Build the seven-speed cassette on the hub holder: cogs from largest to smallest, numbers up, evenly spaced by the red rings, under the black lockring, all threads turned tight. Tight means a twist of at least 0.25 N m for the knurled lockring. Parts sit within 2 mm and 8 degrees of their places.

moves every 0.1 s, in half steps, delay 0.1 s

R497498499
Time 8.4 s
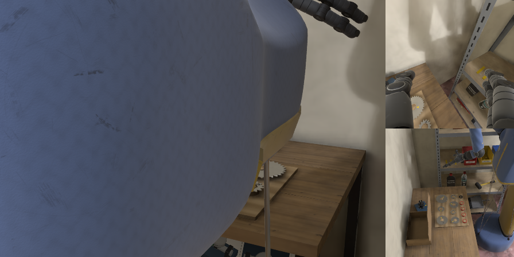C516 R563513478577556530541494409152t500408677i515590678m485590678e540366451

R492498502
R484500505499498503500
R475504509499496506500
R466506514498496508500e500492493
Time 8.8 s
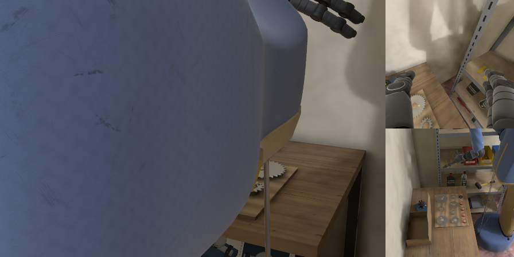C516 R561514479575558531542494409152t500408677i515590678m485590678e540366451

R453510522497494514500e497486488
R434512534497492518500e515490491
R417516541498490523500e534500498
R407522548496488528500e543508502
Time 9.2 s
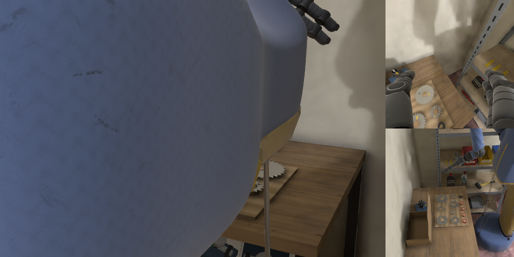C516 R547517486566568533547497412152t500408677i515590678m485590678e541365449

R405524551496486528500
R404524550496484528500
R401522549499484529500e548524513
R402522551499484529500e545526512
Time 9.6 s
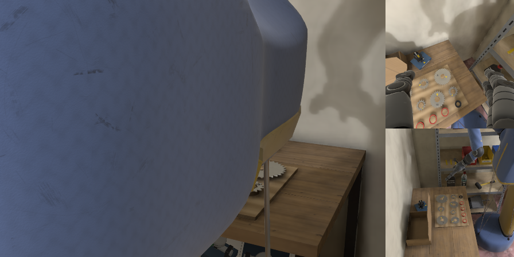C516 R526523498547580537556506417152t500408677i515590678m485590678e548368451

R404524550499484529500e545532517
R403524548502484529500e546538521
R402524551502484529500e545544524
R402524551502484529500e545550527
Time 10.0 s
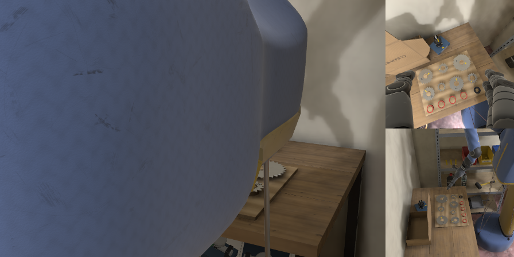C516 R504529509525588541563517424152t500408677i515590678m485590678e555376456

R404524550503482528500e543554528
R404526550503482528500e539558530
R403526548503484528500e538564531
R404524550506484529500e535568530
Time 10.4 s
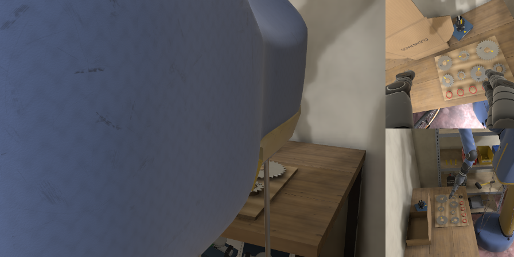C516 R483535521503590543566531432152t500408677i515590678m485590678e560387462

R407524548505484527500e532570529
R417522544506486525500e528568527
R432518535505488520500e525560522
R451512523505490516500e521546515
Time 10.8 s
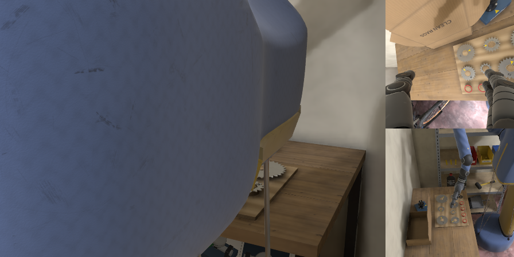C516 R465540530483588545567544440152t500408677i515590678m485590678e563400468

R468508513503494512500
R480504505502496508500
R488502503
R489500505502498503500
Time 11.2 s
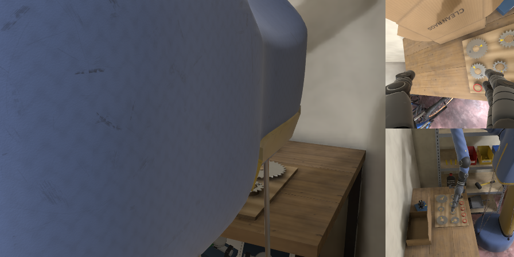C516 R460542533477586546566548442152t500408677i515590678m485590678e564404469

R490500504
hold
hold
hold
hold
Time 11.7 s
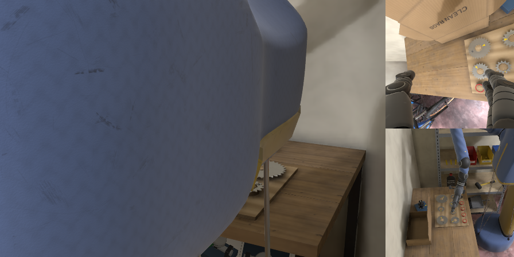C516 R458542533476585546566549443152t500408677i515590678m485590678e565405470

hold
R498498497
R498496497
hold
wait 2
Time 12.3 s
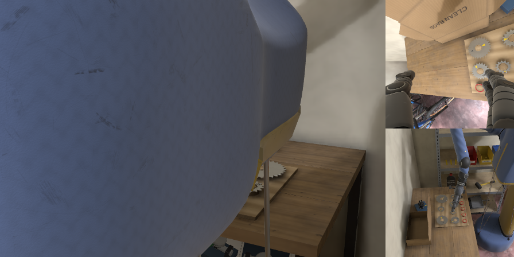C516 R458542533476585546566549443152t500408677i515590678m485590678e565405470

R497500499
Re502502503
R499500498e501498506
Re501496509
Re500496512
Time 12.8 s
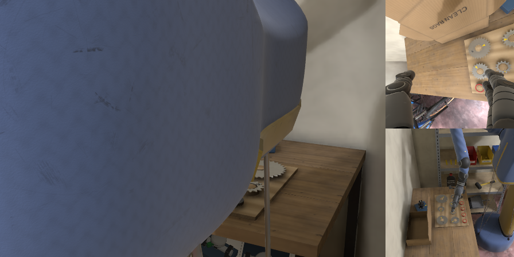C516 R459542533476585546566549443152t500408677i515590678m485590678e564404471

Re500496512
Re500494512
Re500494512
Re499494510
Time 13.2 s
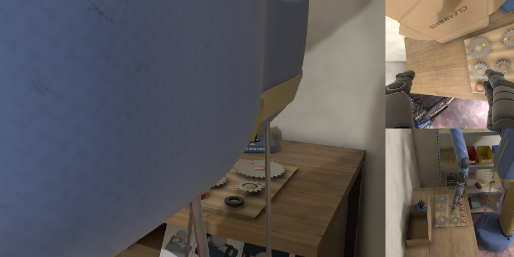C516 R458542533476585546566549443152t500408677i515590678m485590678e563402473

R499498498e500496507
R498496497e501496506
Re503498505
hold
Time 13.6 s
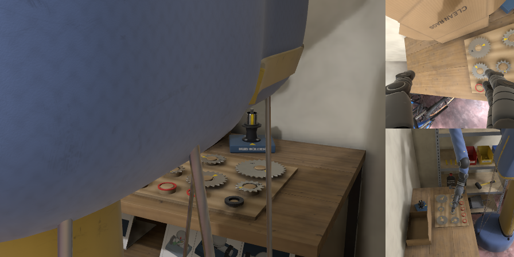C516 R458542533476585546566549443152t500408677i515590678m485590678e563400475

hold
hold
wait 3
R502498499
hold
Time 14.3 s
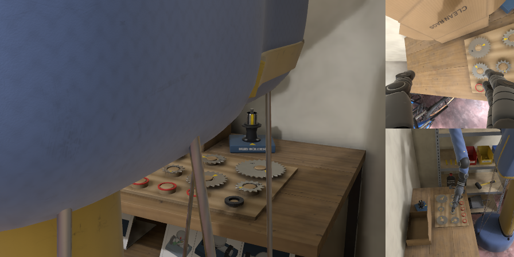C516 R458542533476585546566549443152t500408677i515590678m485590678e563400475

R501498497 B500501501
R505496497 B500502501
R505498497500502500500 B499503501
R506498499 B499503502
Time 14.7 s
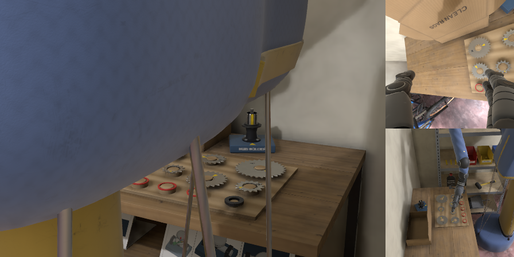C516 R459542533476585546566549443152t500408677i515590678m485590678e563400475

R507498496 B500503502
R511498495 B500503502
R514498496 B499504502
R514498496500502500500 B499505502
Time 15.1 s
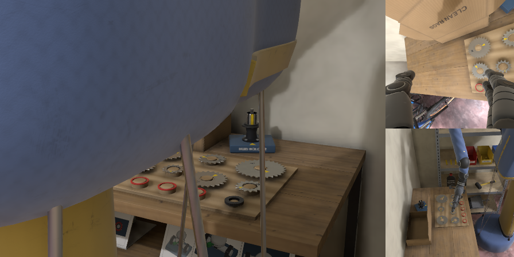C516 R459542533476585546566549443152t500408677i515590678m485590678e563400475

R513498494 B499505503
R513498494 B499505503
R516498495 B499506503
R521498496500502500500e517496494 B499506504
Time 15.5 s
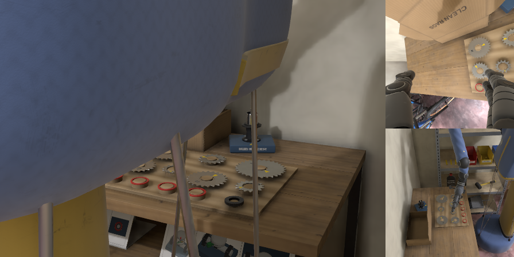C516 R459542533476585546566550443152t500408677i515590678m485590678e563400476

R521498496 B499507504
R522498494500502500500 B499507504
R522498494 B499507504
R524498493500502500500 B499508504
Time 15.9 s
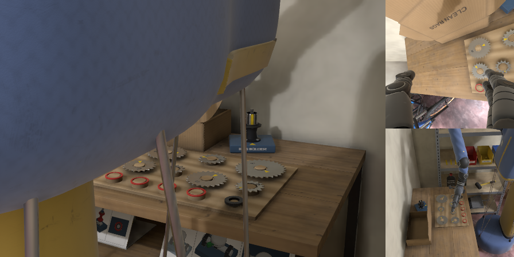C516 R459542533476585546565550443152t500408677i515590678m485590678e563399477

R525498494 B499509505
R525498494500502500500 B498509505
R526498493 B498509505
R529498489499502498500 B499510505
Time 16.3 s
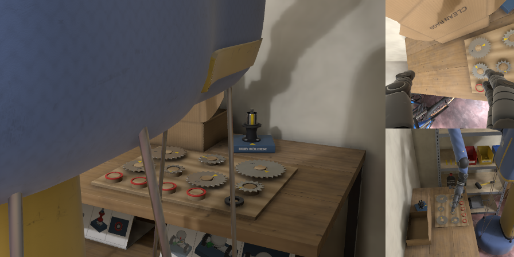C516 R459542533475585546565550443152t500408677i515590678m485590678e563398478

R530498491e523494491 B499510506
R532500494500502500500e524494490 B498510506
R534500493500504500500e529498489 B498511506
R531498490 B498511506
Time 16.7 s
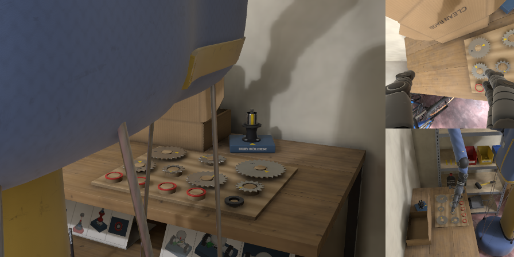C516 R459542533475585546565550443152t500408677i515590678m485590678e561396479

R534498491500502500500 B498511506
R538498493500502500500 B498512507
R537500491500504500500 B498512507
R537500491 B498512507
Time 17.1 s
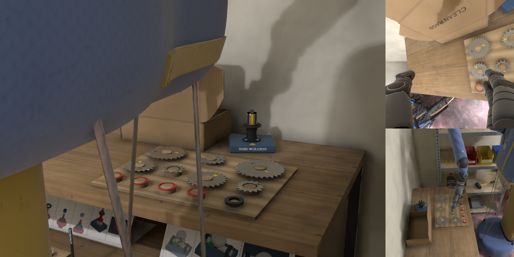C516 R459542533475585546565550443152t500408677i515590678m485590678e562396479

R539498490499502498500 B498513507
R539496490499504498500e534494483 B498514507
R539498490e536494482 B498514508
R541498491500502500500e538498481 B497514508
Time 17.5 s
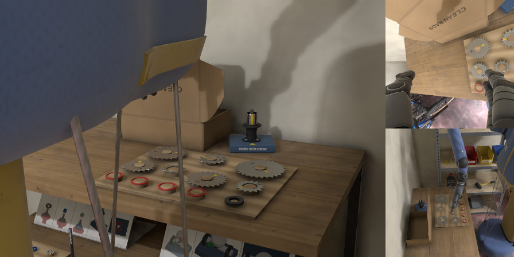C516 R459542533476585546565549443152t500408677i515590678m485590678e561395480

R544498492500504500500 B497514508
R545498489 B498514508
R545498489500504500500 B498514508
R546498491 B497515508
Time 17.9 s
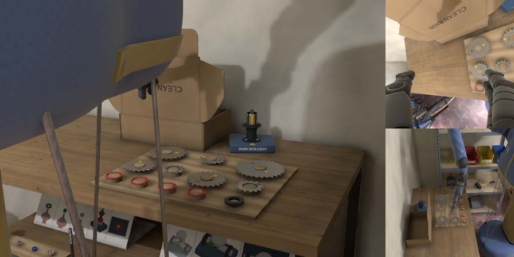C516 R459542533475585546565550443152t500408677i515590678m485590678e561395480

R545498489502502499500e537496477 B497515508
R545498489502504499500 B498515509
R545498489499504498500 B498516509
R549500488499504498500 B497516509
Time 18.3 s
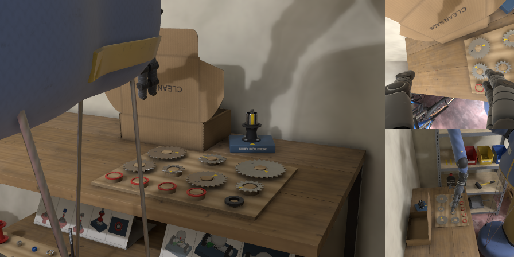C516 R459542533475585547565550443152t500408677i515590678m485590678e560394480

R549498488500504500500 B497516509
R551498487500504500500e548500471 B497516509
R551498487 B497516509
R548498487500504500500 B497516509
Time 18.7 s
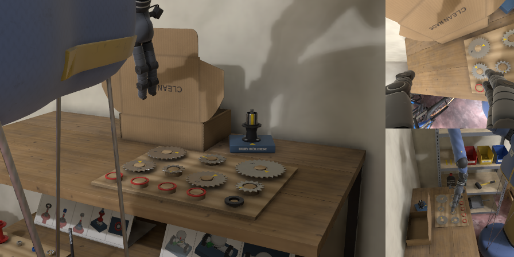C516 R459542533475585546566550443152t500408677i515590678m485590678e560393478

R550498490 B497517509
R552498489499504498500e546500467 B497517509
R551498487499504498500e543498467 B498517510
R551498487500504500500e546502464 B498517510
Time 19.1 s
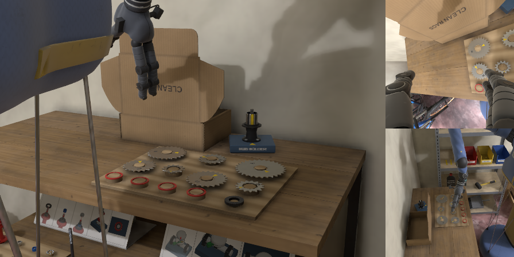C516 R459542533475585546566550443152t500408677i515590678m485590678e559393477

R552498489500504500500 B497517509
R554498488500504500500 B497517509
R553498486500504500500 B497517510
R554498488500504500500e546502460 B497517510
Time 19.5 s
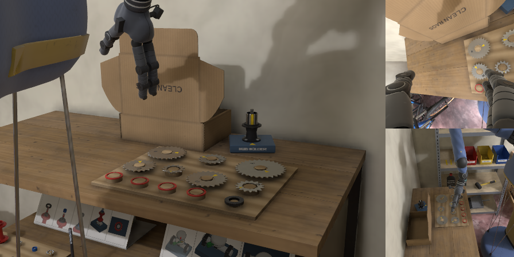C516 R459542533475585546565550443152t500408677i515590678m485590678e559394473

R554498488499504498500e543500459 B497517510
R551496487499504498500e547504457 B497518510
R553498486500504500500e549504453 B497518510
R554498488500504500500e549506453 B497517510
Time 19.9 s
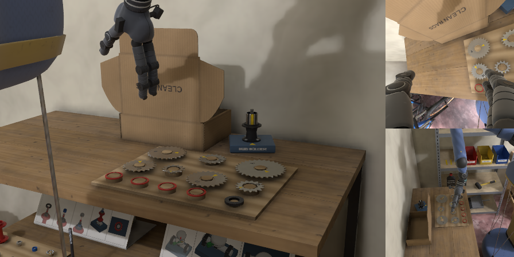C516 R459542533475585546566550443152t500408677i515590678m485590678e558393470

R555498487500504500500e548508452 B497517510
R555498487500504500500e546508453 B497517509
R554498488502504499500 B497518509
R552496489501504497500 B497518510
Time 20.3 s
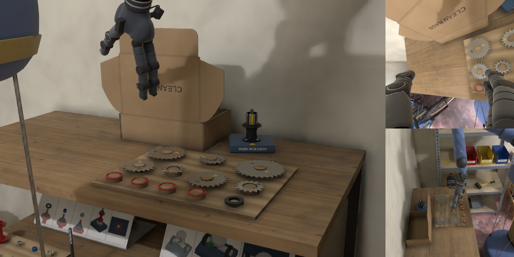C516 R460542533475585546565550443152t500408677i515590678m485590678e557394465

R551498487499504498500 B497517510
R551496487500504500500 B497517510
R554498485500504500500e545510444 B497517510
R554498488500504500500 B497517509
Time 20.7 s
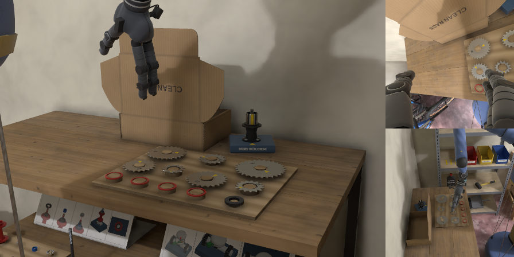C516 R459542533475585546566550443152t500408677i515590678m485590678e556396459

R552496489500504500500 B497517509
R551496487499504498500 B497517509
R551498487499504498500e542522446 B497517509
R549498488500504500500e548530437 B498516509
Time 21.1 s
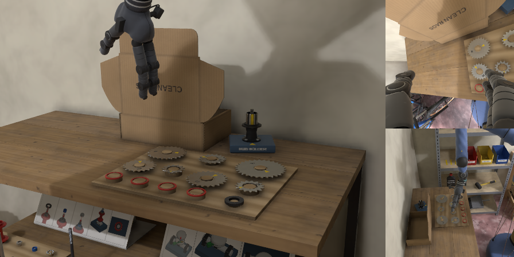C516 R460542533475585546566550443152t500408677i515590678m485590678e555399452

R549498488500504500500e547530436 B498516510
R551498487500504500500e540528440 B497516510
R549496488502504499500e539526438 B497516509
R548496490502504499500e536528440 B497516508
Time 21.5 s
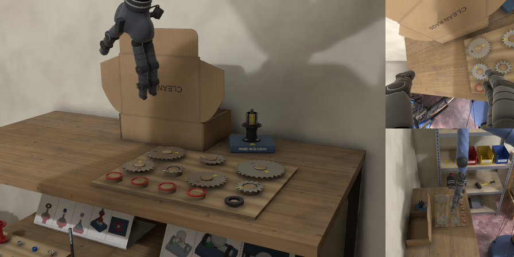C516 R459542533475585546566550443152t500408677i515590678m485590678e555404444

R548498490499504498500e536528440 B497516508
R547498488499504498500 B498515509
R547498488500504500500 B498515509
R546498491500504500500 B497515508
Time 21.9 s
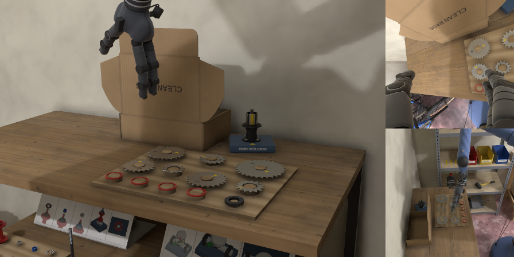C516 R459542533475585546566550443152t500408677i515590678m485590678e553409437

R545496489500504500500 B497515508
R544496487e527532441 B498515508
R545498489499504498500e526534444 B498514508
R541498491e522528449 B497514508
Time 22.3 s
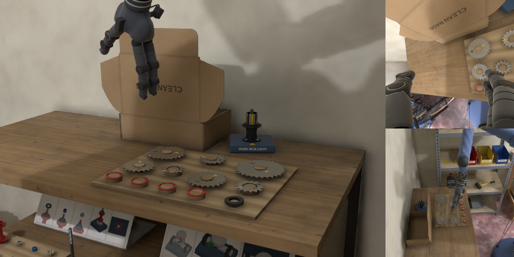C516 R460542533475585546566550443152t500408677i515590678m485590678e551415429

R541498491500504500500 B497514508
R540498489 B498513508
R540498489502504499500 B498513507
R539496490 B498513507
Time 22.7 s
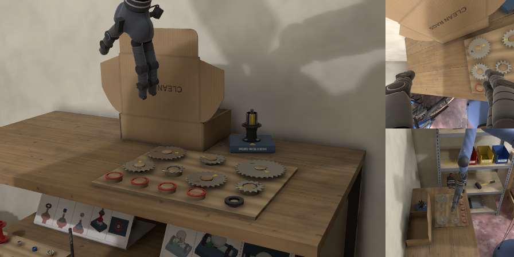C516 R459542533475585546566550443152t500408677i515590678m485590678e547420422

R536496490499502498500 B498512507
R536498490499502498500 B498512507
R534498491500504500500 B498512506
R534496493 B498511506
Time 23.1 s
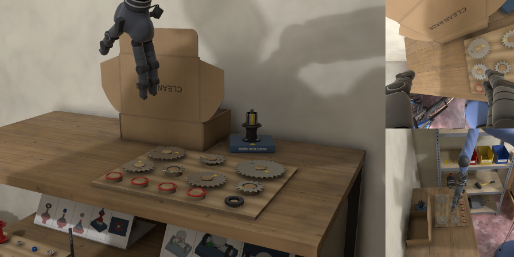C516 R459542533475585546566550443152t500408677i515590678m485590678e544425416

R534496491500502500500 B498511506
R534498491500504500500 B498511506
R530498491 B499510506
R526496493 B499510506
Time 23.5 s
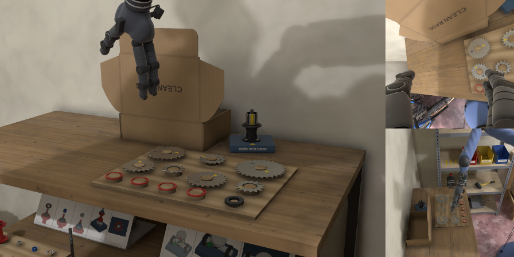C516 R459542533475585546565550443152t500408677i515590678m485590678e540430411

R527496495499502498500 B498510505
R526496493 B498509505
R525496491502502499500 B499508505
R525498491 B499508504
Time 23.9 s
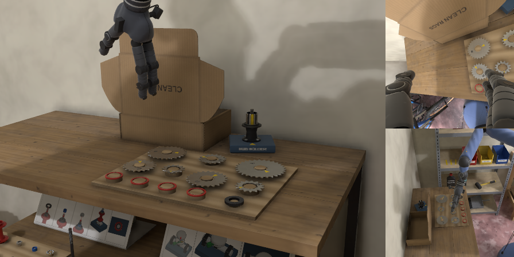C516 R459542534475585546566549444152t500408677i515590678m485590678e537435407

R524498493500502500500 B499508504
R522496494 B499507504
R518496496500502500500 B498507504
R517498494 B499507504
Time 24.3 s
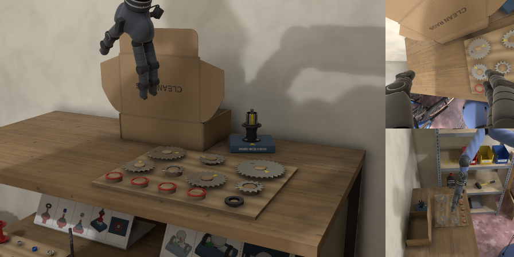C516 R459542534475585546566550444152t500408677i515590678m485590678e534438404

R516496492499502498500 B499506504
R516496495 B499505503
R514498496500502500500 B499505503
R513498494 B499505503
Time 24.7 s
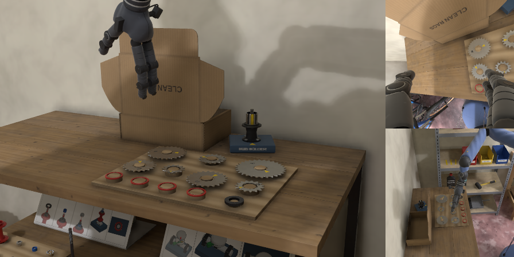C516 R459542534475585546566549443152t500408677i515590678m485590678e532440403

R513496494 B499504502
R510496494 B500504502
R507496496 B500504502
R504496500500502500500 B499503501
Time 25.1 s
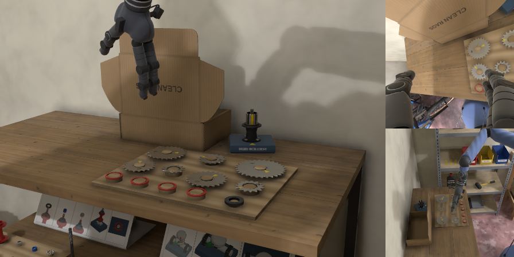C516 R459542533475585546566550444152t500408677i515590678m485590678e530443401

R505496497 B499502501
R504498495 B500502501
R502498496
R501498497 B500501501
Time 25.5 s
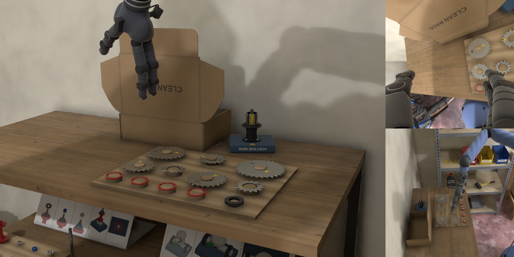C516 R459542533475585546565550443152t500408677i515590678m485590678e529443400

R501496497
hold
hold
hold
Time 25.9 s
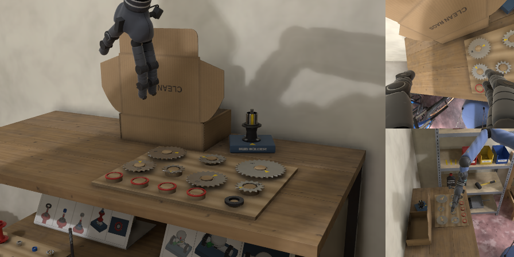C516 R459542534475585546566550443152t500408677i515590678m485590678e528444400

R513500494503506489500t500508500i500492500m500492500
R529506489505510478500t500512500i500488500m500488500
R544516484506516468500t500511500i500489500m500489500
R562522483510524459500t500509499i500490499m500490499
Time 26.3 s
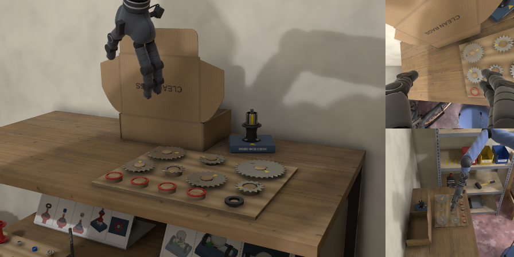C516 R464543532487586549568544441140t500418677i515580679m485580679e529444399

R577528481514528454500t500507500i500489500m500489500
R588534479515528451500t500506500i500489500m500489500
R593540476513528457500t500506500i500495500m500495500
R597544475513528464500t500507500i500496500m500496500
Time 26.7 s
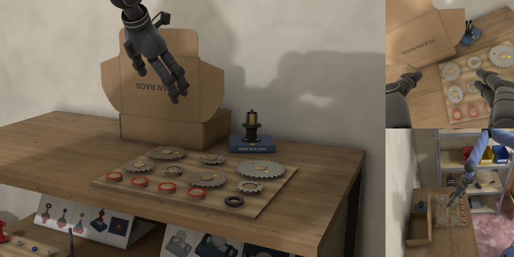C516 R483551529525580555567528431118t500427677i515568678m485568678e529444400

R599548474507524477500t500507500i500496500m500496500
R597552475502520492500t500502500i500495500m500495500
R597556478494518506500t500499500i500498500m500498500
R596560481484516519500t500502500
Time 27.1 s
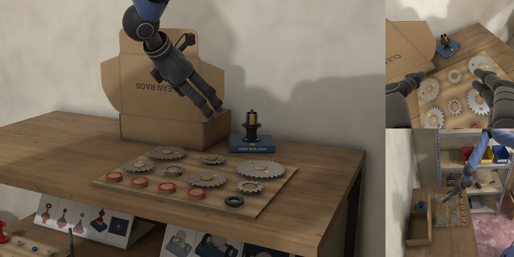C516 R505563524543574552557522421108t500433677i515563678m485563678e529446397

R594562482474516530500t500508500i500494500m500494500
R591562484468516536500t500503500i500500499m500500499
R586558487463514539500t500505500i500496500m500496500
R579554487461514540500t500498500i500503500m500503500
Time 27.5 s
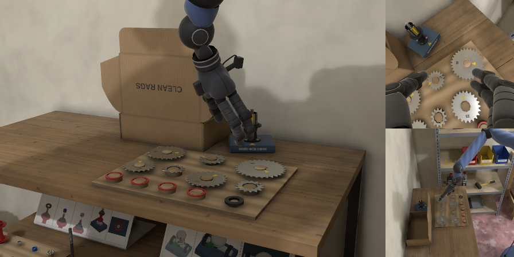C516 R528580520524593527541516410101t500437677i515561678m485561678e528443404

R570550488464512536500
R559546489466512533500e470470638
R541538494474508523500e471490621
R521528499486504511500e480514578
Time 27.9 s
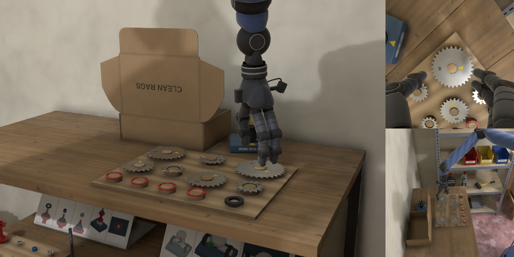C516 R540590518503600505531504405104t500436677i515563678m485563678e525438423

R507518493493502504500
hold
R496496498
hold
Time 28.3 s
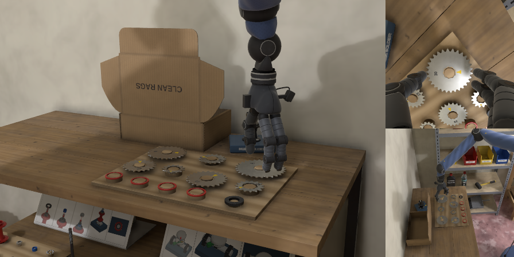C516 R542594517500600500530500405105t500436677i515563678m485563678e523440431

hold
hold
hold
R498494497
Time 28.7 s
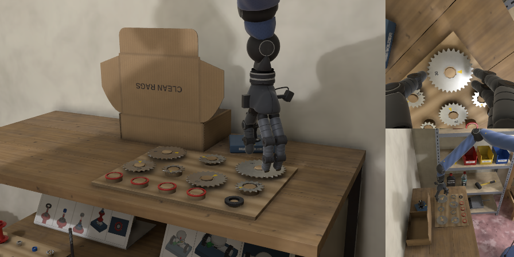C516 R542594517500600500530500405105t500436677i515563678m485563678e523440431

hold
hold
hold
R499510498e495514519
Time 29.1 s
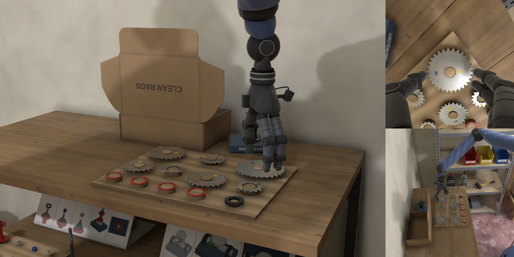C516 R542594517500600500530500405105t500436677i515563678m485563678e523440431

R500522496e494524518
R499522494497500499500e492528517
R500516496
hold
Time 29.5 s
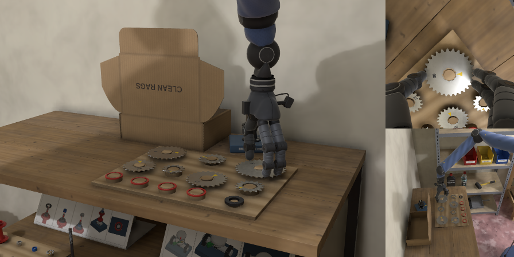C516 R542599517500600499530499405105t500436677i515563678m485563678e522444433

R500502496t500506500i500496500m500496500
Rt500512500i500488500m500488500
R500502496500500500500t500503500i500499500m500499500
Rt500506500i500496500m500496500
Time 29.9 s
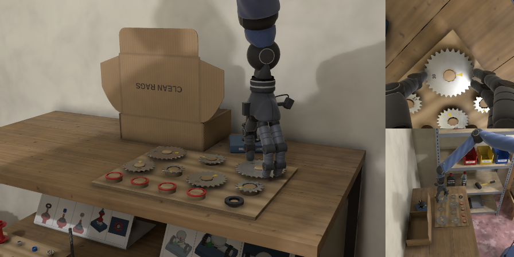C516 R542598517500600500530500405095t500441677i515559678m485558678e522444433

Rt500510500i500493501m500493501
Rt500515499i500490500m500490500
hold
hold
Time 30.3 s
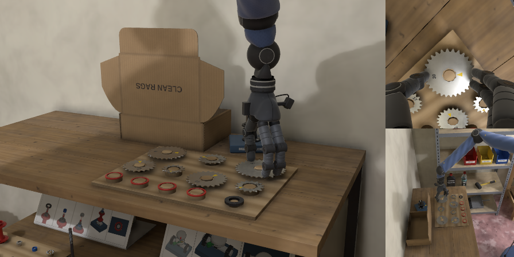C516 R542598517500600499530499405093t500443676i515558678m485558678e522444433

hold
R498498497
R498492497
R499476498e502510487
R499456503503502498500e508510474
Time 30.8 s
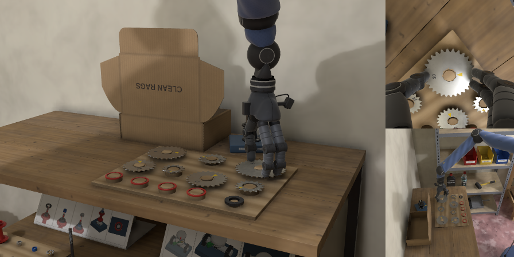C516 R542597517500600499530499405093t500443676i515558678m485558678e523444431

R501440521509508492500e509504476
R504434545515512486500
R505436565520516483500
R509442579523520481500
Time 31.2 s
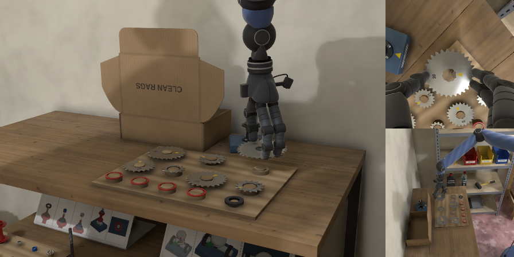C516 R544584526509599509522507403093t500443676i515558678m485558678e525443424

R511442590526522482500
R510442593526524484500
R508444596523524491500
R507448599517524497500e479494569
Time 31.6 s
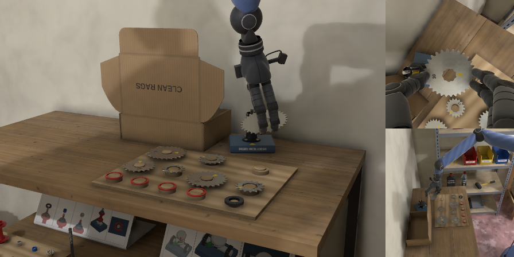C516 R547572548522595523506523403093t500443676i515558678m485558678e523442429

R501458598506522506500e466492598
R494468590495518515500e454498620
R491482569485514521500e441502630
R490492548480512521500
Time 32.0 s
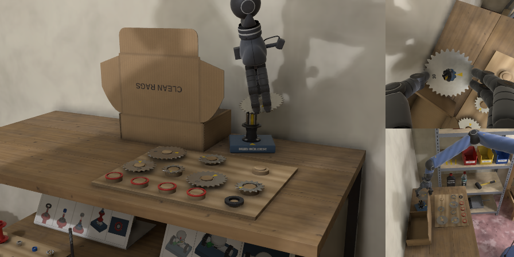C516 R547567567515597518490519402093t500443676i515558678m485558678e515441451

R489498532478508518500
R489504523478506518500
R487510517483506515500
R488520512489504509500
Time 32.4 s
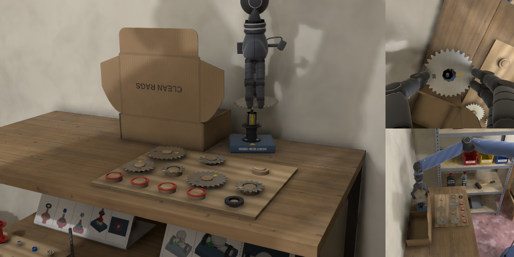C516 R545569573501600502483503402093t500443676i515558678m485558678e500445475

R495516503493502504500
R496504498497500499500
hold
hold
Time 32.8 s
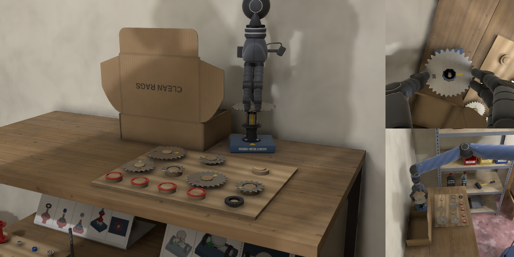C516 R544572574500600499482499402093t500443676i515558678m485558678e495448481

R492506491504500500500
R488516491511500498500
R491516489512500497500
R494510490513500499500
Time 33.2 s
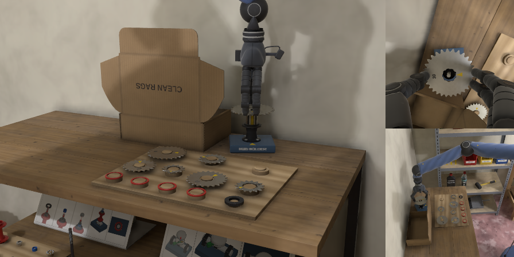C516 R543575573501600505483505402093t500443676i515558678m485558678e501448473

R496506493
R496504498
R495500503
R499498503
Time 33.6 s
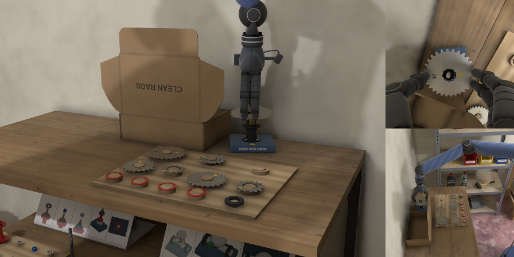C516 R543576573501600508482508402093t500443676i515558678m485559678e503448470

hold
R497500499500500500500
R499498498494500501500
R497496499489500502500
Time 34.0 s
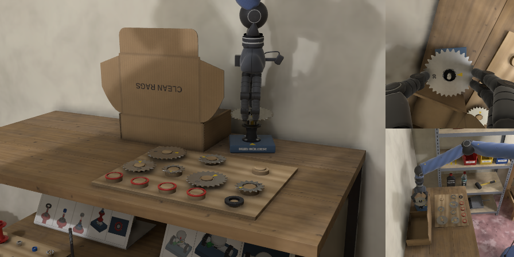C516 R543577574501600506482506402093t500443676i515558678m485559678e501450473

R496496500488500500500
R494498499489500502500
hold
R497494495497500499500
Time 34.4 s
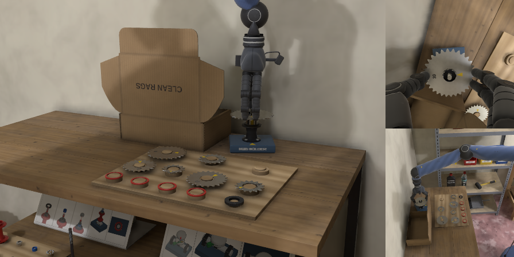C516 R543578574499600500482499402093t500443676i515559678m485559678e493452482

hold
hold
R496506493
R496518493
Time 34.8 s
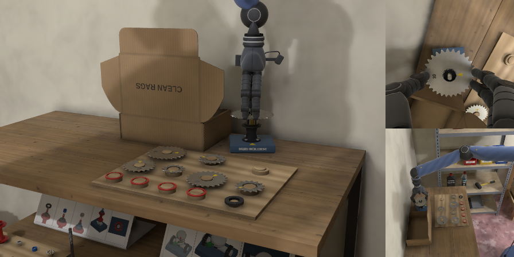C516 R543578574499600499482499402093t500443676i515559678m485559678e492453483

R495522496
R495520496
R494514494
R496508493t500512500
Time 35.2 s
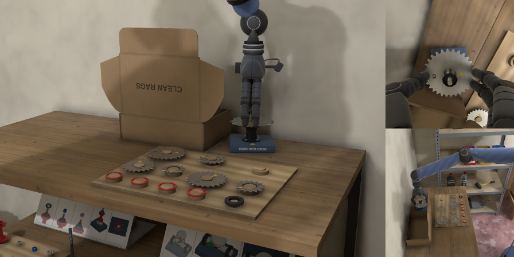C516 R543584574499600499482499402093t500443676i515559678m485559678e490457485

Rt500507500i500493500m500493500
Rt500499500i500500501m500499500
Rt500493500i500504500m500504500
Rt500492500i500505500m500505500
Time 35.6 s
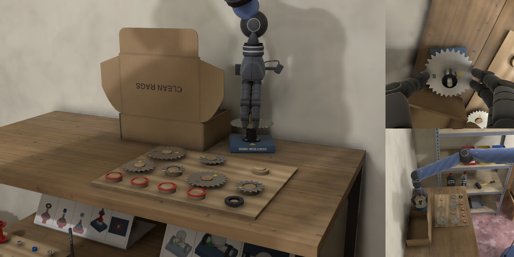C516 R543584574499600499482499402094t500442676i515559678m485559678e490457485

R496500493t500491500i500506500m500505500
Rt500493500i500505500
Rm500501500
R496496493
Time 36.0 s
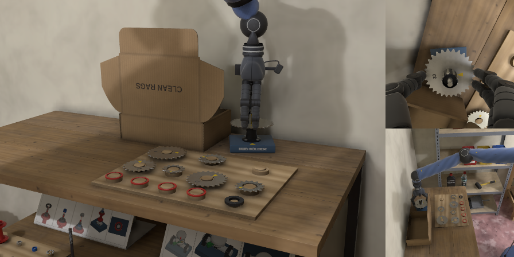C516 R543584575499600499483499402109t500433676i515565678m485564678e490457485

R496480493
R496460493t500501500i500499500
R498432492503502498500t500503500i500498500
R499420487506502494500t500507500i500496500m500496500
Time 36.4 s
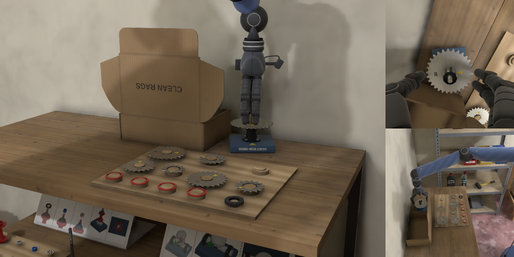C516 R543577575500600500482500402109t500433676i515565678m485564678e495451480

R507440477510504489500t500513500i500488500m500488500
R510468475515506486500i500488500m500488500
R511480477520508483500t500508500i500488500m500488500e554482424
R511480479522508482500t500504500i500488500m500488500
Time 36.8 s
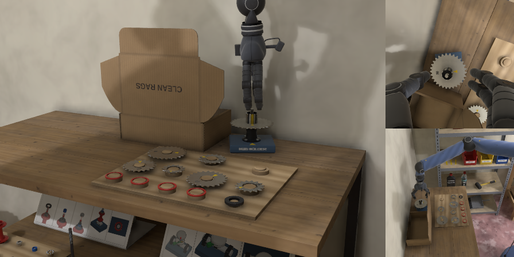C516 R546568570511599511479513403084t500445676i515552678m485552678e509442462

R510482470525508480500t500504500i500488500m500488500
R510484459530512477500t500505500i500488500m500488500
R508486448535514476500t500511500i500488500m500488500
R500490434539518476500t500512500i500495500m500495500
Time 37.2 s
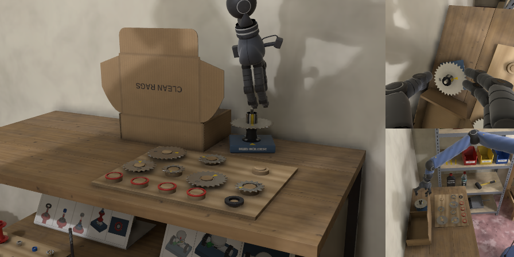C516 R549565563530591529475537410064t500452677i515538678m485538678e520441437

R493494424542522477500t500512500i500495500m500495500
R479502412543524483500t500501500i500499500m500499500
R460512398542526488500t500503499i500494499m500494499
R447520394536526497500t500505500i500498500m500498500
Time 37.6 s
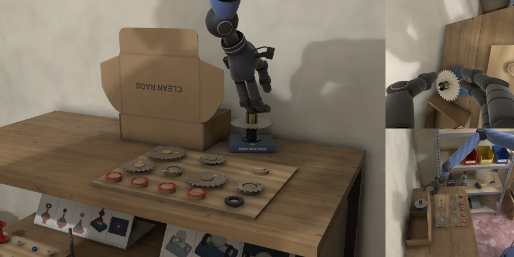C516 R545565545549574547467565432051t500460676i515534678m485533678e527444410

R441524400528524504500t500505500m500499500
R437530405520522509500t500504500e506508445
R433532407516520514500t500503500i500497500m500497500
R431530411514520515500t500501500i500500501m500501500
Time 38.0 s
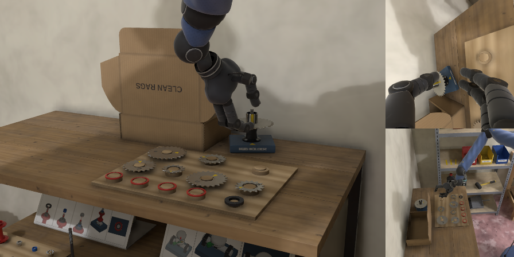C516 R532572524553569550452573451043t500466676i515532678m485531678e529445397

R433530410509522518500i500501500m500501500
R434530412505522523500i500501500
R436530411501522528500e499500468
R438532414491522536500
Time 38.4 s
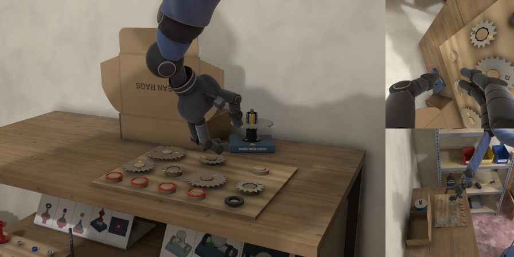C516 R518578505550574545435566464043t500466676i515532678m485532678e529444390

R436534411482524547500
R451528424473522547500
R465522444466518547500
R476520456461516547500
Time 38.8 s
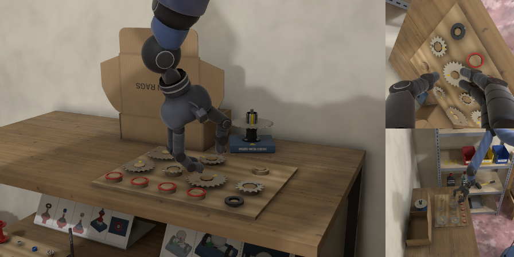C516 R506586489527593525412534468044t500466676i515532678m485532678e529444387

R480522463460514546500
R486522473466510537500
R491520485478506525500
R495514491488502512500
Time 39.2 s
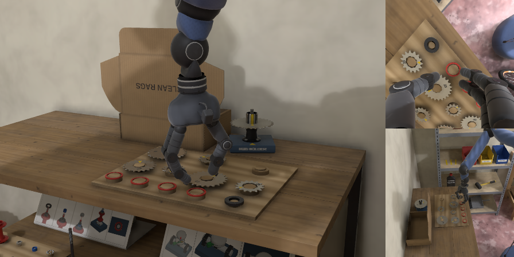C516 R503592482502600502404502471044t500466676i515532678m485532678e529444395

hold
R498496497498500501500
hold
hold
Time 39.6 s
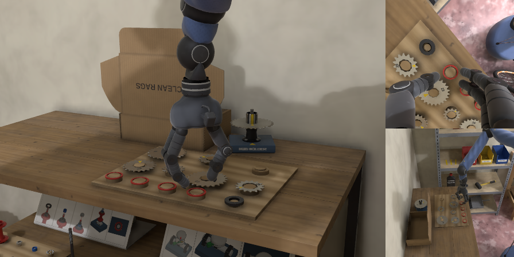C516 R503593482500600500404500471044t500466676i515532678m485532678e529444396

R497508499
R499520498499500503500
R499524498
R498522497
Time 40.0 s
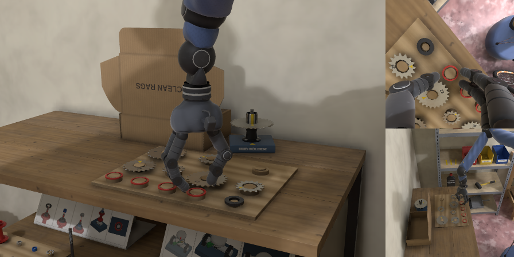C516 R503596482499600499404499471044t500466676i515532678m485532678e529444398

R498518497
R498514497501500502500
R496508498
hold
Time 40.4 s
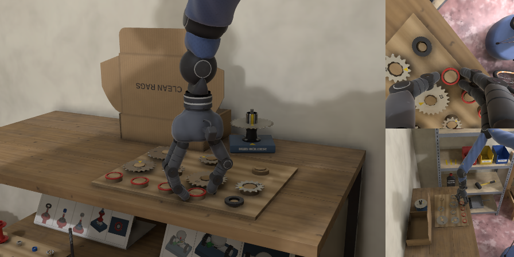C516 R502600482498600500404498471044t500466676i515532678m485532678e528445401

hold
Rt500501500i500498500m500499500
Rt500509500i500490500m500490500
Rt500501500i500498500m500499500
Rt500505499i500496499m500496499
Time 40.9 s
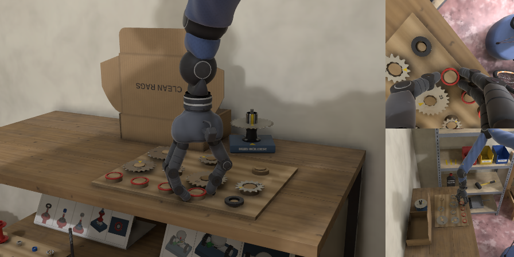C516 R502600482498600500404498471035t500470676i515527678m485528678e528445401

R498498497t500505499i500497499m500497499
Rt500506499i500496499
Rm500496499
Rt500505499i500496499
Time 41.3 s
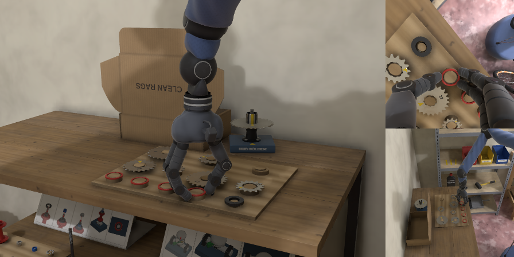C516 R502600482498600500404498471034t500471676i515527678m485528678e528445401

Rm500495499
hold
R499494498
R499490498
R497476499
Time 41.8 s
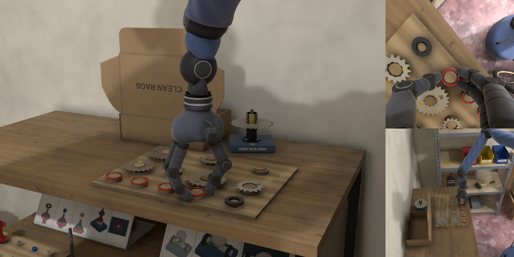C516 R503600482498600500404498471034t500471676i515527678m485527678e528445401

R500460500501500497500
R513454518510502487500
R531456542524504474500
R545462562533506466500
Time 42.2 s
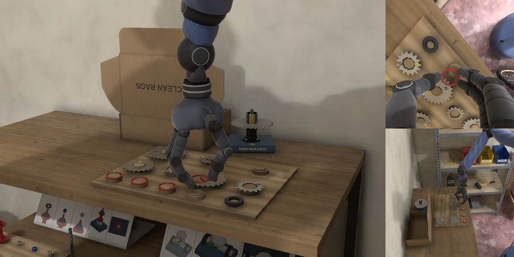C516 R506591486508599508404510473034t500471676i515527678m485527678e529444394

R560468578539508460500e499504484
R565472587540506459500
R567474590538506463500
R569476589534506467500
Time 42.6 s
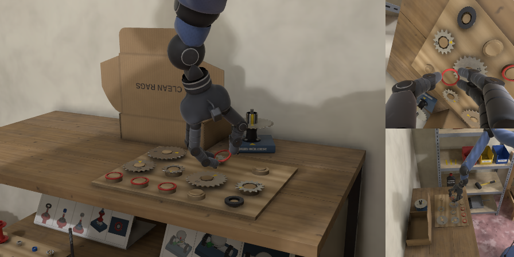C516 R521585506535588533411542484034t500471676i515527678m485527678e529444395

R568474592533506473500
R567474593529506478500
R568476592523504484500
R568476595520504490500
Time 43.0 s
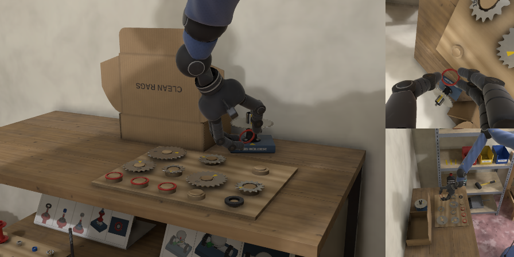C516 R537581526550573546418557498034t500471676i515527678m485527678e528446403

R569476594516504495500
R569476596511504498500e491504566
R567476597507504503500e486502577
R560472602502504511500e482496586
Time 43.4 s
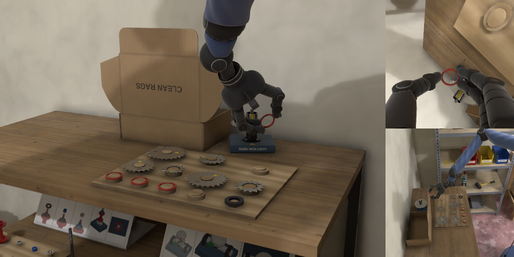C516 R551577545552569550419558505034t500471676i515527678m485527678e527446413

R552472604494506518500e475500600
R531470600483506529500e466496617
R503474585470508539500e453498637
R478474560463508544500e444502642
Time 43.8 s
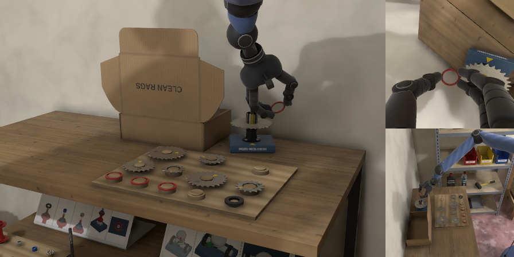C516 R560572569537584539408539503034t500471676i515527678m485527678e520445439

R457482533461506543500e436508640
R451486516463506539500e429518633
R451492504466506533500
R452498499468504529500
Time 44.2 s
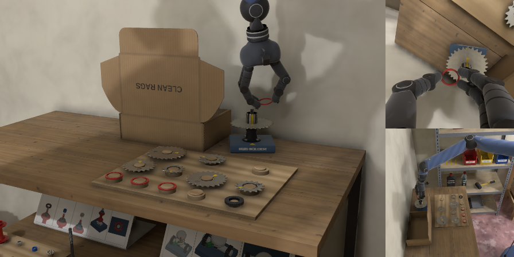C516 R551570574513598517401514500034t500471676i515527678m485527678e511445458

R460506499474502523500
R471520499482502516500
R482520494
R491506494497500502500
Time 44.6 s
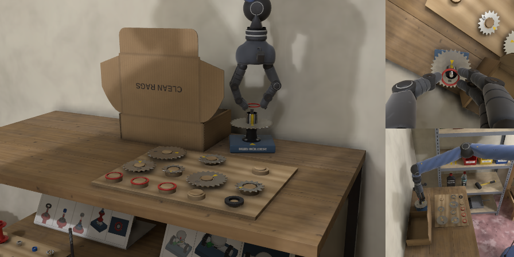C516 R544574574498600501400498501034t500471676i515527678m485527678e496451479

R498498489
hold
hold
R495502496498500497500
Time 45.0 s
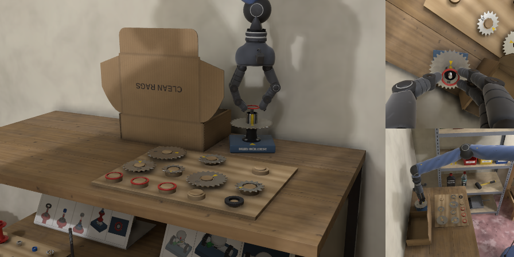C516 R544574574498600501400498501034t500471676i515527678m485527678e495452480

R494508499498500489500
R492512498501500486500
R492510495499500484500
R494506494500500488500
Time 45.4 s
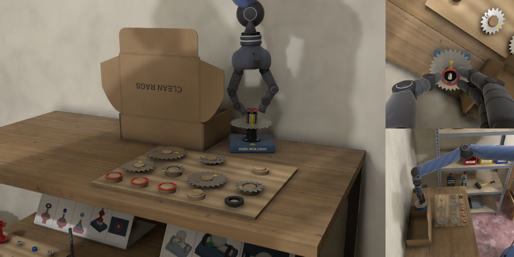C516 R543577574507600499400507501034t500471676i515527678m485527678e496451479

R496504498
hold
R498498497
R500496496
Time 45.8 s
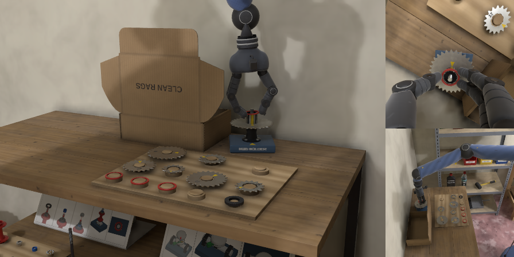C516 R543579574509600500400509501034t500471676i515527678m485527678e496452479

R500496496501500502500
R500498496501500506500
R500498496500500512500
R500500496500500512500
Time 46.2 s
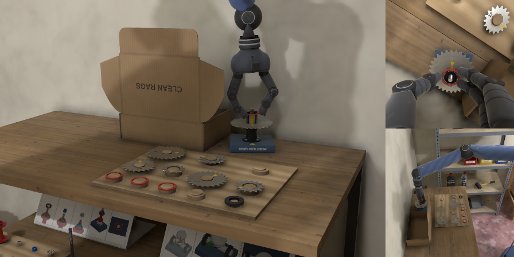C516 R544579574504600500400504500034t500471676i515527678m485527678e495453480

R498504497500500512500
R497502495501500509500
hold
hold
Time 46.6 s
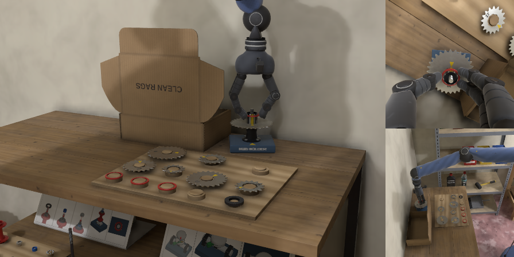C516 R544580574498600500400498501034t500471676i515527678m485528678e492456483

hold
hold
R494504494
R494512494
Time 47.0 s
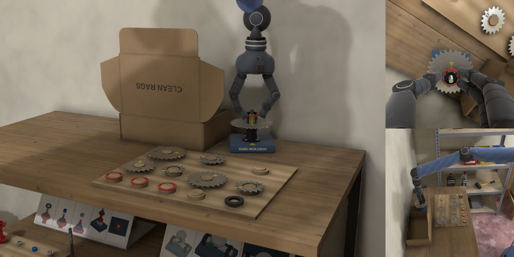C516 R544580574498600500400498500034t500471676i515527678m485528678e492456483

R496512493
R497506495t500504499i500497500m500497500
R496502493t500501500i500499500m500499500
Rt500499500i500501500m500501500
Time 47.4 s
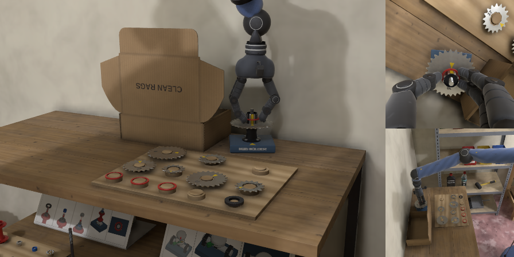C516 R544583574498600500400498500034t500471676i515528678m485528678e491458484

R496496493t500498500i500502500m500502500
Rt500496500i500503500m500503500
Rt500496500i500504500m500503500
hold
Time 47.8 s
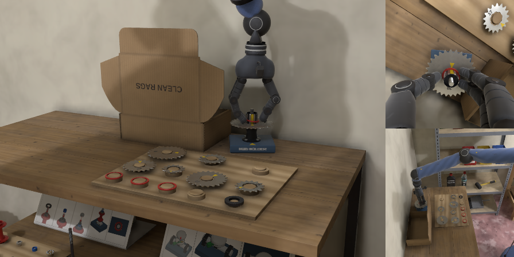C516 R544583574498600500400498500041t500468676i515531678m485531678e491458484

Rt500498500
R496492493
R496476493
R496458493t500497500i500504500m500504500
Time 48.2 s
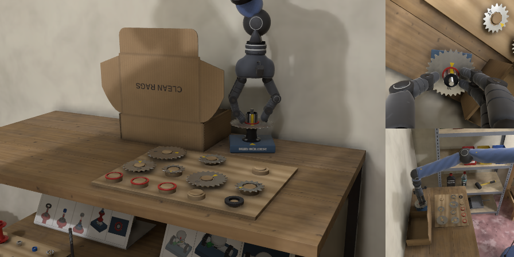C516 R544582574498600500400498500044t500466676i515532678m485532678e491458484

R503436493504500495500t500488500i500512500m500513500
R512424493510500489500t500480500i500520500m500520500
R527442490517500482500t500481500i500519500m500519500
R536468494523500476500e554476427
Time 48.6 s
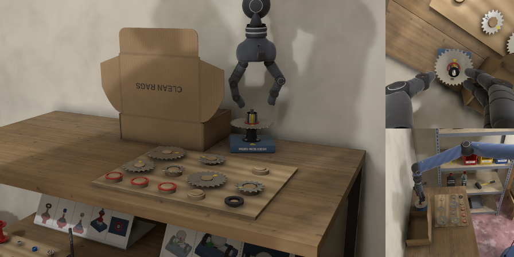C516 R548568574507599508400507501079t500448677i515550679m485550679e504447469

R539484495528500473500e553484423
R542486493534500467500
R548486482538500463500
R542488465541500460500
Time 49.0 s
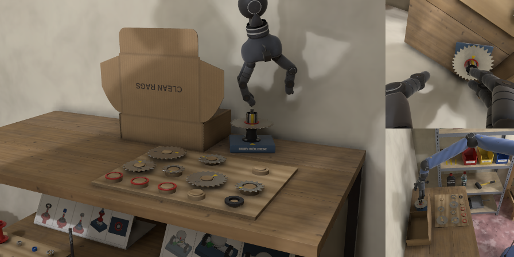C516 R558566573530591529405530505089t500443677i515555678m485555678e516443447

R532494445543500459500
R507502420535500465500
R478510399524500474500
R452516396512500485500
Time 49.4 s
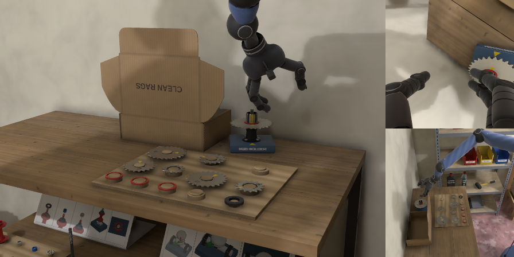C516 R562565561550573547414550514089t500443676i515555678m485555678e524445426

R436522401
R423528416495500503500
R411530432487502510500
R399530454483500518500
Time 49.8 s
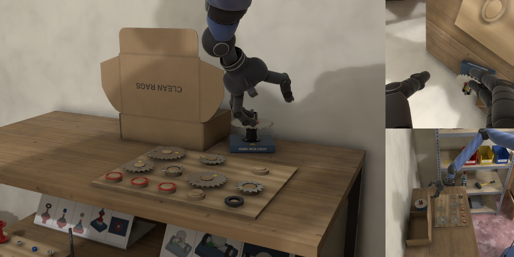C516 R545572539551573546415550514089t500443676i515555678m485555678e527445409

R391530475479500523500
R389532495475500525500e487498578
R388532513472500527500e479500600
R380530527468502532500e471500621
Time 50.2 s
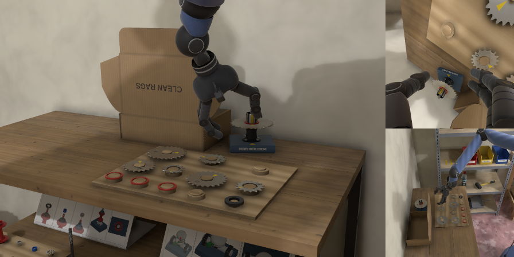C516 R526578536540584537409540508089t500443676i515555678m485555678e527446415

R384528536468502532500e464504625
R392526538469500531500e460506618
R395524539471500532500
R401524537472502531500
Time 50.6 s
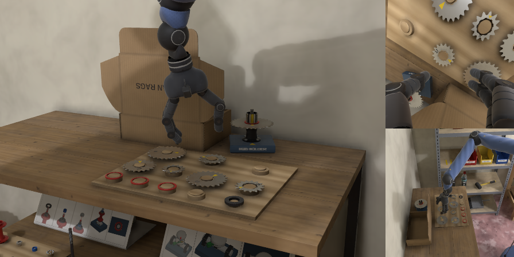C516 R500585544519597517402518502089t500443676i515555678m485555678e520446438

R411526531474502526500
R435526524481500519500
R460528515490500511500
R480520503494500506500
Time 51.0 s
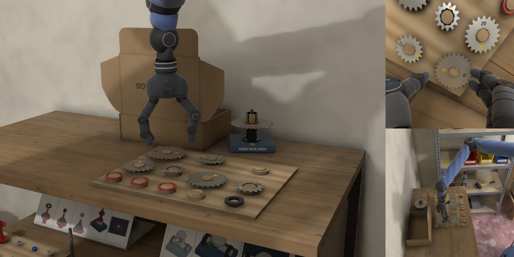C516 R483593550502600501400502501089t500443676i515555678m485555678e510451460

R492506498
hold
hold
R497498499
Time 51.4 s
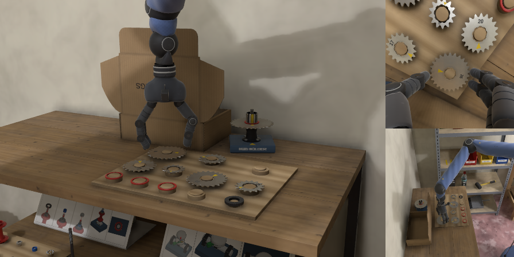C516 R482594550500600500400500501089t500443676i515555678m485555678e509451461

R497508499
R494518499501500502500
R496520498
R496516498
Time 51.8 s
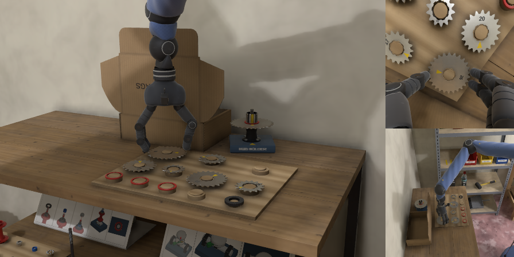C516 R482598550499600500400499501089t500443676i515555678m485555678e508453462

R497506499e494502509
hold
Rt500509500
Rt500513500
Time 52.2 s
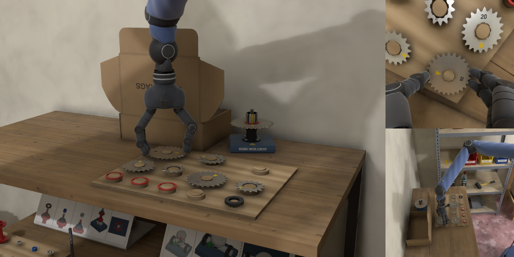C516 R482598551500600500400500501090t500443676i515556678m485556678e508453463

Rt500501500
Rt500502500i500496500m500496500
Ri500495500
Rt500503500i500494500m500494500
Rt500504500i500494500m500494500
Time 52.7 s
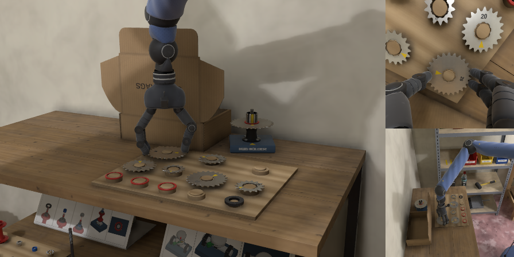C516 R481598551500600500400500501084t500448676i515555678m485555678e508453463

hold
Rt500505500i500495500m500495500
R498500497
R498496497t500506500i500494500m500494500
R500484496
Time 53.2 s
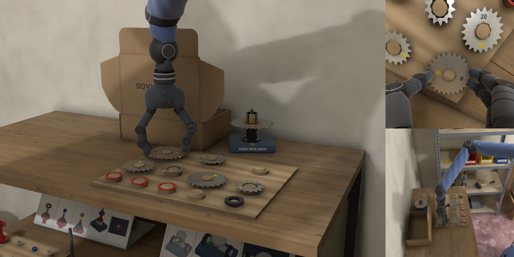C516 R482598551499600500400499501080t500449676i515551678m485551678e508453462

R500466496502500499500t500507500i500495500m500495500
R512450485506506494500t500508499i500494499m500494499
R534448467515514486500t500509499i500493499
R552456454522518482500t500510499m500493499
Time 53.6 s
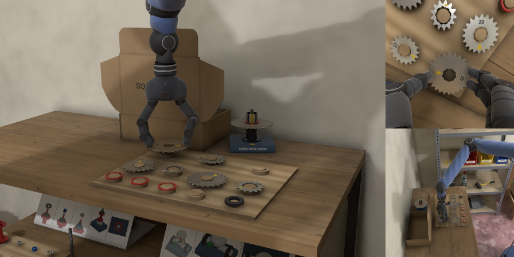C516 R486590548505600505400504506079t500449676i515551678m485551678e513449454

R563464450526522482500
R568468454529524482500t500511499i500491500m500491500
R574468457529526482500
R585464462530528484500t500513498i500490499m500490499e528490405
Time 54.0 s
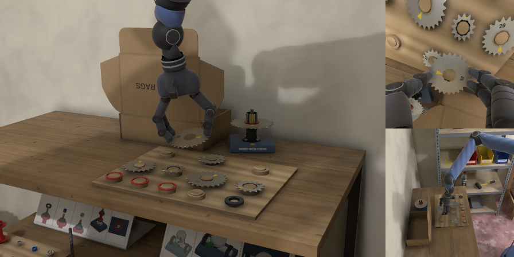C516 R499584539519596521404514523079t500450676i515551678m485551678e521447437

R595460467531530486500e526488404
R601454478532532487500
R606452489531532493500
R607452502528530497500
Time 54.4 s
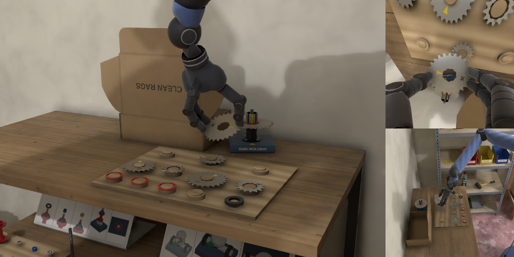C516 R521575534535587536414515548079t500450676i515551678m485551678e526445416

R607450517525530499500
R603450530520530502500
R599450542516530507500
R586454555512532516500
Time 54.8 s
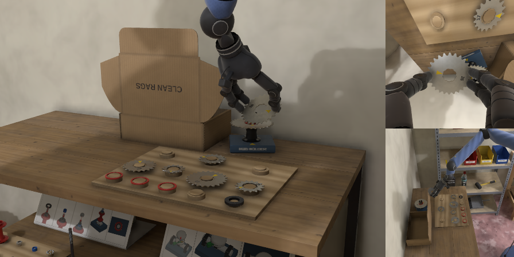C516 R545565539543581541427504569079t500450676i515551678m485551678e528444406

R567462571507538526500
R542476575498538532500e479496614
R511492571492534533500e469494629
R486498565489532532500
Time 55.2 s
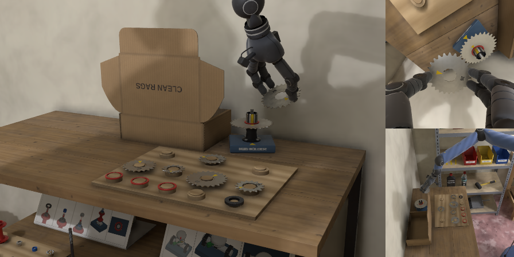C516 R558560556533589530452488587079t500450676i515551678m485551678e524443427

R471504556484528531500
R462508549483524529500
R458514547482522528500
R458518542481520526500
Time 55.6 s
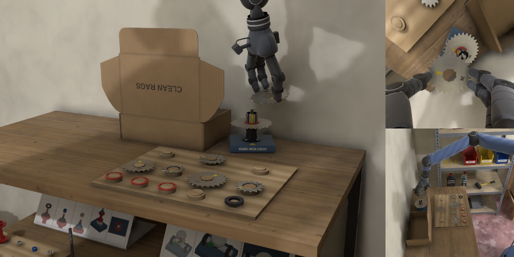C516 R551563567515598514473490596079t500450676i515551678m485551678e514445453

R458520538481516523500
R461522529484514519500
R471524518488510512500
R482526509494506506500
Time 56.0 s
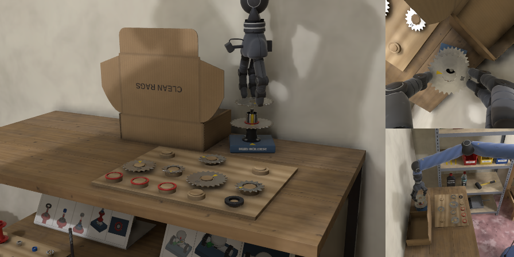C516 R544568574501600503484497599079t500450676i515551678m485551678e502449472

R492516498
R495502496499500498500
hold
hold
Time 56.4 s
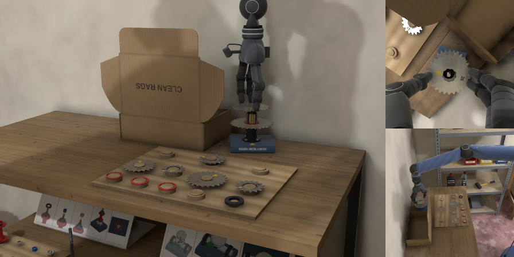C516 R542572575500600501485499599079t500450676i515551678m485551678e496453479

R500506496494500499500
R500514496490500499500
R495520496488500500500e394550596
R494512494487500498500e391546590
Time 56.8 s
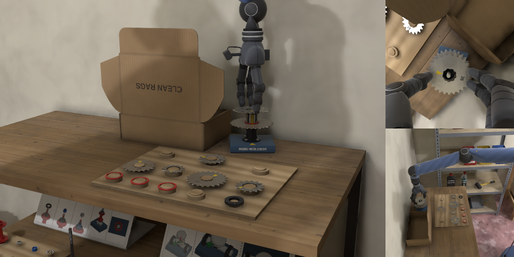C516 R543576575499600494485505599078t500450676i515551678m485551678e485458490

R493492500492500495500e409548570
R492490498e444542542
R494498487e474528516
R493500481e501508502
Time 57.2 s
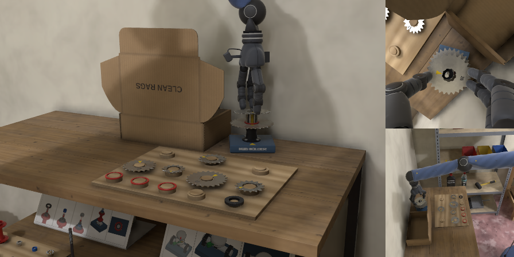C516 R544576576501600491485509599078t500449676i515550678m485550678e475462498

R494498483e510496494
R492498484e505502497
R492502484503500501500e509508492
R494506483508500502500e537504468
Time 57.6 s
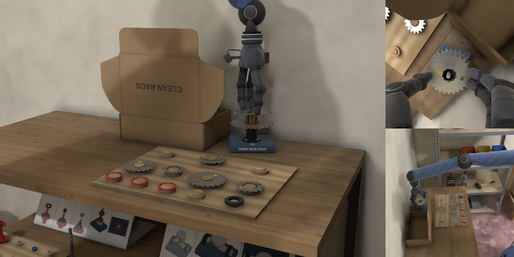C516 R543576575501600492485508599078t500450676i515551678m485550678e480458494

R496502486513500502500e554500450
R497502488513500502500
R496498493510500501500
hold
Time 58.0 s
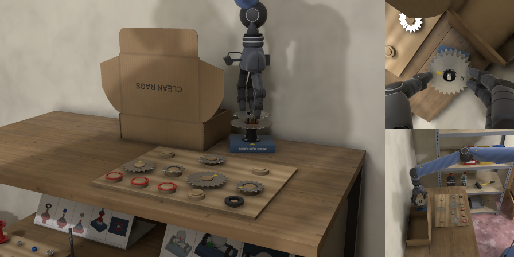C516 R543578575501600500485501599078t500450676i515551678m485551678e493455482

R493492497503500501500
hold
hold
hold
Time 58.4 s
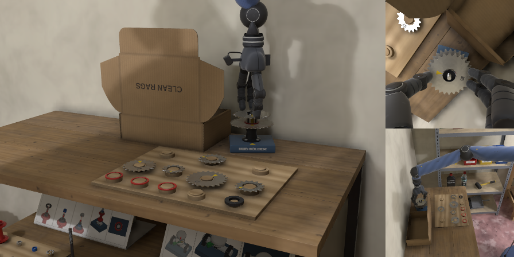C516 R543577575500600501485499599078t500450676i515551678m485551678e494454481

hold
R496496493
R495494491
hold
hold
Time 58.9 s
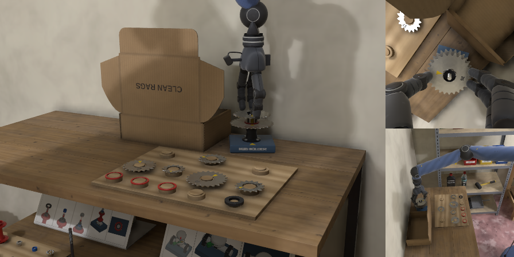C516 R543577574500600501485499599078t500450676i515551678m485551678e495454480

R494510494
R494522494
R494522494
R494516494t500512499
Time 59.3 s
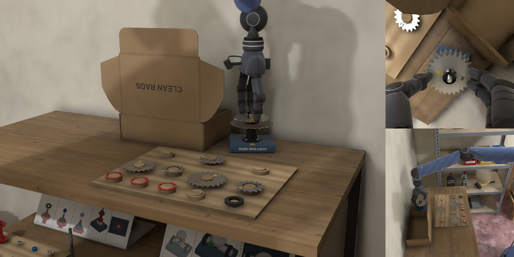C516 R543581574500600501485499599078t500450676i515551678m485551678e493457481

R494508494t500508500i500493500m500494500
Rt500499500i500499500m500500501
Rt500494500i500504500m500504500
Rt500493500i500505500m500505500
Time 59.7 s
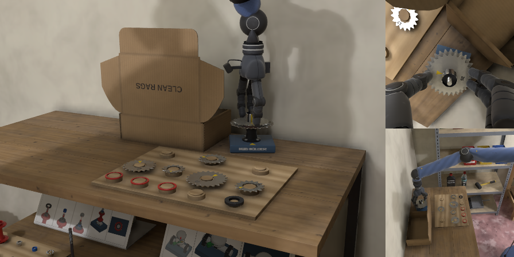C516 R543583574500600501485499599079t500450676i515551678m485551678e493458482

Rt500492501i500505500m500506500
hold
Rt500496500i500501500m500503500
R496494493t500498500
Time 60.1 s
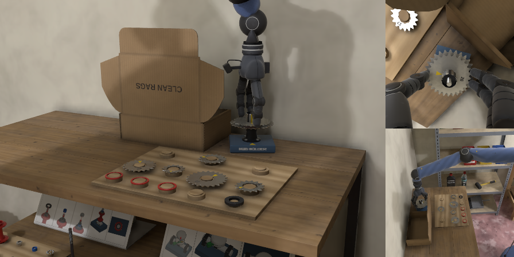C516 R543583575500600501485499599092t500441677i515556678m485557678e493458482

R496478493t500502500i500498500m500499500
R499458494t500507500i500495500m500495500
R500434493503500498500t500508500i500495500m500494500
R504420491506500494500t500507500i500494500m500494500
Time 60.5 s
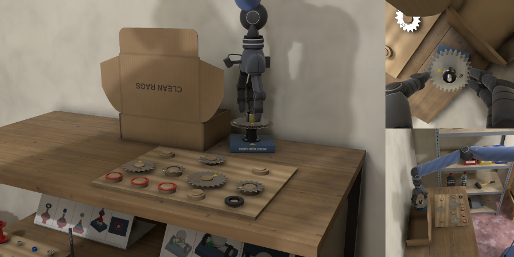C516 R543575574501600502485498599084t500446677i515552678m485554678e497452477

R514432484513500487500i500494500m500494500
R520452483519498481500t500511500i500488500m500488500
R525460483522498479500t500512500i500488500m500488500e554476415
R525462483525498475500t500512500i500488500m500488500e549476409
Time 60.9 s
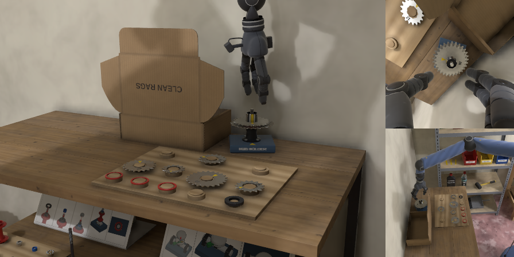C516 R548563572514598514483488598063t500457677i515542678m485543678e511444458

R526458474529498471500t500502500i500499500m500498500e553486392
R528456466533496466500t500507498i500494499m500494499e552496381
R524454455536496464500t500505500i500495500m500495500
R518458442536496464500i500495500
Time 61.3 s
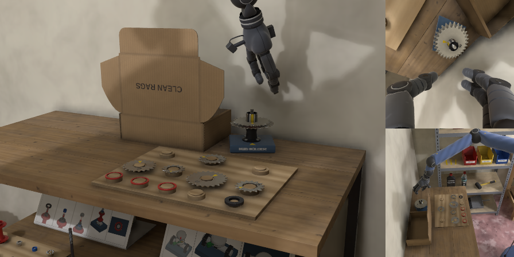C516 R555556567534588533477474594051t500463676i515536678m485537678e520441439

R499470423530496465500t500501500i500499500m500499500
R474488404524496471500t500507498i500495499m500494499
R450506399513496483500t500500501i500499500m500498500
R437520405500496493500t500499500
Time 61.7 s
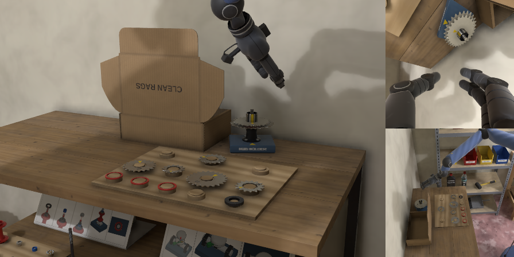C516 R553551550551570550467462587040t500469676i515531677m485532678e528443409

R430530414492496502500t500497501
R426538418486498508500m500501500
R425538424484498512500
R423540425481496514500
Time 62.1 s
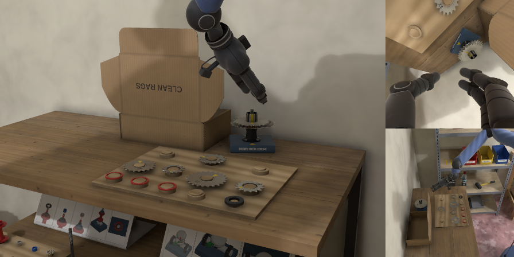C516 R536559530548575546466468588043t500466677i515532678m485532678e529443395

R422542426477496519500
R420542432475496520500
R420544434474496523500
R420546434472498524500
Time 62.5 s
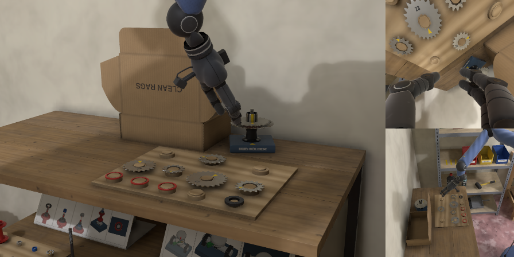C516 R518569514535587534467478592043t500466677i515532678m485532678e529443395

R418546435471498525500
R419546437472496527500
R417548438472496527500
R419548437472496527500
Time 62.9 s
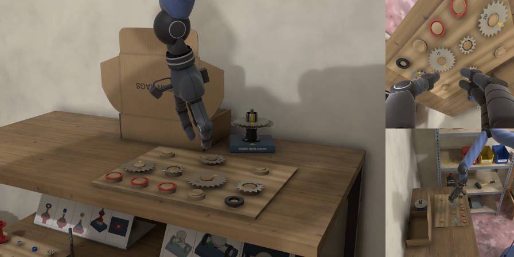C516 R500580501517597517468490594043t500466677i515532678m485532678e528444401

R425544443475496525500
R435540451479496523500
R455538464484498517500
R473534479490498511500e497504530
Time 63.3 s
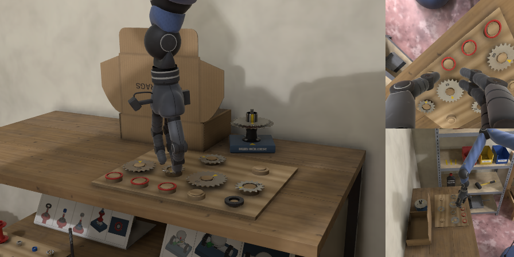C516 R487590491503600503466498594043t500466677i515532678m485532678e528446407

R488520488
R495504496
R498500497498500501500
hold
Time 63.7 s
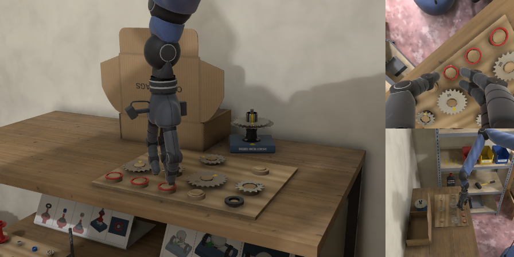C516 R485593489500600500466500594043t500466677i515532678m485532678e527446410

hold
R497506499
R498520497503500501500
R498524497
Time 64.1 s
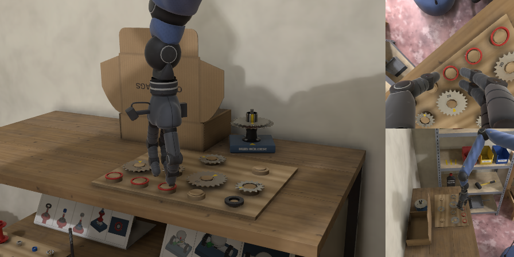C516 R485595489500600500466499594043t500466677i515532678m485532678e527446411

R500522496503500501500
R499518498
R499514498
R498508497
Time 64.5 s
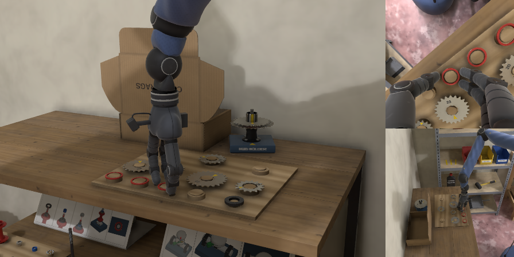C516 R485600490499600501466498594043t500466677i515532678m485532678e527447412

hold
hold
Rt500505500i500495500m500494500
Rt500501500i500500501m500499500
Rt500504499i500498499m500498499
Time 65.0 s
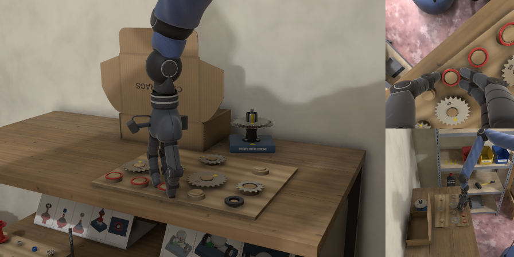C516 R486600489500600501466499594039t500468677i515530678m485530678e527447412

Rt500506498i500496499m500496499
hold
Rt500505499
hold
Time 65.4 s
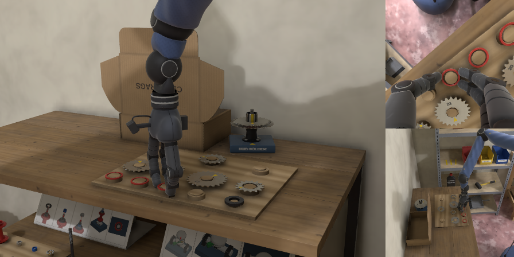C516 R485601489499600501466498594035t500471676i515528677m485529678e527447412

hold
Rm500496499
R499498498
R500498500
R501498502
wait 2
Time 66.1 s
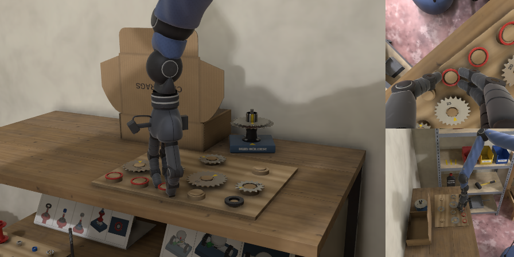C516 R486601490499600501466498594035t500471676i515528677m485529678e527447413

R497494499
R497488499
R499474498
R504460500503498498500
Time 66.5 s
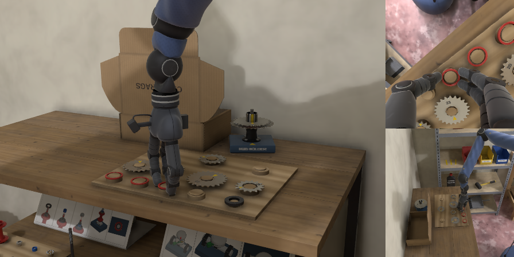C516 R486599490499600502466498594035t500471676i515528677m485529678e527447411

R524454516510492489500
R546458533516486481500
R566466546522480470500
R581472558525476464500
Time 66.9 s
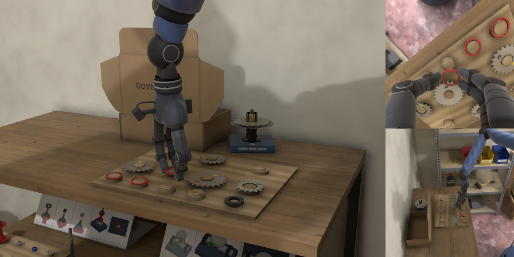C516 R494591495509599511458494591035t500471676i515528677m485529678e528445405

R584474564525474461500
R585476563524474459500
R585476563521476461500
R583476566519476462500
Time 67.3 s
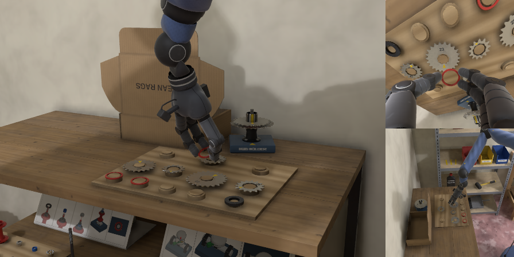C516 R513586510532590531440494579035t500471676i515528677m485529678e528444402

R583476571515476463500
R582476572511478465500
R579476576506480468500
R579478576503480470500
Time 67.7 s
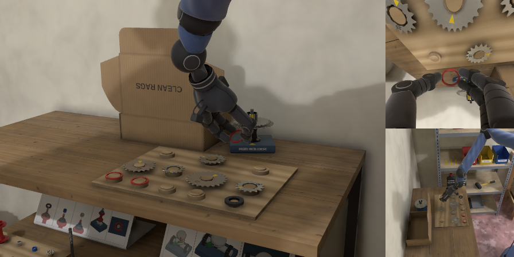C516 R530581524545578543428503569035t500471676i515528677m485529678e528445404

R575478580500478474500
R574478582496478479500e495504553
R571476585492480484500e489498566
R579468606485476483500
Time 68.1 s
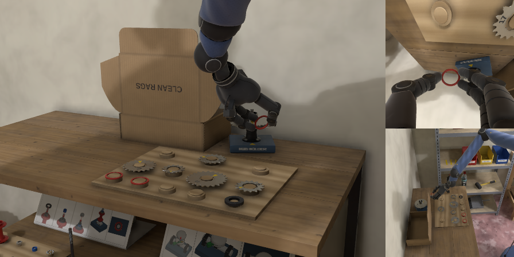C516 R547578541551570549420518557035t500471676i515528677m485529678e527447413

R575464618471470492500
R541472601463472504500
R507476576457474517500
R482476558453476527500e452484635
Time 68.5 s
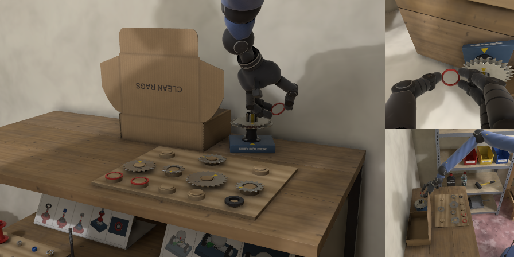C516 R560573564542580543410530533035t500471676i515528677m485529678e521445434

R463480539452480532500
R454482528454482533500
R451492516461486531500e424524636
R456496508467490527500e420534626
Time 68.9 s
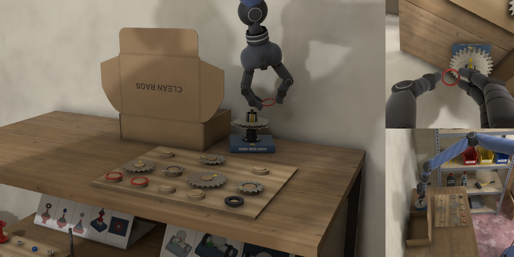C516 R553570572519596522402517511035t500471676i515528677m485529678e513442455

R460504504472492524500e413542629
R467510504479494520500
R476522499486496511500
R485516495493500504500
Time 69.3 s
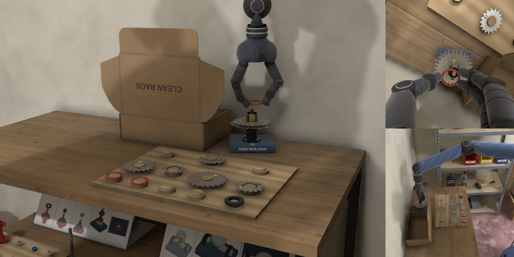C516 R545572574500600503400500503035t500471676i515528677m485529678e499448476

hold
hold
hold
R494506499499500494500
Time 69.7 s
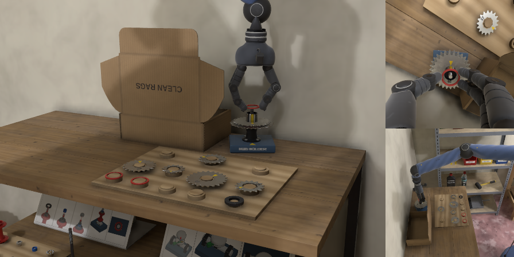C516 R544574574498600500400498502035t500471676i515528677m485529678e495450480

R494514501498500489500
R491516501499500487500
R492510495501500486500
R494506494501500490500
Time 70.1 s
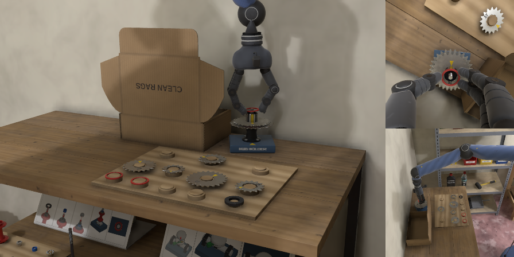C516 R543578575506600499400506502035t500471676i515528677m485529678e496451480

R499502494
hold
R501498497
hold
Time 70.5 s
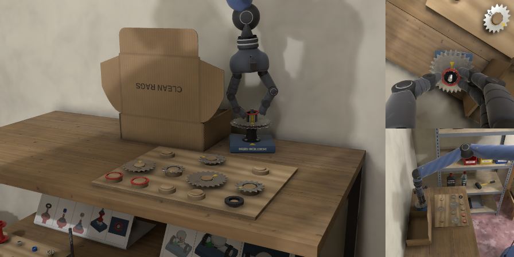C516 R544579574509600500400509502035t500471676i515528677m485529678e496451480

R500496496501500502500
R500498496500500507500
R500500496501500513500
R498502497501500513500
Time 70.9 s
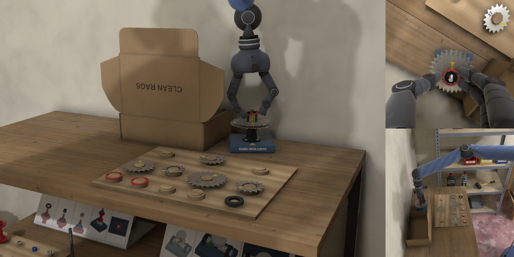C516 R544579574505600500400505502035t500471676i515528678m485530678e494453481

R497502495500500512500
R497500495
hold
Rt500503500i500496499m500494499
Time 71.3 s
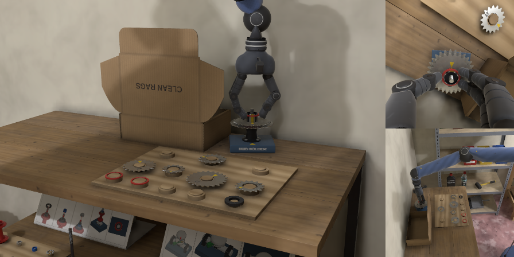C516 R544580574498600500400498502035t500471676i515528678m485530678e491456484

hold
hold
R497500495
R497504495
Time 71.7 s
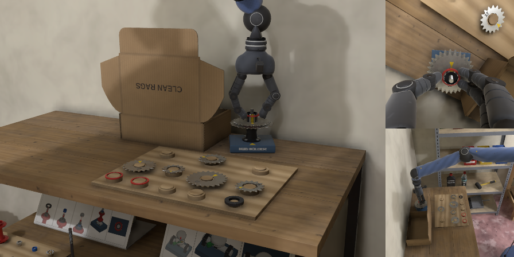C516 R544580574498600500400498502035t500471676i515528678m485529678e491456484

R496506493
R496504493t500503499i500497499m500496499
Rt500501500i500499500m500499500
R497498495t500499500i500501500m500501500
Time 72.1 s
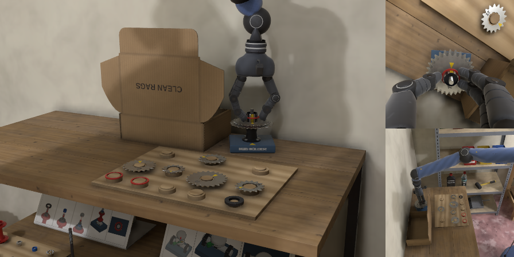C516 R544582574498600500400498502035t500471676i515528677m485529678e491457484

Rt500498500i500503500m500502500
Rt500496500i500504500m500503500
Rm500503500
Ri500501500
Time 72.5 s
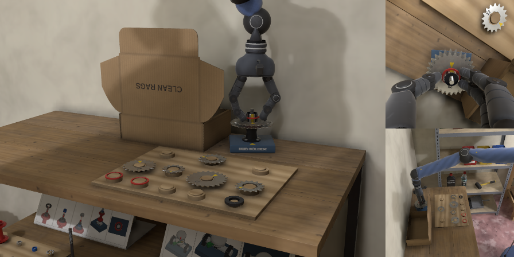C516 R544582575498600500400498502040t500469676i515531678m485532678e490457485

Rt500497500
R495494491
R495478491
R496458493502500499500t500494500i500504500m500504500
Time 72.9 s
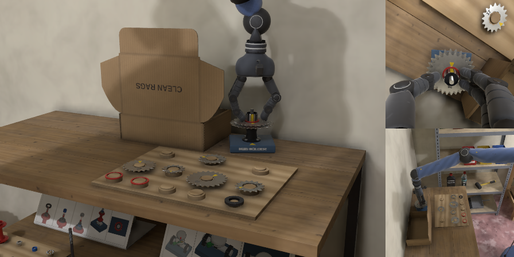C516 R544582574498600500400498502044t500467676i515532678m485533678e491457484

R504436495507500493500t500487500i500513500m500512500
R516430495513498487500t500484500i500517500m500515500
R527448495522496479500m500512500
R534472498527496472500
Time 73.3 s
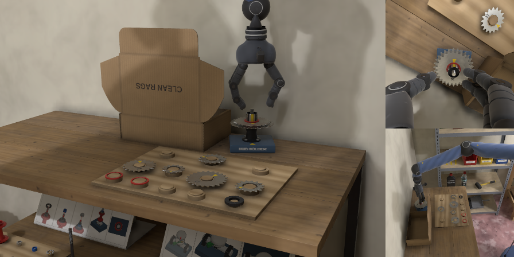C516 R547569575506600507400506501070t500453676i515545678m485545678e505445468

R539484499532494468500
R540490496538492463500e556500400
R540492480541490456500e555504387
R529496456541488452500e551512377
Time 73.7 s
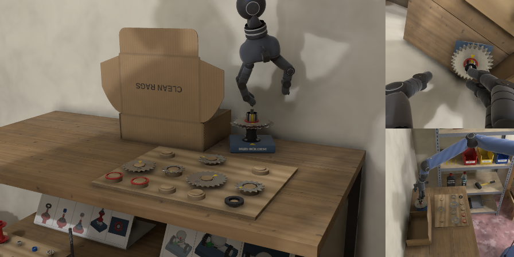C516 R557567575530590531405532501078t500449676i515549678m485549678e518444444

R514502431534488453500e543512382
R486512408521488466500
R461520395505490478500
R447528394494490490500
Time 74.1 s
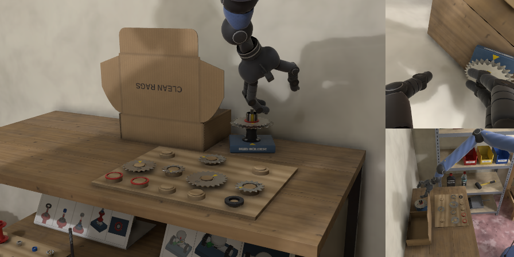C516 R559567562550571549417556502078t500449676i515549678m485549678e524445425

R438528402486490499500
R433528407481490507500
R430530409475490513500
R428532410468488517500
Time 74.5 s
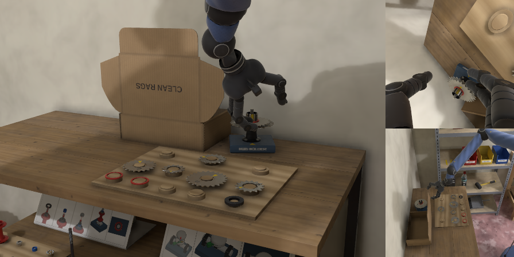C516 R544575538547576545418557489078t500449676i515549678m485549678e528445407

R426530414466488521500
R422530419465490526500
R421530422464490529500
R421530424462488533500
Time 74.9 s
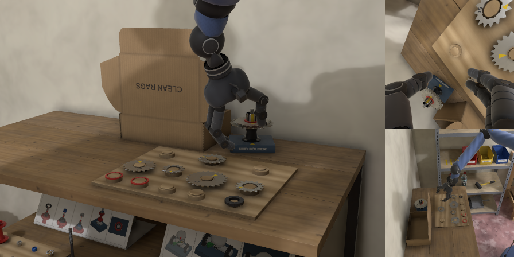C516 R528582519530591529413538470078t500449676i515549678m485549678e528444405

R423530428463488535500
R431530437465490531500
R442530449472492527500
R464528468481494519500e495504538
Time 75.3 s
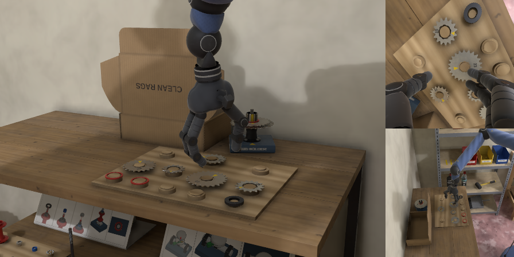C516 R513588506509599509410512457078t500449676i515549678m485549678e528445408

R480524482489496509500e495502534
R491512494e496502524
Re498500513
hold
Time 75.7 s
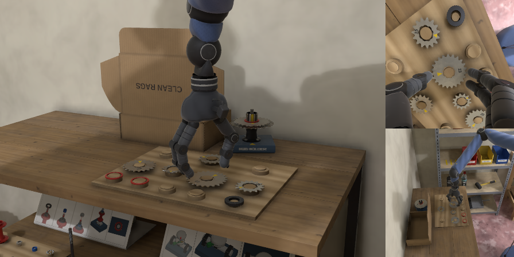C516 R508594501501600500411501454078t500449676i515549678m485549678e527445414

hold
R498510497499500503500
R499522498
R497522499
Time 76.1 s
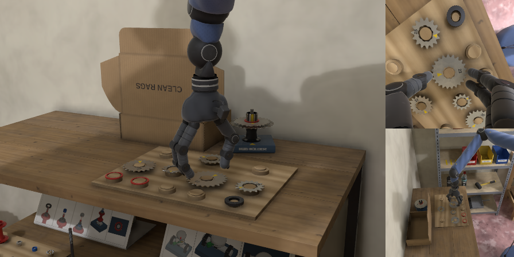C516 R508596501499600500411499454078t500449676i515549678m485549678e526446415

R498514501
R500506496
R500502496i500500501
Rt500509501
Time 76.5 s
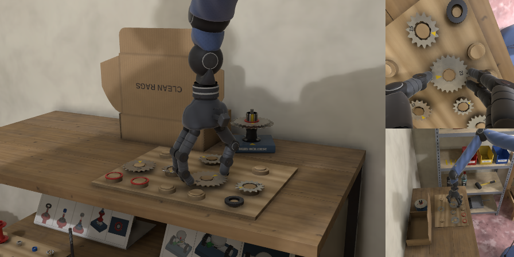C516 R508599501500600500411500454078t500449676i515550677m485550678e526446416

Rt500503500i500498500m500498500
Rt500505500i500495500m500495500
Rm500495500
Rt500504500i500494500m500495500
hold
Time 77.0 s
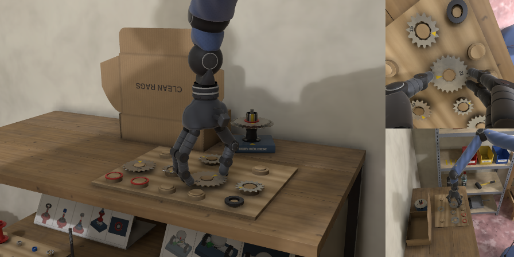C516 R508599501500600500411500454075t500452676i515549678m485549678e526446416

hold
Rt500505500i500495500m500495500
Rt500506500i500494500m500494500
R498500497t500507499i500493499m500494499
R498498497t500508499i500492499m500493499
R500486496
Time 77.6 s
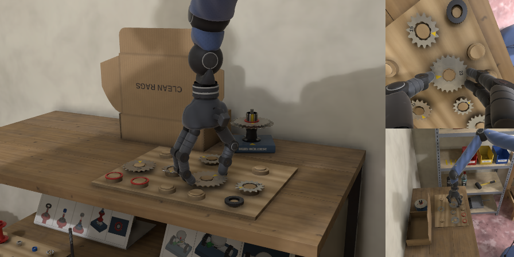C516 R508598501499600500411500454068t500454676i515545678m485545678e526446416

R500468496t500509499i500493500m500494500
R504454502506506491500
R511450507517514482500t500510499i500492499m500492499
R520456509524520478500t500511499i500491499
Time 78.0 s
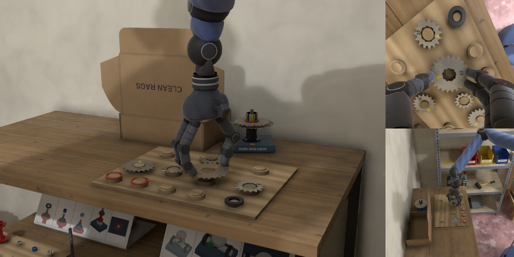C516 R510591502506600506409508459068t500455676i515545678m485545678e528445409

R525466513528522476500
R530472519530526477500t500513498i500490499m500490499
R539470525531532478500
R546462533536538482500
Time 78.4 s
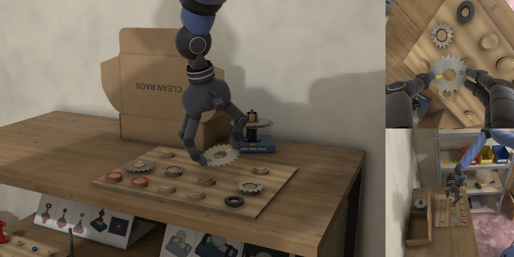C516 R516585506523595522406528478068t500455677i515545678m485545678e528444401

R554452537539542488500
R560446540540546492500
R564442547538548498500
R566442551540548504500
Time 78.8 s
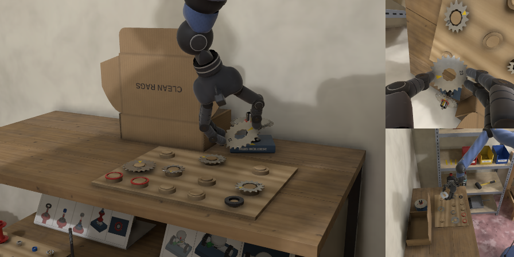C516 R531573517541583537409534524068t500455677i515545678m485545678e529444395

R567440552540546508500
R566442553536546513500
R556448557533546520500
R546456563529548524500
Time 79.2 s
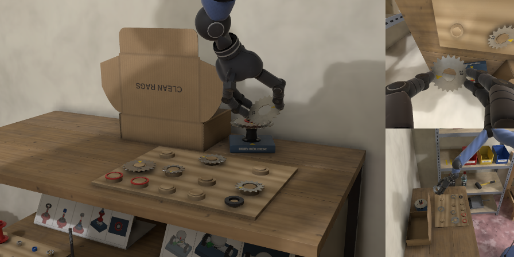C516 R546561530547577543422513562068t500455677i515545678m485545678e529443396

R534468563522548529500
R521476569518546533500
R511486568512546535500e489492596
R504492568504548537500e482488612
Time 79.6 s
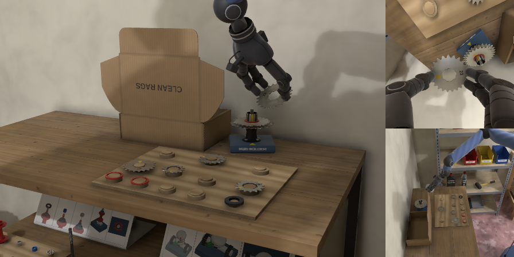C516 R552558542543581539445489583068t500455677i515545678m485545678e528443406

R496498570501548539500e475490623
R489510566496546540500e465494630
R484510566491544539500
R478516560487542536500
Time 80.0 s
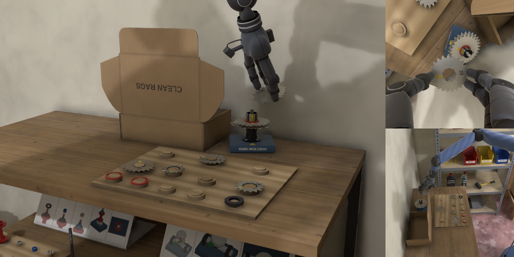C516 R551560558528593525483479596068t500455677i515545678m485545678e523441430

R475520555485540533500
R477518550485536528500
R479518541483530522500
R482520535485524518500
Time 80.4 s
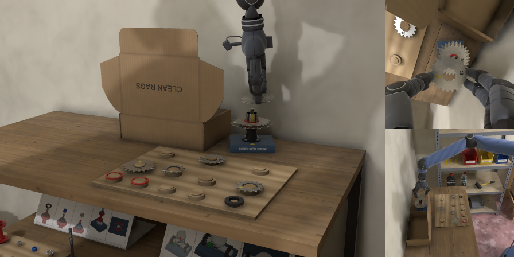C516 R545566571507599507518492598068t500455677i515545678m485545678e507445465

R483522527490518513500
R488526515493512507500
R492522502497506502500
hold
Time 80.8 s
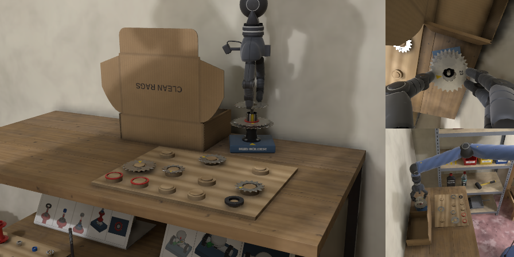C516 R543571575500600501528499596068t500455677i515545678m485545678e497450478

R499496494
hold
hold
R500510493492500502500e430534566
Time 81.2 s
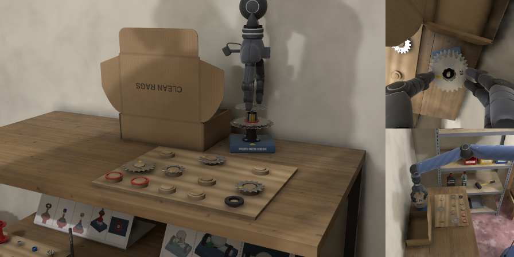C516 R543572575500600501528499596068t500455677i515545678m485545678e495452480

R503516493488500503500e393554601
R498512501491502501500e396562590
R497508495493502500500e412560571
R494498494491500501500e420552554
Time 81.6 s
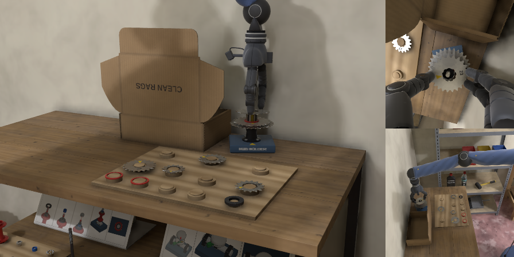C516 R545576575498600494529506595068t500455676i515545678m485545678e483457492

R490494495e443544537
R490498492e470534516
R493502485
R492500484
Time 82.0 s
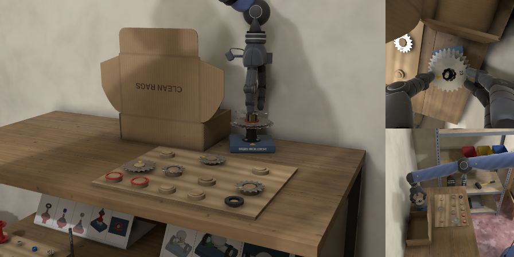C516 R544576576497600491529510595068t500455676i515545678m485545678e472464499

R491498485
R492500486
R495510480503500498500e527496479
R492512479508500498500e557482455
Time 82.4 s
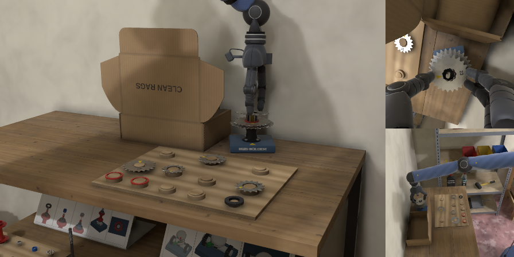C516 R544576575498600492529509595068t500456676i515546678m485545678e477461497

R493504485511500495500e565488446
R496504490511500495500e557494451
R497494495511500498500e540490461
hold
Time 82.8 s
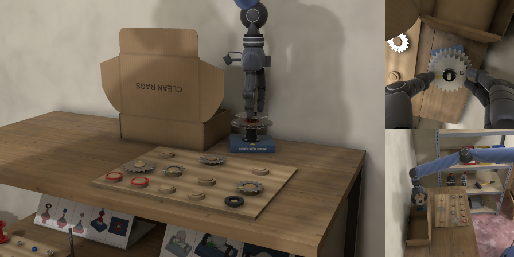C516 R544578575501600499529501596067t500455676i515546678m485545678e492455483

R493490497
hold
hold
R497506495
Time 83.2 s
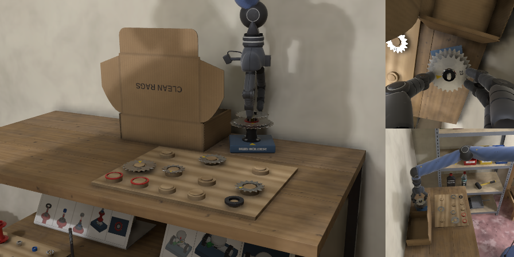C516 R544577575501600500529500596067t500455676i515545678m485545678e493454482

R497518495
R497518495502500499500
R497510495m500490498
Rt500508499i500493499m500494499
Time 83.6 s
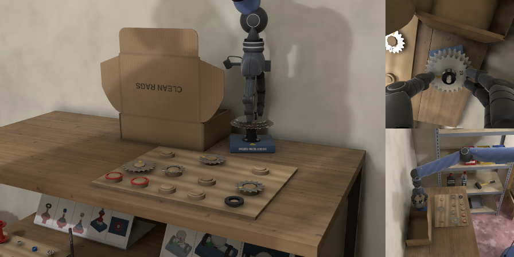C516 R544581575501600500529499596067t500455676i515545678m485544678e493457482

Rt500501500i500500499m500500499
Rt500495500i500504500m500505500
Rt500494500i500505500
Rt500493500i500505500m500506500
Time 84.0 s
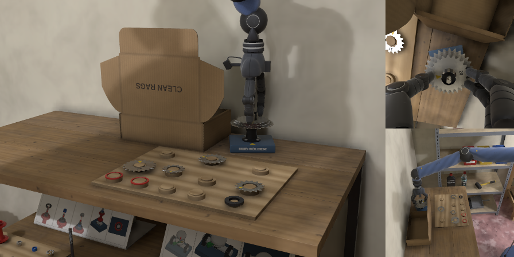C516 R544582575501600501529499596073t500452676i515548678m485548678e493457482

Ri500504500m500503500
Rt500496500m500501500
R496494493i500501500
R497476495i500499500
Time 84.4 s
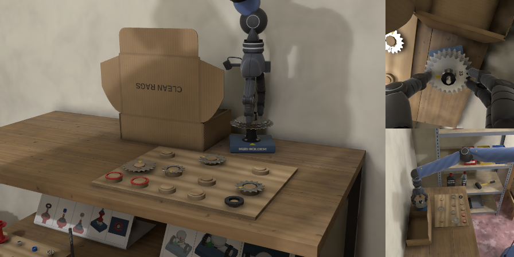C516 R544582575501600501529499596081t500447676i515551678m485550678e493457482

R496456493t500503500i500496500m500496500
R496438486503500498500t500512500i500488500m500488500
R496426479507498493500t500512500i500488500m500488500
R499430468512498488500t500512500i500488500m500488500
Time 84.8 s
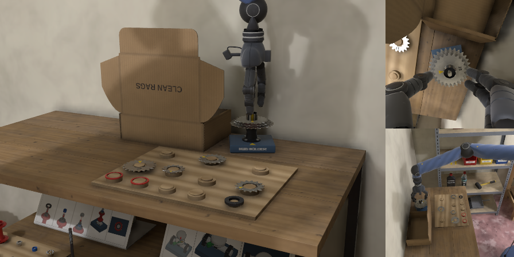C516 R544570573504600504528496596063t500456676i515542678m485541678e502448472

R498448462516498483500t500503500i500499500m500499500e563466407
R498460459517496482500t500506499i500496499m500495499
R496462460517496482500t500504500i500496500m500496500e548482410
R497462457519496481500t500504500m500495500e545486409
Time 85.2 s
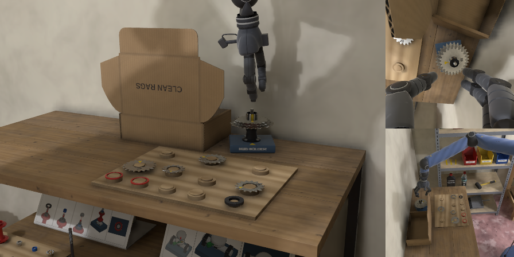C516 R544560565517597516524480595051t500463676i515537678m485535678e516441448

R491460447521496477500t500503500i500496500e545496390
R488456435526496474500t500504499m500497499e542504371
R484456428527494472500t500502500i500498500m500499500e539508368
R470464417528492469500t500503500i500497500m500497500
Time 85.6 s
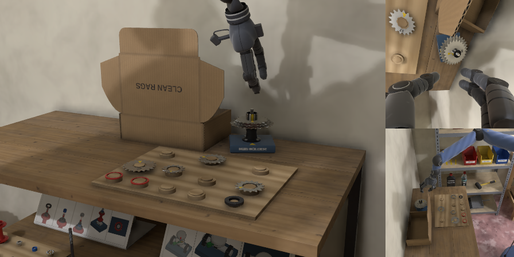C516 R543552552535587534515459590043t500467676i515533678m485532678e526440420

R453474409529492468500t500499501i500499500m500500501
R434496409525492473500t500499501
R420522415517492478500m500501500
R412542430510492487500
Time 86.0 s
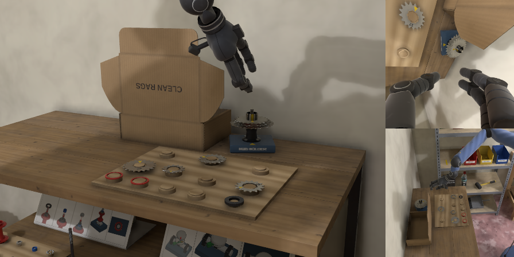C516 R530550534549571550499442582043t500466677i515532678m485532678e529443396

R411556442504492495500
R409562448497492502500
R408562449490492506500
R408560449484494512500
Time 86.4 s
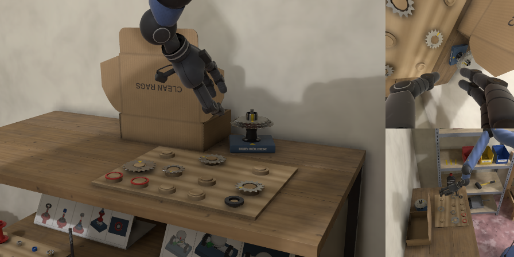C516 R510564522547572552495444583043t500466677i515532678m485532678e529444396

R410556450477494516500
R410554450470494521500
R410552450465494526500
R410550450459494532500e495498564
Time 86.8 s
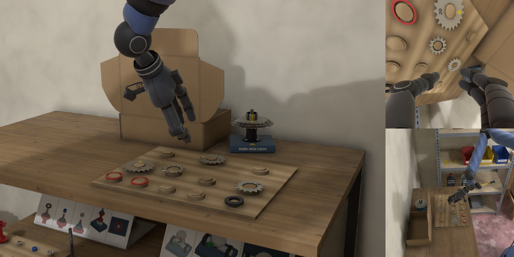C516 R493575512535584541497457590043t500466677i515532678m485532678e528445404

R413548450454494536500
R418544454451494539500
R433540459455496534500
R454534472466498525500
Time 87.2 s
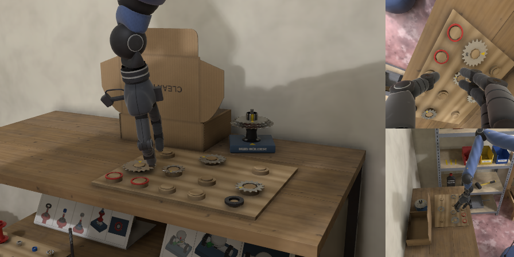C516 R475587502511599513499487599043t500466677i515532678m485532678e526445418

R472528485480498517500
R488518491489500509500
hold
hold
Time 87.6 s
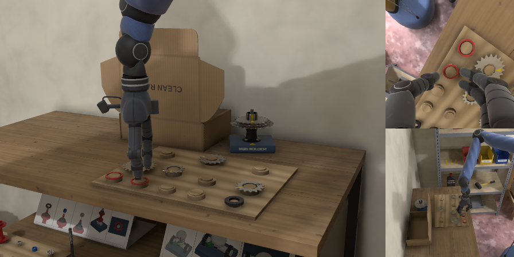C516 R469593498500600500499500600043t500466677i515532678m485532678e524447427

R497496499
hold
R497500499
R496512498503500501500
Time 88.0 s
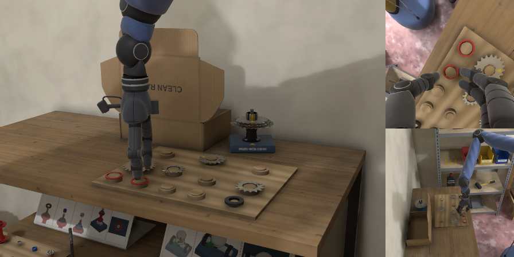C516 R469593498500600500499500600043t500466677i515532678m485532678e524447427

R496522498504500500500
R498524497e498504508
R498520497503498501500e496502509
R497516499
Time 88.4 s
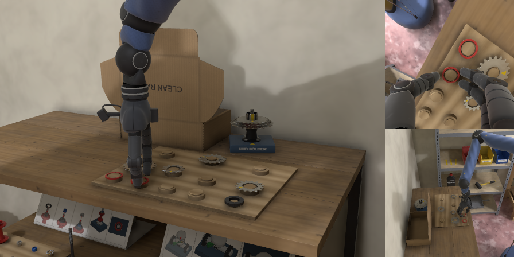C516 R469599499500600502499498600043t500466677i515532678m485532678e523448429

R498512497
hold
Rt500502500i500499500m500498500
Rt500510500i500491500m500490500
Rt500502500i500499500m500498500
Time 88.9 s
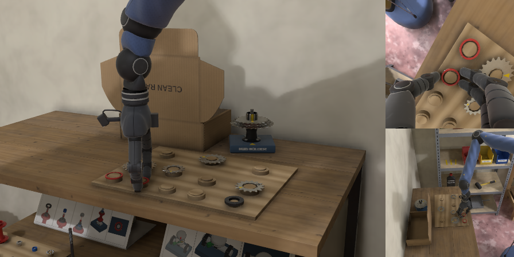C516 R469600498500600502499498600042t500467677i515531678m485531678e523448429

Rt500506498i500496499m500496499
Rt500506498i500497499m500497499
Ri500495499m500495499
hold
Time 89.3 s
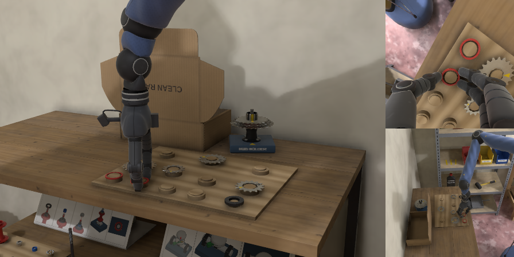C516 R469600498500600502499498600034t500471676i515528678m485528678e523448429

hold
R499494498
R499488498
R499472498
R503456501501502497500
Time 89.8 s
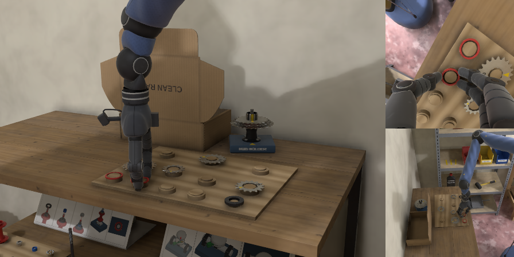C516 R469599498500600502499498600034t500471676i515528678m485528678e523447427

R521444508506502491500
R541436517515500486500
R562434525520500479500
R575434531524500474500
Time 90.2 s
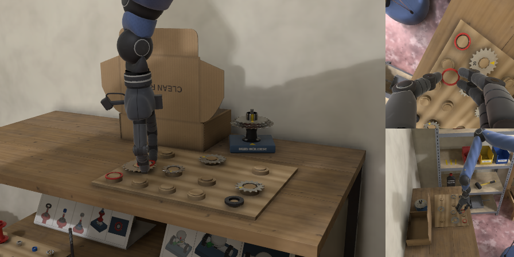C516 R476587501507599510499490600034t500471676i515528678m485527678e526445417

R582434534527500472500
R582434534527500472500
R580434535527500472500
R581436540527500472500
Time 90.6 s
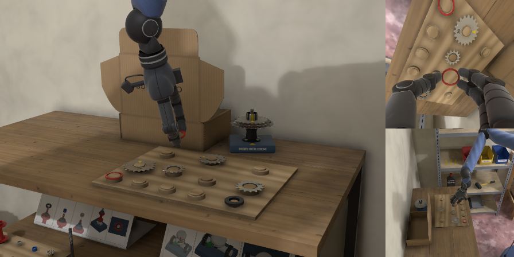C516 R495573510526592528495472596034t500471676i515528678m485527678e528444403

R579438545524500474500
R578440551523500476500
R580442557522500479500
R577446561519500481500
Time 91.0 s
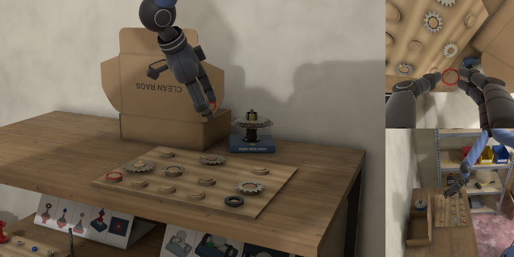C516 R511561519540582542490459591034t500471676i515528678m485527678e529443396

R574450567517500485500
R571454574514500489500
R570456579511500491500
R566460584509498495500
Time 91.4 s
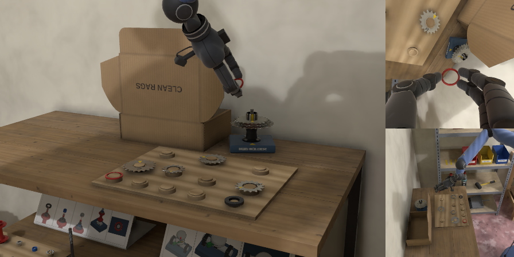C516 R528550534548572550485450586034t500471676i515528678m485527678e529443396

R560468590
R558476594499500503500
R551494598490500513500e483488609
R542512599479498523500e473478636
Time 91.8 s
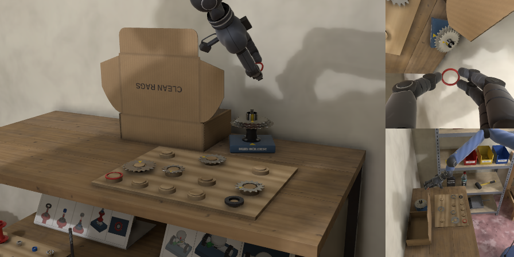C516 R544544556548571551485449585034t500471676i515528678m485527678e527442412

R526530585469498531500
R506544560463500535500
R491552531463500535500
R483552518465500531500
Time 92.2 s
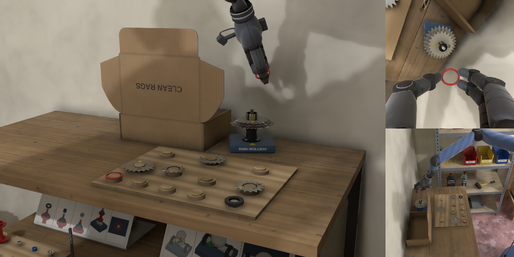C516 R549553572528590532494468595034t500471676i515528678m485527678e518439443

R479552508467502530500
R478552506470500528500
R479552504474500523500
R481546500480500517500
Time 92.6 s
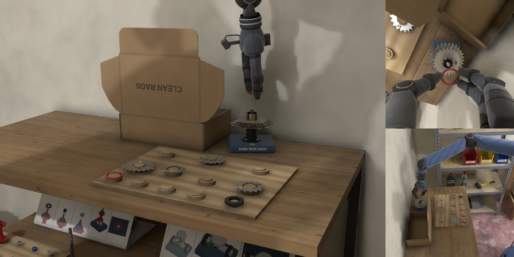C516 R544566574506599510498490599034t500471676i515528678m485527678e504445468

R487538498489500509500
R495524496495500503500
R499508494
R497496495
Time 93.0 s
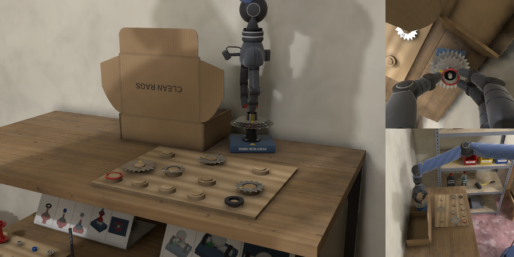C516 R542574574499600502499498600034t500471676i515528678m485527678e498450477

hold
hold
R502508499493500500500
R503516498487500498500e417546591
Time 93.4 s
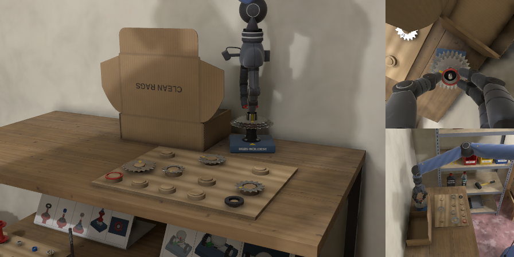C516 R543574574500600502499498600034t500471676i515528678m485527678e495451480

R499522494484502501500e391562602
R498508497486500499500e377578602
R491494505e405568570
R487496498e452542532
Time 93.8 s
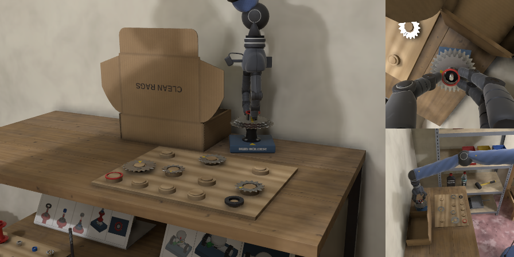C516 R544578575499600491499509600034t500471676i515528678m485527678e477461496

R492498484e485522509
R493498481499500498500e491514505
hold
R493498488502500499500
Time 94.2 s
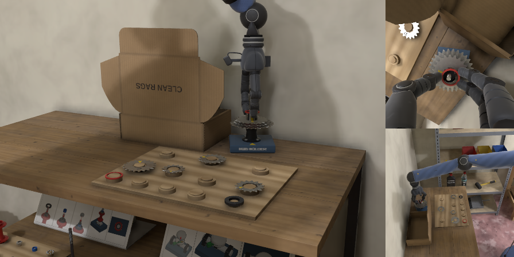C516 R544579575500600491498509600034t500471676i515528678m485527678e477461496

R492506484507502500500
R494504483513502502500e560492444
R497496488514500501500e553500444
R496496493513500499500
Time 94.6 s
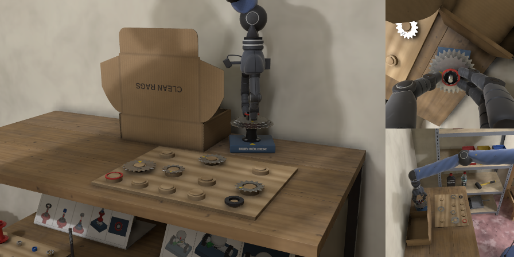C516 R543580574500600497499503600034t500471676i515528678m485527678e491456484

R493498497509500499500
R494496499
hold
hold
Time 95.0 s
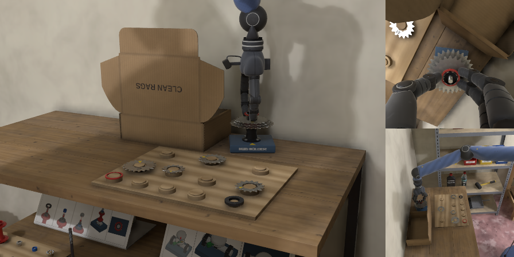C516 R543580574501600501499499600034t500471676i515527678m485527678e495455479

R497498495
R497500495501500502500t500504499i500497499m500497499
R497500495t500501500i500499500m500499500
Rt500499500i500501500m500501500
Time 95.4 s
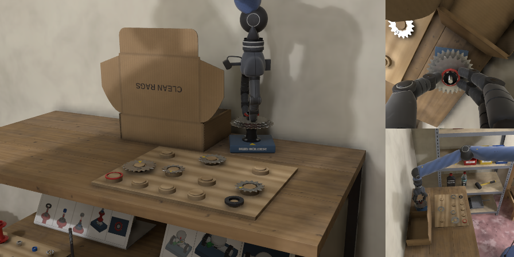C516 R543581574500600502499498600034t500471676i515527678m485527678e495455479

Rt500498500i500502500m500502500
Rt500497500i500504500m500504500
Rt500496500i500504500m500504500
Rt500496500
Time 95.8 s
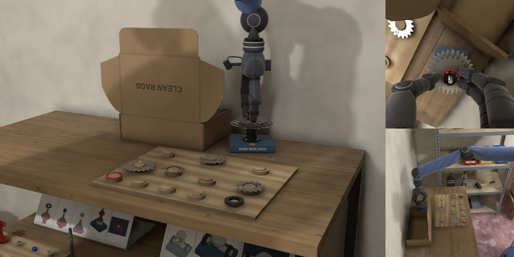C516 R543581574500600502499498600039t500469676i515530678m485530678e495456479

hold
R497494495t500498500
R497478495t500498500
R499458494502500499500t500495500i500504500m500505500
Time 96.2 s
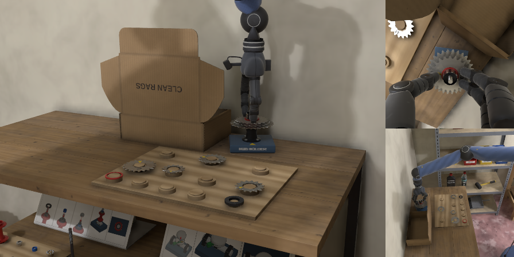C516 R543580574500600502499498600045t500465676i515533678m485532678e496455479

R504436488506500494500t500490500i500511500m500512500
R509424480510500489500
R519434470515500482500e557458418
R522454463520500479500e560468402
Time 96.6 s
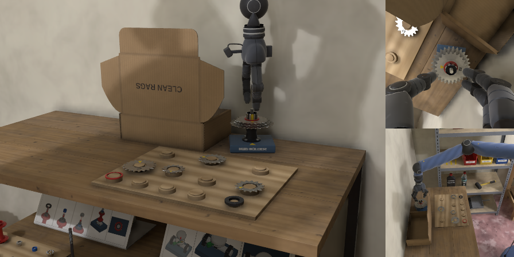C516 R545569572504600506499494600061t500457676i515541678m485541678e505447468

R524466462523500476500m500501500
R523466460524500474500i500501500
R520464452527500472500
R516462446531500469500
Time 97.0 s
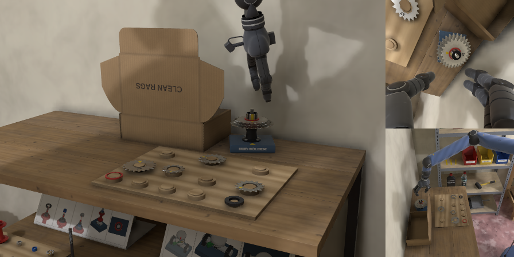C516 R552560564526594524495477597066t500455676i515543678m485544678e521441436

R502470431534500467500
R483480419536500466500
R460494416532498471500
R435514420523498481500
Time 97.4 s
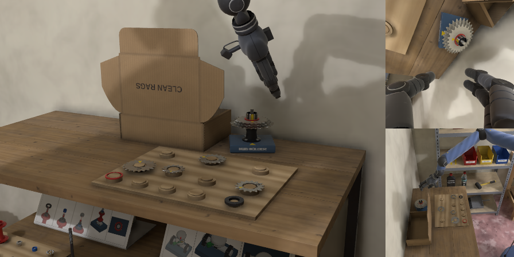C516 R552554549547576544487456589066t500455676i515544678m485544678e528443407

R416532432515498491500
R406544443
R402548452500498504500
R402546459496498509500
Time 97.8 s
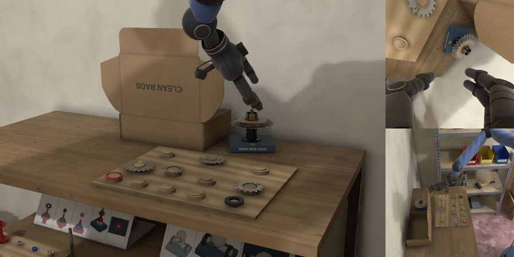C516 R536560537551569551483449584066t500455676i515544678m485544678e528444400

R400542463491498512500
R398540469486500516500
R398540476481500519500
R397540481476500522500e491504576
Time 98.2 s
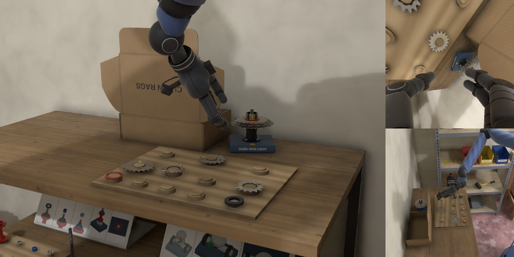C516 R512572528543577547488454588066t500455676i515544678m485544678e528445408

R397540486472500527500e485498587
R397538493468500529500e481502591
R396538496463500532500e477506596
R396536498460500534500e470508603
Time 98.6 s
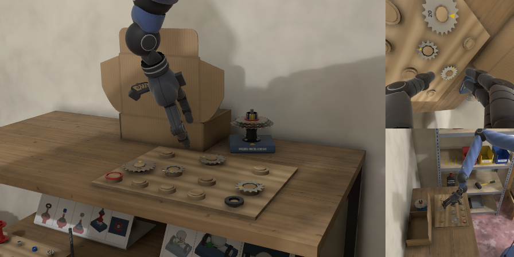C516 R489582525526592530495470595066t500455676i515544678m485544678e524446427

R404532505462500533500e466508601
R419530505467500530500e466512586
R439528504474500523500e470512570
R463528501483500515500
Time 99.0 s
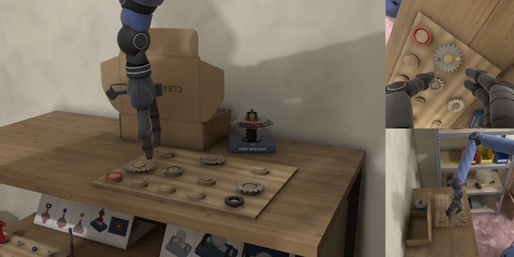C516 R469590525505600506498494600066t500455676i515544678m485544678e517448446

R483520499
R494506499498502504500
hold
R497496499500500500500
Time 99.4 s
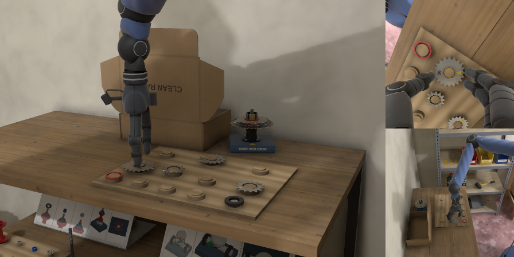C516 R466594526500600500499500600066t500455676i515544678m485544678e516449448

hold
hold
R499508498
R498520497
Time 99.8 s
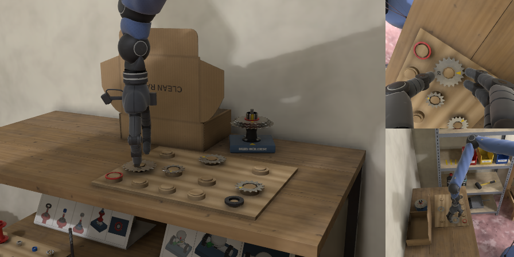C516 R466594526500600500499500600066t500455676i515544678m485544678e515450449

R498522497
R498516497
R498506497
hold
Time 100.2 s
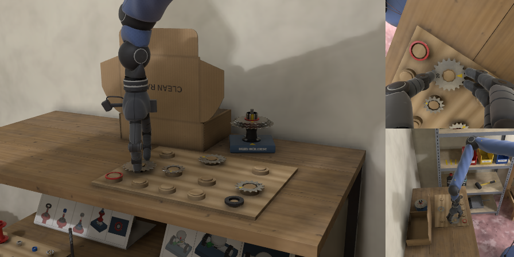C516 R466599526500600500499500600066t500455676i515544678m485544678e515451450

R498502497t500508500
Rt500512500
Rt500501500m500499500
Rt500502500i500496500m500495500
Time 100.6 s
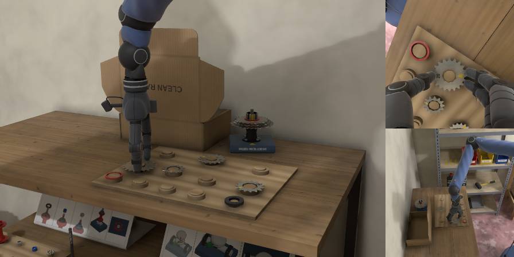C516 R466598525500600500499500600061t500461676i515545678m485545678e514451450

hold
Rt500503500i500494500m500494500
hold
R498502497503500501500t500504499i500494499m500494499
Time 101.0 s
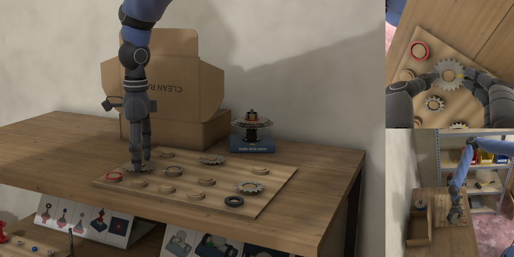C516 R466598526500600500499500600059t500460676i515542678m485542678e514451450

Rt500505499i500494499m500493499
hold
R498502497t500507499i500495500m500494499
R498498497
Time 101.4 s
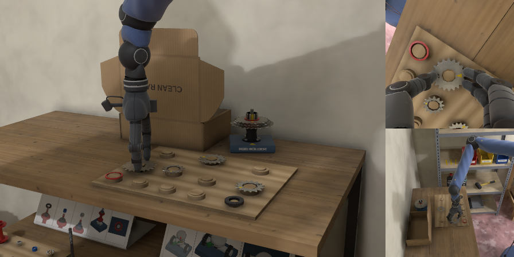C516 R466598526500600501499499600056t500461676i515539677m485540678e515451450

R498486497t500508499i500494500m500493500
R501466497502498499500
R512452497509488492500t500510498i500493499m500492499
R530452496517472482500
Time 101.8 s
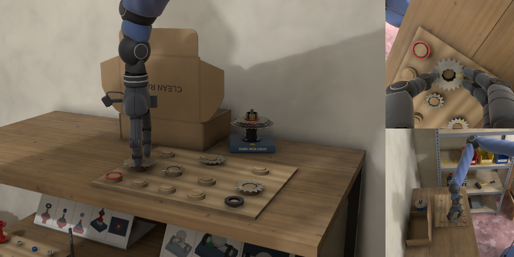C516 R467593526502600504495496600056t500461676i515539678m485540678e517449446

R547460497524462474500t500511498i500492499m500491498e521482450
R556472499527456467500t500512497i500491498
R558478502525452464500t500513497m500490497
R560480503519452462500
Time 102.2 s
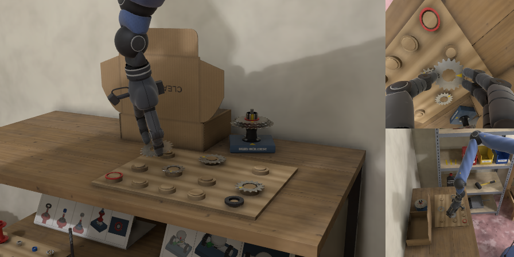C516 R478587526517596522466485593056t500461676i515539678m485539678e521446436

R564478505515452460500
R566478504513452459500
R570478506507452458500
R574478509502452457500
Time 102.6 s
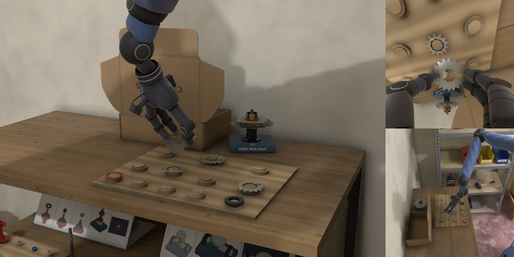C516 R495582529534584542428495569056t500461676i515539678m485540678e525446420

R574476513495450458500
R576476517489450460500
R578476520483452461500
R577476523478454464500
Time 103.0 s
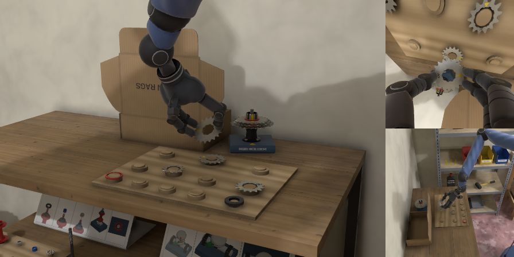C516 R512577533541577549410525537056t500461676i515539678m485540678e527446411

R576476524473454467500
R575476527469452469500
R572476529466452476500
R567476532464454480500e497490530
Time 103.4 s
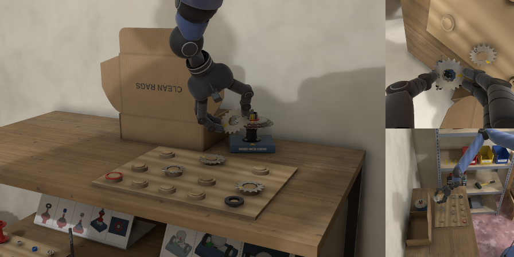C516 R529573539541579546412548495056t500461676i515539678m485540678e527445410

R560478536463452483500
R555476544460448485500
R545480543460450489500
R537482548463450493500
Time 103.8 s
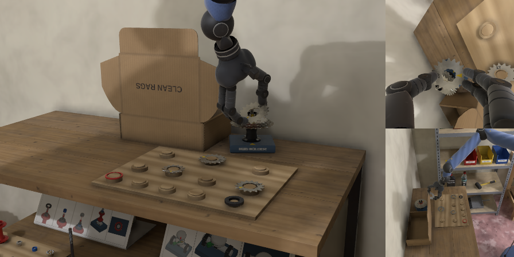C516 R540570546535586538425550455056t500461676i515539678m485540678e526443416

R529484550461450498500
R519486554462450502500e464484621
R511488556464452506500e452482633
R506486560467452511500e441496640
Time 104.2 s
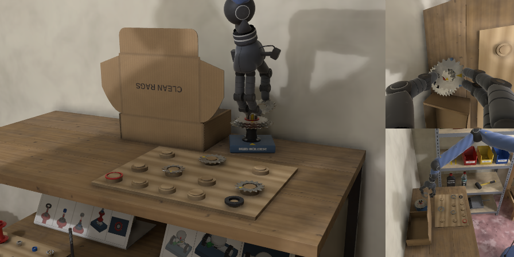C516 R546568559520596521454528416056t500461676i515539678m485540678e519439442

R499488555471456513500e436518636
R492496545475466513500e433536624
R490500534480472513500e426548616
R493500530484476512500e419552616
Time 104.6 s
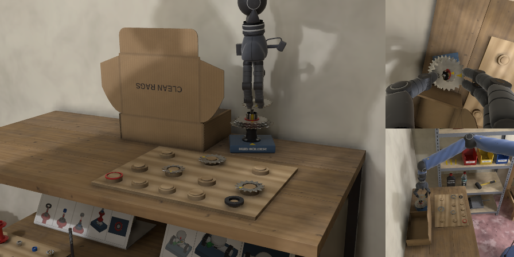C516 R545568570505600505479506402056t500461676i515539678m485540678e506444467

R490512522489482509500e420548603
R491524512493488504500
R496512505496494500500
hold
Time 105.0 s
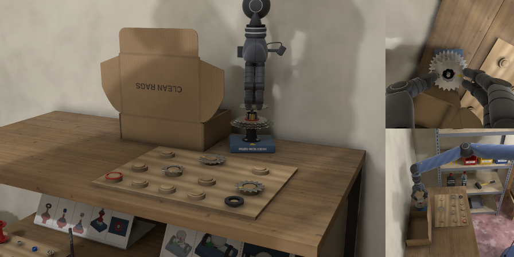C516 R544572574500600499489499401056t500461676i515539678m485540678e495450481

hold
hold
R492506491506500499500
R488512491512500497500
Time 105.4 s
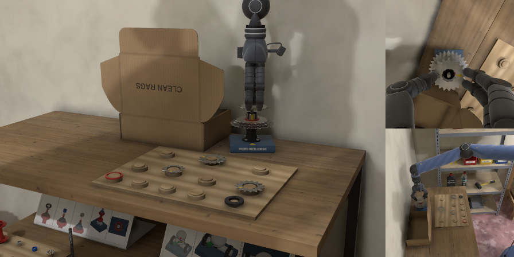C516 R544573574500600501489501401056t500461676i515539678m485540678e497449478

R493512488512500497500
R495508491513500499500
R497508495
R496504498
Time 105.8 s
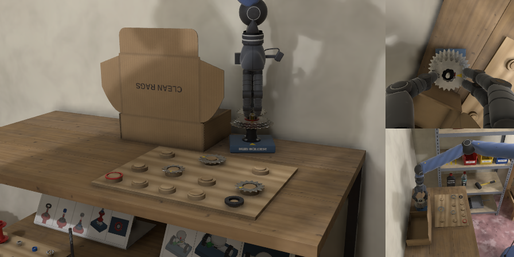C516 R543576573502600509489509401056t500461676i515539678m485540678e504449469

R494502501
R498500501
hold
R499498498
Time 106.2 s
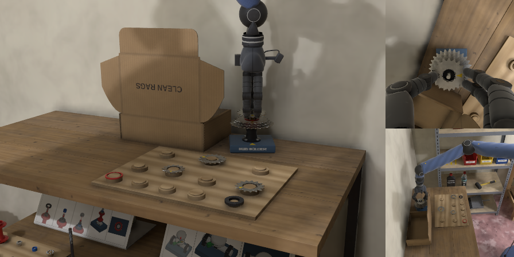C516 R543577574502600509489509401056t500461676i515539678m485540678e503450470

R499498498494500501500
R497496499488500500500
R496498500488500500500
R497498499488500500500
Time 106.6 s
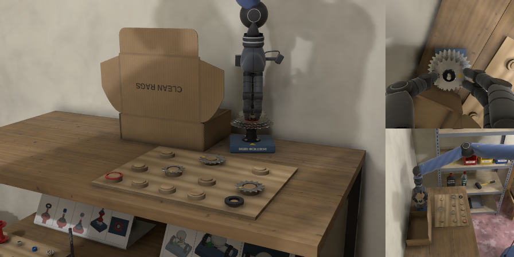C516 R543577574501600503489503401056t500461676i515539678m485540678e497452477

hold
hold
hold
R496504493
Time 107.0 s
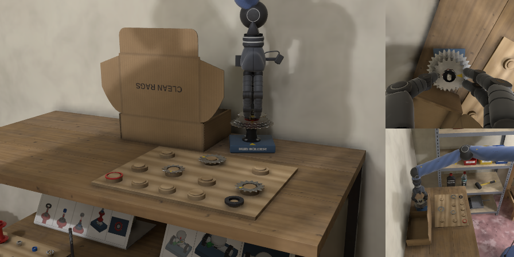C516 R543578574500600499489500401056t500462676i515539678m485540678e494453481

R496512493
R495512496
R495506496m500489498
R496500493t500507498i500494499m500493499
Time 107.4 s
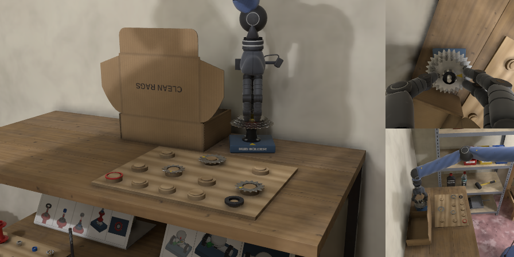C516 R543580574501600499489499401056t500462676i515539678m485540678e493455482

R496498493t500499500i500499500m500499500
Rt500494500i500504500m500503500
R497498495t500493501i500505501m500504501
Rt500492501i500506501m500505501
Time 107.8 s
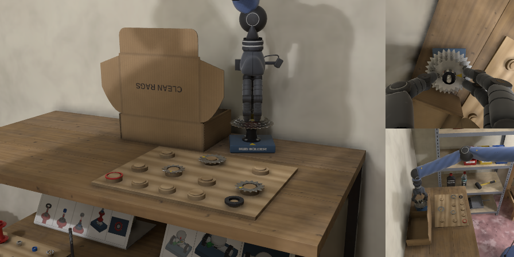C516 R543580574501600499489499401061t500458676i515541678m485542678e493455482

Rt500494501
Ri500503500
R497494495t500497500i500500499
R496478493m500501499
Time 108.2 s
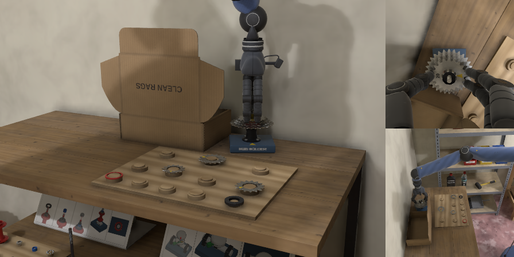C516 R543580574501600500489500401070t500452677i515545678m485545679e493455482

R498462492t500503500i500498500m500498500
R501450486506502494500t500508499i500495500m500494499
R502448480510504489500t500503500i500497500m500497500
R507450470513504487500t500509500i500490500m500490500
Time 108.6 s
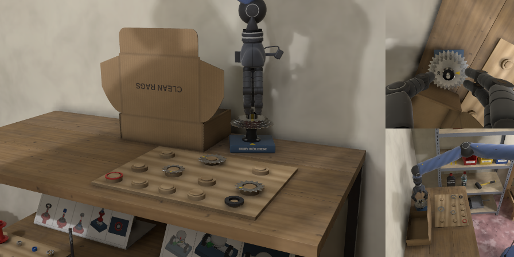C516 R544572572505600503488504401062t500457676i515541678m485541678e502447472

R506466468518504484500t500505500i500495500m500495500
R507480465523506481500t500505500i500495500m500495500e559482405
R506488464525506480500t500505500i500496500m500496500
R503488458527508479500t500503500i500497500m500497500
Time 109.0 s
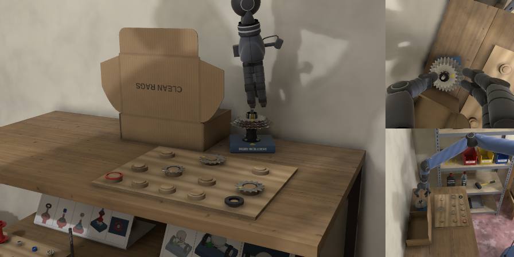C516 R546567566518597516486519403051t500462676i515536678m485536678e513443455

R497488445532510476500t500509498i500493499m500493499
R489490436538512474500t500501500i500499500m500499500
R468496426545514477500
R442504418547516481500t500498501
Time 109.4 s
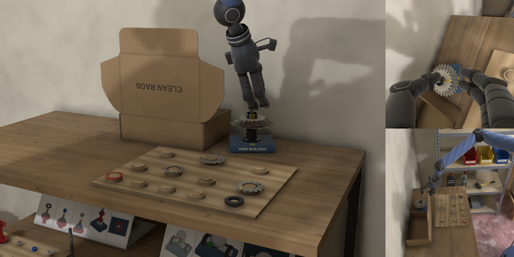C516 R544565553540583540484549414042t500467676i515532678m485532678e525444421

R419512418543516490500
R405516429535514500500
R399522442525512506500
R394528450519510512500
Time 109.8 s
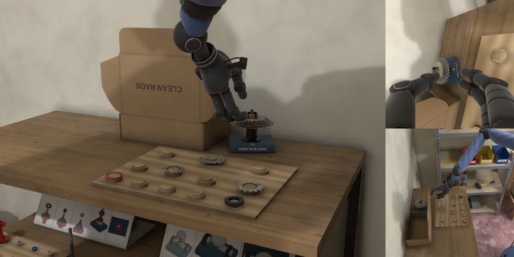C516 R528568540548570553477569431044t500466676i515532678m485532678e528445407

R393528456514510515500
R395526455512510516500
R393524456513510518500
R393524456512508516500
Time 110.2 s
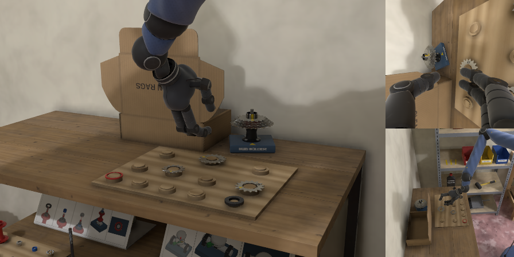C516 R502575529544569558462573443043t500466676i515532678m485532678e528447407

R395524455510508517500e494508529
R395526455507510519500
R395522459502510522500
R397526458494510525500
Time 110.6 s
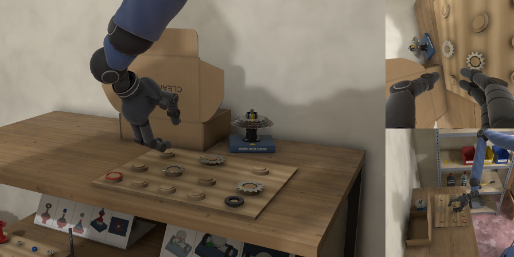C516 R479581519539571558448569450043t500466676i515532678m485532678e526449415

R411520466487510525500
R429516473481510523500
R443512476477508524500
R452512480467508527500e487492551
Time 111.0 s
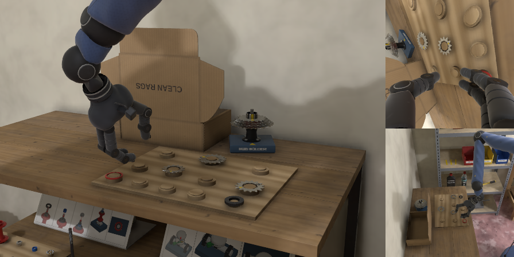C516 R462585513528583548433552447043t500466676i515533678m485532678e524451425

R462510484455508530500
R472510489448506530500
R476512491446506531500
R481516493455506526500
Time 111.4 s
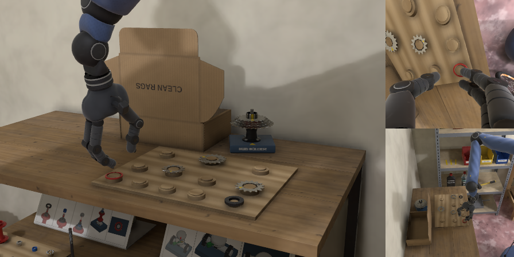C516 R454590509508598516423516439044t500466676i515533678m485533678e520450437

R488518496468504517500
R494512494482502509500
hold
R499496498
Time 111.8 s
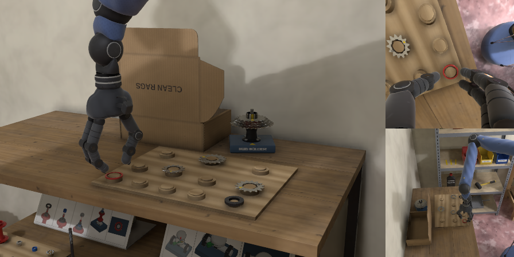C516 R453593508500600501421500439044t500466676i515533678m485533678e518450442

hold
hold
R499508498498500501500
R499520498497500502500
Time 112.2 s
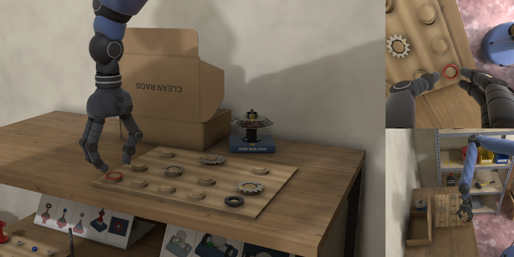C516 R453594508500600500421500439044t500466676i515533678m485533678e518451443

R499524498e496504512
R499522498499500503500
R499516498
R498514497
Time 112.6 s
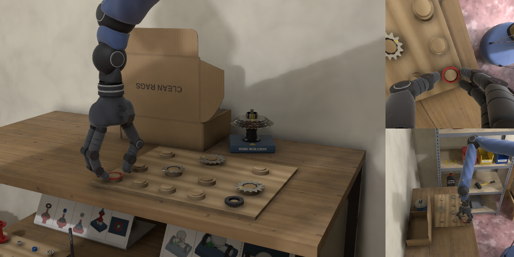C516 R453599508498600498421498439044t500466676i515533678m485533678e517452445

R498508497
R499502498
Rt500505500i500495500m500494500
Rt500504500i500497500m500497500
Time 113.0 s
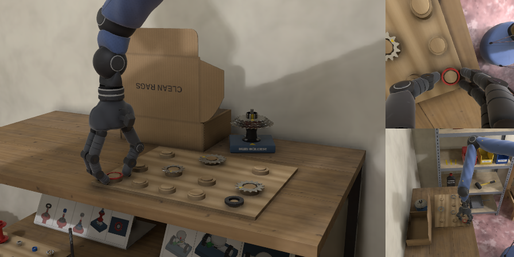C516 R453600508498600499421498439042t500467676i515532678m485532678e517453445

hold
Rt500506499i500496499m500496499
hold
Rt500506499i500496499m500496499
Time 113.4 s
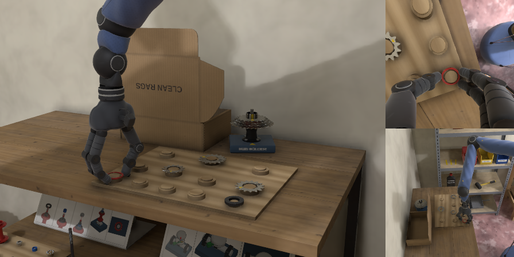C516 R453600508498600499421498439035t500470676i515529678m485528678e517453445

Ri500496499
Rm500496499
hold
R498498497
R498494497
R498486497
R500468500
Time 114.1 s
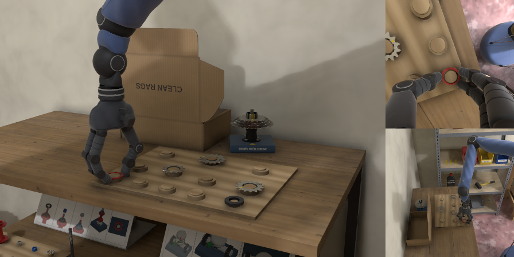C516 R453600508498600499421498439035t500471676i515529677m485528678e517452445

R511456503502502496500
R539456509510506489500
R568462519517508485500
R590472524521512480500
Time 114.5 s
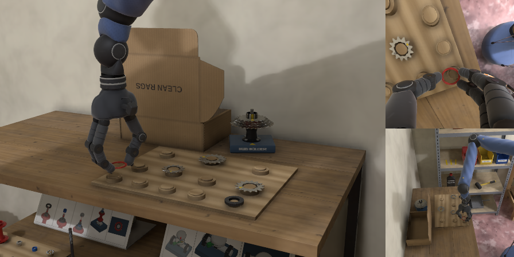C516 R459592510503600504419505442034t500471676i515529677m485528678e520449437

R602478529524514478500e516488450
R608480530526514477500
R608480530529514478500
R608480530529514478500
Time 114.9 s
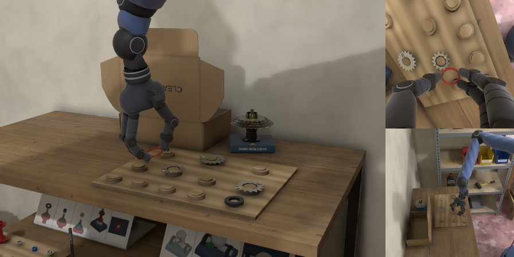C516 R479588516517597518416524451034t500471676i515529677m485528678e523447429

R606478531529514478500
R606478531530512479500
R606478536531512481500
R604478539530512484500
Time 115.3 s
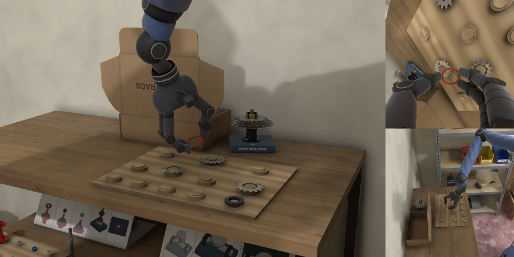C516 R507583525536586536418547469034t500471676i515529677m485528678e527447414

R603480545527512486500
R600478549526512489500
R599478554524510490500
R598476560522510494500e499500514
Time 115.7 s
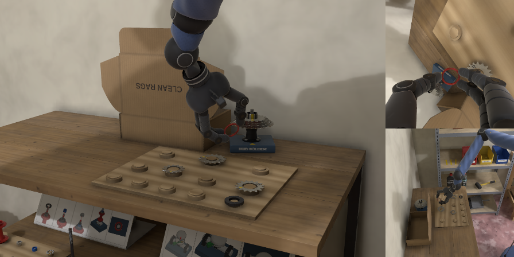C516 R530579536547575547420559486034t500471676i515529677m485528678e527447411

R592476566518510498500e496498531
R587474573514510501500
R579476578509510506500
R567472590502512518500
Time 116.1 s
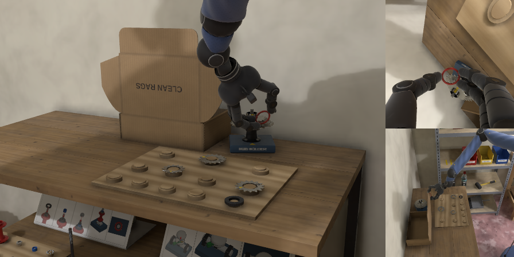C516 R549575549551569551420560498034t500471676i515529677m485528678e526447416

R550472589490512530500
R517476574476514538500
R487480555466514544500
R462482537462512545500e441496640
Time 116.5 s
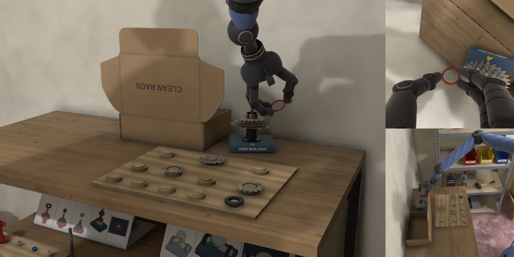C516 R559571568536585538408539502034t500471676i515529677m485528678e519447440

R453488522462510542500e430500642
R453492512467508534500
R458498507471508529500
R460502504474506526500
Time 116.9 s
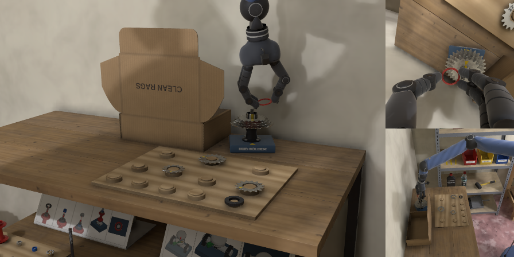C516 R550570572511598514401511502034t500471676i515529677m485528678e507447465

R466512502478504518500
R477522500486502511500
R486516497
R494504494496500500500
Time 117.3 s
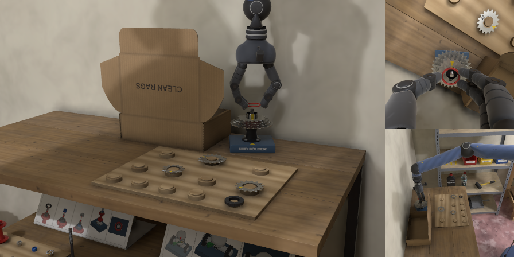C516 R544574574498600501400498504034t500471676i515528677m485528678e496452479

hold
hold
R493504500500500493500
R491512505500500488500
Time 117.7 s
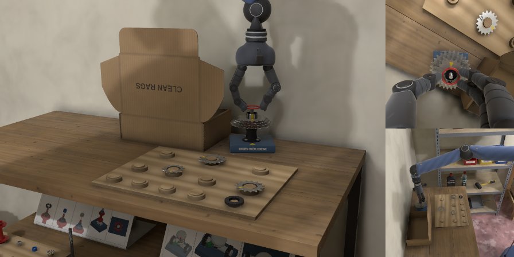C516 R544574574499600500400499504034t500471676i515528677m485528678e494453481

R491514501499500487500
R492510498501500486500t500506499m500497500
R495504496501500490500
R499502494
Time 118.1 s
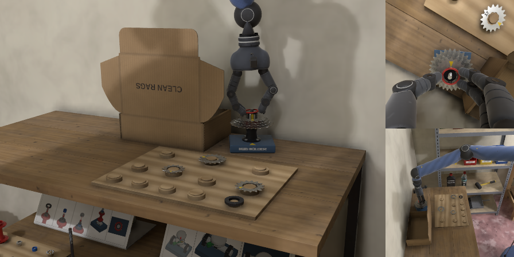C516 R543578575509600499400509504034t500471677i515529677m485528678e496453479

R500500496
R500498496
R498496497501500502500
R500496496500500504500
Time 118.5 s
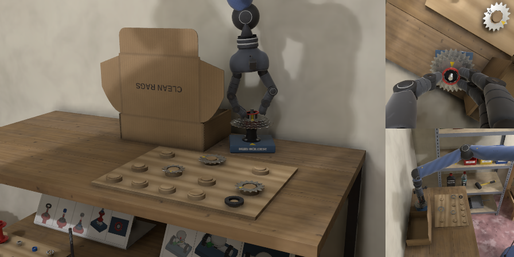C516 R544579575509600499400509504034t500472677i515529677m485528678e495453480

R500498496501500509500
R499500494500500512500
R499500494500500512500
R497498495502500511500
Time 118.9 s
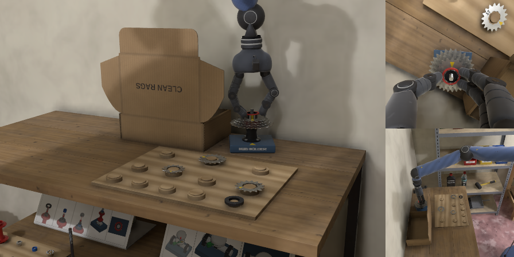C516 R544579575502600500400502504034t500472677i515529678m485528678e492456483

hold
R496496493
hold
hold
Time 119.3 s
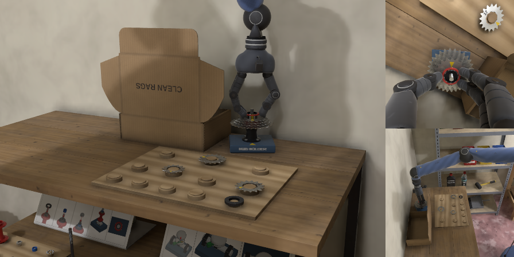C516 R544579575498600501400498504034t500472677i515529678m485528678e491457483

Rt500503499i500496500
Rt500501500i500499500m500499500
Rt500499500i500501500m500501500
Rt500498500i500502500m500502500
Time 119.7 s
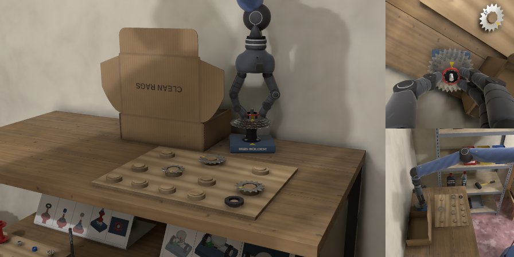C516 R544579575498600500400498504036t500471677i515530678m485529679e491457483

Rt500497500i500503500m500504500
Rt500496500i500504500m500504500
Rt500496500
Ri500500499
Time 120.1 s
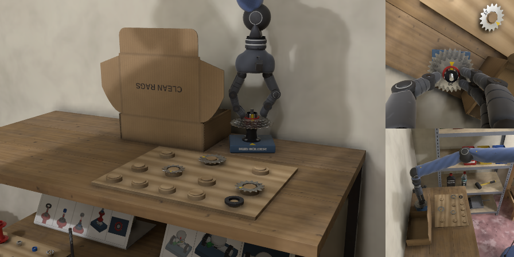C516 R544579575498600500400498504044t500467677i515534678m485533679e491457483

Rt500497500
Rt500498500i500498500
R496494493
R496478493
R496462493t500496500i500504500m500504500
R504458488506502494500t500495500i500505500m500505500
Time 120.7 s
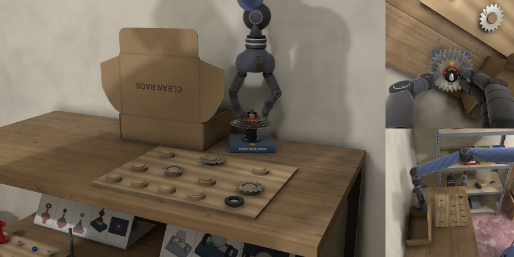C516 R544577575498600501400498504046t500465677i515532678m485534679e493454482

R512460485512504488500t500496500i500505500
R520462483515506486500
R523476481521508480500e557480420
R529492478528508476500e562484406
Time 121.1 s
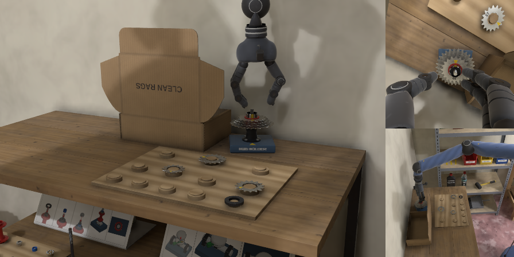C516 R547570573506600507400506507055t500461677i515537678m485538679e504449469

R531496474531510474500e556496397
R535498465536512471500
R534502456542514469500
R523510434543518471500
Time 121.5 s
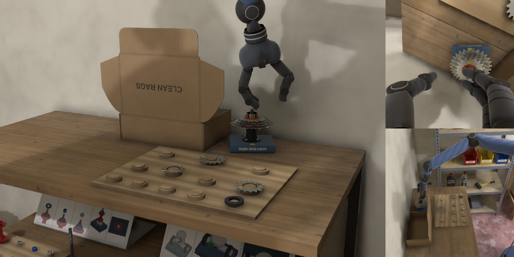C516 R557570567531590530405525520055t500460677i515538678m485538679e520446438

R504514415544522476500
R475518405533522489500
R450524404519520505500
R430528421504520518500
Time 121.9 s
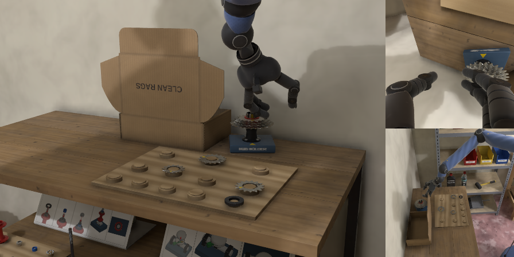C516 R555573550548576545414529542055t500460677i515538678m485538679e526447416

R417532438492520529500
R407534459482520539500
R404536470475522543500e490504556
R404536482469522545500e480508583
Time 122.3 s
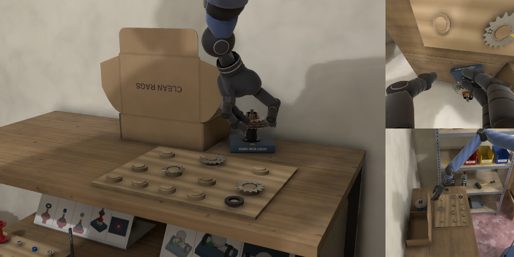C516 R537581538535588533417513554055t500460677i515538678m485538679e526447418

R406530492464522545500e474512598
R415530496465520543500e469518599
R431526502470516535500e468520593
R453528501479510523500
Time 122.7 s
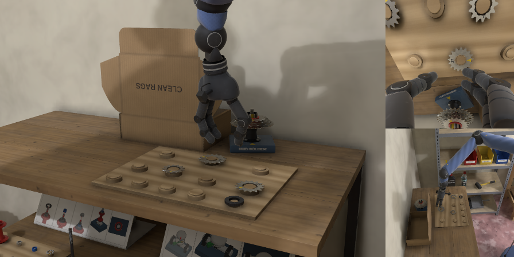C516 R518589535509599509424501565055t500460677i515538678m485538679e521450436

R474524500487506513500
R489512497
R493502497
hold
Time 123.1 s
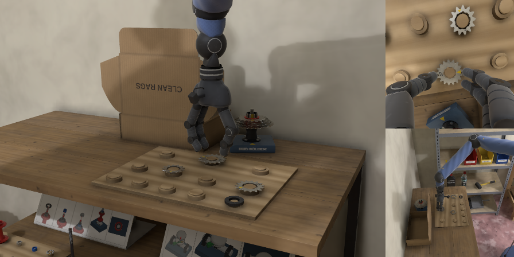C516 R513594536501600501426500568055t500460677i515538678m485538679e519452441

hold
R500510500
R500522500501500502500
R499522498
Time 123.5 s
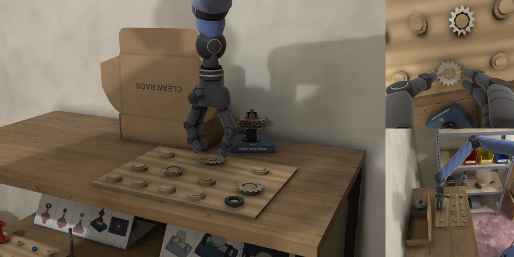C516 R513596536500600500426500568055t500460677i515538678m485538679e518453443

R497514499
R497506499
hold
Rt500509500m500499499
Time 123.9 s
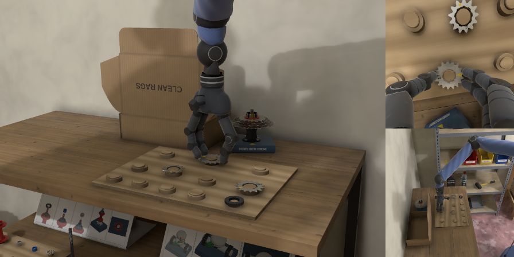C516 R513599536500600501426499568056t500460677i515538678m485539679e517454443

Rt500512500
Rt500512500
Rt500502499i500497500m500497500
R496504498t500500499i500496500m500495500
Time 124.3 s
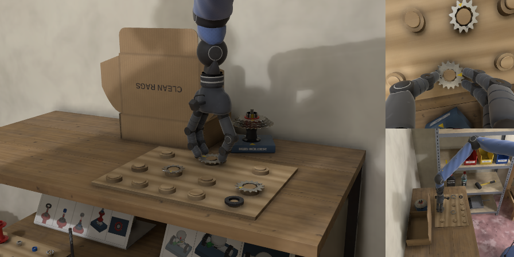C516 R513598536500600500426500568049t500467677i515539678m485539678e517454443

Rt500502499i500493500m500493500
Rt500504499
Rm500496499
Ri500495499m500496499
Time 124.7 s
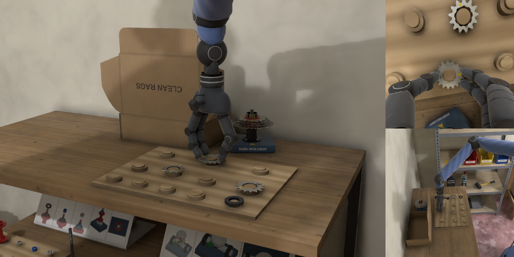C516 R513598536500600500426500568047t500466676i515535678m485535678e517454443

hold
Rt500506499i500494499m500495499
R498502497
R498498497t500508498i500494499m500494499
R498486497
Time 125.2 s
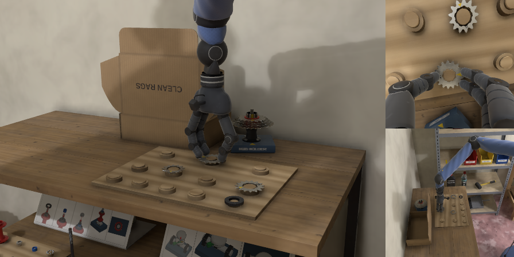C516 R513598536500600501426499568045t500466676i515534677m485534678e518454443

R498466497502498499500t500510498i500493499m500493499
R508450498506488494500
R527444498513472483500t500511497i500492498m500491498
R540448501519460474500
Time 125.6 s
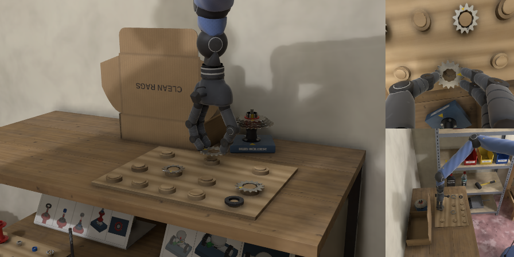C516 R516590536505600506420501559045t500467676i515534678m485534678e521450436

R546458502520454471500t500512497i500490498m500490498
R546464507518450468500
R550466512514448466500
R550464516510448466500
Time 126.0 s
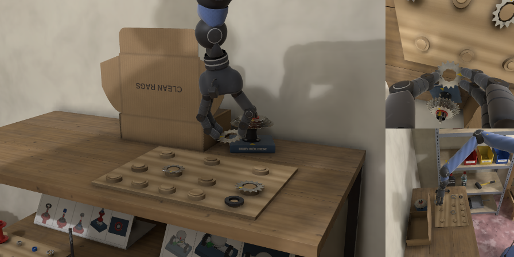C516 R526583538521595522406513531045t500467676i515534678m485534678e524447426

R549464519504448465500e507490477
R550462523500446465500
R550460532494446468500
R549462538489446471500
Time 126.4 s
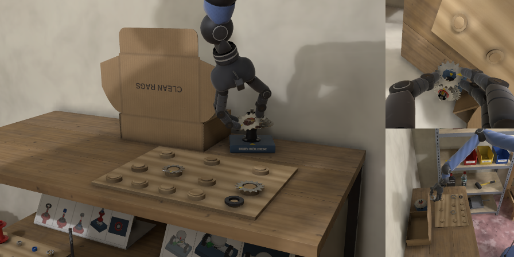C516 R539574545533588534409539488045t500467676i515534678m485534678e526445419

R545460547484446474500
R539462551479446480500
R531468551473446486500
R521474550469446491500e478488579
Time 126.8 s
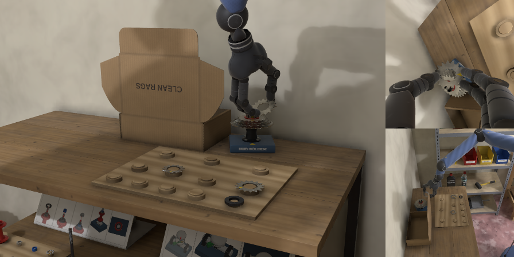C516 R548567556532589534430546446045t500467676i515534678m485534678e524444427

R511478552467448497500
R501486551465450505500
R492496545462452511500
R484500538466460514500
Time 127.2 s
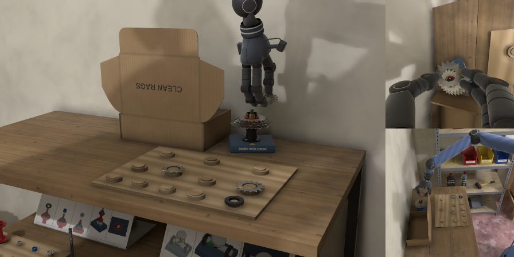C516 R550565566520596522453529416045t500467676i515534678m485534678e519442442

R480504529472470515500
R482508520476476515500e422538621
R483510518481480514500
R485522509486486511500
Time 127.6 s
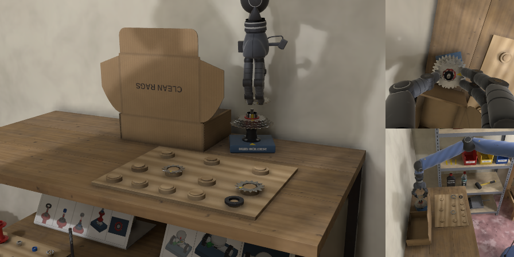C516 R546568572503600503474504403045t500467676i515534678m485534678e501446473

R488522507491490505500
R494512501
hold
hold
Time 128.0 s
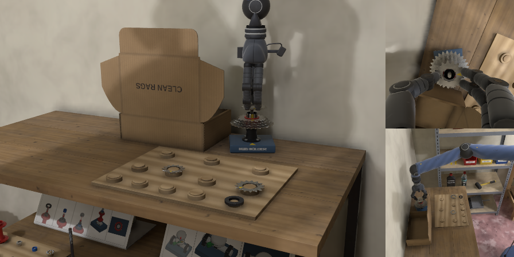C516 R545572574500600499479499402045t500467676i515534678m485534678e495450480

hold
R491506494504500500500
R486514492509500499500
R491514489512500497500
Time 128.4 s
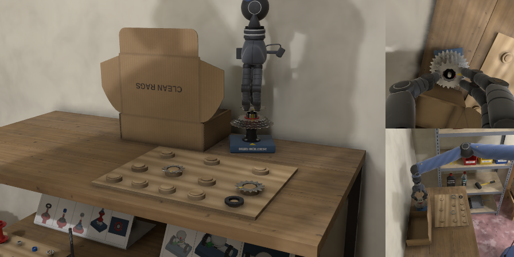C516 R543574574501600502479503402045t500467676i515534678m485534678e499450476

R495508491512500497500
R496504493509502499500
R496504498
R496502500
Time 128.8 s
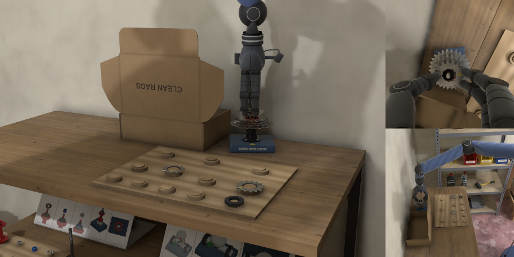C516 R543576573502600509478509403045t500467676i515534678m485534678e503450469

R497500502
hold
R499496498
R499496498494498501500
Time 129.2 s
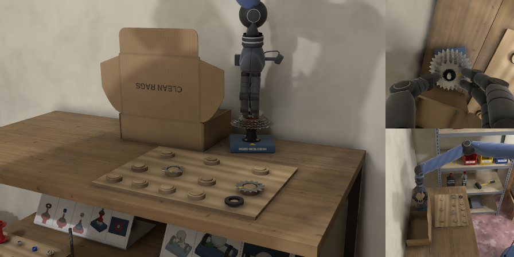C516 R543577574502600509478509403045t500467676i515534678m485534678e503450470

R499498498488498503500
R497500502487500501500
R496500500488502500500
hold
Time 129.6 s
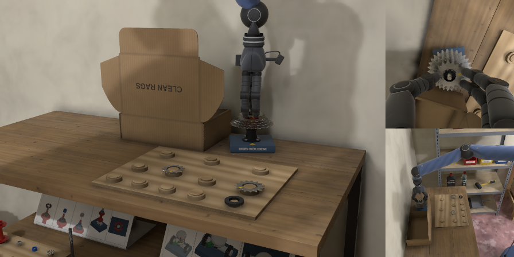C516 R543578574500600500478500402045t500467676i515534678m485534678e493453482

hold
hold
R498498492
R496502493
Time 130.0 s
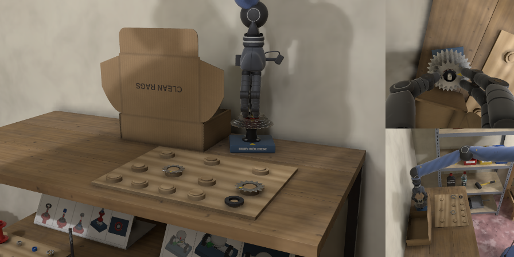C516 R543578574500600499478499402045t500467676i515534678m485534678e493454483

R497506495
R497506495
Rt500507498i500493498m500493498
Rt500499500i500499500m500499499
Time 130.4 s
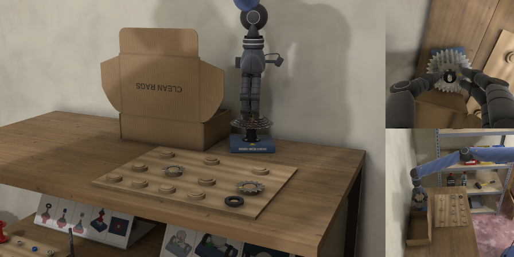C516 R543579574500600499478499402045t500467676i515534678m485534678e492455483

Rt500494501i500503500m500503500
Rt500493501i500504500m500504500
Rt500492501i500505500m500504500
hold
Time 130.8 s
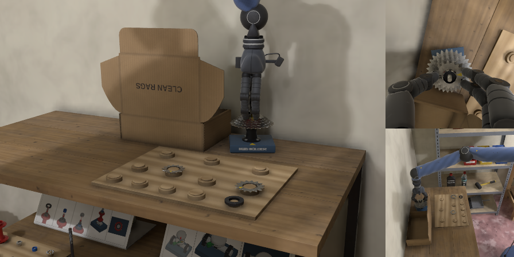C516 R543579574500600499478499402051t500463677i515537678m485537678e492455483

R494498494t500495500m500501500
R494494494i500500501
R496478493t500499500i500499500
R498462492t500503500i500498500m500498500
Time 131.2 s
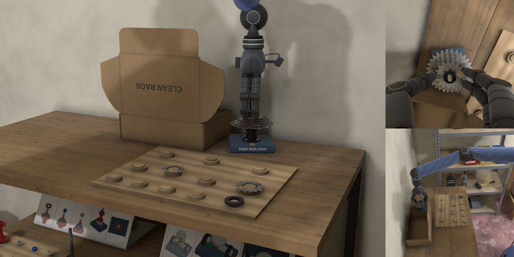C516 R543578574500600499478499402059t500457677i515539678m485538678e493454483

R501458483504502495500t500508499i500496499m500495499
R505460474510504489500t500503500i500497500m500497500
R510464466513506487500t500501500i500499500m500499500
R512472462517508485500t500506499i500495499m500495499
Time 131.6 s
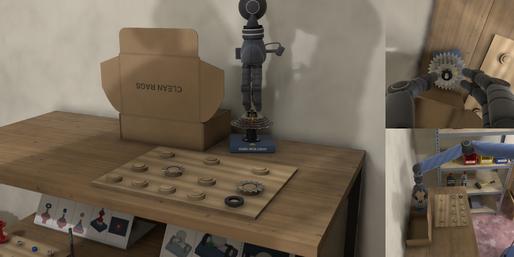C516 R545571571506600504476505403051t500462676i515536678m485535678e502448472

R512486455522510482500t500501500i500499500m500499500e562486398
R513494449525512480500t500505499i500496499m500496499e559492393
R512496443527514479500t500499501i500501501m500501501e552500386
R512500432530516477500e547506382
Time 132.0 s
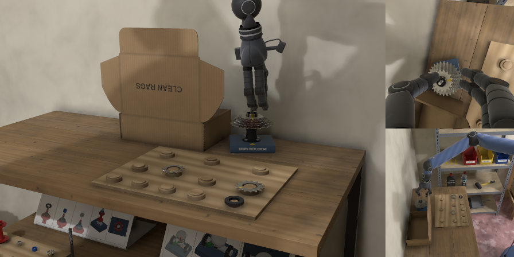C516 R549569562521596518470524408044t500466676i515533677m485532677e516443449

R512502420533516477500i500501501m500502501
R506506407534518479500
R498514393535522481500
R486522386536524485500
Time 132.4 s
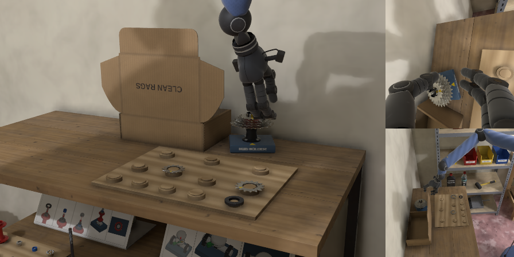C516 R551570544541584536465551421047t500464677i515534678m485534678e526444420

R475526386530524491500
R465530390522522498500
R458534397515520505500
R455536401509520511500
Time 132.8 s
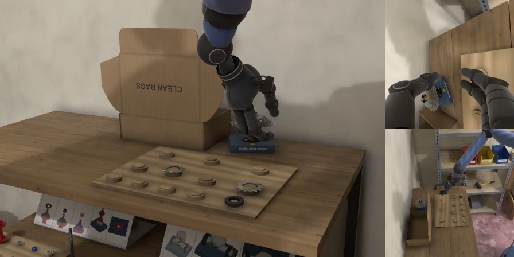C516 R545577518552574542453566442047t500464677i515534678m485534678e529444395

R454534402505520516500e499498456
R455532403498522523500e499502461
R459530410489520532500
R468526428480516540500
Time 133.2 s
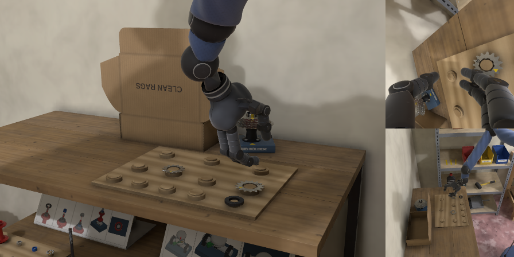C516 R535585497545582534434557450047t500464677i515534678m485534678e529443385

R482518452472512546500
R492512472467508549500
R496512482463506551500
R497512488468506543500
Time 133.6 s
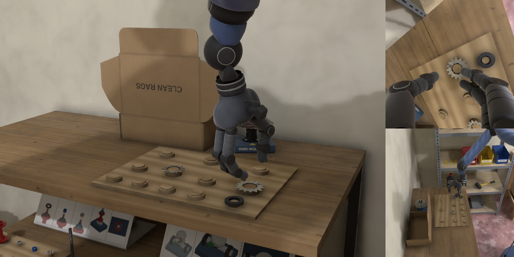C516 R532590488515598512418519447047t500464677i515534678m485534678e529443389

R498514492477504531500
R499512494485502518500
R498504497
hold
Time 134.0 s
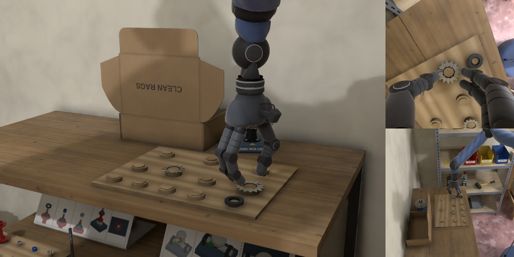C516 R531593487500600501415500448047t500464677i515534678m485534678e529444396

hold
hold
R500508500498500501500
R502520499
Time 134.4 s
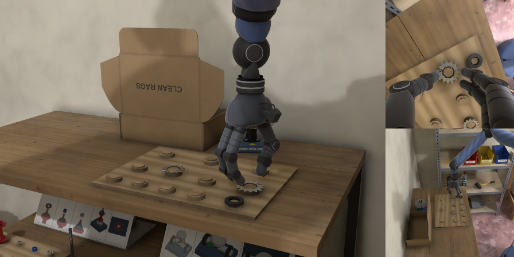C516 R531594487500600500415500448047t500464677i515534678m485534678e529444398

R500520500
R500512500500500500500
R500504496
hold
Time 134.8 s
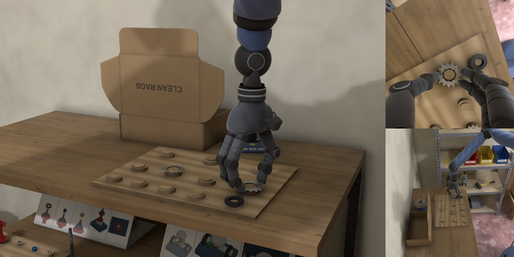C516 R532598487499600499415499448047t500465677i515534678m485534678e528445401

R498500497
Rt500505500i500495500m500496500
Rt500512500i500488500m500499500
Rt500504499i500497499m500497499
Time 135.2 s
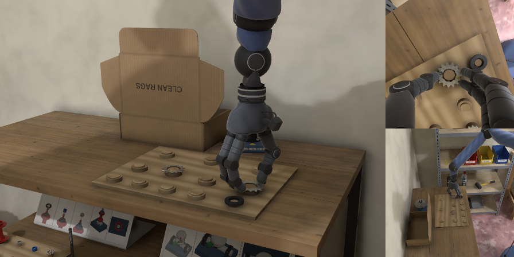C516 R532597487499600500415499448042t500468677i515531679m485533678e528445401

Rt500506499i500495499m500494499
Rt500505498i500495498m500493499
R498500497
Rt500506498i500494498m500494499
hold
Rt500508498i500493498m500493498
hold
R498496497t500510497i500491498m500492498
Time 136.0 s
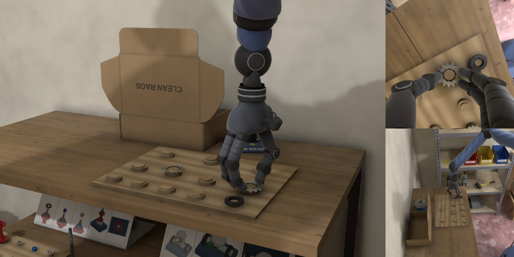C516 R532598487499600500415499448038t500470676i515530678m485530678e528445400

R498490497
R497472499
R499454506503496498500
R503444531512486488500
R505446558519476477500
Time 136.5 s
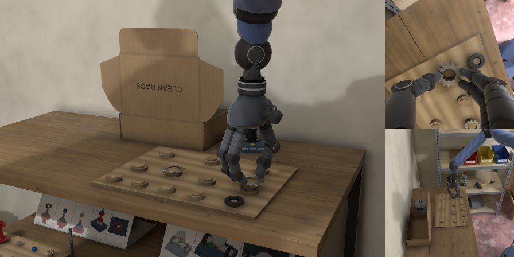C516 R532591489501600502416502445038t500470676i515530678m485530678e529444396

R509450584522466468500
R513454598523460460500
R515456604521458459500
R515454608519460458500
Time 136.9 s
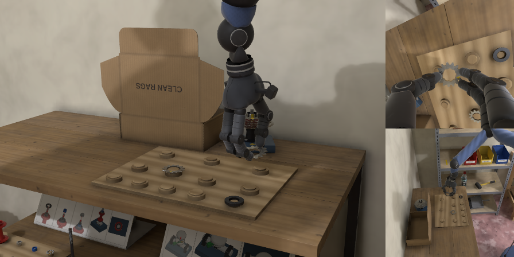C516 R536581508523595520438530428038t500470676i515530678m485530678e529443398

R517454607514460461500
R517454607507460465500
R519456608499460475500
R519458611490460483500e489498582
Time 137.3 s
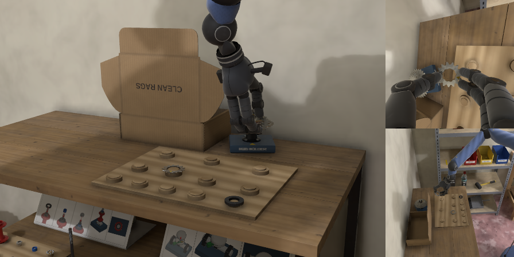C516 R540573530537586535468547418038t500470676i515530678m485530678e528444405

R517466612479462496500e481492610
R513472609469464507500e468498635
R508482589466470514500e460504637
R503490566468478517500e453502634
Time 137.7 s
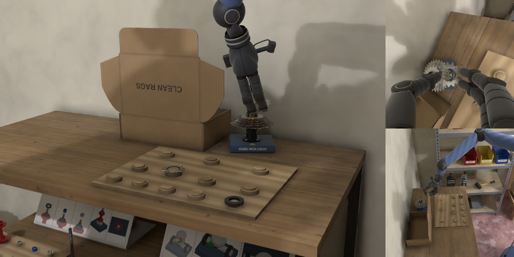C516 R544566557527592529498531405038t500470676i515530678m485530678e522443434

R502494553471482518500e445502640
R499494545474484516500
R497498537478488514500
R499504529481490514500
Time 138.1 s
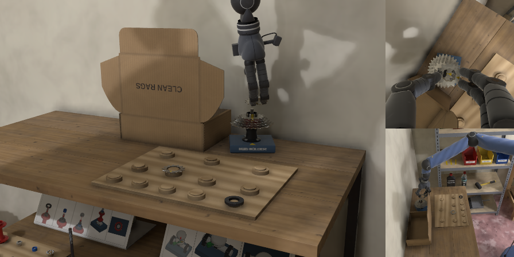C516 R545566568511599512509511401038t500470676i515530678m485530678e510444459

R498506527482490513500
R496512521486492511500
R495522515490494506500
R496516505494498501500
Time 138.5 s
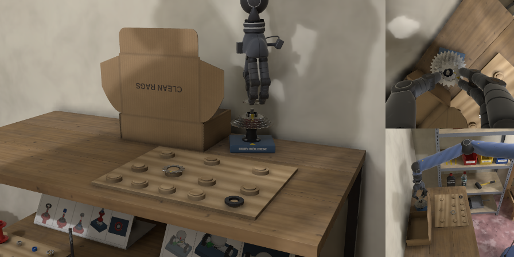C516 R544568573501600501515501401038t500470676i515530678m485530678e499447476

hold
R499494494
hold
hold
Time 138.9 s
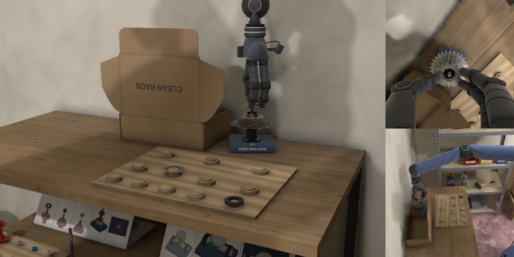C516 R545571575500600499516499401038t500470676i515530678m485530678e493450482

R492506491506500501500
R490512487511500503500
R495512484513500502500
R497510488513500502500
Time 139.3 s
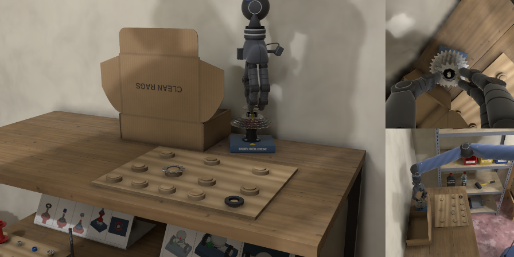C516 R544573574500600502516502401038t500470676i515530678m485530678e498450476

R496508493508500502500
R495504496
R494500501
R497498502
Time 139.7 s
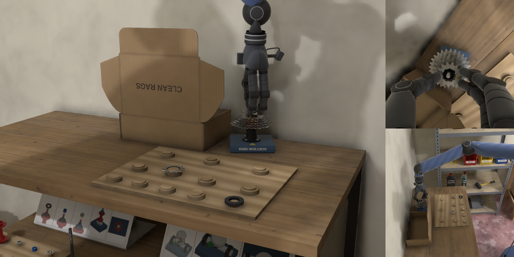C516 R543576573499600508516508402038t500470676i515530678m485530678e503451471

hold
R497496499500500500500
R497498499494500499500
R496498500489500497500
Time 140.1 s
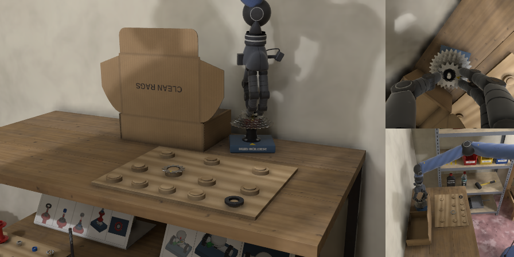C516 R543576574499600507516507402038t500470676i515530678m485530678e500451473

R496500500487500498500
R496500500489500497500
hold
hold
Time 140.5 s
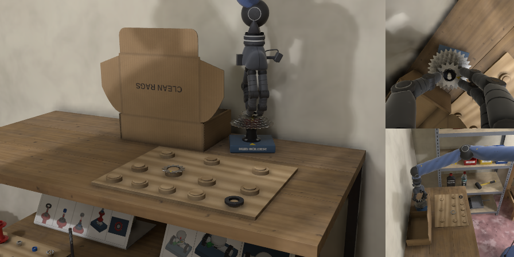C516 R543577574499600500516500401038t500470676i515530678m485530678e493454482

hold
R499500494
R497506495t500510497m500491498
Rt500507498i500494498m500494499
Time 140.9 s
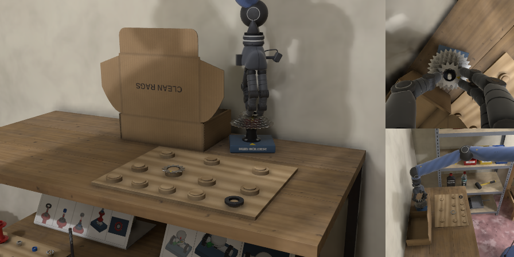C516 R543577574500600499516499401038t500470676i515530678m485531678e492454483

Rt500499500i500499499m500499500
R497498495500500500500t500495501i500503500m500503500
Rt500494501i500504500m500504500
Rt500493501
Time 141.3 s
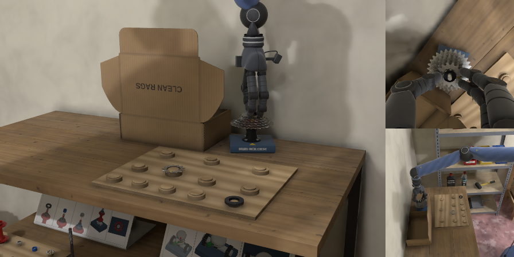C516 R543578574500600499516499401041t500469676i515532678m485532678e492455483

R496498493
Rt500496500
R496494493
R496478493
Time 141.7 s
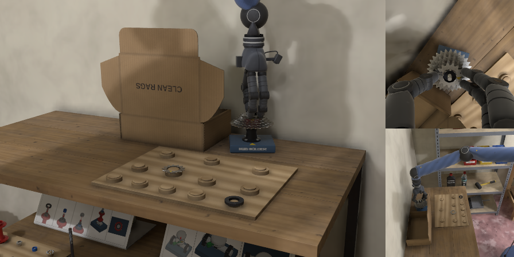C516 R543578574500600499516499401049t500463677i515534678m485535678e492455483

R498462492t500503500i500496500m500496500
R501460483506500494500t500504500
R503468475510500489500t500505500m500496500
R504472469513500487500t500501500m500499500
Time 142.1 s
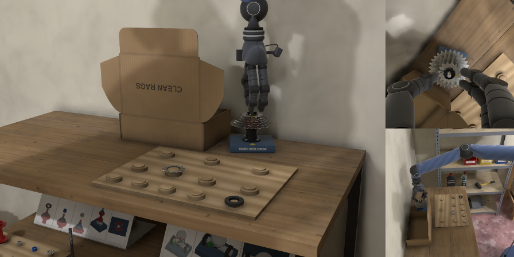C516 R544572572503600502516501401044t500465676i515531678m485531678e502448472

R502472473513500487500t500505499i500496499m500496499
R503478467516500483500t500502500i500498500m500499500e547482420
R505486459522500479500t500505499i500496499m500496499e556486400
R506488449526500477500t500500501i500502501m500501501
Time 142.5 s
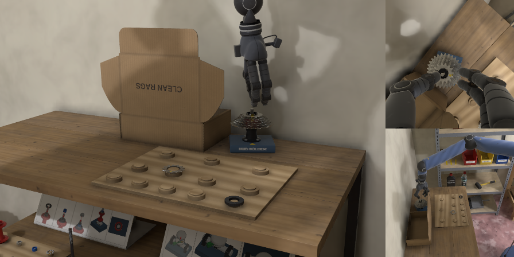C516 R546568567516598513517510402037t500469676i515529678m485529678e515443451

R505488443528500476500i500502500
R501490436532498471500
R495492428534498467500t500499500i500501500m500501500
R475500417535500469500
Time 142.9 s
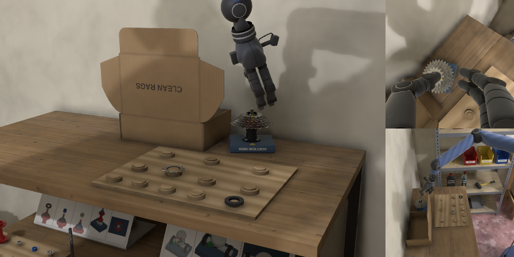C516 R548566555535588533521527406039t500469677i515530678m485530678e525443423

R449512409534498472500
R427524416523498484500
R410534431508500498500
R402540448493498511500
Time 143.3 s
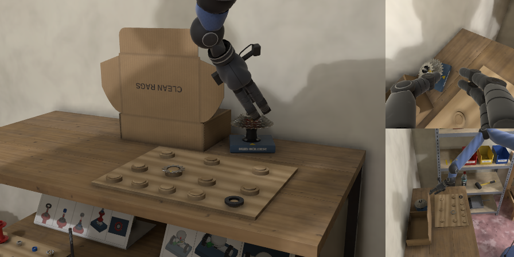C516 R536569537548573548527540412039t500468677i515530678m485530678e528445406

R399542454482498520500
R402540455472500527500
R403538456466500533500
R404536458462500537500e487498567
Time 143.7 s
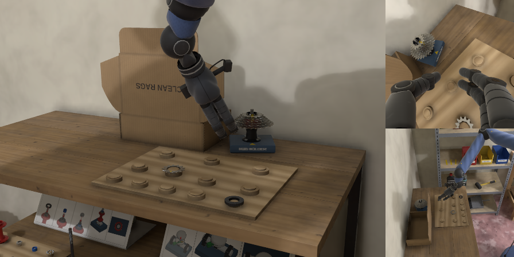C516 R514578527536586537522531408040t500468677i515530678m485530678e527446411

R403536461459500540500
R407534463456500539500
R423534467460500534500
R447532479471500525500
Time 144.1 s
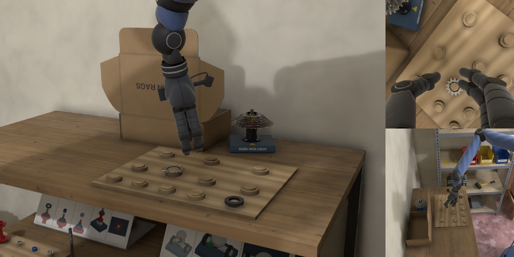C516 R494587518510599511517510402040t500468677i515530678m485530678e524446426

R469530488482500516500
R486518492
R495504496498500504500
hold
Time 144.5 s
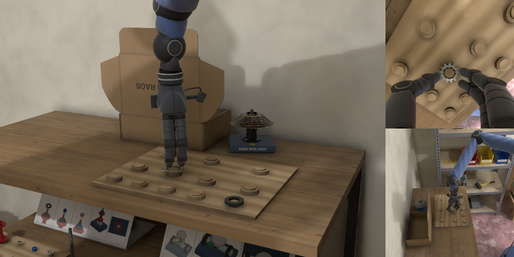C516 R488593516501600500516500401040t500468677i515530678m485530678e522447431

hold
R496508498497500499500
R496520498
R497520499
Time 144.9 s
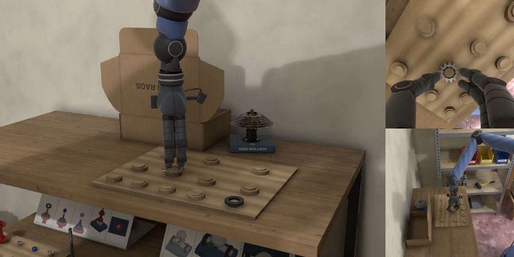C516 R488595516500600499516499401040t500468677i515530678m485530678e522448434

R500512500
R499504498
R498500497500500500500
Rt500504500i500496500m500496500
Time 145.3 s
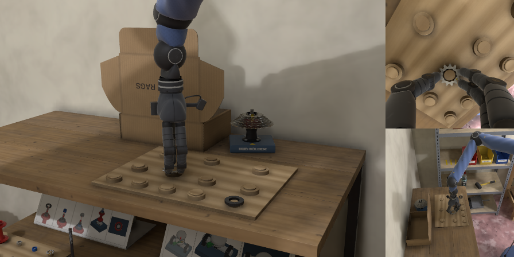C516 R488598516500600499516499401039t500468676i515530678m485530678e521449434

Rt500512500i500492500m500488500
Ri500501500m500488500
Rt500503499i500496499m500498499
Rt500505497i500493498m500494497
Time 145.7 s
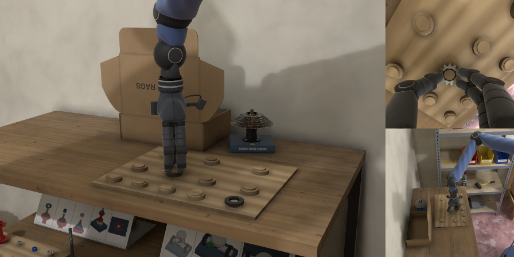C516 R488597516500600499516499401030t500474677i515528678m485526679e521449434

Rt500509495i500489497m500491496
Rt500511496m500490497
hold
Rt500511497
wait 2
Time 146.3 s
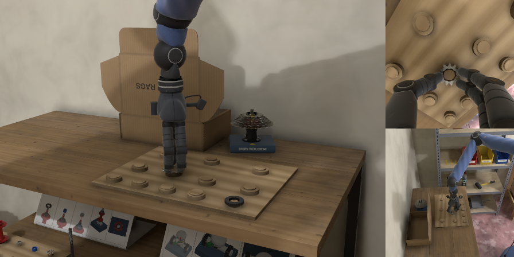C516 R488597516500600499516499401030t500474676i515527678m485525678e521449434

R498496497
R498490497
R499474498
R506456501502500499500
R527448509508498490500
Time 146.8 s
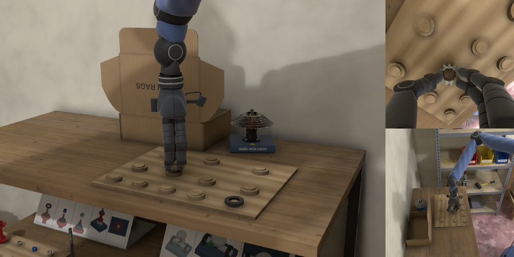C516 R489593516501600500516499401030t500473676i515526678m485525678e522448432

R552448520516496483500
R577452526521494477500
R591456533525492473500
R597460536528492469500
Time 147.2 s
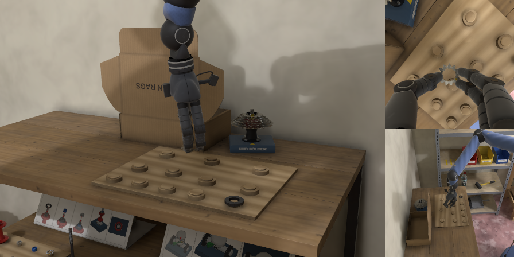C516 R505583523516598515522511403030t500473676i515526678m485525678e525445421

R596460537528494469500
R595458540528494469500
R594456543526492470500
R594456546523492472500
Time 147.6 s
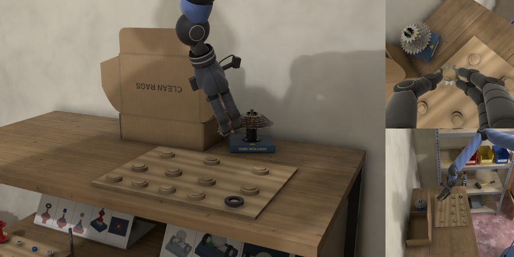C516 R527574532535587534530523408030t500473676i515526678m485525678e527445411

R591456549522494475500
R583454559518494480500
R577452568509492485500e499496524
R556460580496492498500e489492563
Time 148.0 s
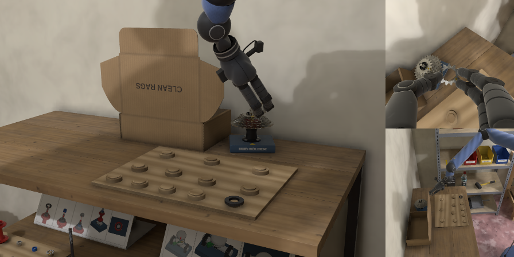C516 R544566543544578544538528412030t500473676i515526678m485525678e527445409

R542466594481492512500e479490607
R515482585470494523500e469490632
R493496568466496528500e455492648
R484500554466498528500e446502646
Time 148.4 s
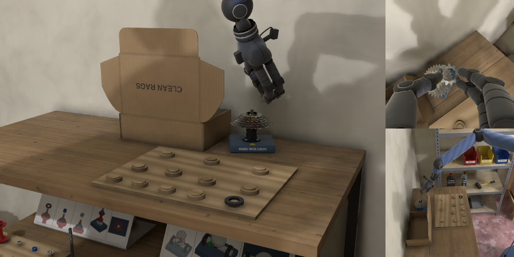C516 R551562561532589533540519410030t500473676i515526678m485525678e524442428

R481504542467498527500
R479508531471498525500
R482508528476498522500
R484512524478500518500
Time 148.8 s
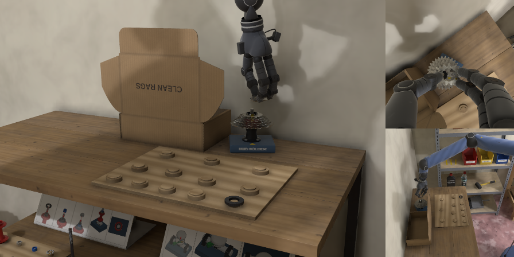C516 R547565571510599510540505408030t500473676i515526678m485525678e509443461

R484514519482500516500
R486520516486500511500
R491524505490500506500
R493512500
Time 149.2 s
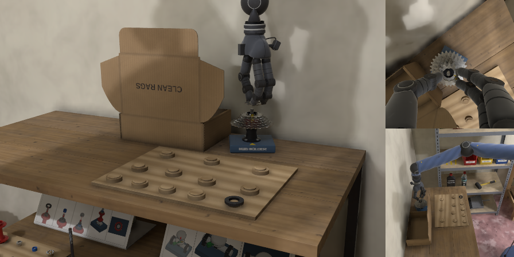C516 R544571575501600499539499408030t500473676i515526678m485525678e495450481

R497500495
hold
hold
R494506490507500503500
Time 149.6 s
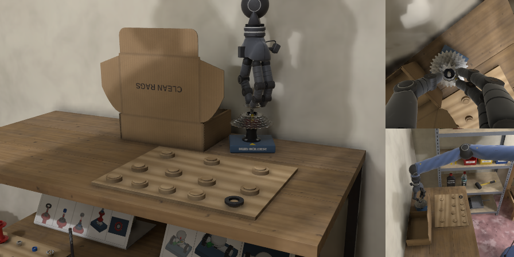C516 R544571575501600499540499408030t500473676i515526678m485525678e494450482

R491514485511500507500
R496514482514500508500
R497510488513500506500
R499506491
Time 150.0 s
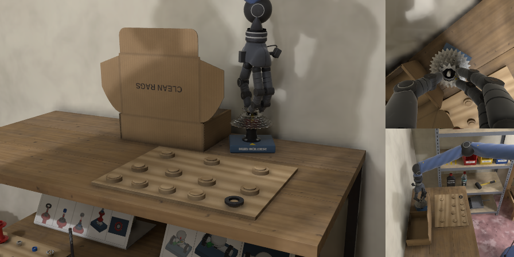C516 R544575573496600507540508409030t500473676i515526678m485525678e502451471

R496504498
R492500502503500501500
R494498501
R497498499
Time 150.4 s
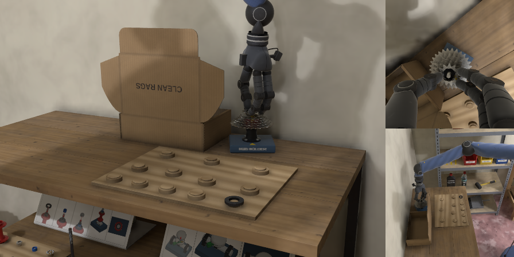C516 R543576573496599509539510409030t500473676i515526678m485525678e503452470

R496496498497500499500
R497498499493500497500
R496498500490500495500
R494498499490500495500
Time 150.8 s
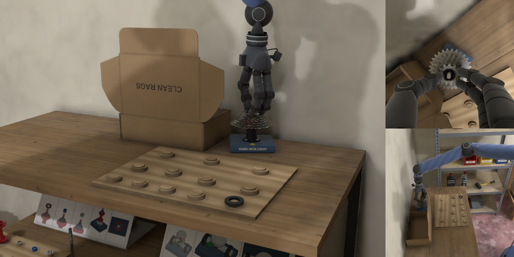C516 R543576574497600505540505408030t500473676i515526678m485525678e499452476

R494500499491500496500
R496498498493500497500
hold
hold
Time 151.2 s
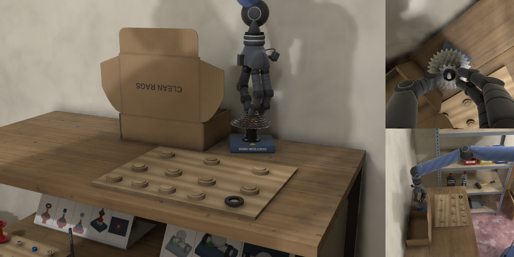C516 R543577574499600500540500408030t500473676i515526678m485525678e494453481

hold
Rt500510497i500492498m500492498
Rt500504498i500496499m500498498
Rt500497500i500502500m500503500
Rt500495500i500504500m500505500
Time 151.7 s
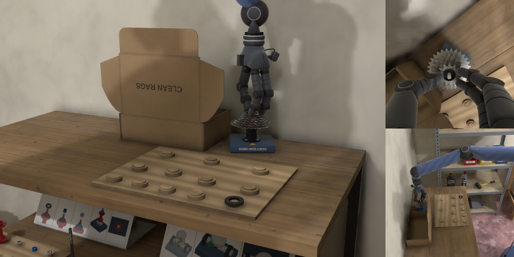C516 R543577574499600500540500408030t500474676i515527678m485525678e494453481

Rt500494501m500505500
Rt500494501i500504501
R496486493i500502501
R498466492i500501500
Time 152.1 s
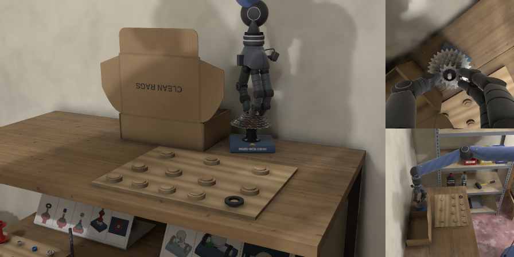C516 R543577574499600500540500408040t500468677i515531678m485530678e494453481

R502460485504500495500t500504500i500494500m500495500
R504470472510500489500t500505500
R509478464514502484500t500505500
R509482464516502483500t500505500i500495500m500496500
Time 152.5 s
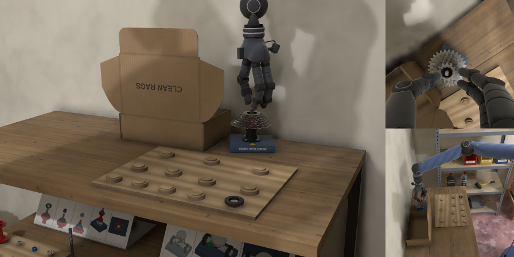C516 R545570571505600504540502408033t500470677i515526678m485527678e506446466

R507484465517500485500t500505500i500496500m500496500
R508488455519500481500t500502499i500498499m500499500
R509490445523500476500t500507498i500494498m500495499e552494393
R511492437525500473500t500502500i500498500m500499500e548494384
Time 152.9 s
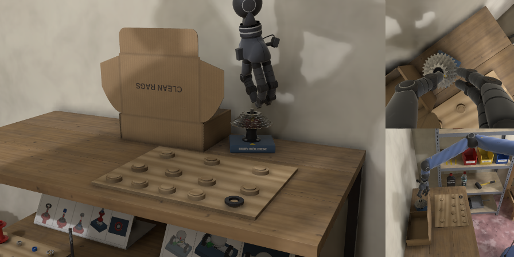C516 R547568563520596517540508409025t500475676i515522678m485523678e518443443

R508494425527498472500t500505499i500496499m500497499
R504500411528498469500t500498501i500502501m500501501
R499504400528500469500m500500501
R488508390526500470500t500498501
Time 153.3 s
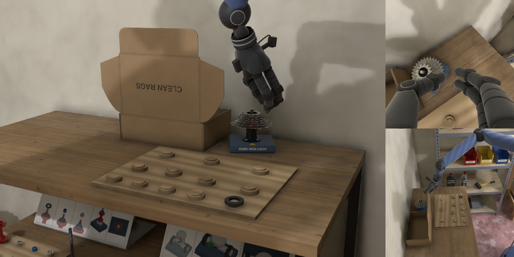C516 R550567546541584535543516411020t500478676i515520677m485522678e527444414

R477516383524500474500
R466524380516502481500
R457528384508502486500
R449532390502500492500e500496443
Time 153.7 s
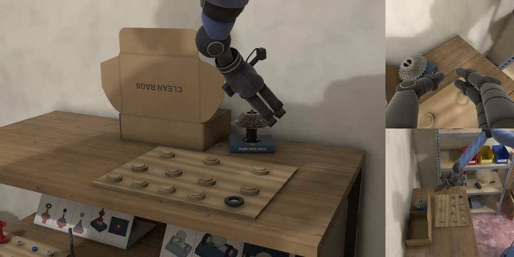C516 R545571521555570545545520413022t500477677i515521678m485521678e529443392

R447534394496500498500e498498452
R448534396491502505500e497498457
R446534397487502513500e498494459
R450534397477500524500e497492457
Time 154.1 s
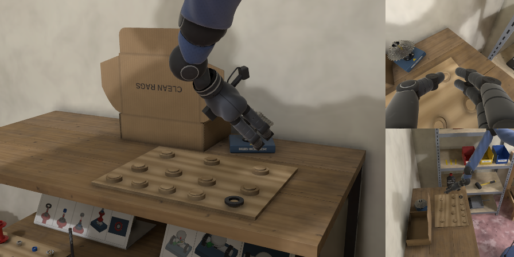C516 R533579498555572542544517412022t500477677i515521678m485521678e529442381

R456532405470500535500e499492463
R465530420465500543500e498498478
R478524438462500549500e501500494
R488522451460500553500e502504518
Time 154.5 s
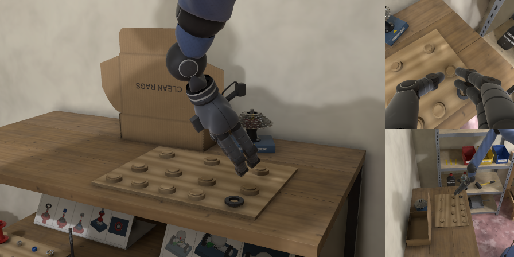C516 R525586481538588528542511410022t500477677i515521678m485521678e528441375

R492520460460502550500
R493520474469502538500
R495520484480502524500
R498512492491500512500
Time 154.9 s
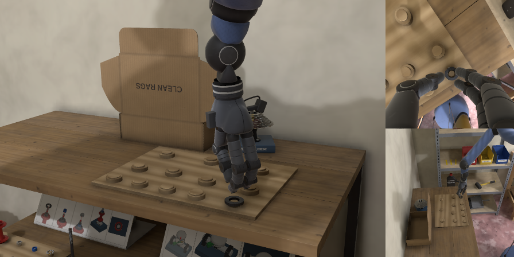C516 R522593471504600503539501408022t500477677i515521678m485521678e529442382

hold
R498496497
hold
R499500498
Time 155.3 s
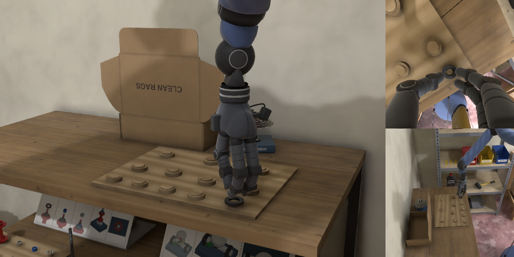C516 R521594471500600501540500408022t500477677i515521678m485521678e529442383

R499508498497500499500
R499518498
R499518498
R499512498
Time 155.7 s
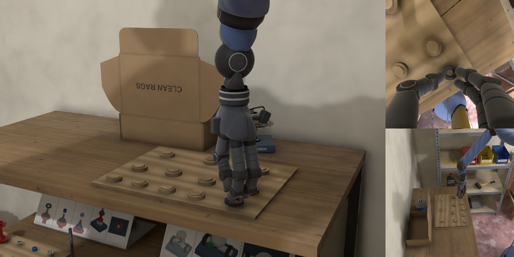C516 R522597471500600499540499408022t500477677i515521678m485521678e529443386

R499504498
hold
Rt500504500m500495500
Rt500505500m500494500
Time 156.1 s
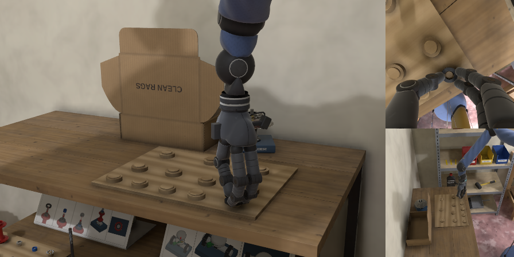C516 R522598471500600499540499408022t500477676i515521678m485521678e529443387

Rm500494500
Rt500505500m500499499
Rt500506500
Rm500499499
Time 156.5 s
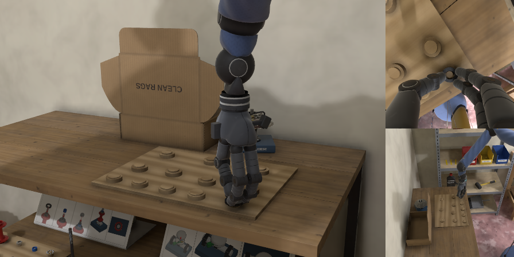C516 R522598471500600499540499408017t500481677i515521678m485519679e529443387

Rt500506500
Rt500504498i500497499m500495498
Rt500508496i500493498m500491497
Rt500511494i500490497m500488496
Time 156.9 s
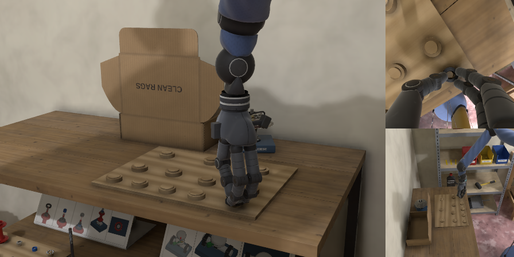C516 R522598471500600500540499408015t500484677i515522678m485520679e529443387

hold
hold
R498496497
R498490497
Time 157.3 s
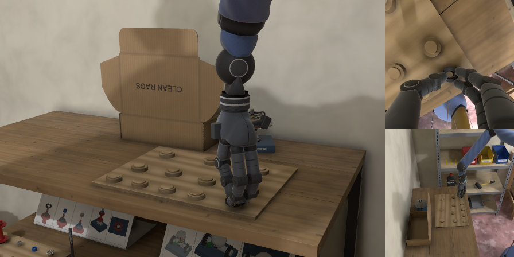C516 R522598471500600499540499408015t500483676i515521678m485520679e529443387

R497472499
R498458501503500493500
R500454512515498479500
R501458525525496464500e498500454
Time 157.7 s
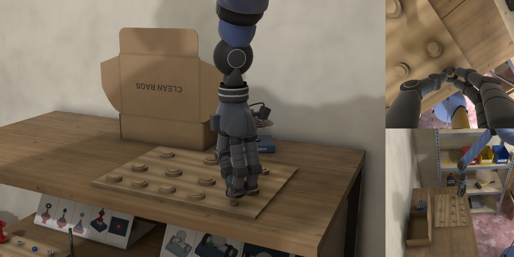C516 R522593471504600502540500408015t500483676i515521678m485519679e529442383

R501466532531496455500
R506474544534494453500
R516474556533492451500
R526466573532490452500
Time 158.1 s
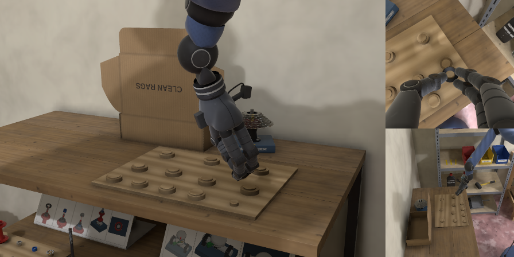C516 R525585483539588527546507412015t500483676i515521678m485519679e528442377

R536460581527490460500
R542458587521490469500
R547456591514488477500
R549456592508488483500
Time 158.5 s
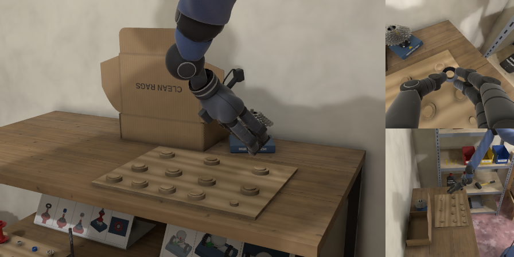C516 R534578499554573541553508416015t500483676i515521678m485519679e529442382

R550454593503488489500
R549456594497490495500
R545458599493490500500
R538460604489488505500
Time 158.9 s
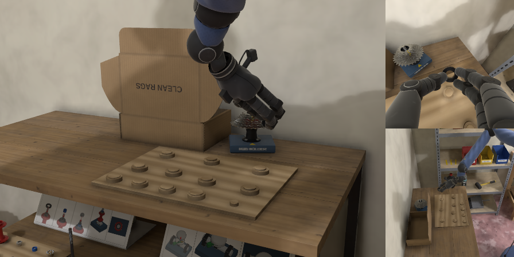C516 R546568523554570546562504421015t500483676i515521678m485519679e529443393

R528466607481488512500
R519472608475490517500e488504618
R507478604471490522500e480498632
R500480599468490524500
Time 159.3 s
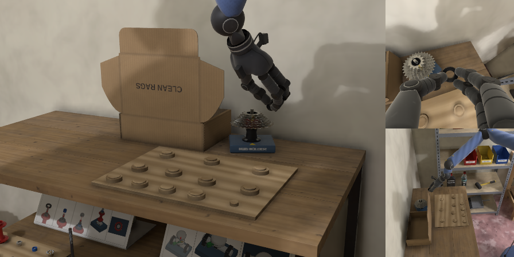C516 R551564544543581539567499426015t500483676i515521678m485519679e528444408

R491490585466492525500
R486494569471494525500
R483498560472494524500
R484500554474494523500
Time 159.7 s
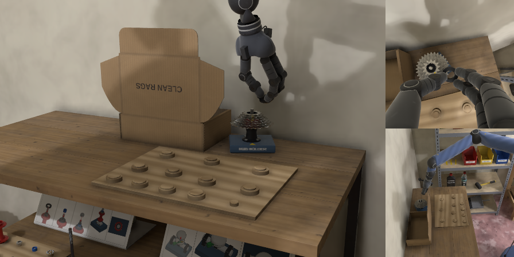C516 R549563563521596519573497432015t500483676i515521678m485519679e518444444

R483502545479494520500
R484506536482496516500
R486506530482496516500
R485508528485498514500
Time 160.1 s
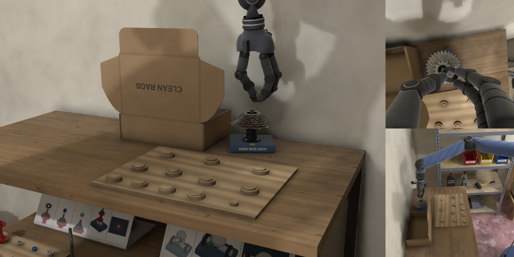C516 R546565572506600504576499435015t500483676i515521678m485519679e504446469

R485520518489498509500
R491522508e437534577
R496510500497500499500e456520543
Re470516528
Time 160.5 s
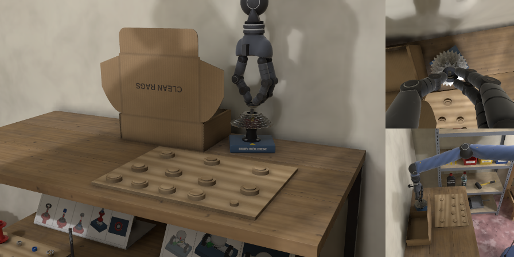C516 R544570575501600499577499436015t500483676i515521678m485519679e494450482

hold
hold
R492504491501500502500
R488508488501496502500
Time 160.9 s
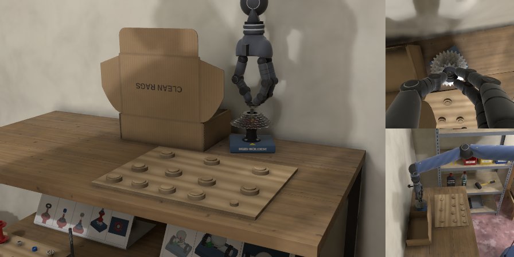C516 R544570575500600499577499436015t500483676i515521678m485519679e494450481

R491506489503476501500
R496502493503458501500
R499502494500470500500
R495506496
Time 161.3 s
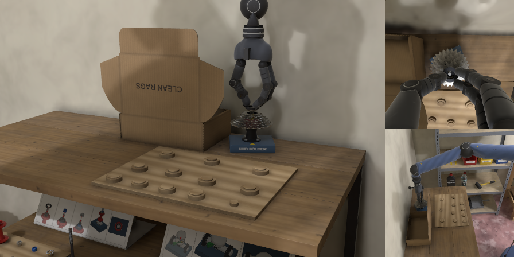C516 R543572574500600500588500453015t500483676i515521678m485519679e496449480

R495508496500498500500
R497504495
R497500495
R497500495
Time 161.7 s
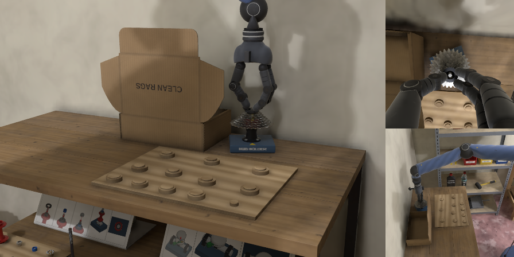C516 R543574574500600500589500454015t500483676i515521678m485520679e495451480

hold
hold
R498498497500546500500
R498498497500590500500
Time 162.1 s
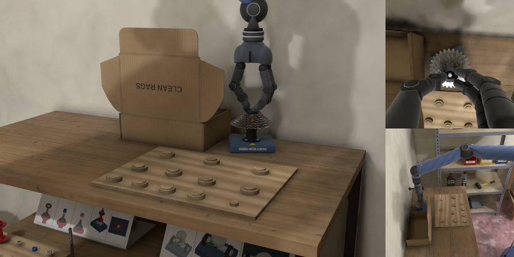C516 R543574574500600500582500443015t500483676i515521678m485520679e495452481

R496498498500606500500t500511496i500492497m500490496
R497498495500608500500i500493497
R497498495501608497500t500510496
R497498495499608498500
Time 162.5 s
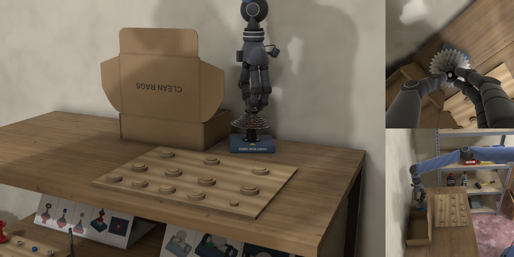C516 R543574575500600500515500401015t500483676i515521678m485520679e495456480

R497498495500606500500
R497498495500602500500
R496498493500600500500
R496498493500602500500
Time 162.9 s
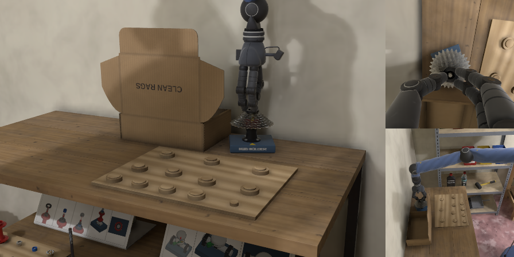C516 R543574575500600500441500419015t500483676i515521678m485520679e494460480

R496498493500602500500
R496498493500600500500
R493498493500600500500
R493496493500602500500
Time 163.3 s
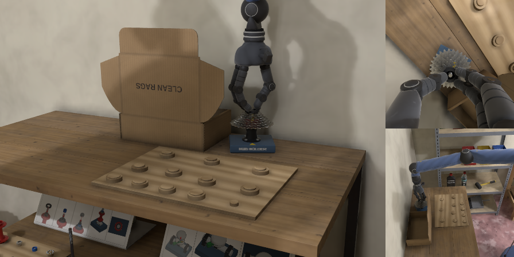C516 R544574575500600500403500474015t500483676i515521678m485520679e493463480

R493496493500602500500
R494496494498600501500
R494498494498600501500
R492496495500602500500
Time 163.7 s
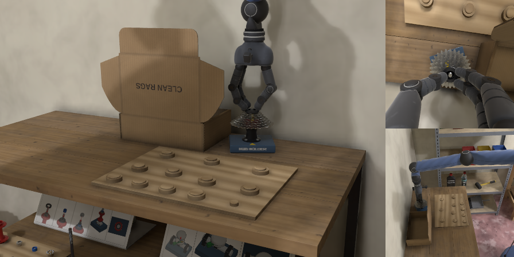C516 R544574574500600500418500557015t500483676i515521678m485520679e492466481

R493498493502602499500
R495498491500602500500
R495496491500600500500
R492496495500598500500
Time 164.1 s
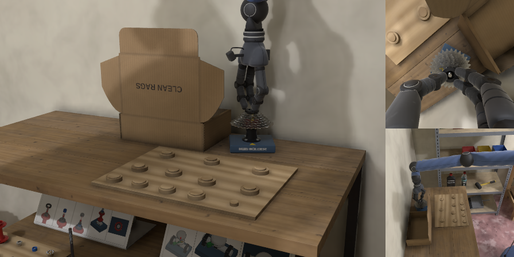C516 R544574574500600500482500598015t500483676i515521678m485520678e492468480

R494496494500596500500
R492496495502596499500
R492496495502596499500
R494496494502598499500
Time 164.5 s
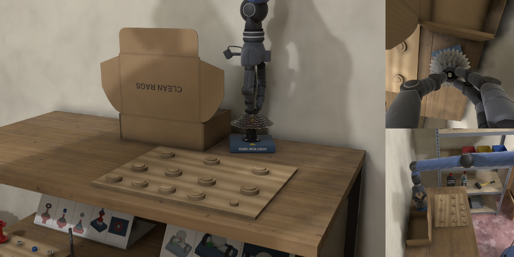C516 R543574574500600499544500590015t500483676i515521678m485519678e491470480

R492496495502596499500
R494496494503596501500
R494496494503596501500
R494496494500574500500
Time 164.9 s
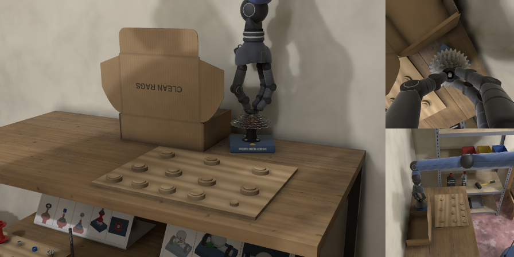C516 R543574574500600500593500536015t500483676i515521678m485519678e491472480

R495496496500536500500
hold
hold
Ri500493498m500491497
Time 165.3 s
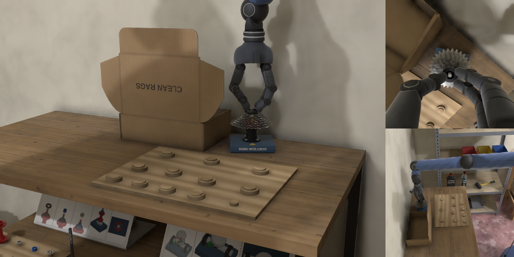C516 R543574574499600500599501512015t500483676i515521678m485519678e490472481

Rt500506498i500495499m500494498
Rt500499499i500499500m500499499
Rt500494500i500501500m500502499
Rt500493500i500502500m500503500
Rt500493501m500504501
R493496493502492499500m500502501
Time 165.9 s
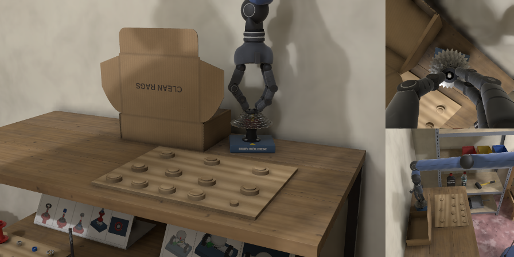C516 R543574574499600500599501512023t500477676i515522678m485522678e490472481

R494496494502460499500t500499500m500501500
R496496493500426500500t500501500
R494494494500410500500
R494492494500404500500
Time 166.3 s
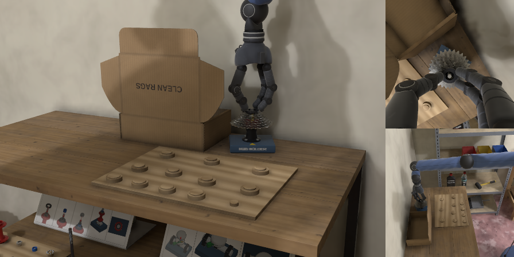C516 R543574575500600500587500548024t500475677i515522678m485522678e490472481

R496494493500402500500t500501500
R494494494500404500500
R493494493502402499500
R491494494502402499500e488486519
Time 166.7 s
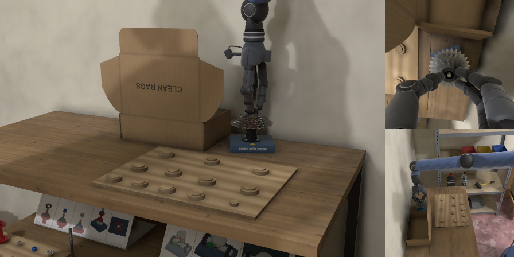C516 R543574575500600500523500597023t500476676i515522678m485523678e491470480

R493496493500404500500e478484530
R493492497500402500500
R493496493500400500500
R493496493500398500500
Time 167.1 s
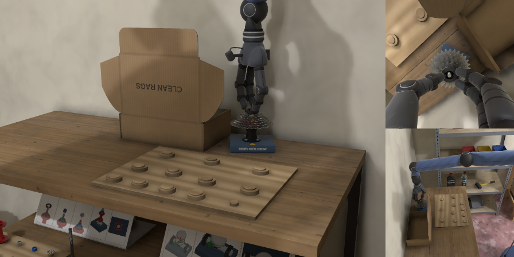C516 R543574575500600500450500586023t500477677i515522678m485523678e492467480

R493496493500398500500
R494494494500400500500
R494496494500400500500
R493496493500398500500
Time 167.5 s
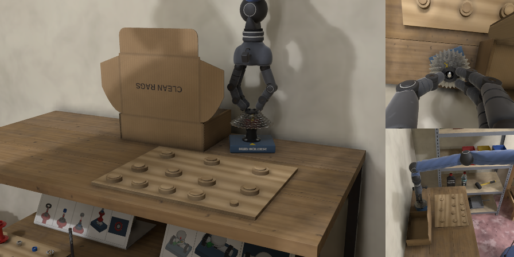C516 R543574575500600500406500535023t500477677i515522678m485523678e493465480

R495496491500398500500
R496494493501398502500
R494494494501398502500
R494496494500400500500
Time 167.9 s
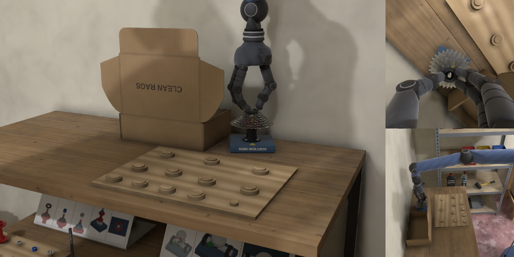C516 R543574574500600500413500450023t500477677i515522678m485523678e494462480

R494496494500400500500
R495496496502398499500
R496496493502398499500
R496496493500400500500e480490524
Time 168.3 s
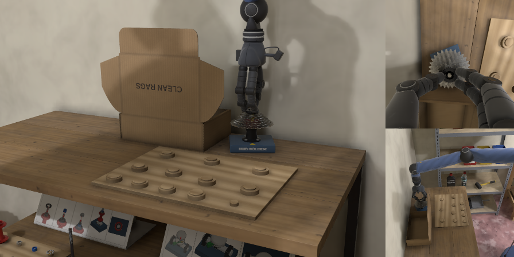C516 R543574574500600500473500404023t500477677i515522678m485523678e495459479

R499496494500400500500
R497496495500398500500
R497498495500398500500
R497498495500412500500
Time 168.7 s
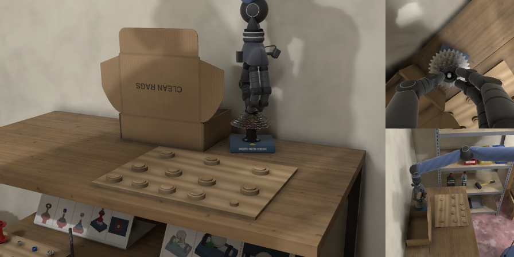C516 R543574574500600500540500408023t500477677i515522678m485523678e495456480

R497498495500450500500
hold
Rt500499500
Rt500505500i500496500m500495500
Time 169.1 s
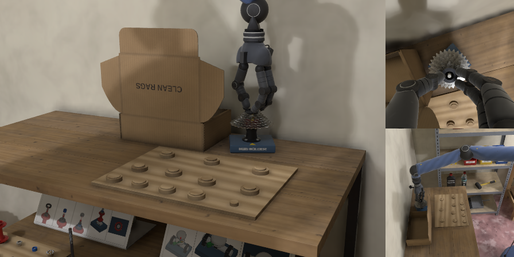C516 R544574574500600500567500425023t500476676i515522678m485523678e494454481

hold
Ri500496500m500495500
Rt500505500i500496501m500499500
Rt500505500i500501500
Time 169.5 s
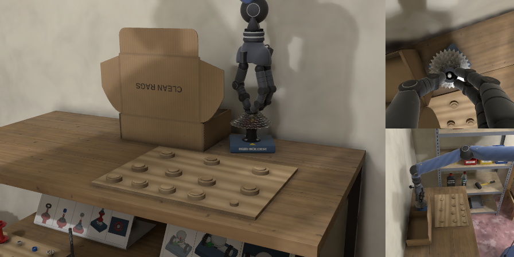C516 R543574574500600500566500425017t500480677i515519678m485520679e494454480

R496500493t500506500
Rt500503499
Rt500504498i500495499m500495498
Rt500507497i500491498m500492497
Rt500510496i500489497m500490497
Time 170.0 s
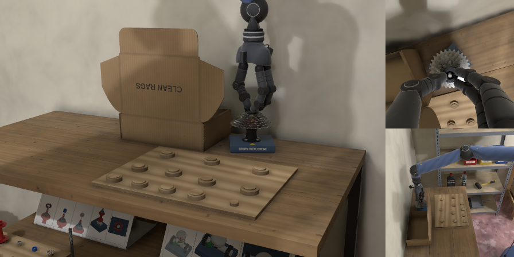C516 R543574574500600500566500425015t500482677i515520678m485520679e495454480

R496500493500514500500
R496500493500554500500
R496500493500590500500
R496500493500604500500
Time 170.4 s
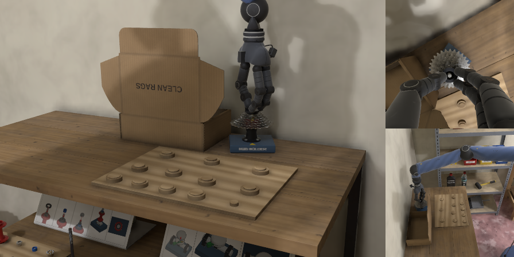C516 R543574574500600501535501406015t500482677i515519678m485520679e495456480

R496500493500604500500
R494500494498602501500
R494500494498604501500
R494500494500604500500
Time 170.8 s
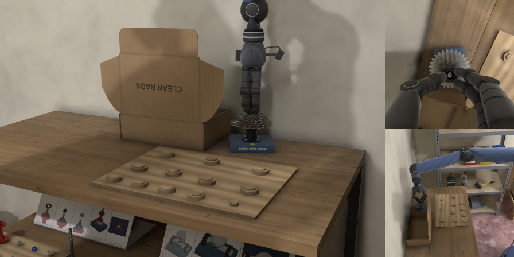C516 R543574574500600500468500405015t500482677i515519679m485520679e494459480

R493500493500604500500
R493500493500604500500
R494500494500602500500
R494500494500602500500
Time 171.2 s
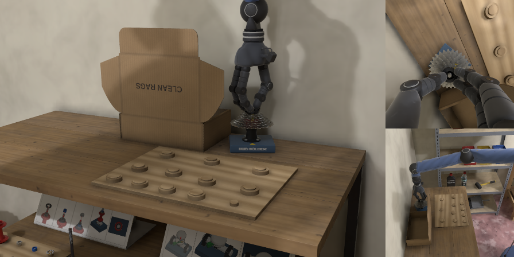C516 R543574574500600500407500464015t500482677i515519679m485519679e494463479

R492500495500604500500
R494500494500604500500
R494500494500604500500
R494500494500604500500
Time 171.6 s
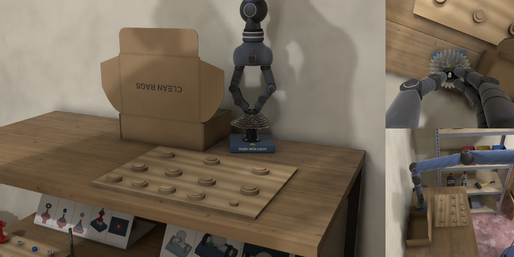C516 R543574574500600500408500540015t500482677i515519679m485519679e493466480

R494500494500604500500
R494500494500604500500
R494500494500604500500
R494500494500602500500
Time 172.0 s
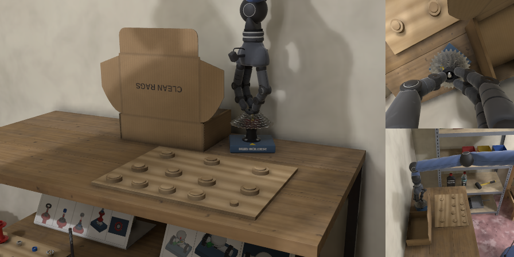C516 R543574574500600500463500593015t500482677i515519678m485519679e491468481

R494500494500602500500
R496500493502604499500
R496500493502602499500
R496500493500600500500
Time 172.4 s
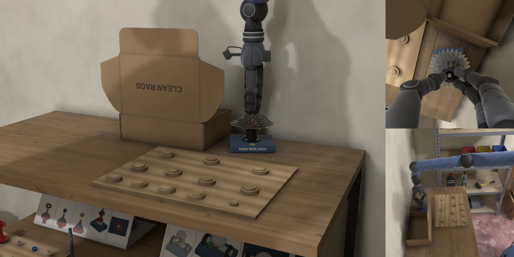C516 R543574575500600500538500593015t500481677i515519678m485519679e491470481

R494500494500598500500
R494500494502598499500
R495500491502598499500
R495500491502598499500
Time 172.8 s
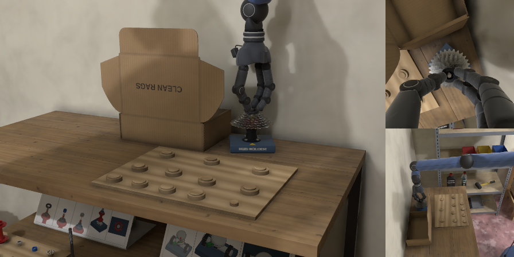C516 R543574574500600500590500543015t500481677i515519678m485519679e490471481

R496500493500598500500
R496500493500600500500
R494500494501578497500
R493500493501536497500
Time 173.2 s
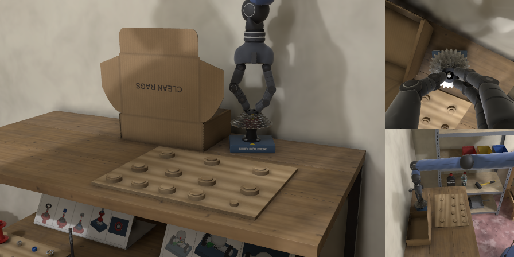C516 R543574574500600500597500476015t500481677i515519678m485519679e490473481

hold
R496500493500502500500
hold
R494500494
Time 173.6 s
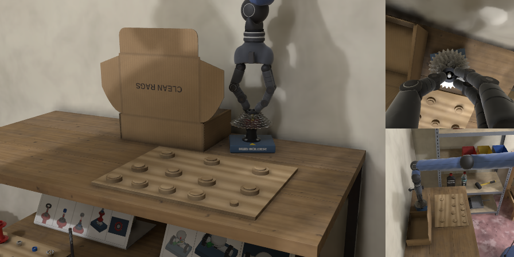C516 R544574574499600500596501472015t500481677i515519678m485519679e489473481

hold
Rt500510496i500492497m500492497
Rt500504498i500497498m500497498
Rt500497499i500502499m500502499
Rt500495500i500504500m500504500
Rt500495500m500504500
Rt500494501
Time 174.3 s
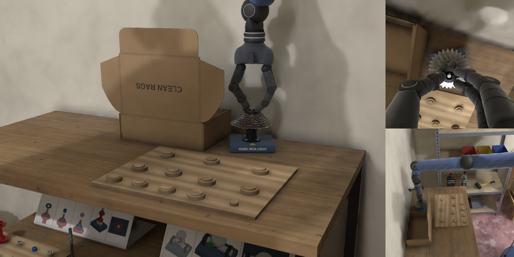C516 R544575574499600500596500472017t500480676i515520678m485520678e489473481

R492496495502478499500m500501500
R492496495502438499500t500494502
R491496494500412500500
R494492494500406500500
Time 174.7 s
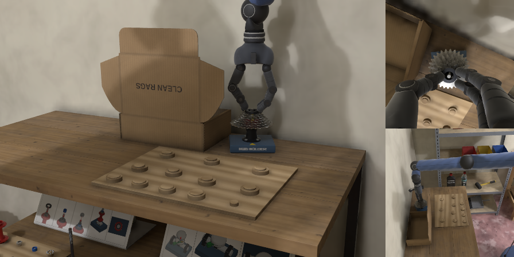C516 R544575575500600500600500503025t500475677i515522678m485523678e490472481

R494492494500404500500
R494492494500404500500t500501500
R493494493500404500500t500502500
R493494493500402500500t500503499
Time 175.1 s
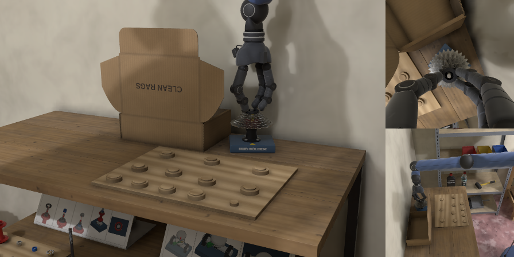C516 R544574575500600500573500569026t500474677i515522678m485523678e490471481

R493494493502400499500
R491494494501398502500
R493496493500400500500e479482531
R491494496500400500500e480482524
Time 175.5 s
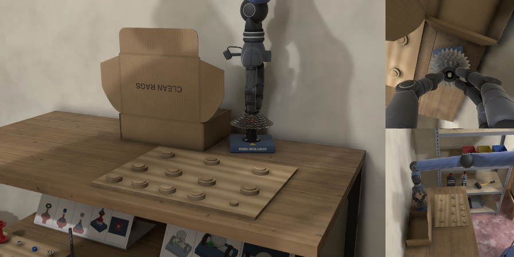C516 R543574574500600500514500599024t500476676i515522678m485523678e491470481

R495494491500400500500
R493496493501400502500
R493496493500398500500
R494496494500400500500
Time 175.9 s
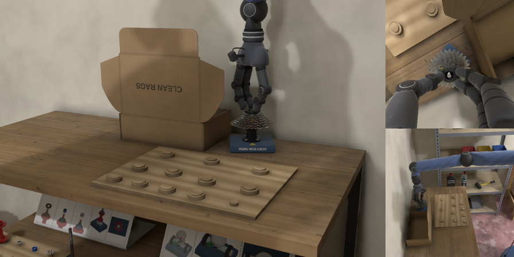C516 R543574575500600500441500581024t500476676i515522678m485523678e492467480

R494494494500400500500
R493494493502400499500
R495496491500398500500
R495496491500400500500
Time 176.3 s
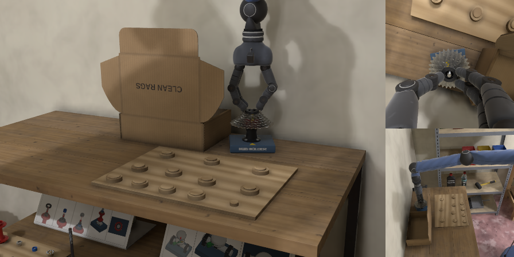C516 R543574574500600500400500507024t500476676i515522678m485523678e493464480

R493494497500400500500
R498496492500400500500
R492496495501398502500
R496496493500398500500
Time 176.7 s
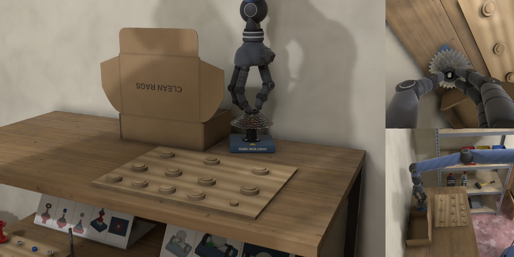C516 R543574574500600500424500435024t500476676i515522678m485523678e494461480

R496496493500400500500
R496496493500400500500
R495496496502398499500
R497498495500398500500
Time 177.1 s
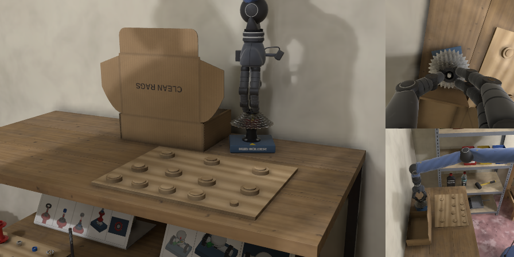C516 R543574574500600500481500402024t500476676i515522678m485523678e494459480

R497498495500398500500
R495498496501400502500
R496498493501436502500
R497496495500478500500
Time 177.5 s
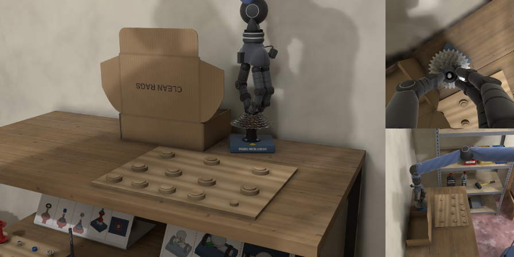C516 R543575574500600500555500417024t500476676i515522678m485523678e494456480

hold
Rt500503500i500496500m500497500
Rt500504500i500495500m500495500
Rt500505500i500495500m500495500
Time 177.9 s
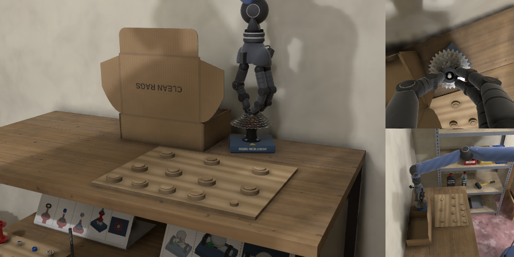C516 R543575574500600500563500423022t500477676i515521678m485521678e494456481

Rt500505500i500494500m500495500
Rt500505500i500494500m500499500
Rt500505500i500499499
Rt500505500
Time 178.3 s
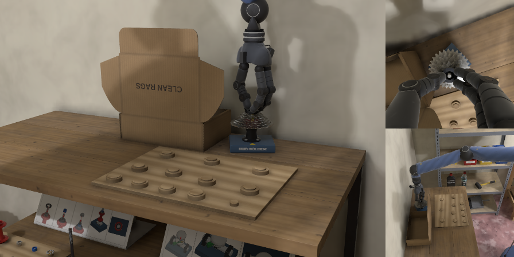C516 R544574574500600500563500422015t500481677i515518679m485519679e494455481

R494500494t500502499i500495498m500496499
Rt500505498i500491498m500493498
Rt500509496i500488497m500490497
R494500494500504500500
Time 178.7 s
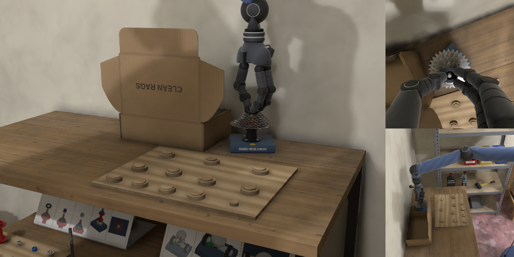C516 R544574574500600500563500422014t500482677i515518679m485519679e494455480

R494500494500538500500i500489496
R494500494500578500500
R494500494500598500500
R494500494500604500500
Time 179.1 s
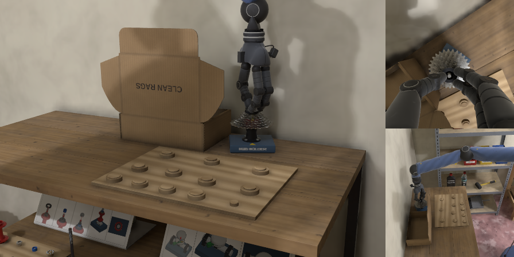C516 R543574574500600500538500408014t500481677i515518679m485519679e495457480

R492500495500604500500
R492500495500604500500
R492500495500604500500
R492500495500604500500
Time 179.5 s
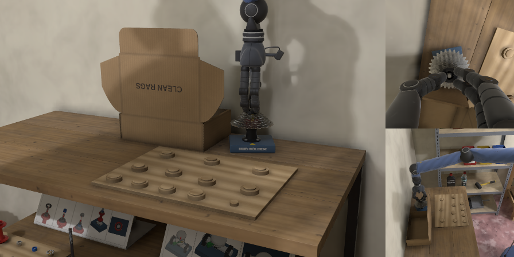C516 R543574574500600500454500411014t500482677i515518679m485519679e494461480

R492500495500604500500
R492500495501604502500
R495500496501602502500
R495500496500602500500
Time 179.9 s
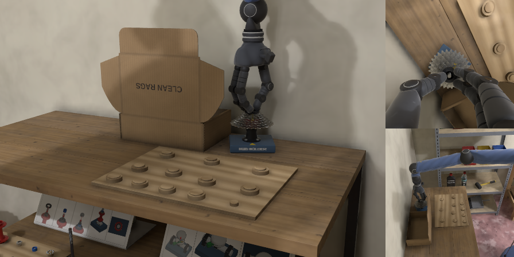C516 R543574574500600500405500470014t500482677i515518679m485519679e493464480

R492500495500604500500
R493500497500604500500
R495500496500604500500
R495500496502604499500
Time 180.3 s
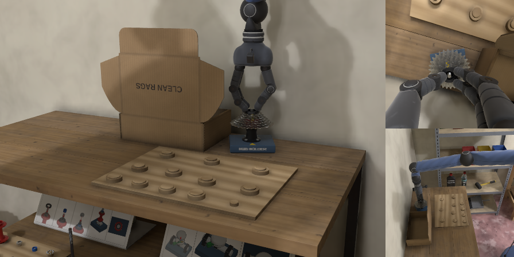C516 R543574574500600500407500536014t500482677i515518679m485519679e491466481

R494500494502604499500
R496500493500604500500
R494500494500602500500
R494500494500602500500
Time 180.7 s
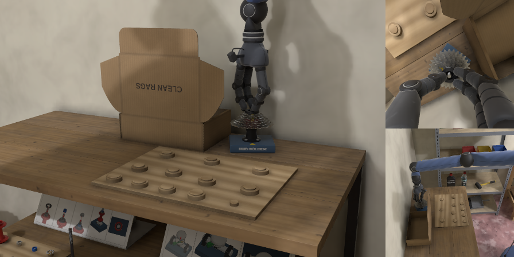C516 R543574575500600500468500595014t500481677i515518679m485518679e491469481

R496500493500604500500
R496500493500602500500
R495500491502598499500
R495500491502600499500
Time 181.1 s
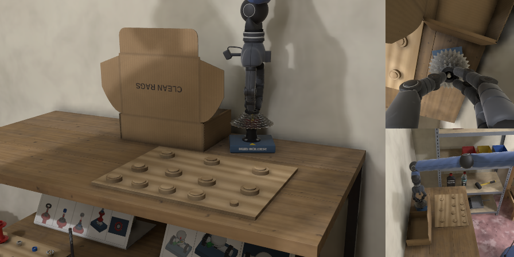C516 R543574575500600500543501590014t500481677i515517679m485518679e490471481

R495500491500600500500
R493500493500598500500
R493500493500598500500
R495500491500600500500
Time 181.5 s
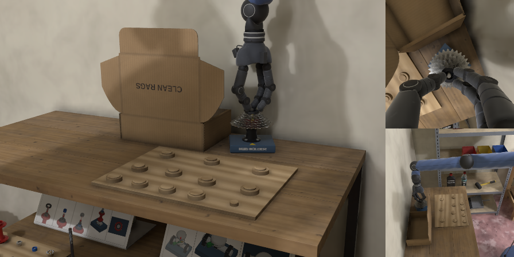C516 R544575575500600500589500546014t500481677i515518679m485518679e490472481

R493500493500598500500
R493500493499588498500
R493500493501554497500
hold
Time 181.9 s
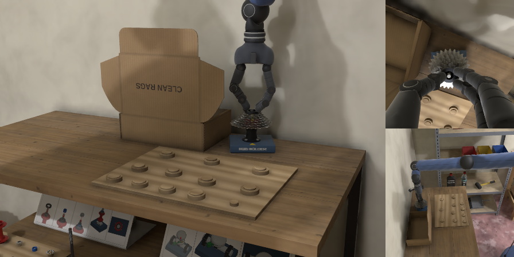C516 R544575574500600499596500472014t500481677i515518679m485518679e490473481

hold
hold
R492500495500500500500
Rt500506497i500494497m500495497
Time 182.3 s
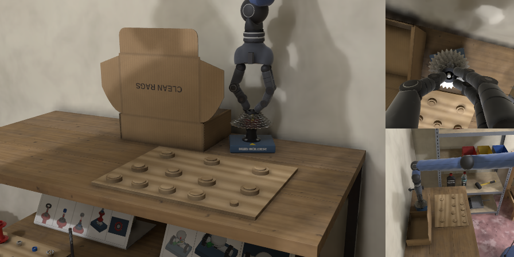C516 R544575574500600500595500469014t500481677i515518679m485518679e490474480

Rt500500499i500500499m500500499
Rt500496500i500504499m500504499
Rt500495501i500505500m500504500
Rt500494501m500504500
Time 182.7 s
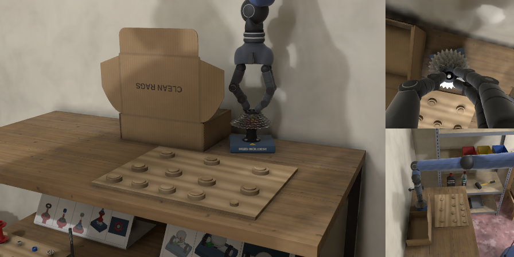C516 R544575574500600500595500469015t500481676i515518678m485519678e490474481

Rt500494501i500502500
Rt500494501
R491498494500492500500t500494501
R491496494500456500500
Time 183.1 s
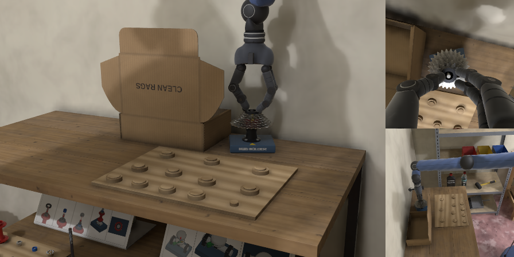C516 R544575574500600500595500469022t500478676i515522678m485523678e490474480

R492496495500420500500t500495501
R494494494500406500500t500498501
R494492494500404500500
R494492494502402499500t500502500
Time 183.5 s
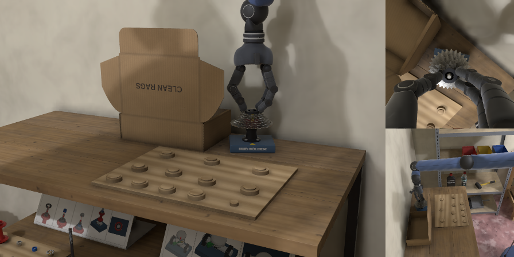C516 R543575575500600499596500528028t500472677i515522678m485523678e490472481

R493492493501402502500t500504499
R495494491501404502500e479478531
R492494495500404500500
R494494494502402499500t500501500
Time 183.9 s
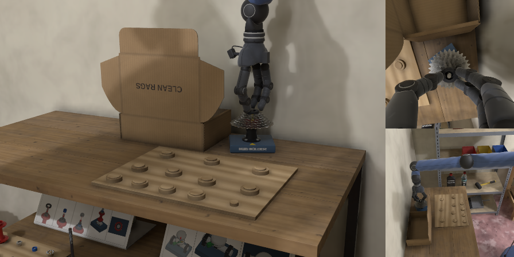C516 R543575575500600500552501586025t500475676i515522678m485523678e490469481

R491494494500404500500
R495496491500404500500
R491496494500400500500
R491494494500400500500
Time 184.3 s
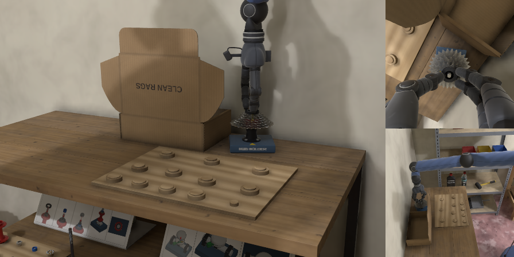C516 R544575575500600500480500598024t500476677i515522678m485523678e491468481

R491494494500398500500
R493496493500398500500
R493496493500398500500
R493496493501400502500
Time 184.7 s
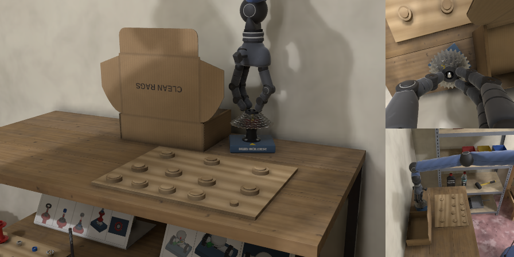C516 R543575575500600500422500563024t500476677i515522678m485523678e492467481

R495496491501400502500
R496494493500398500500
R496494493502398499500
R493496493502398499500
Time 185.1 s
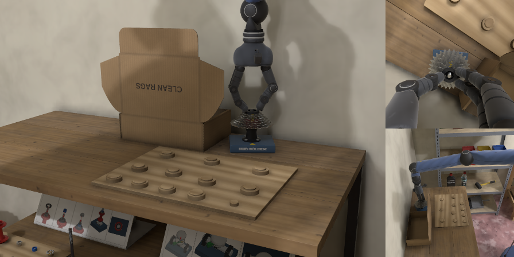C516 R543574575500600500402500481024t500476677i515522678m485523678e493464480

R495496491500400500500
R494496494500398500500
R495496496500398500500
R497494495500400500500
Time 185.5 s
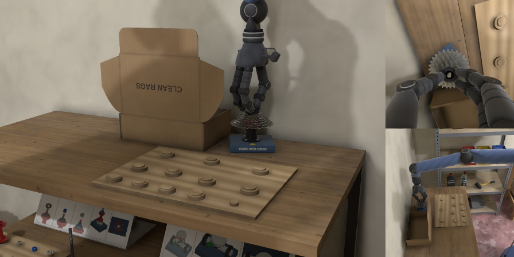C516 R543575574500600500436500423024t500476677i515522678m485523678e494462479

R497496495500400500500
R496498493500398500500e481490519
R494498494502398499500e487490520
R497496495500398500500e479496520
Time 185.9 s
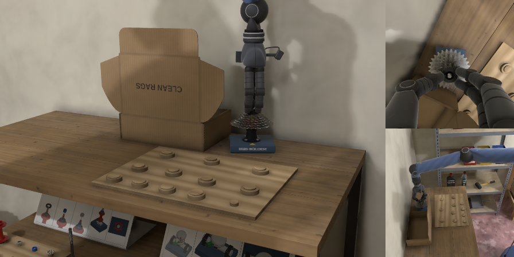C516 R543575574500600500518500402024t500476677i515522678m485523678e494457480

R496498493500412500500
R497498495500450500500
R499496494
hold
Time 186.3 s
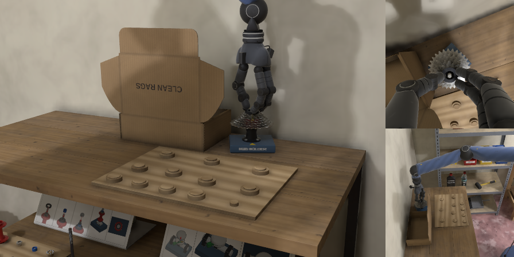C516 R543575574500600500564500423024t500476677i515522678m485523678e495455480

Rt500505500i500495500m500495500
hold
Rt500505500i500495500m500495500
R496498493500500500500t500506500i500499500m500499500
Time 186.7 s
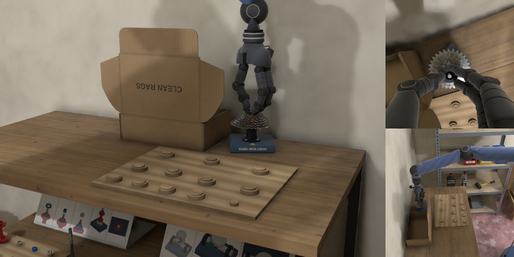C516 R543575574500600500564500423018t500479677i515520678m485519678e495455480

hold
Rt500506499
Rt500506499i500499499
Rt500506499
Rt500503499i500496499m500497499
Rt500506497i500493498m500494498
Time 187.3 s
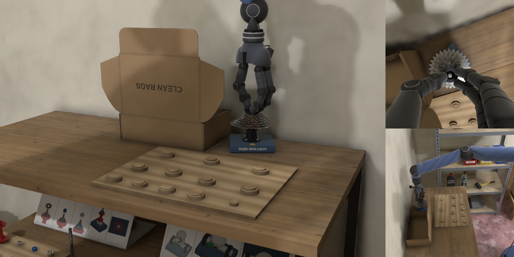C516 R543575574500600500564500423015t500483677i515520679m485520678e495455480

Rt500510496i500490497m500491497
Rm500491497
R496500493500514500500t500511496
R496500493500552500500
R496500493500586500500
R496500493499602498500
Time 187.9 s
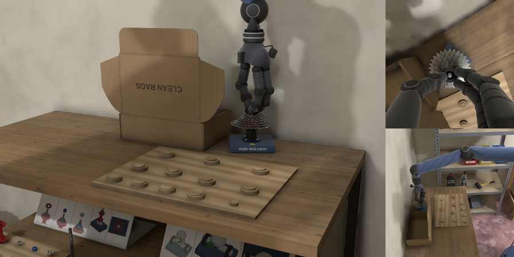C516 R543575574500600501542501409014t500483677i515520679m485520678e495456479

R496500493497604499500
R496500493498604501500
R493500493500604500500
R495500491500602500500
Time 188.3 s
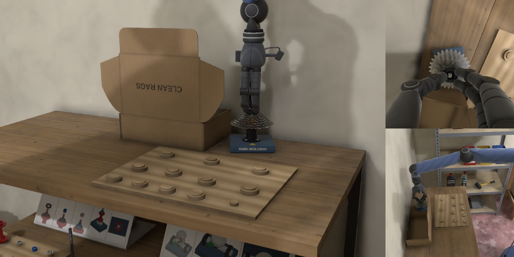C516 R543575574500600500457500410014t500483677i515520679m485520679e495460479

R495500491500604500500
R493500493500604500500
R493500493498602501500
R493500493498602501500
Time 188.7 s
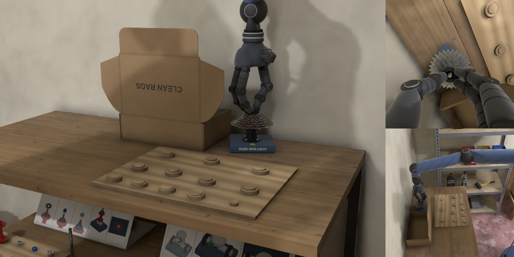C516 R543575574500600500406500466014t500483677i515520679m485520678e494464480

R492500495500604500500
R491500494500604500500
R494500494501602502500
R492500495500602500500
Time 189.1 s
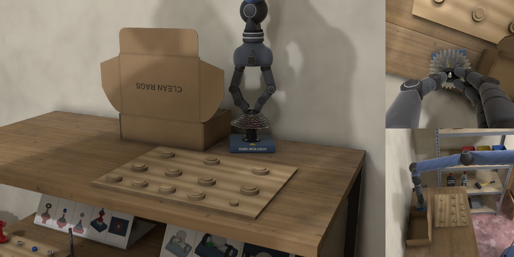C516 R543575574500600500409500542014t500483677i515520679m485520679e493466480

R492500495500602500500
R492500495500604500500
R494500494501604502500
R494500494501602502500
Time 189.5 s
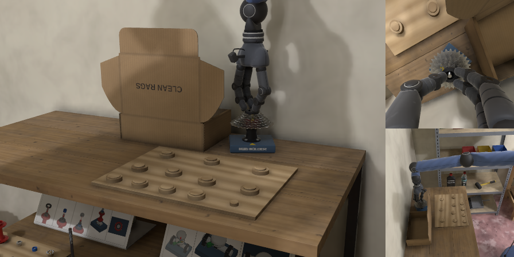C516 R543575574500600500465500594014t500483677i515520679m485519678e491469481

R494500494500602500500
R492500495502602499500
R494500494502600499500e479504520
R496500493500598500500
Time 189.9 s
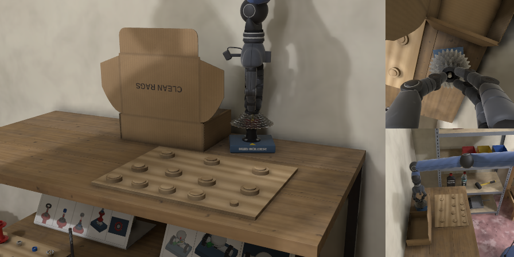C516 R543575574500600499539501592014t500482677i515520679m485519678e490470481

R493500497502598499500
R494500494502600499500
R496500493502598499500
R496500493502598499500
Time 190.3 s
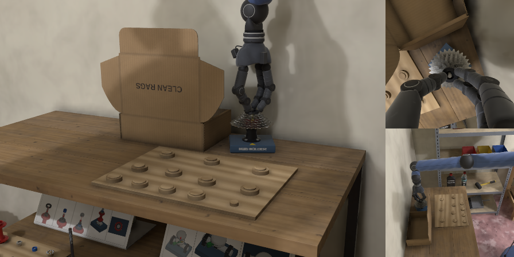C516 R543575574499600500591501541014t500482677i515520679m485519678e490471482

R494500494502598499500
R496500493500598500500
R496500493499580498500
R494500494501542497500
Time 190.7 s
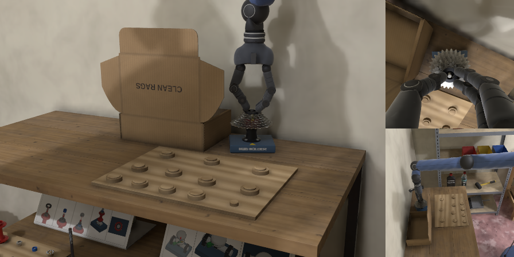C516 R543575574499600500596501474014t500482677i515519679m485519678e489473482

hold
hold
hold
Rt500508497i500493498m500494498
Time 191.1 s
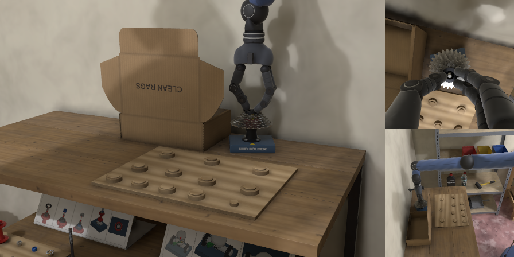C516 R543575574500600500595501469015t500482677i515519679m485519678e490474480

Rt500500499i500498499m500499499
Rt500495499i500502499m500502499
Rt500494500i500503500m500503500
Rt500493500i500504500
Rt500493501i500502500
Rm500501500
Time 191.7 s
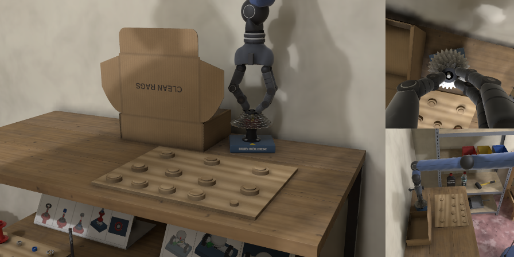C516 R544575574500600500595500469021t500478675i515522678m485522678e490474480

R492496495500494500500t500494502
R493496497500462500500
R493494497500424500500
R494492494500408500500
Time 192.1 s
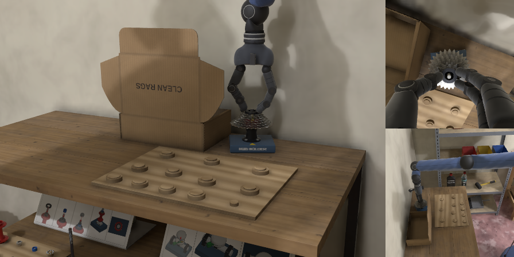C516 R544575575499600500599501489027t500473677i515522678m485522678e490473481

R493492493502404499500t500501500
R493492493502402499500t500502500
R495494491500402500500t500503500
R494494494500404500500
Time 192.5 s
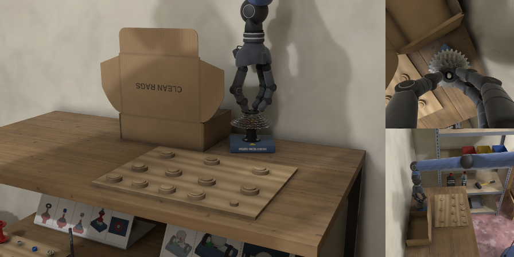C516 R544575574500600500575500566025t500474677i515522678m485522678e490471481

R491494496500404500500t500502499
R491496494500402500500
R493496493500402500500
R495494491500404500500
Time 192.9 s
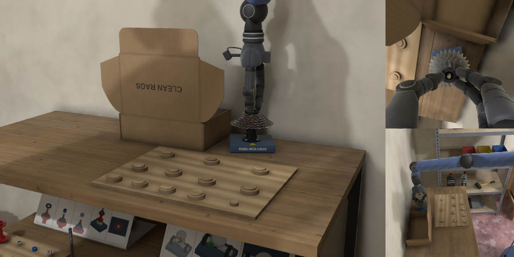C516 R543575575500600500520500598023t500476676i515522678m485522678e490470481

R494494494500402500500
R493494493501398502500
R491496494501398502500
R493496493502398499500
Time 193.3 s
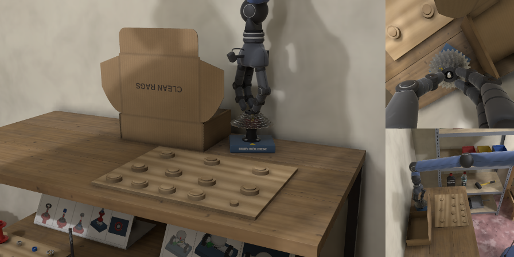C516 R543575575499600500439500579023t500476676i515522678m485522678e490468482

R493494493502398499500e490490518
R494494490500398500500e485488521
R492494495500398500500e478490525
R494496494500400500500
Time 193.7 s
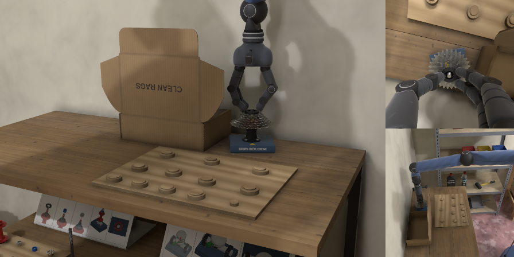C516 R543575574500600500401500513023t500476676i515522678m485522678e493465480

R494494494500400500500
R495494491500398500500
R495496491500398500500
R496496493501398502500
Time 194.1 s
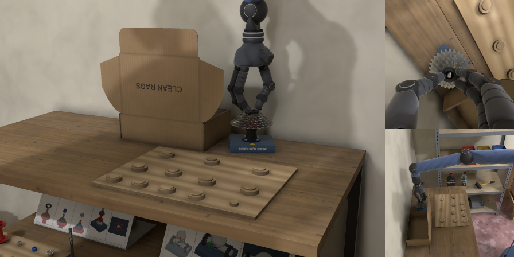C516 R543575574500600500420500440023t500476676i515522678m485522678e494463480

R494496494501398502500
R494496494502398499500
R496496493502400499500
R497496495500400500500
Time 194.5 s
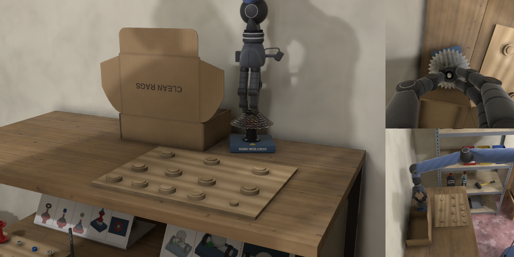C516 R543575574500600500476500403023t500476676i515522678m485522678e494460479

R498498497500398500500
R495498496500398500500
R494498494500404500500
R496498493500442500500
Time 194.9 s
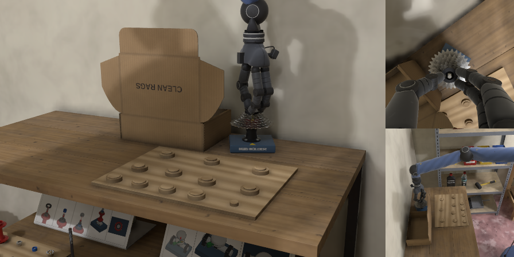C516 R543575574500600500558500418023t500476676i515522678m485522678e494456480

R497496495500480500500t500500501
hold
Rt500503500i500496500m500496500
Rt500505500i500495500m500495500
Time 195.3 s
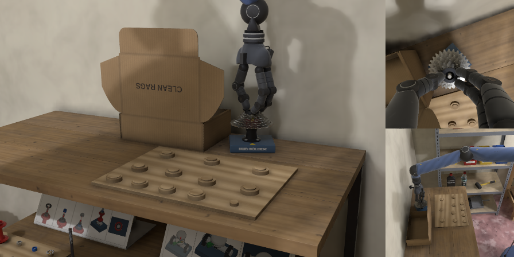C516 R543575574500600500565500424022t500477677i515522678m485522678e494456481

Rt500505500i500495500m500495500
Rt500505500i500499500m500499500
Rt500506500
Rt500506499
Rt500506499
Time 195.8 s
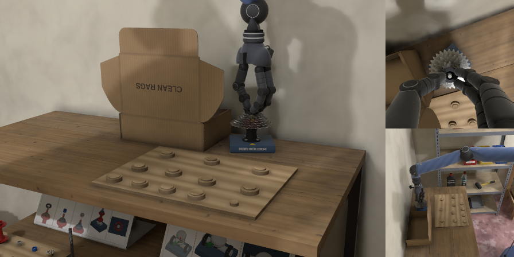C516 R543575575500600500565500424016t500482677i515520679m485520679e494456481

Rt500506499i500499499
Rt500504499i500496499m500496499
Rt500509496i500492497m500491497
Rt500514494i500487496m500487496
Rt500515493i500487495m500486495
R498500492500508500500
R498500492500542500500
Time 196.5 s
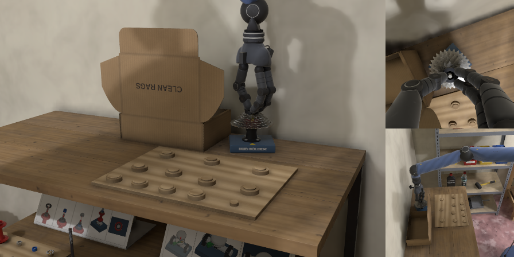C516 R543575575500600500565500424014t500483677i515520679m485520679e494456481

R495500491499576498500t500516493
R495500491499592498500
R495500491500596500500
R495500491500598500500
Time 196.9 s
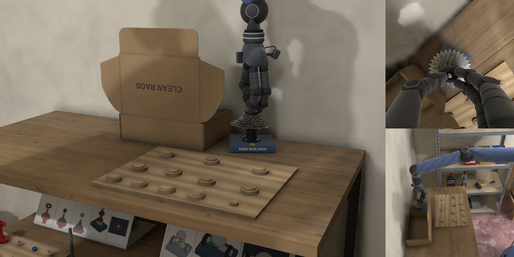C516 R543575574500600500514500401014t500483677i515520678m485520679e495459479

R495500491498598501500
R493500493498596501500
R491500494499596498500
R493500493499596498500
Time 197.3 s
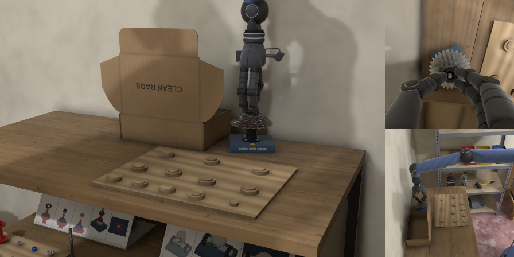C516 R543575574500600500444500417014t500483677i515520678m485520679e494462479

R493500493498596501500
R491500494499598503500
R491500494500598500500
R491500494500596500500
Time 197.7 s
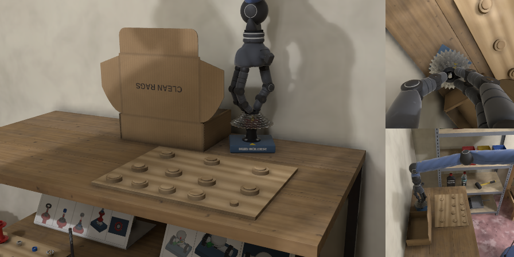C516 R543575574500600500403500475014t500483677i515520678m485520679e493465480

R491500494500590500500
R492500495500556500500
R492500495501520502500
hold
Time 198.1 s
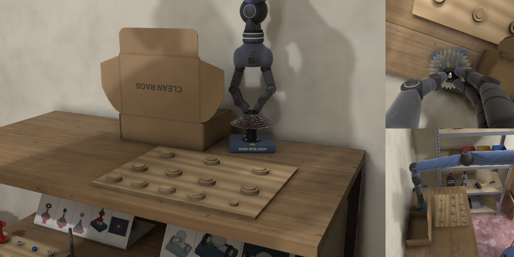C516 R543575574501600500403501526014t500483677i515520678m485520679e492466480

hold
R492500495500542500500
R492500495500586500500
R492500495501600502500
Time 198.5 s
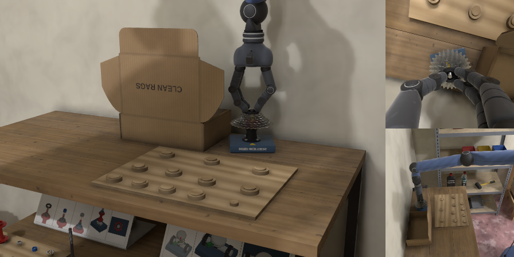C516 R543575574501600500408501538014t500483677i515520678m485520679e492467480

R493500497501600502500
R493500497500602500500
R493500497500602500500
R495500496502602499500
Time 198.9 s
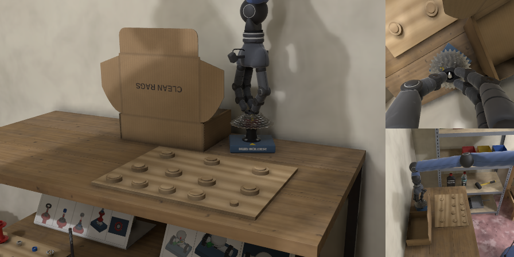C516 R543575574500600499467501595014t500483677i515520678m485520679e489469483

R495500496502600499500
R497500495503584501500
R495500496503566501500
R495500496502558499500
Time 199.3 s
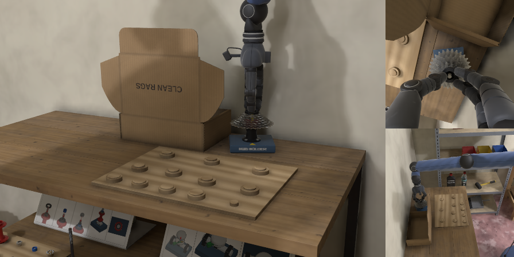C516 R543575574500600499527501596014t500482677i515519678m485519679e489470482

R495500496502558499500
R495500496502558499500
R497500495502558499500
R497500495502560499500
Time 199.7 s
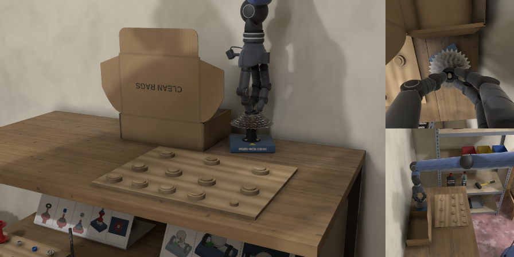C516 R543575574500600499564501577015t500482677i515519678m485519679e489471483

R496500493502556499500
R496500493502536499500
hold
hold
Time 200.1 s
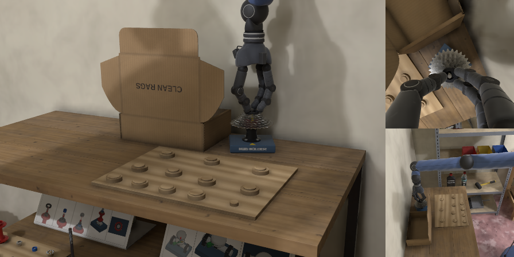C516 R543575574499600500587501549015t500482677i515519678m485519679e489472482

R495500496502520499500
R497500495501536497500
R496500493501542497500
R496500493502540499500
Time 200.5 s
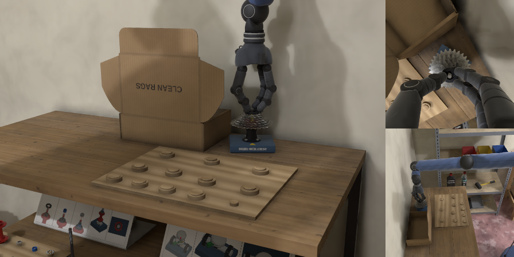C516 R543575574500600500594501535015t500482677i515520678m485519679e489472481

R497500495502528499500
hold
hold
Rm500488495
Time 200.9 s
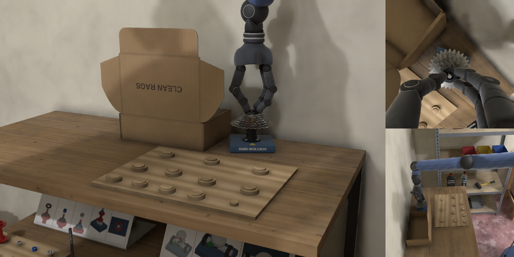C516 R543575574499600500598501522015t500482677i515519678m485520679e490473481

Rt500511495i500492497m500492496
Rt500499498i500500499m500500498
Rt500492500i500505500m500505500
Rt500491500i500507500m500507500
Rt500490501m500506501
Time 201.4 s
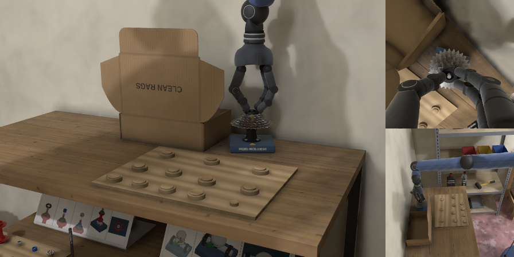C516 R544575574500600500598500520022t500479675i515523678m485523678e490473481

Rt500490501i500503500
hold
R493492493t500491501i500504500m500505500
R493476493t500488500i500513500m500513500
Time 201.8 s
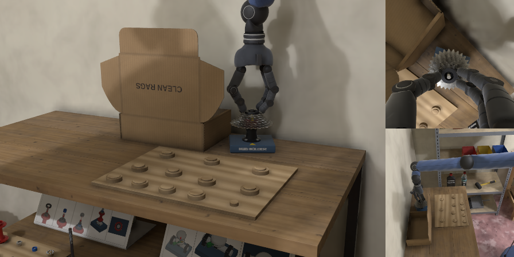C516 R544576575500600500598500520034t500470676i515526678m485526678e490473481

R499458494t500489500i500514500m500514500e495464515
R507446489504500495500e524454490
R517436482507500493500t500498500e544460461
R527442472511500491500
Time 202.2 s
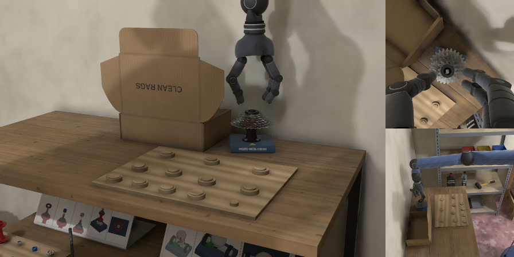C516 R546565573504600503598496520059t500458677i515540678m485540678e499466472

R542448465515500486500
R553448460518500484500
R558446457519500481500
R560444456521500480500
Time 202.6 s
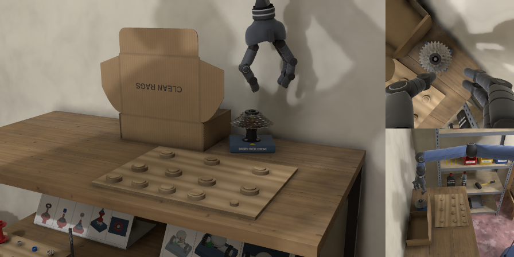C516 R558555566516598514596481519060t500458677i515540678m485540678e514463448

R551450461520500483500
R541458468517500485500
R527472479511500491500
R516482488506500494500
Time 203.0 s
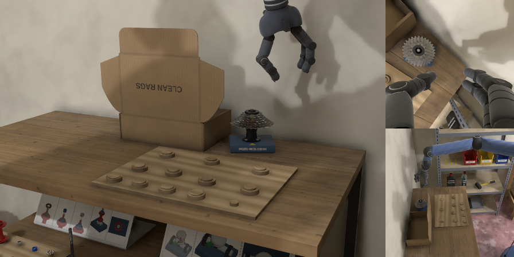C516 R568546559527593525594468516060t500458677i515540678m485540678e521457431

R506492494
hold
hold
hold
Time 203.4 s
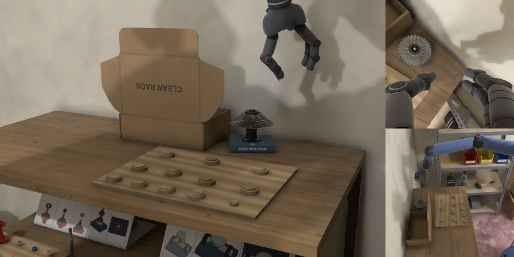C516 R569546559528592526593467515060t500458677i515540678m485540678e522457429

R498494497
hold
R498494497
hold
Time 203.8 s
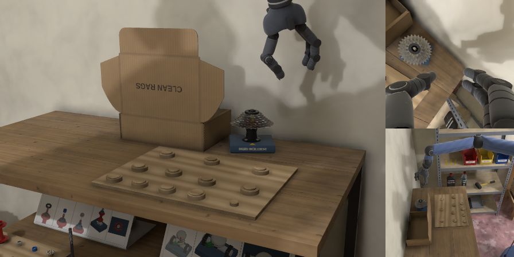C516 R569546559528592526593467515060t500458677i515540678m485540678e522457429

hold
hold
hold
hold
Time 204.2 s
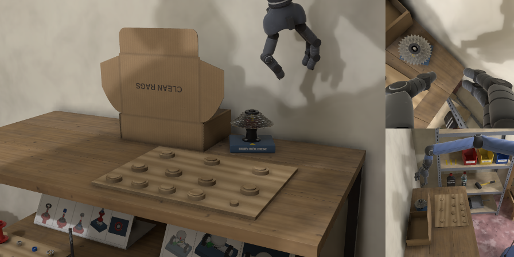C516 R569545559528592526593467515060t500458677i515540678m485540678e522456429

hold
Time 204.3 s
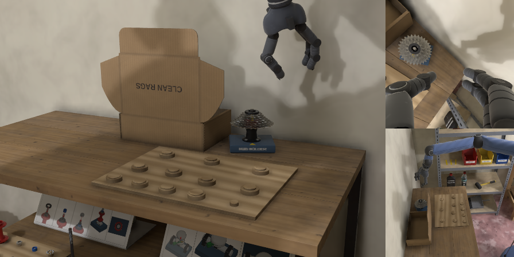C516 R569545559528592526593467515060t500458677i515540678m485540678e522456429

hold
hold
hold
R496494498
done
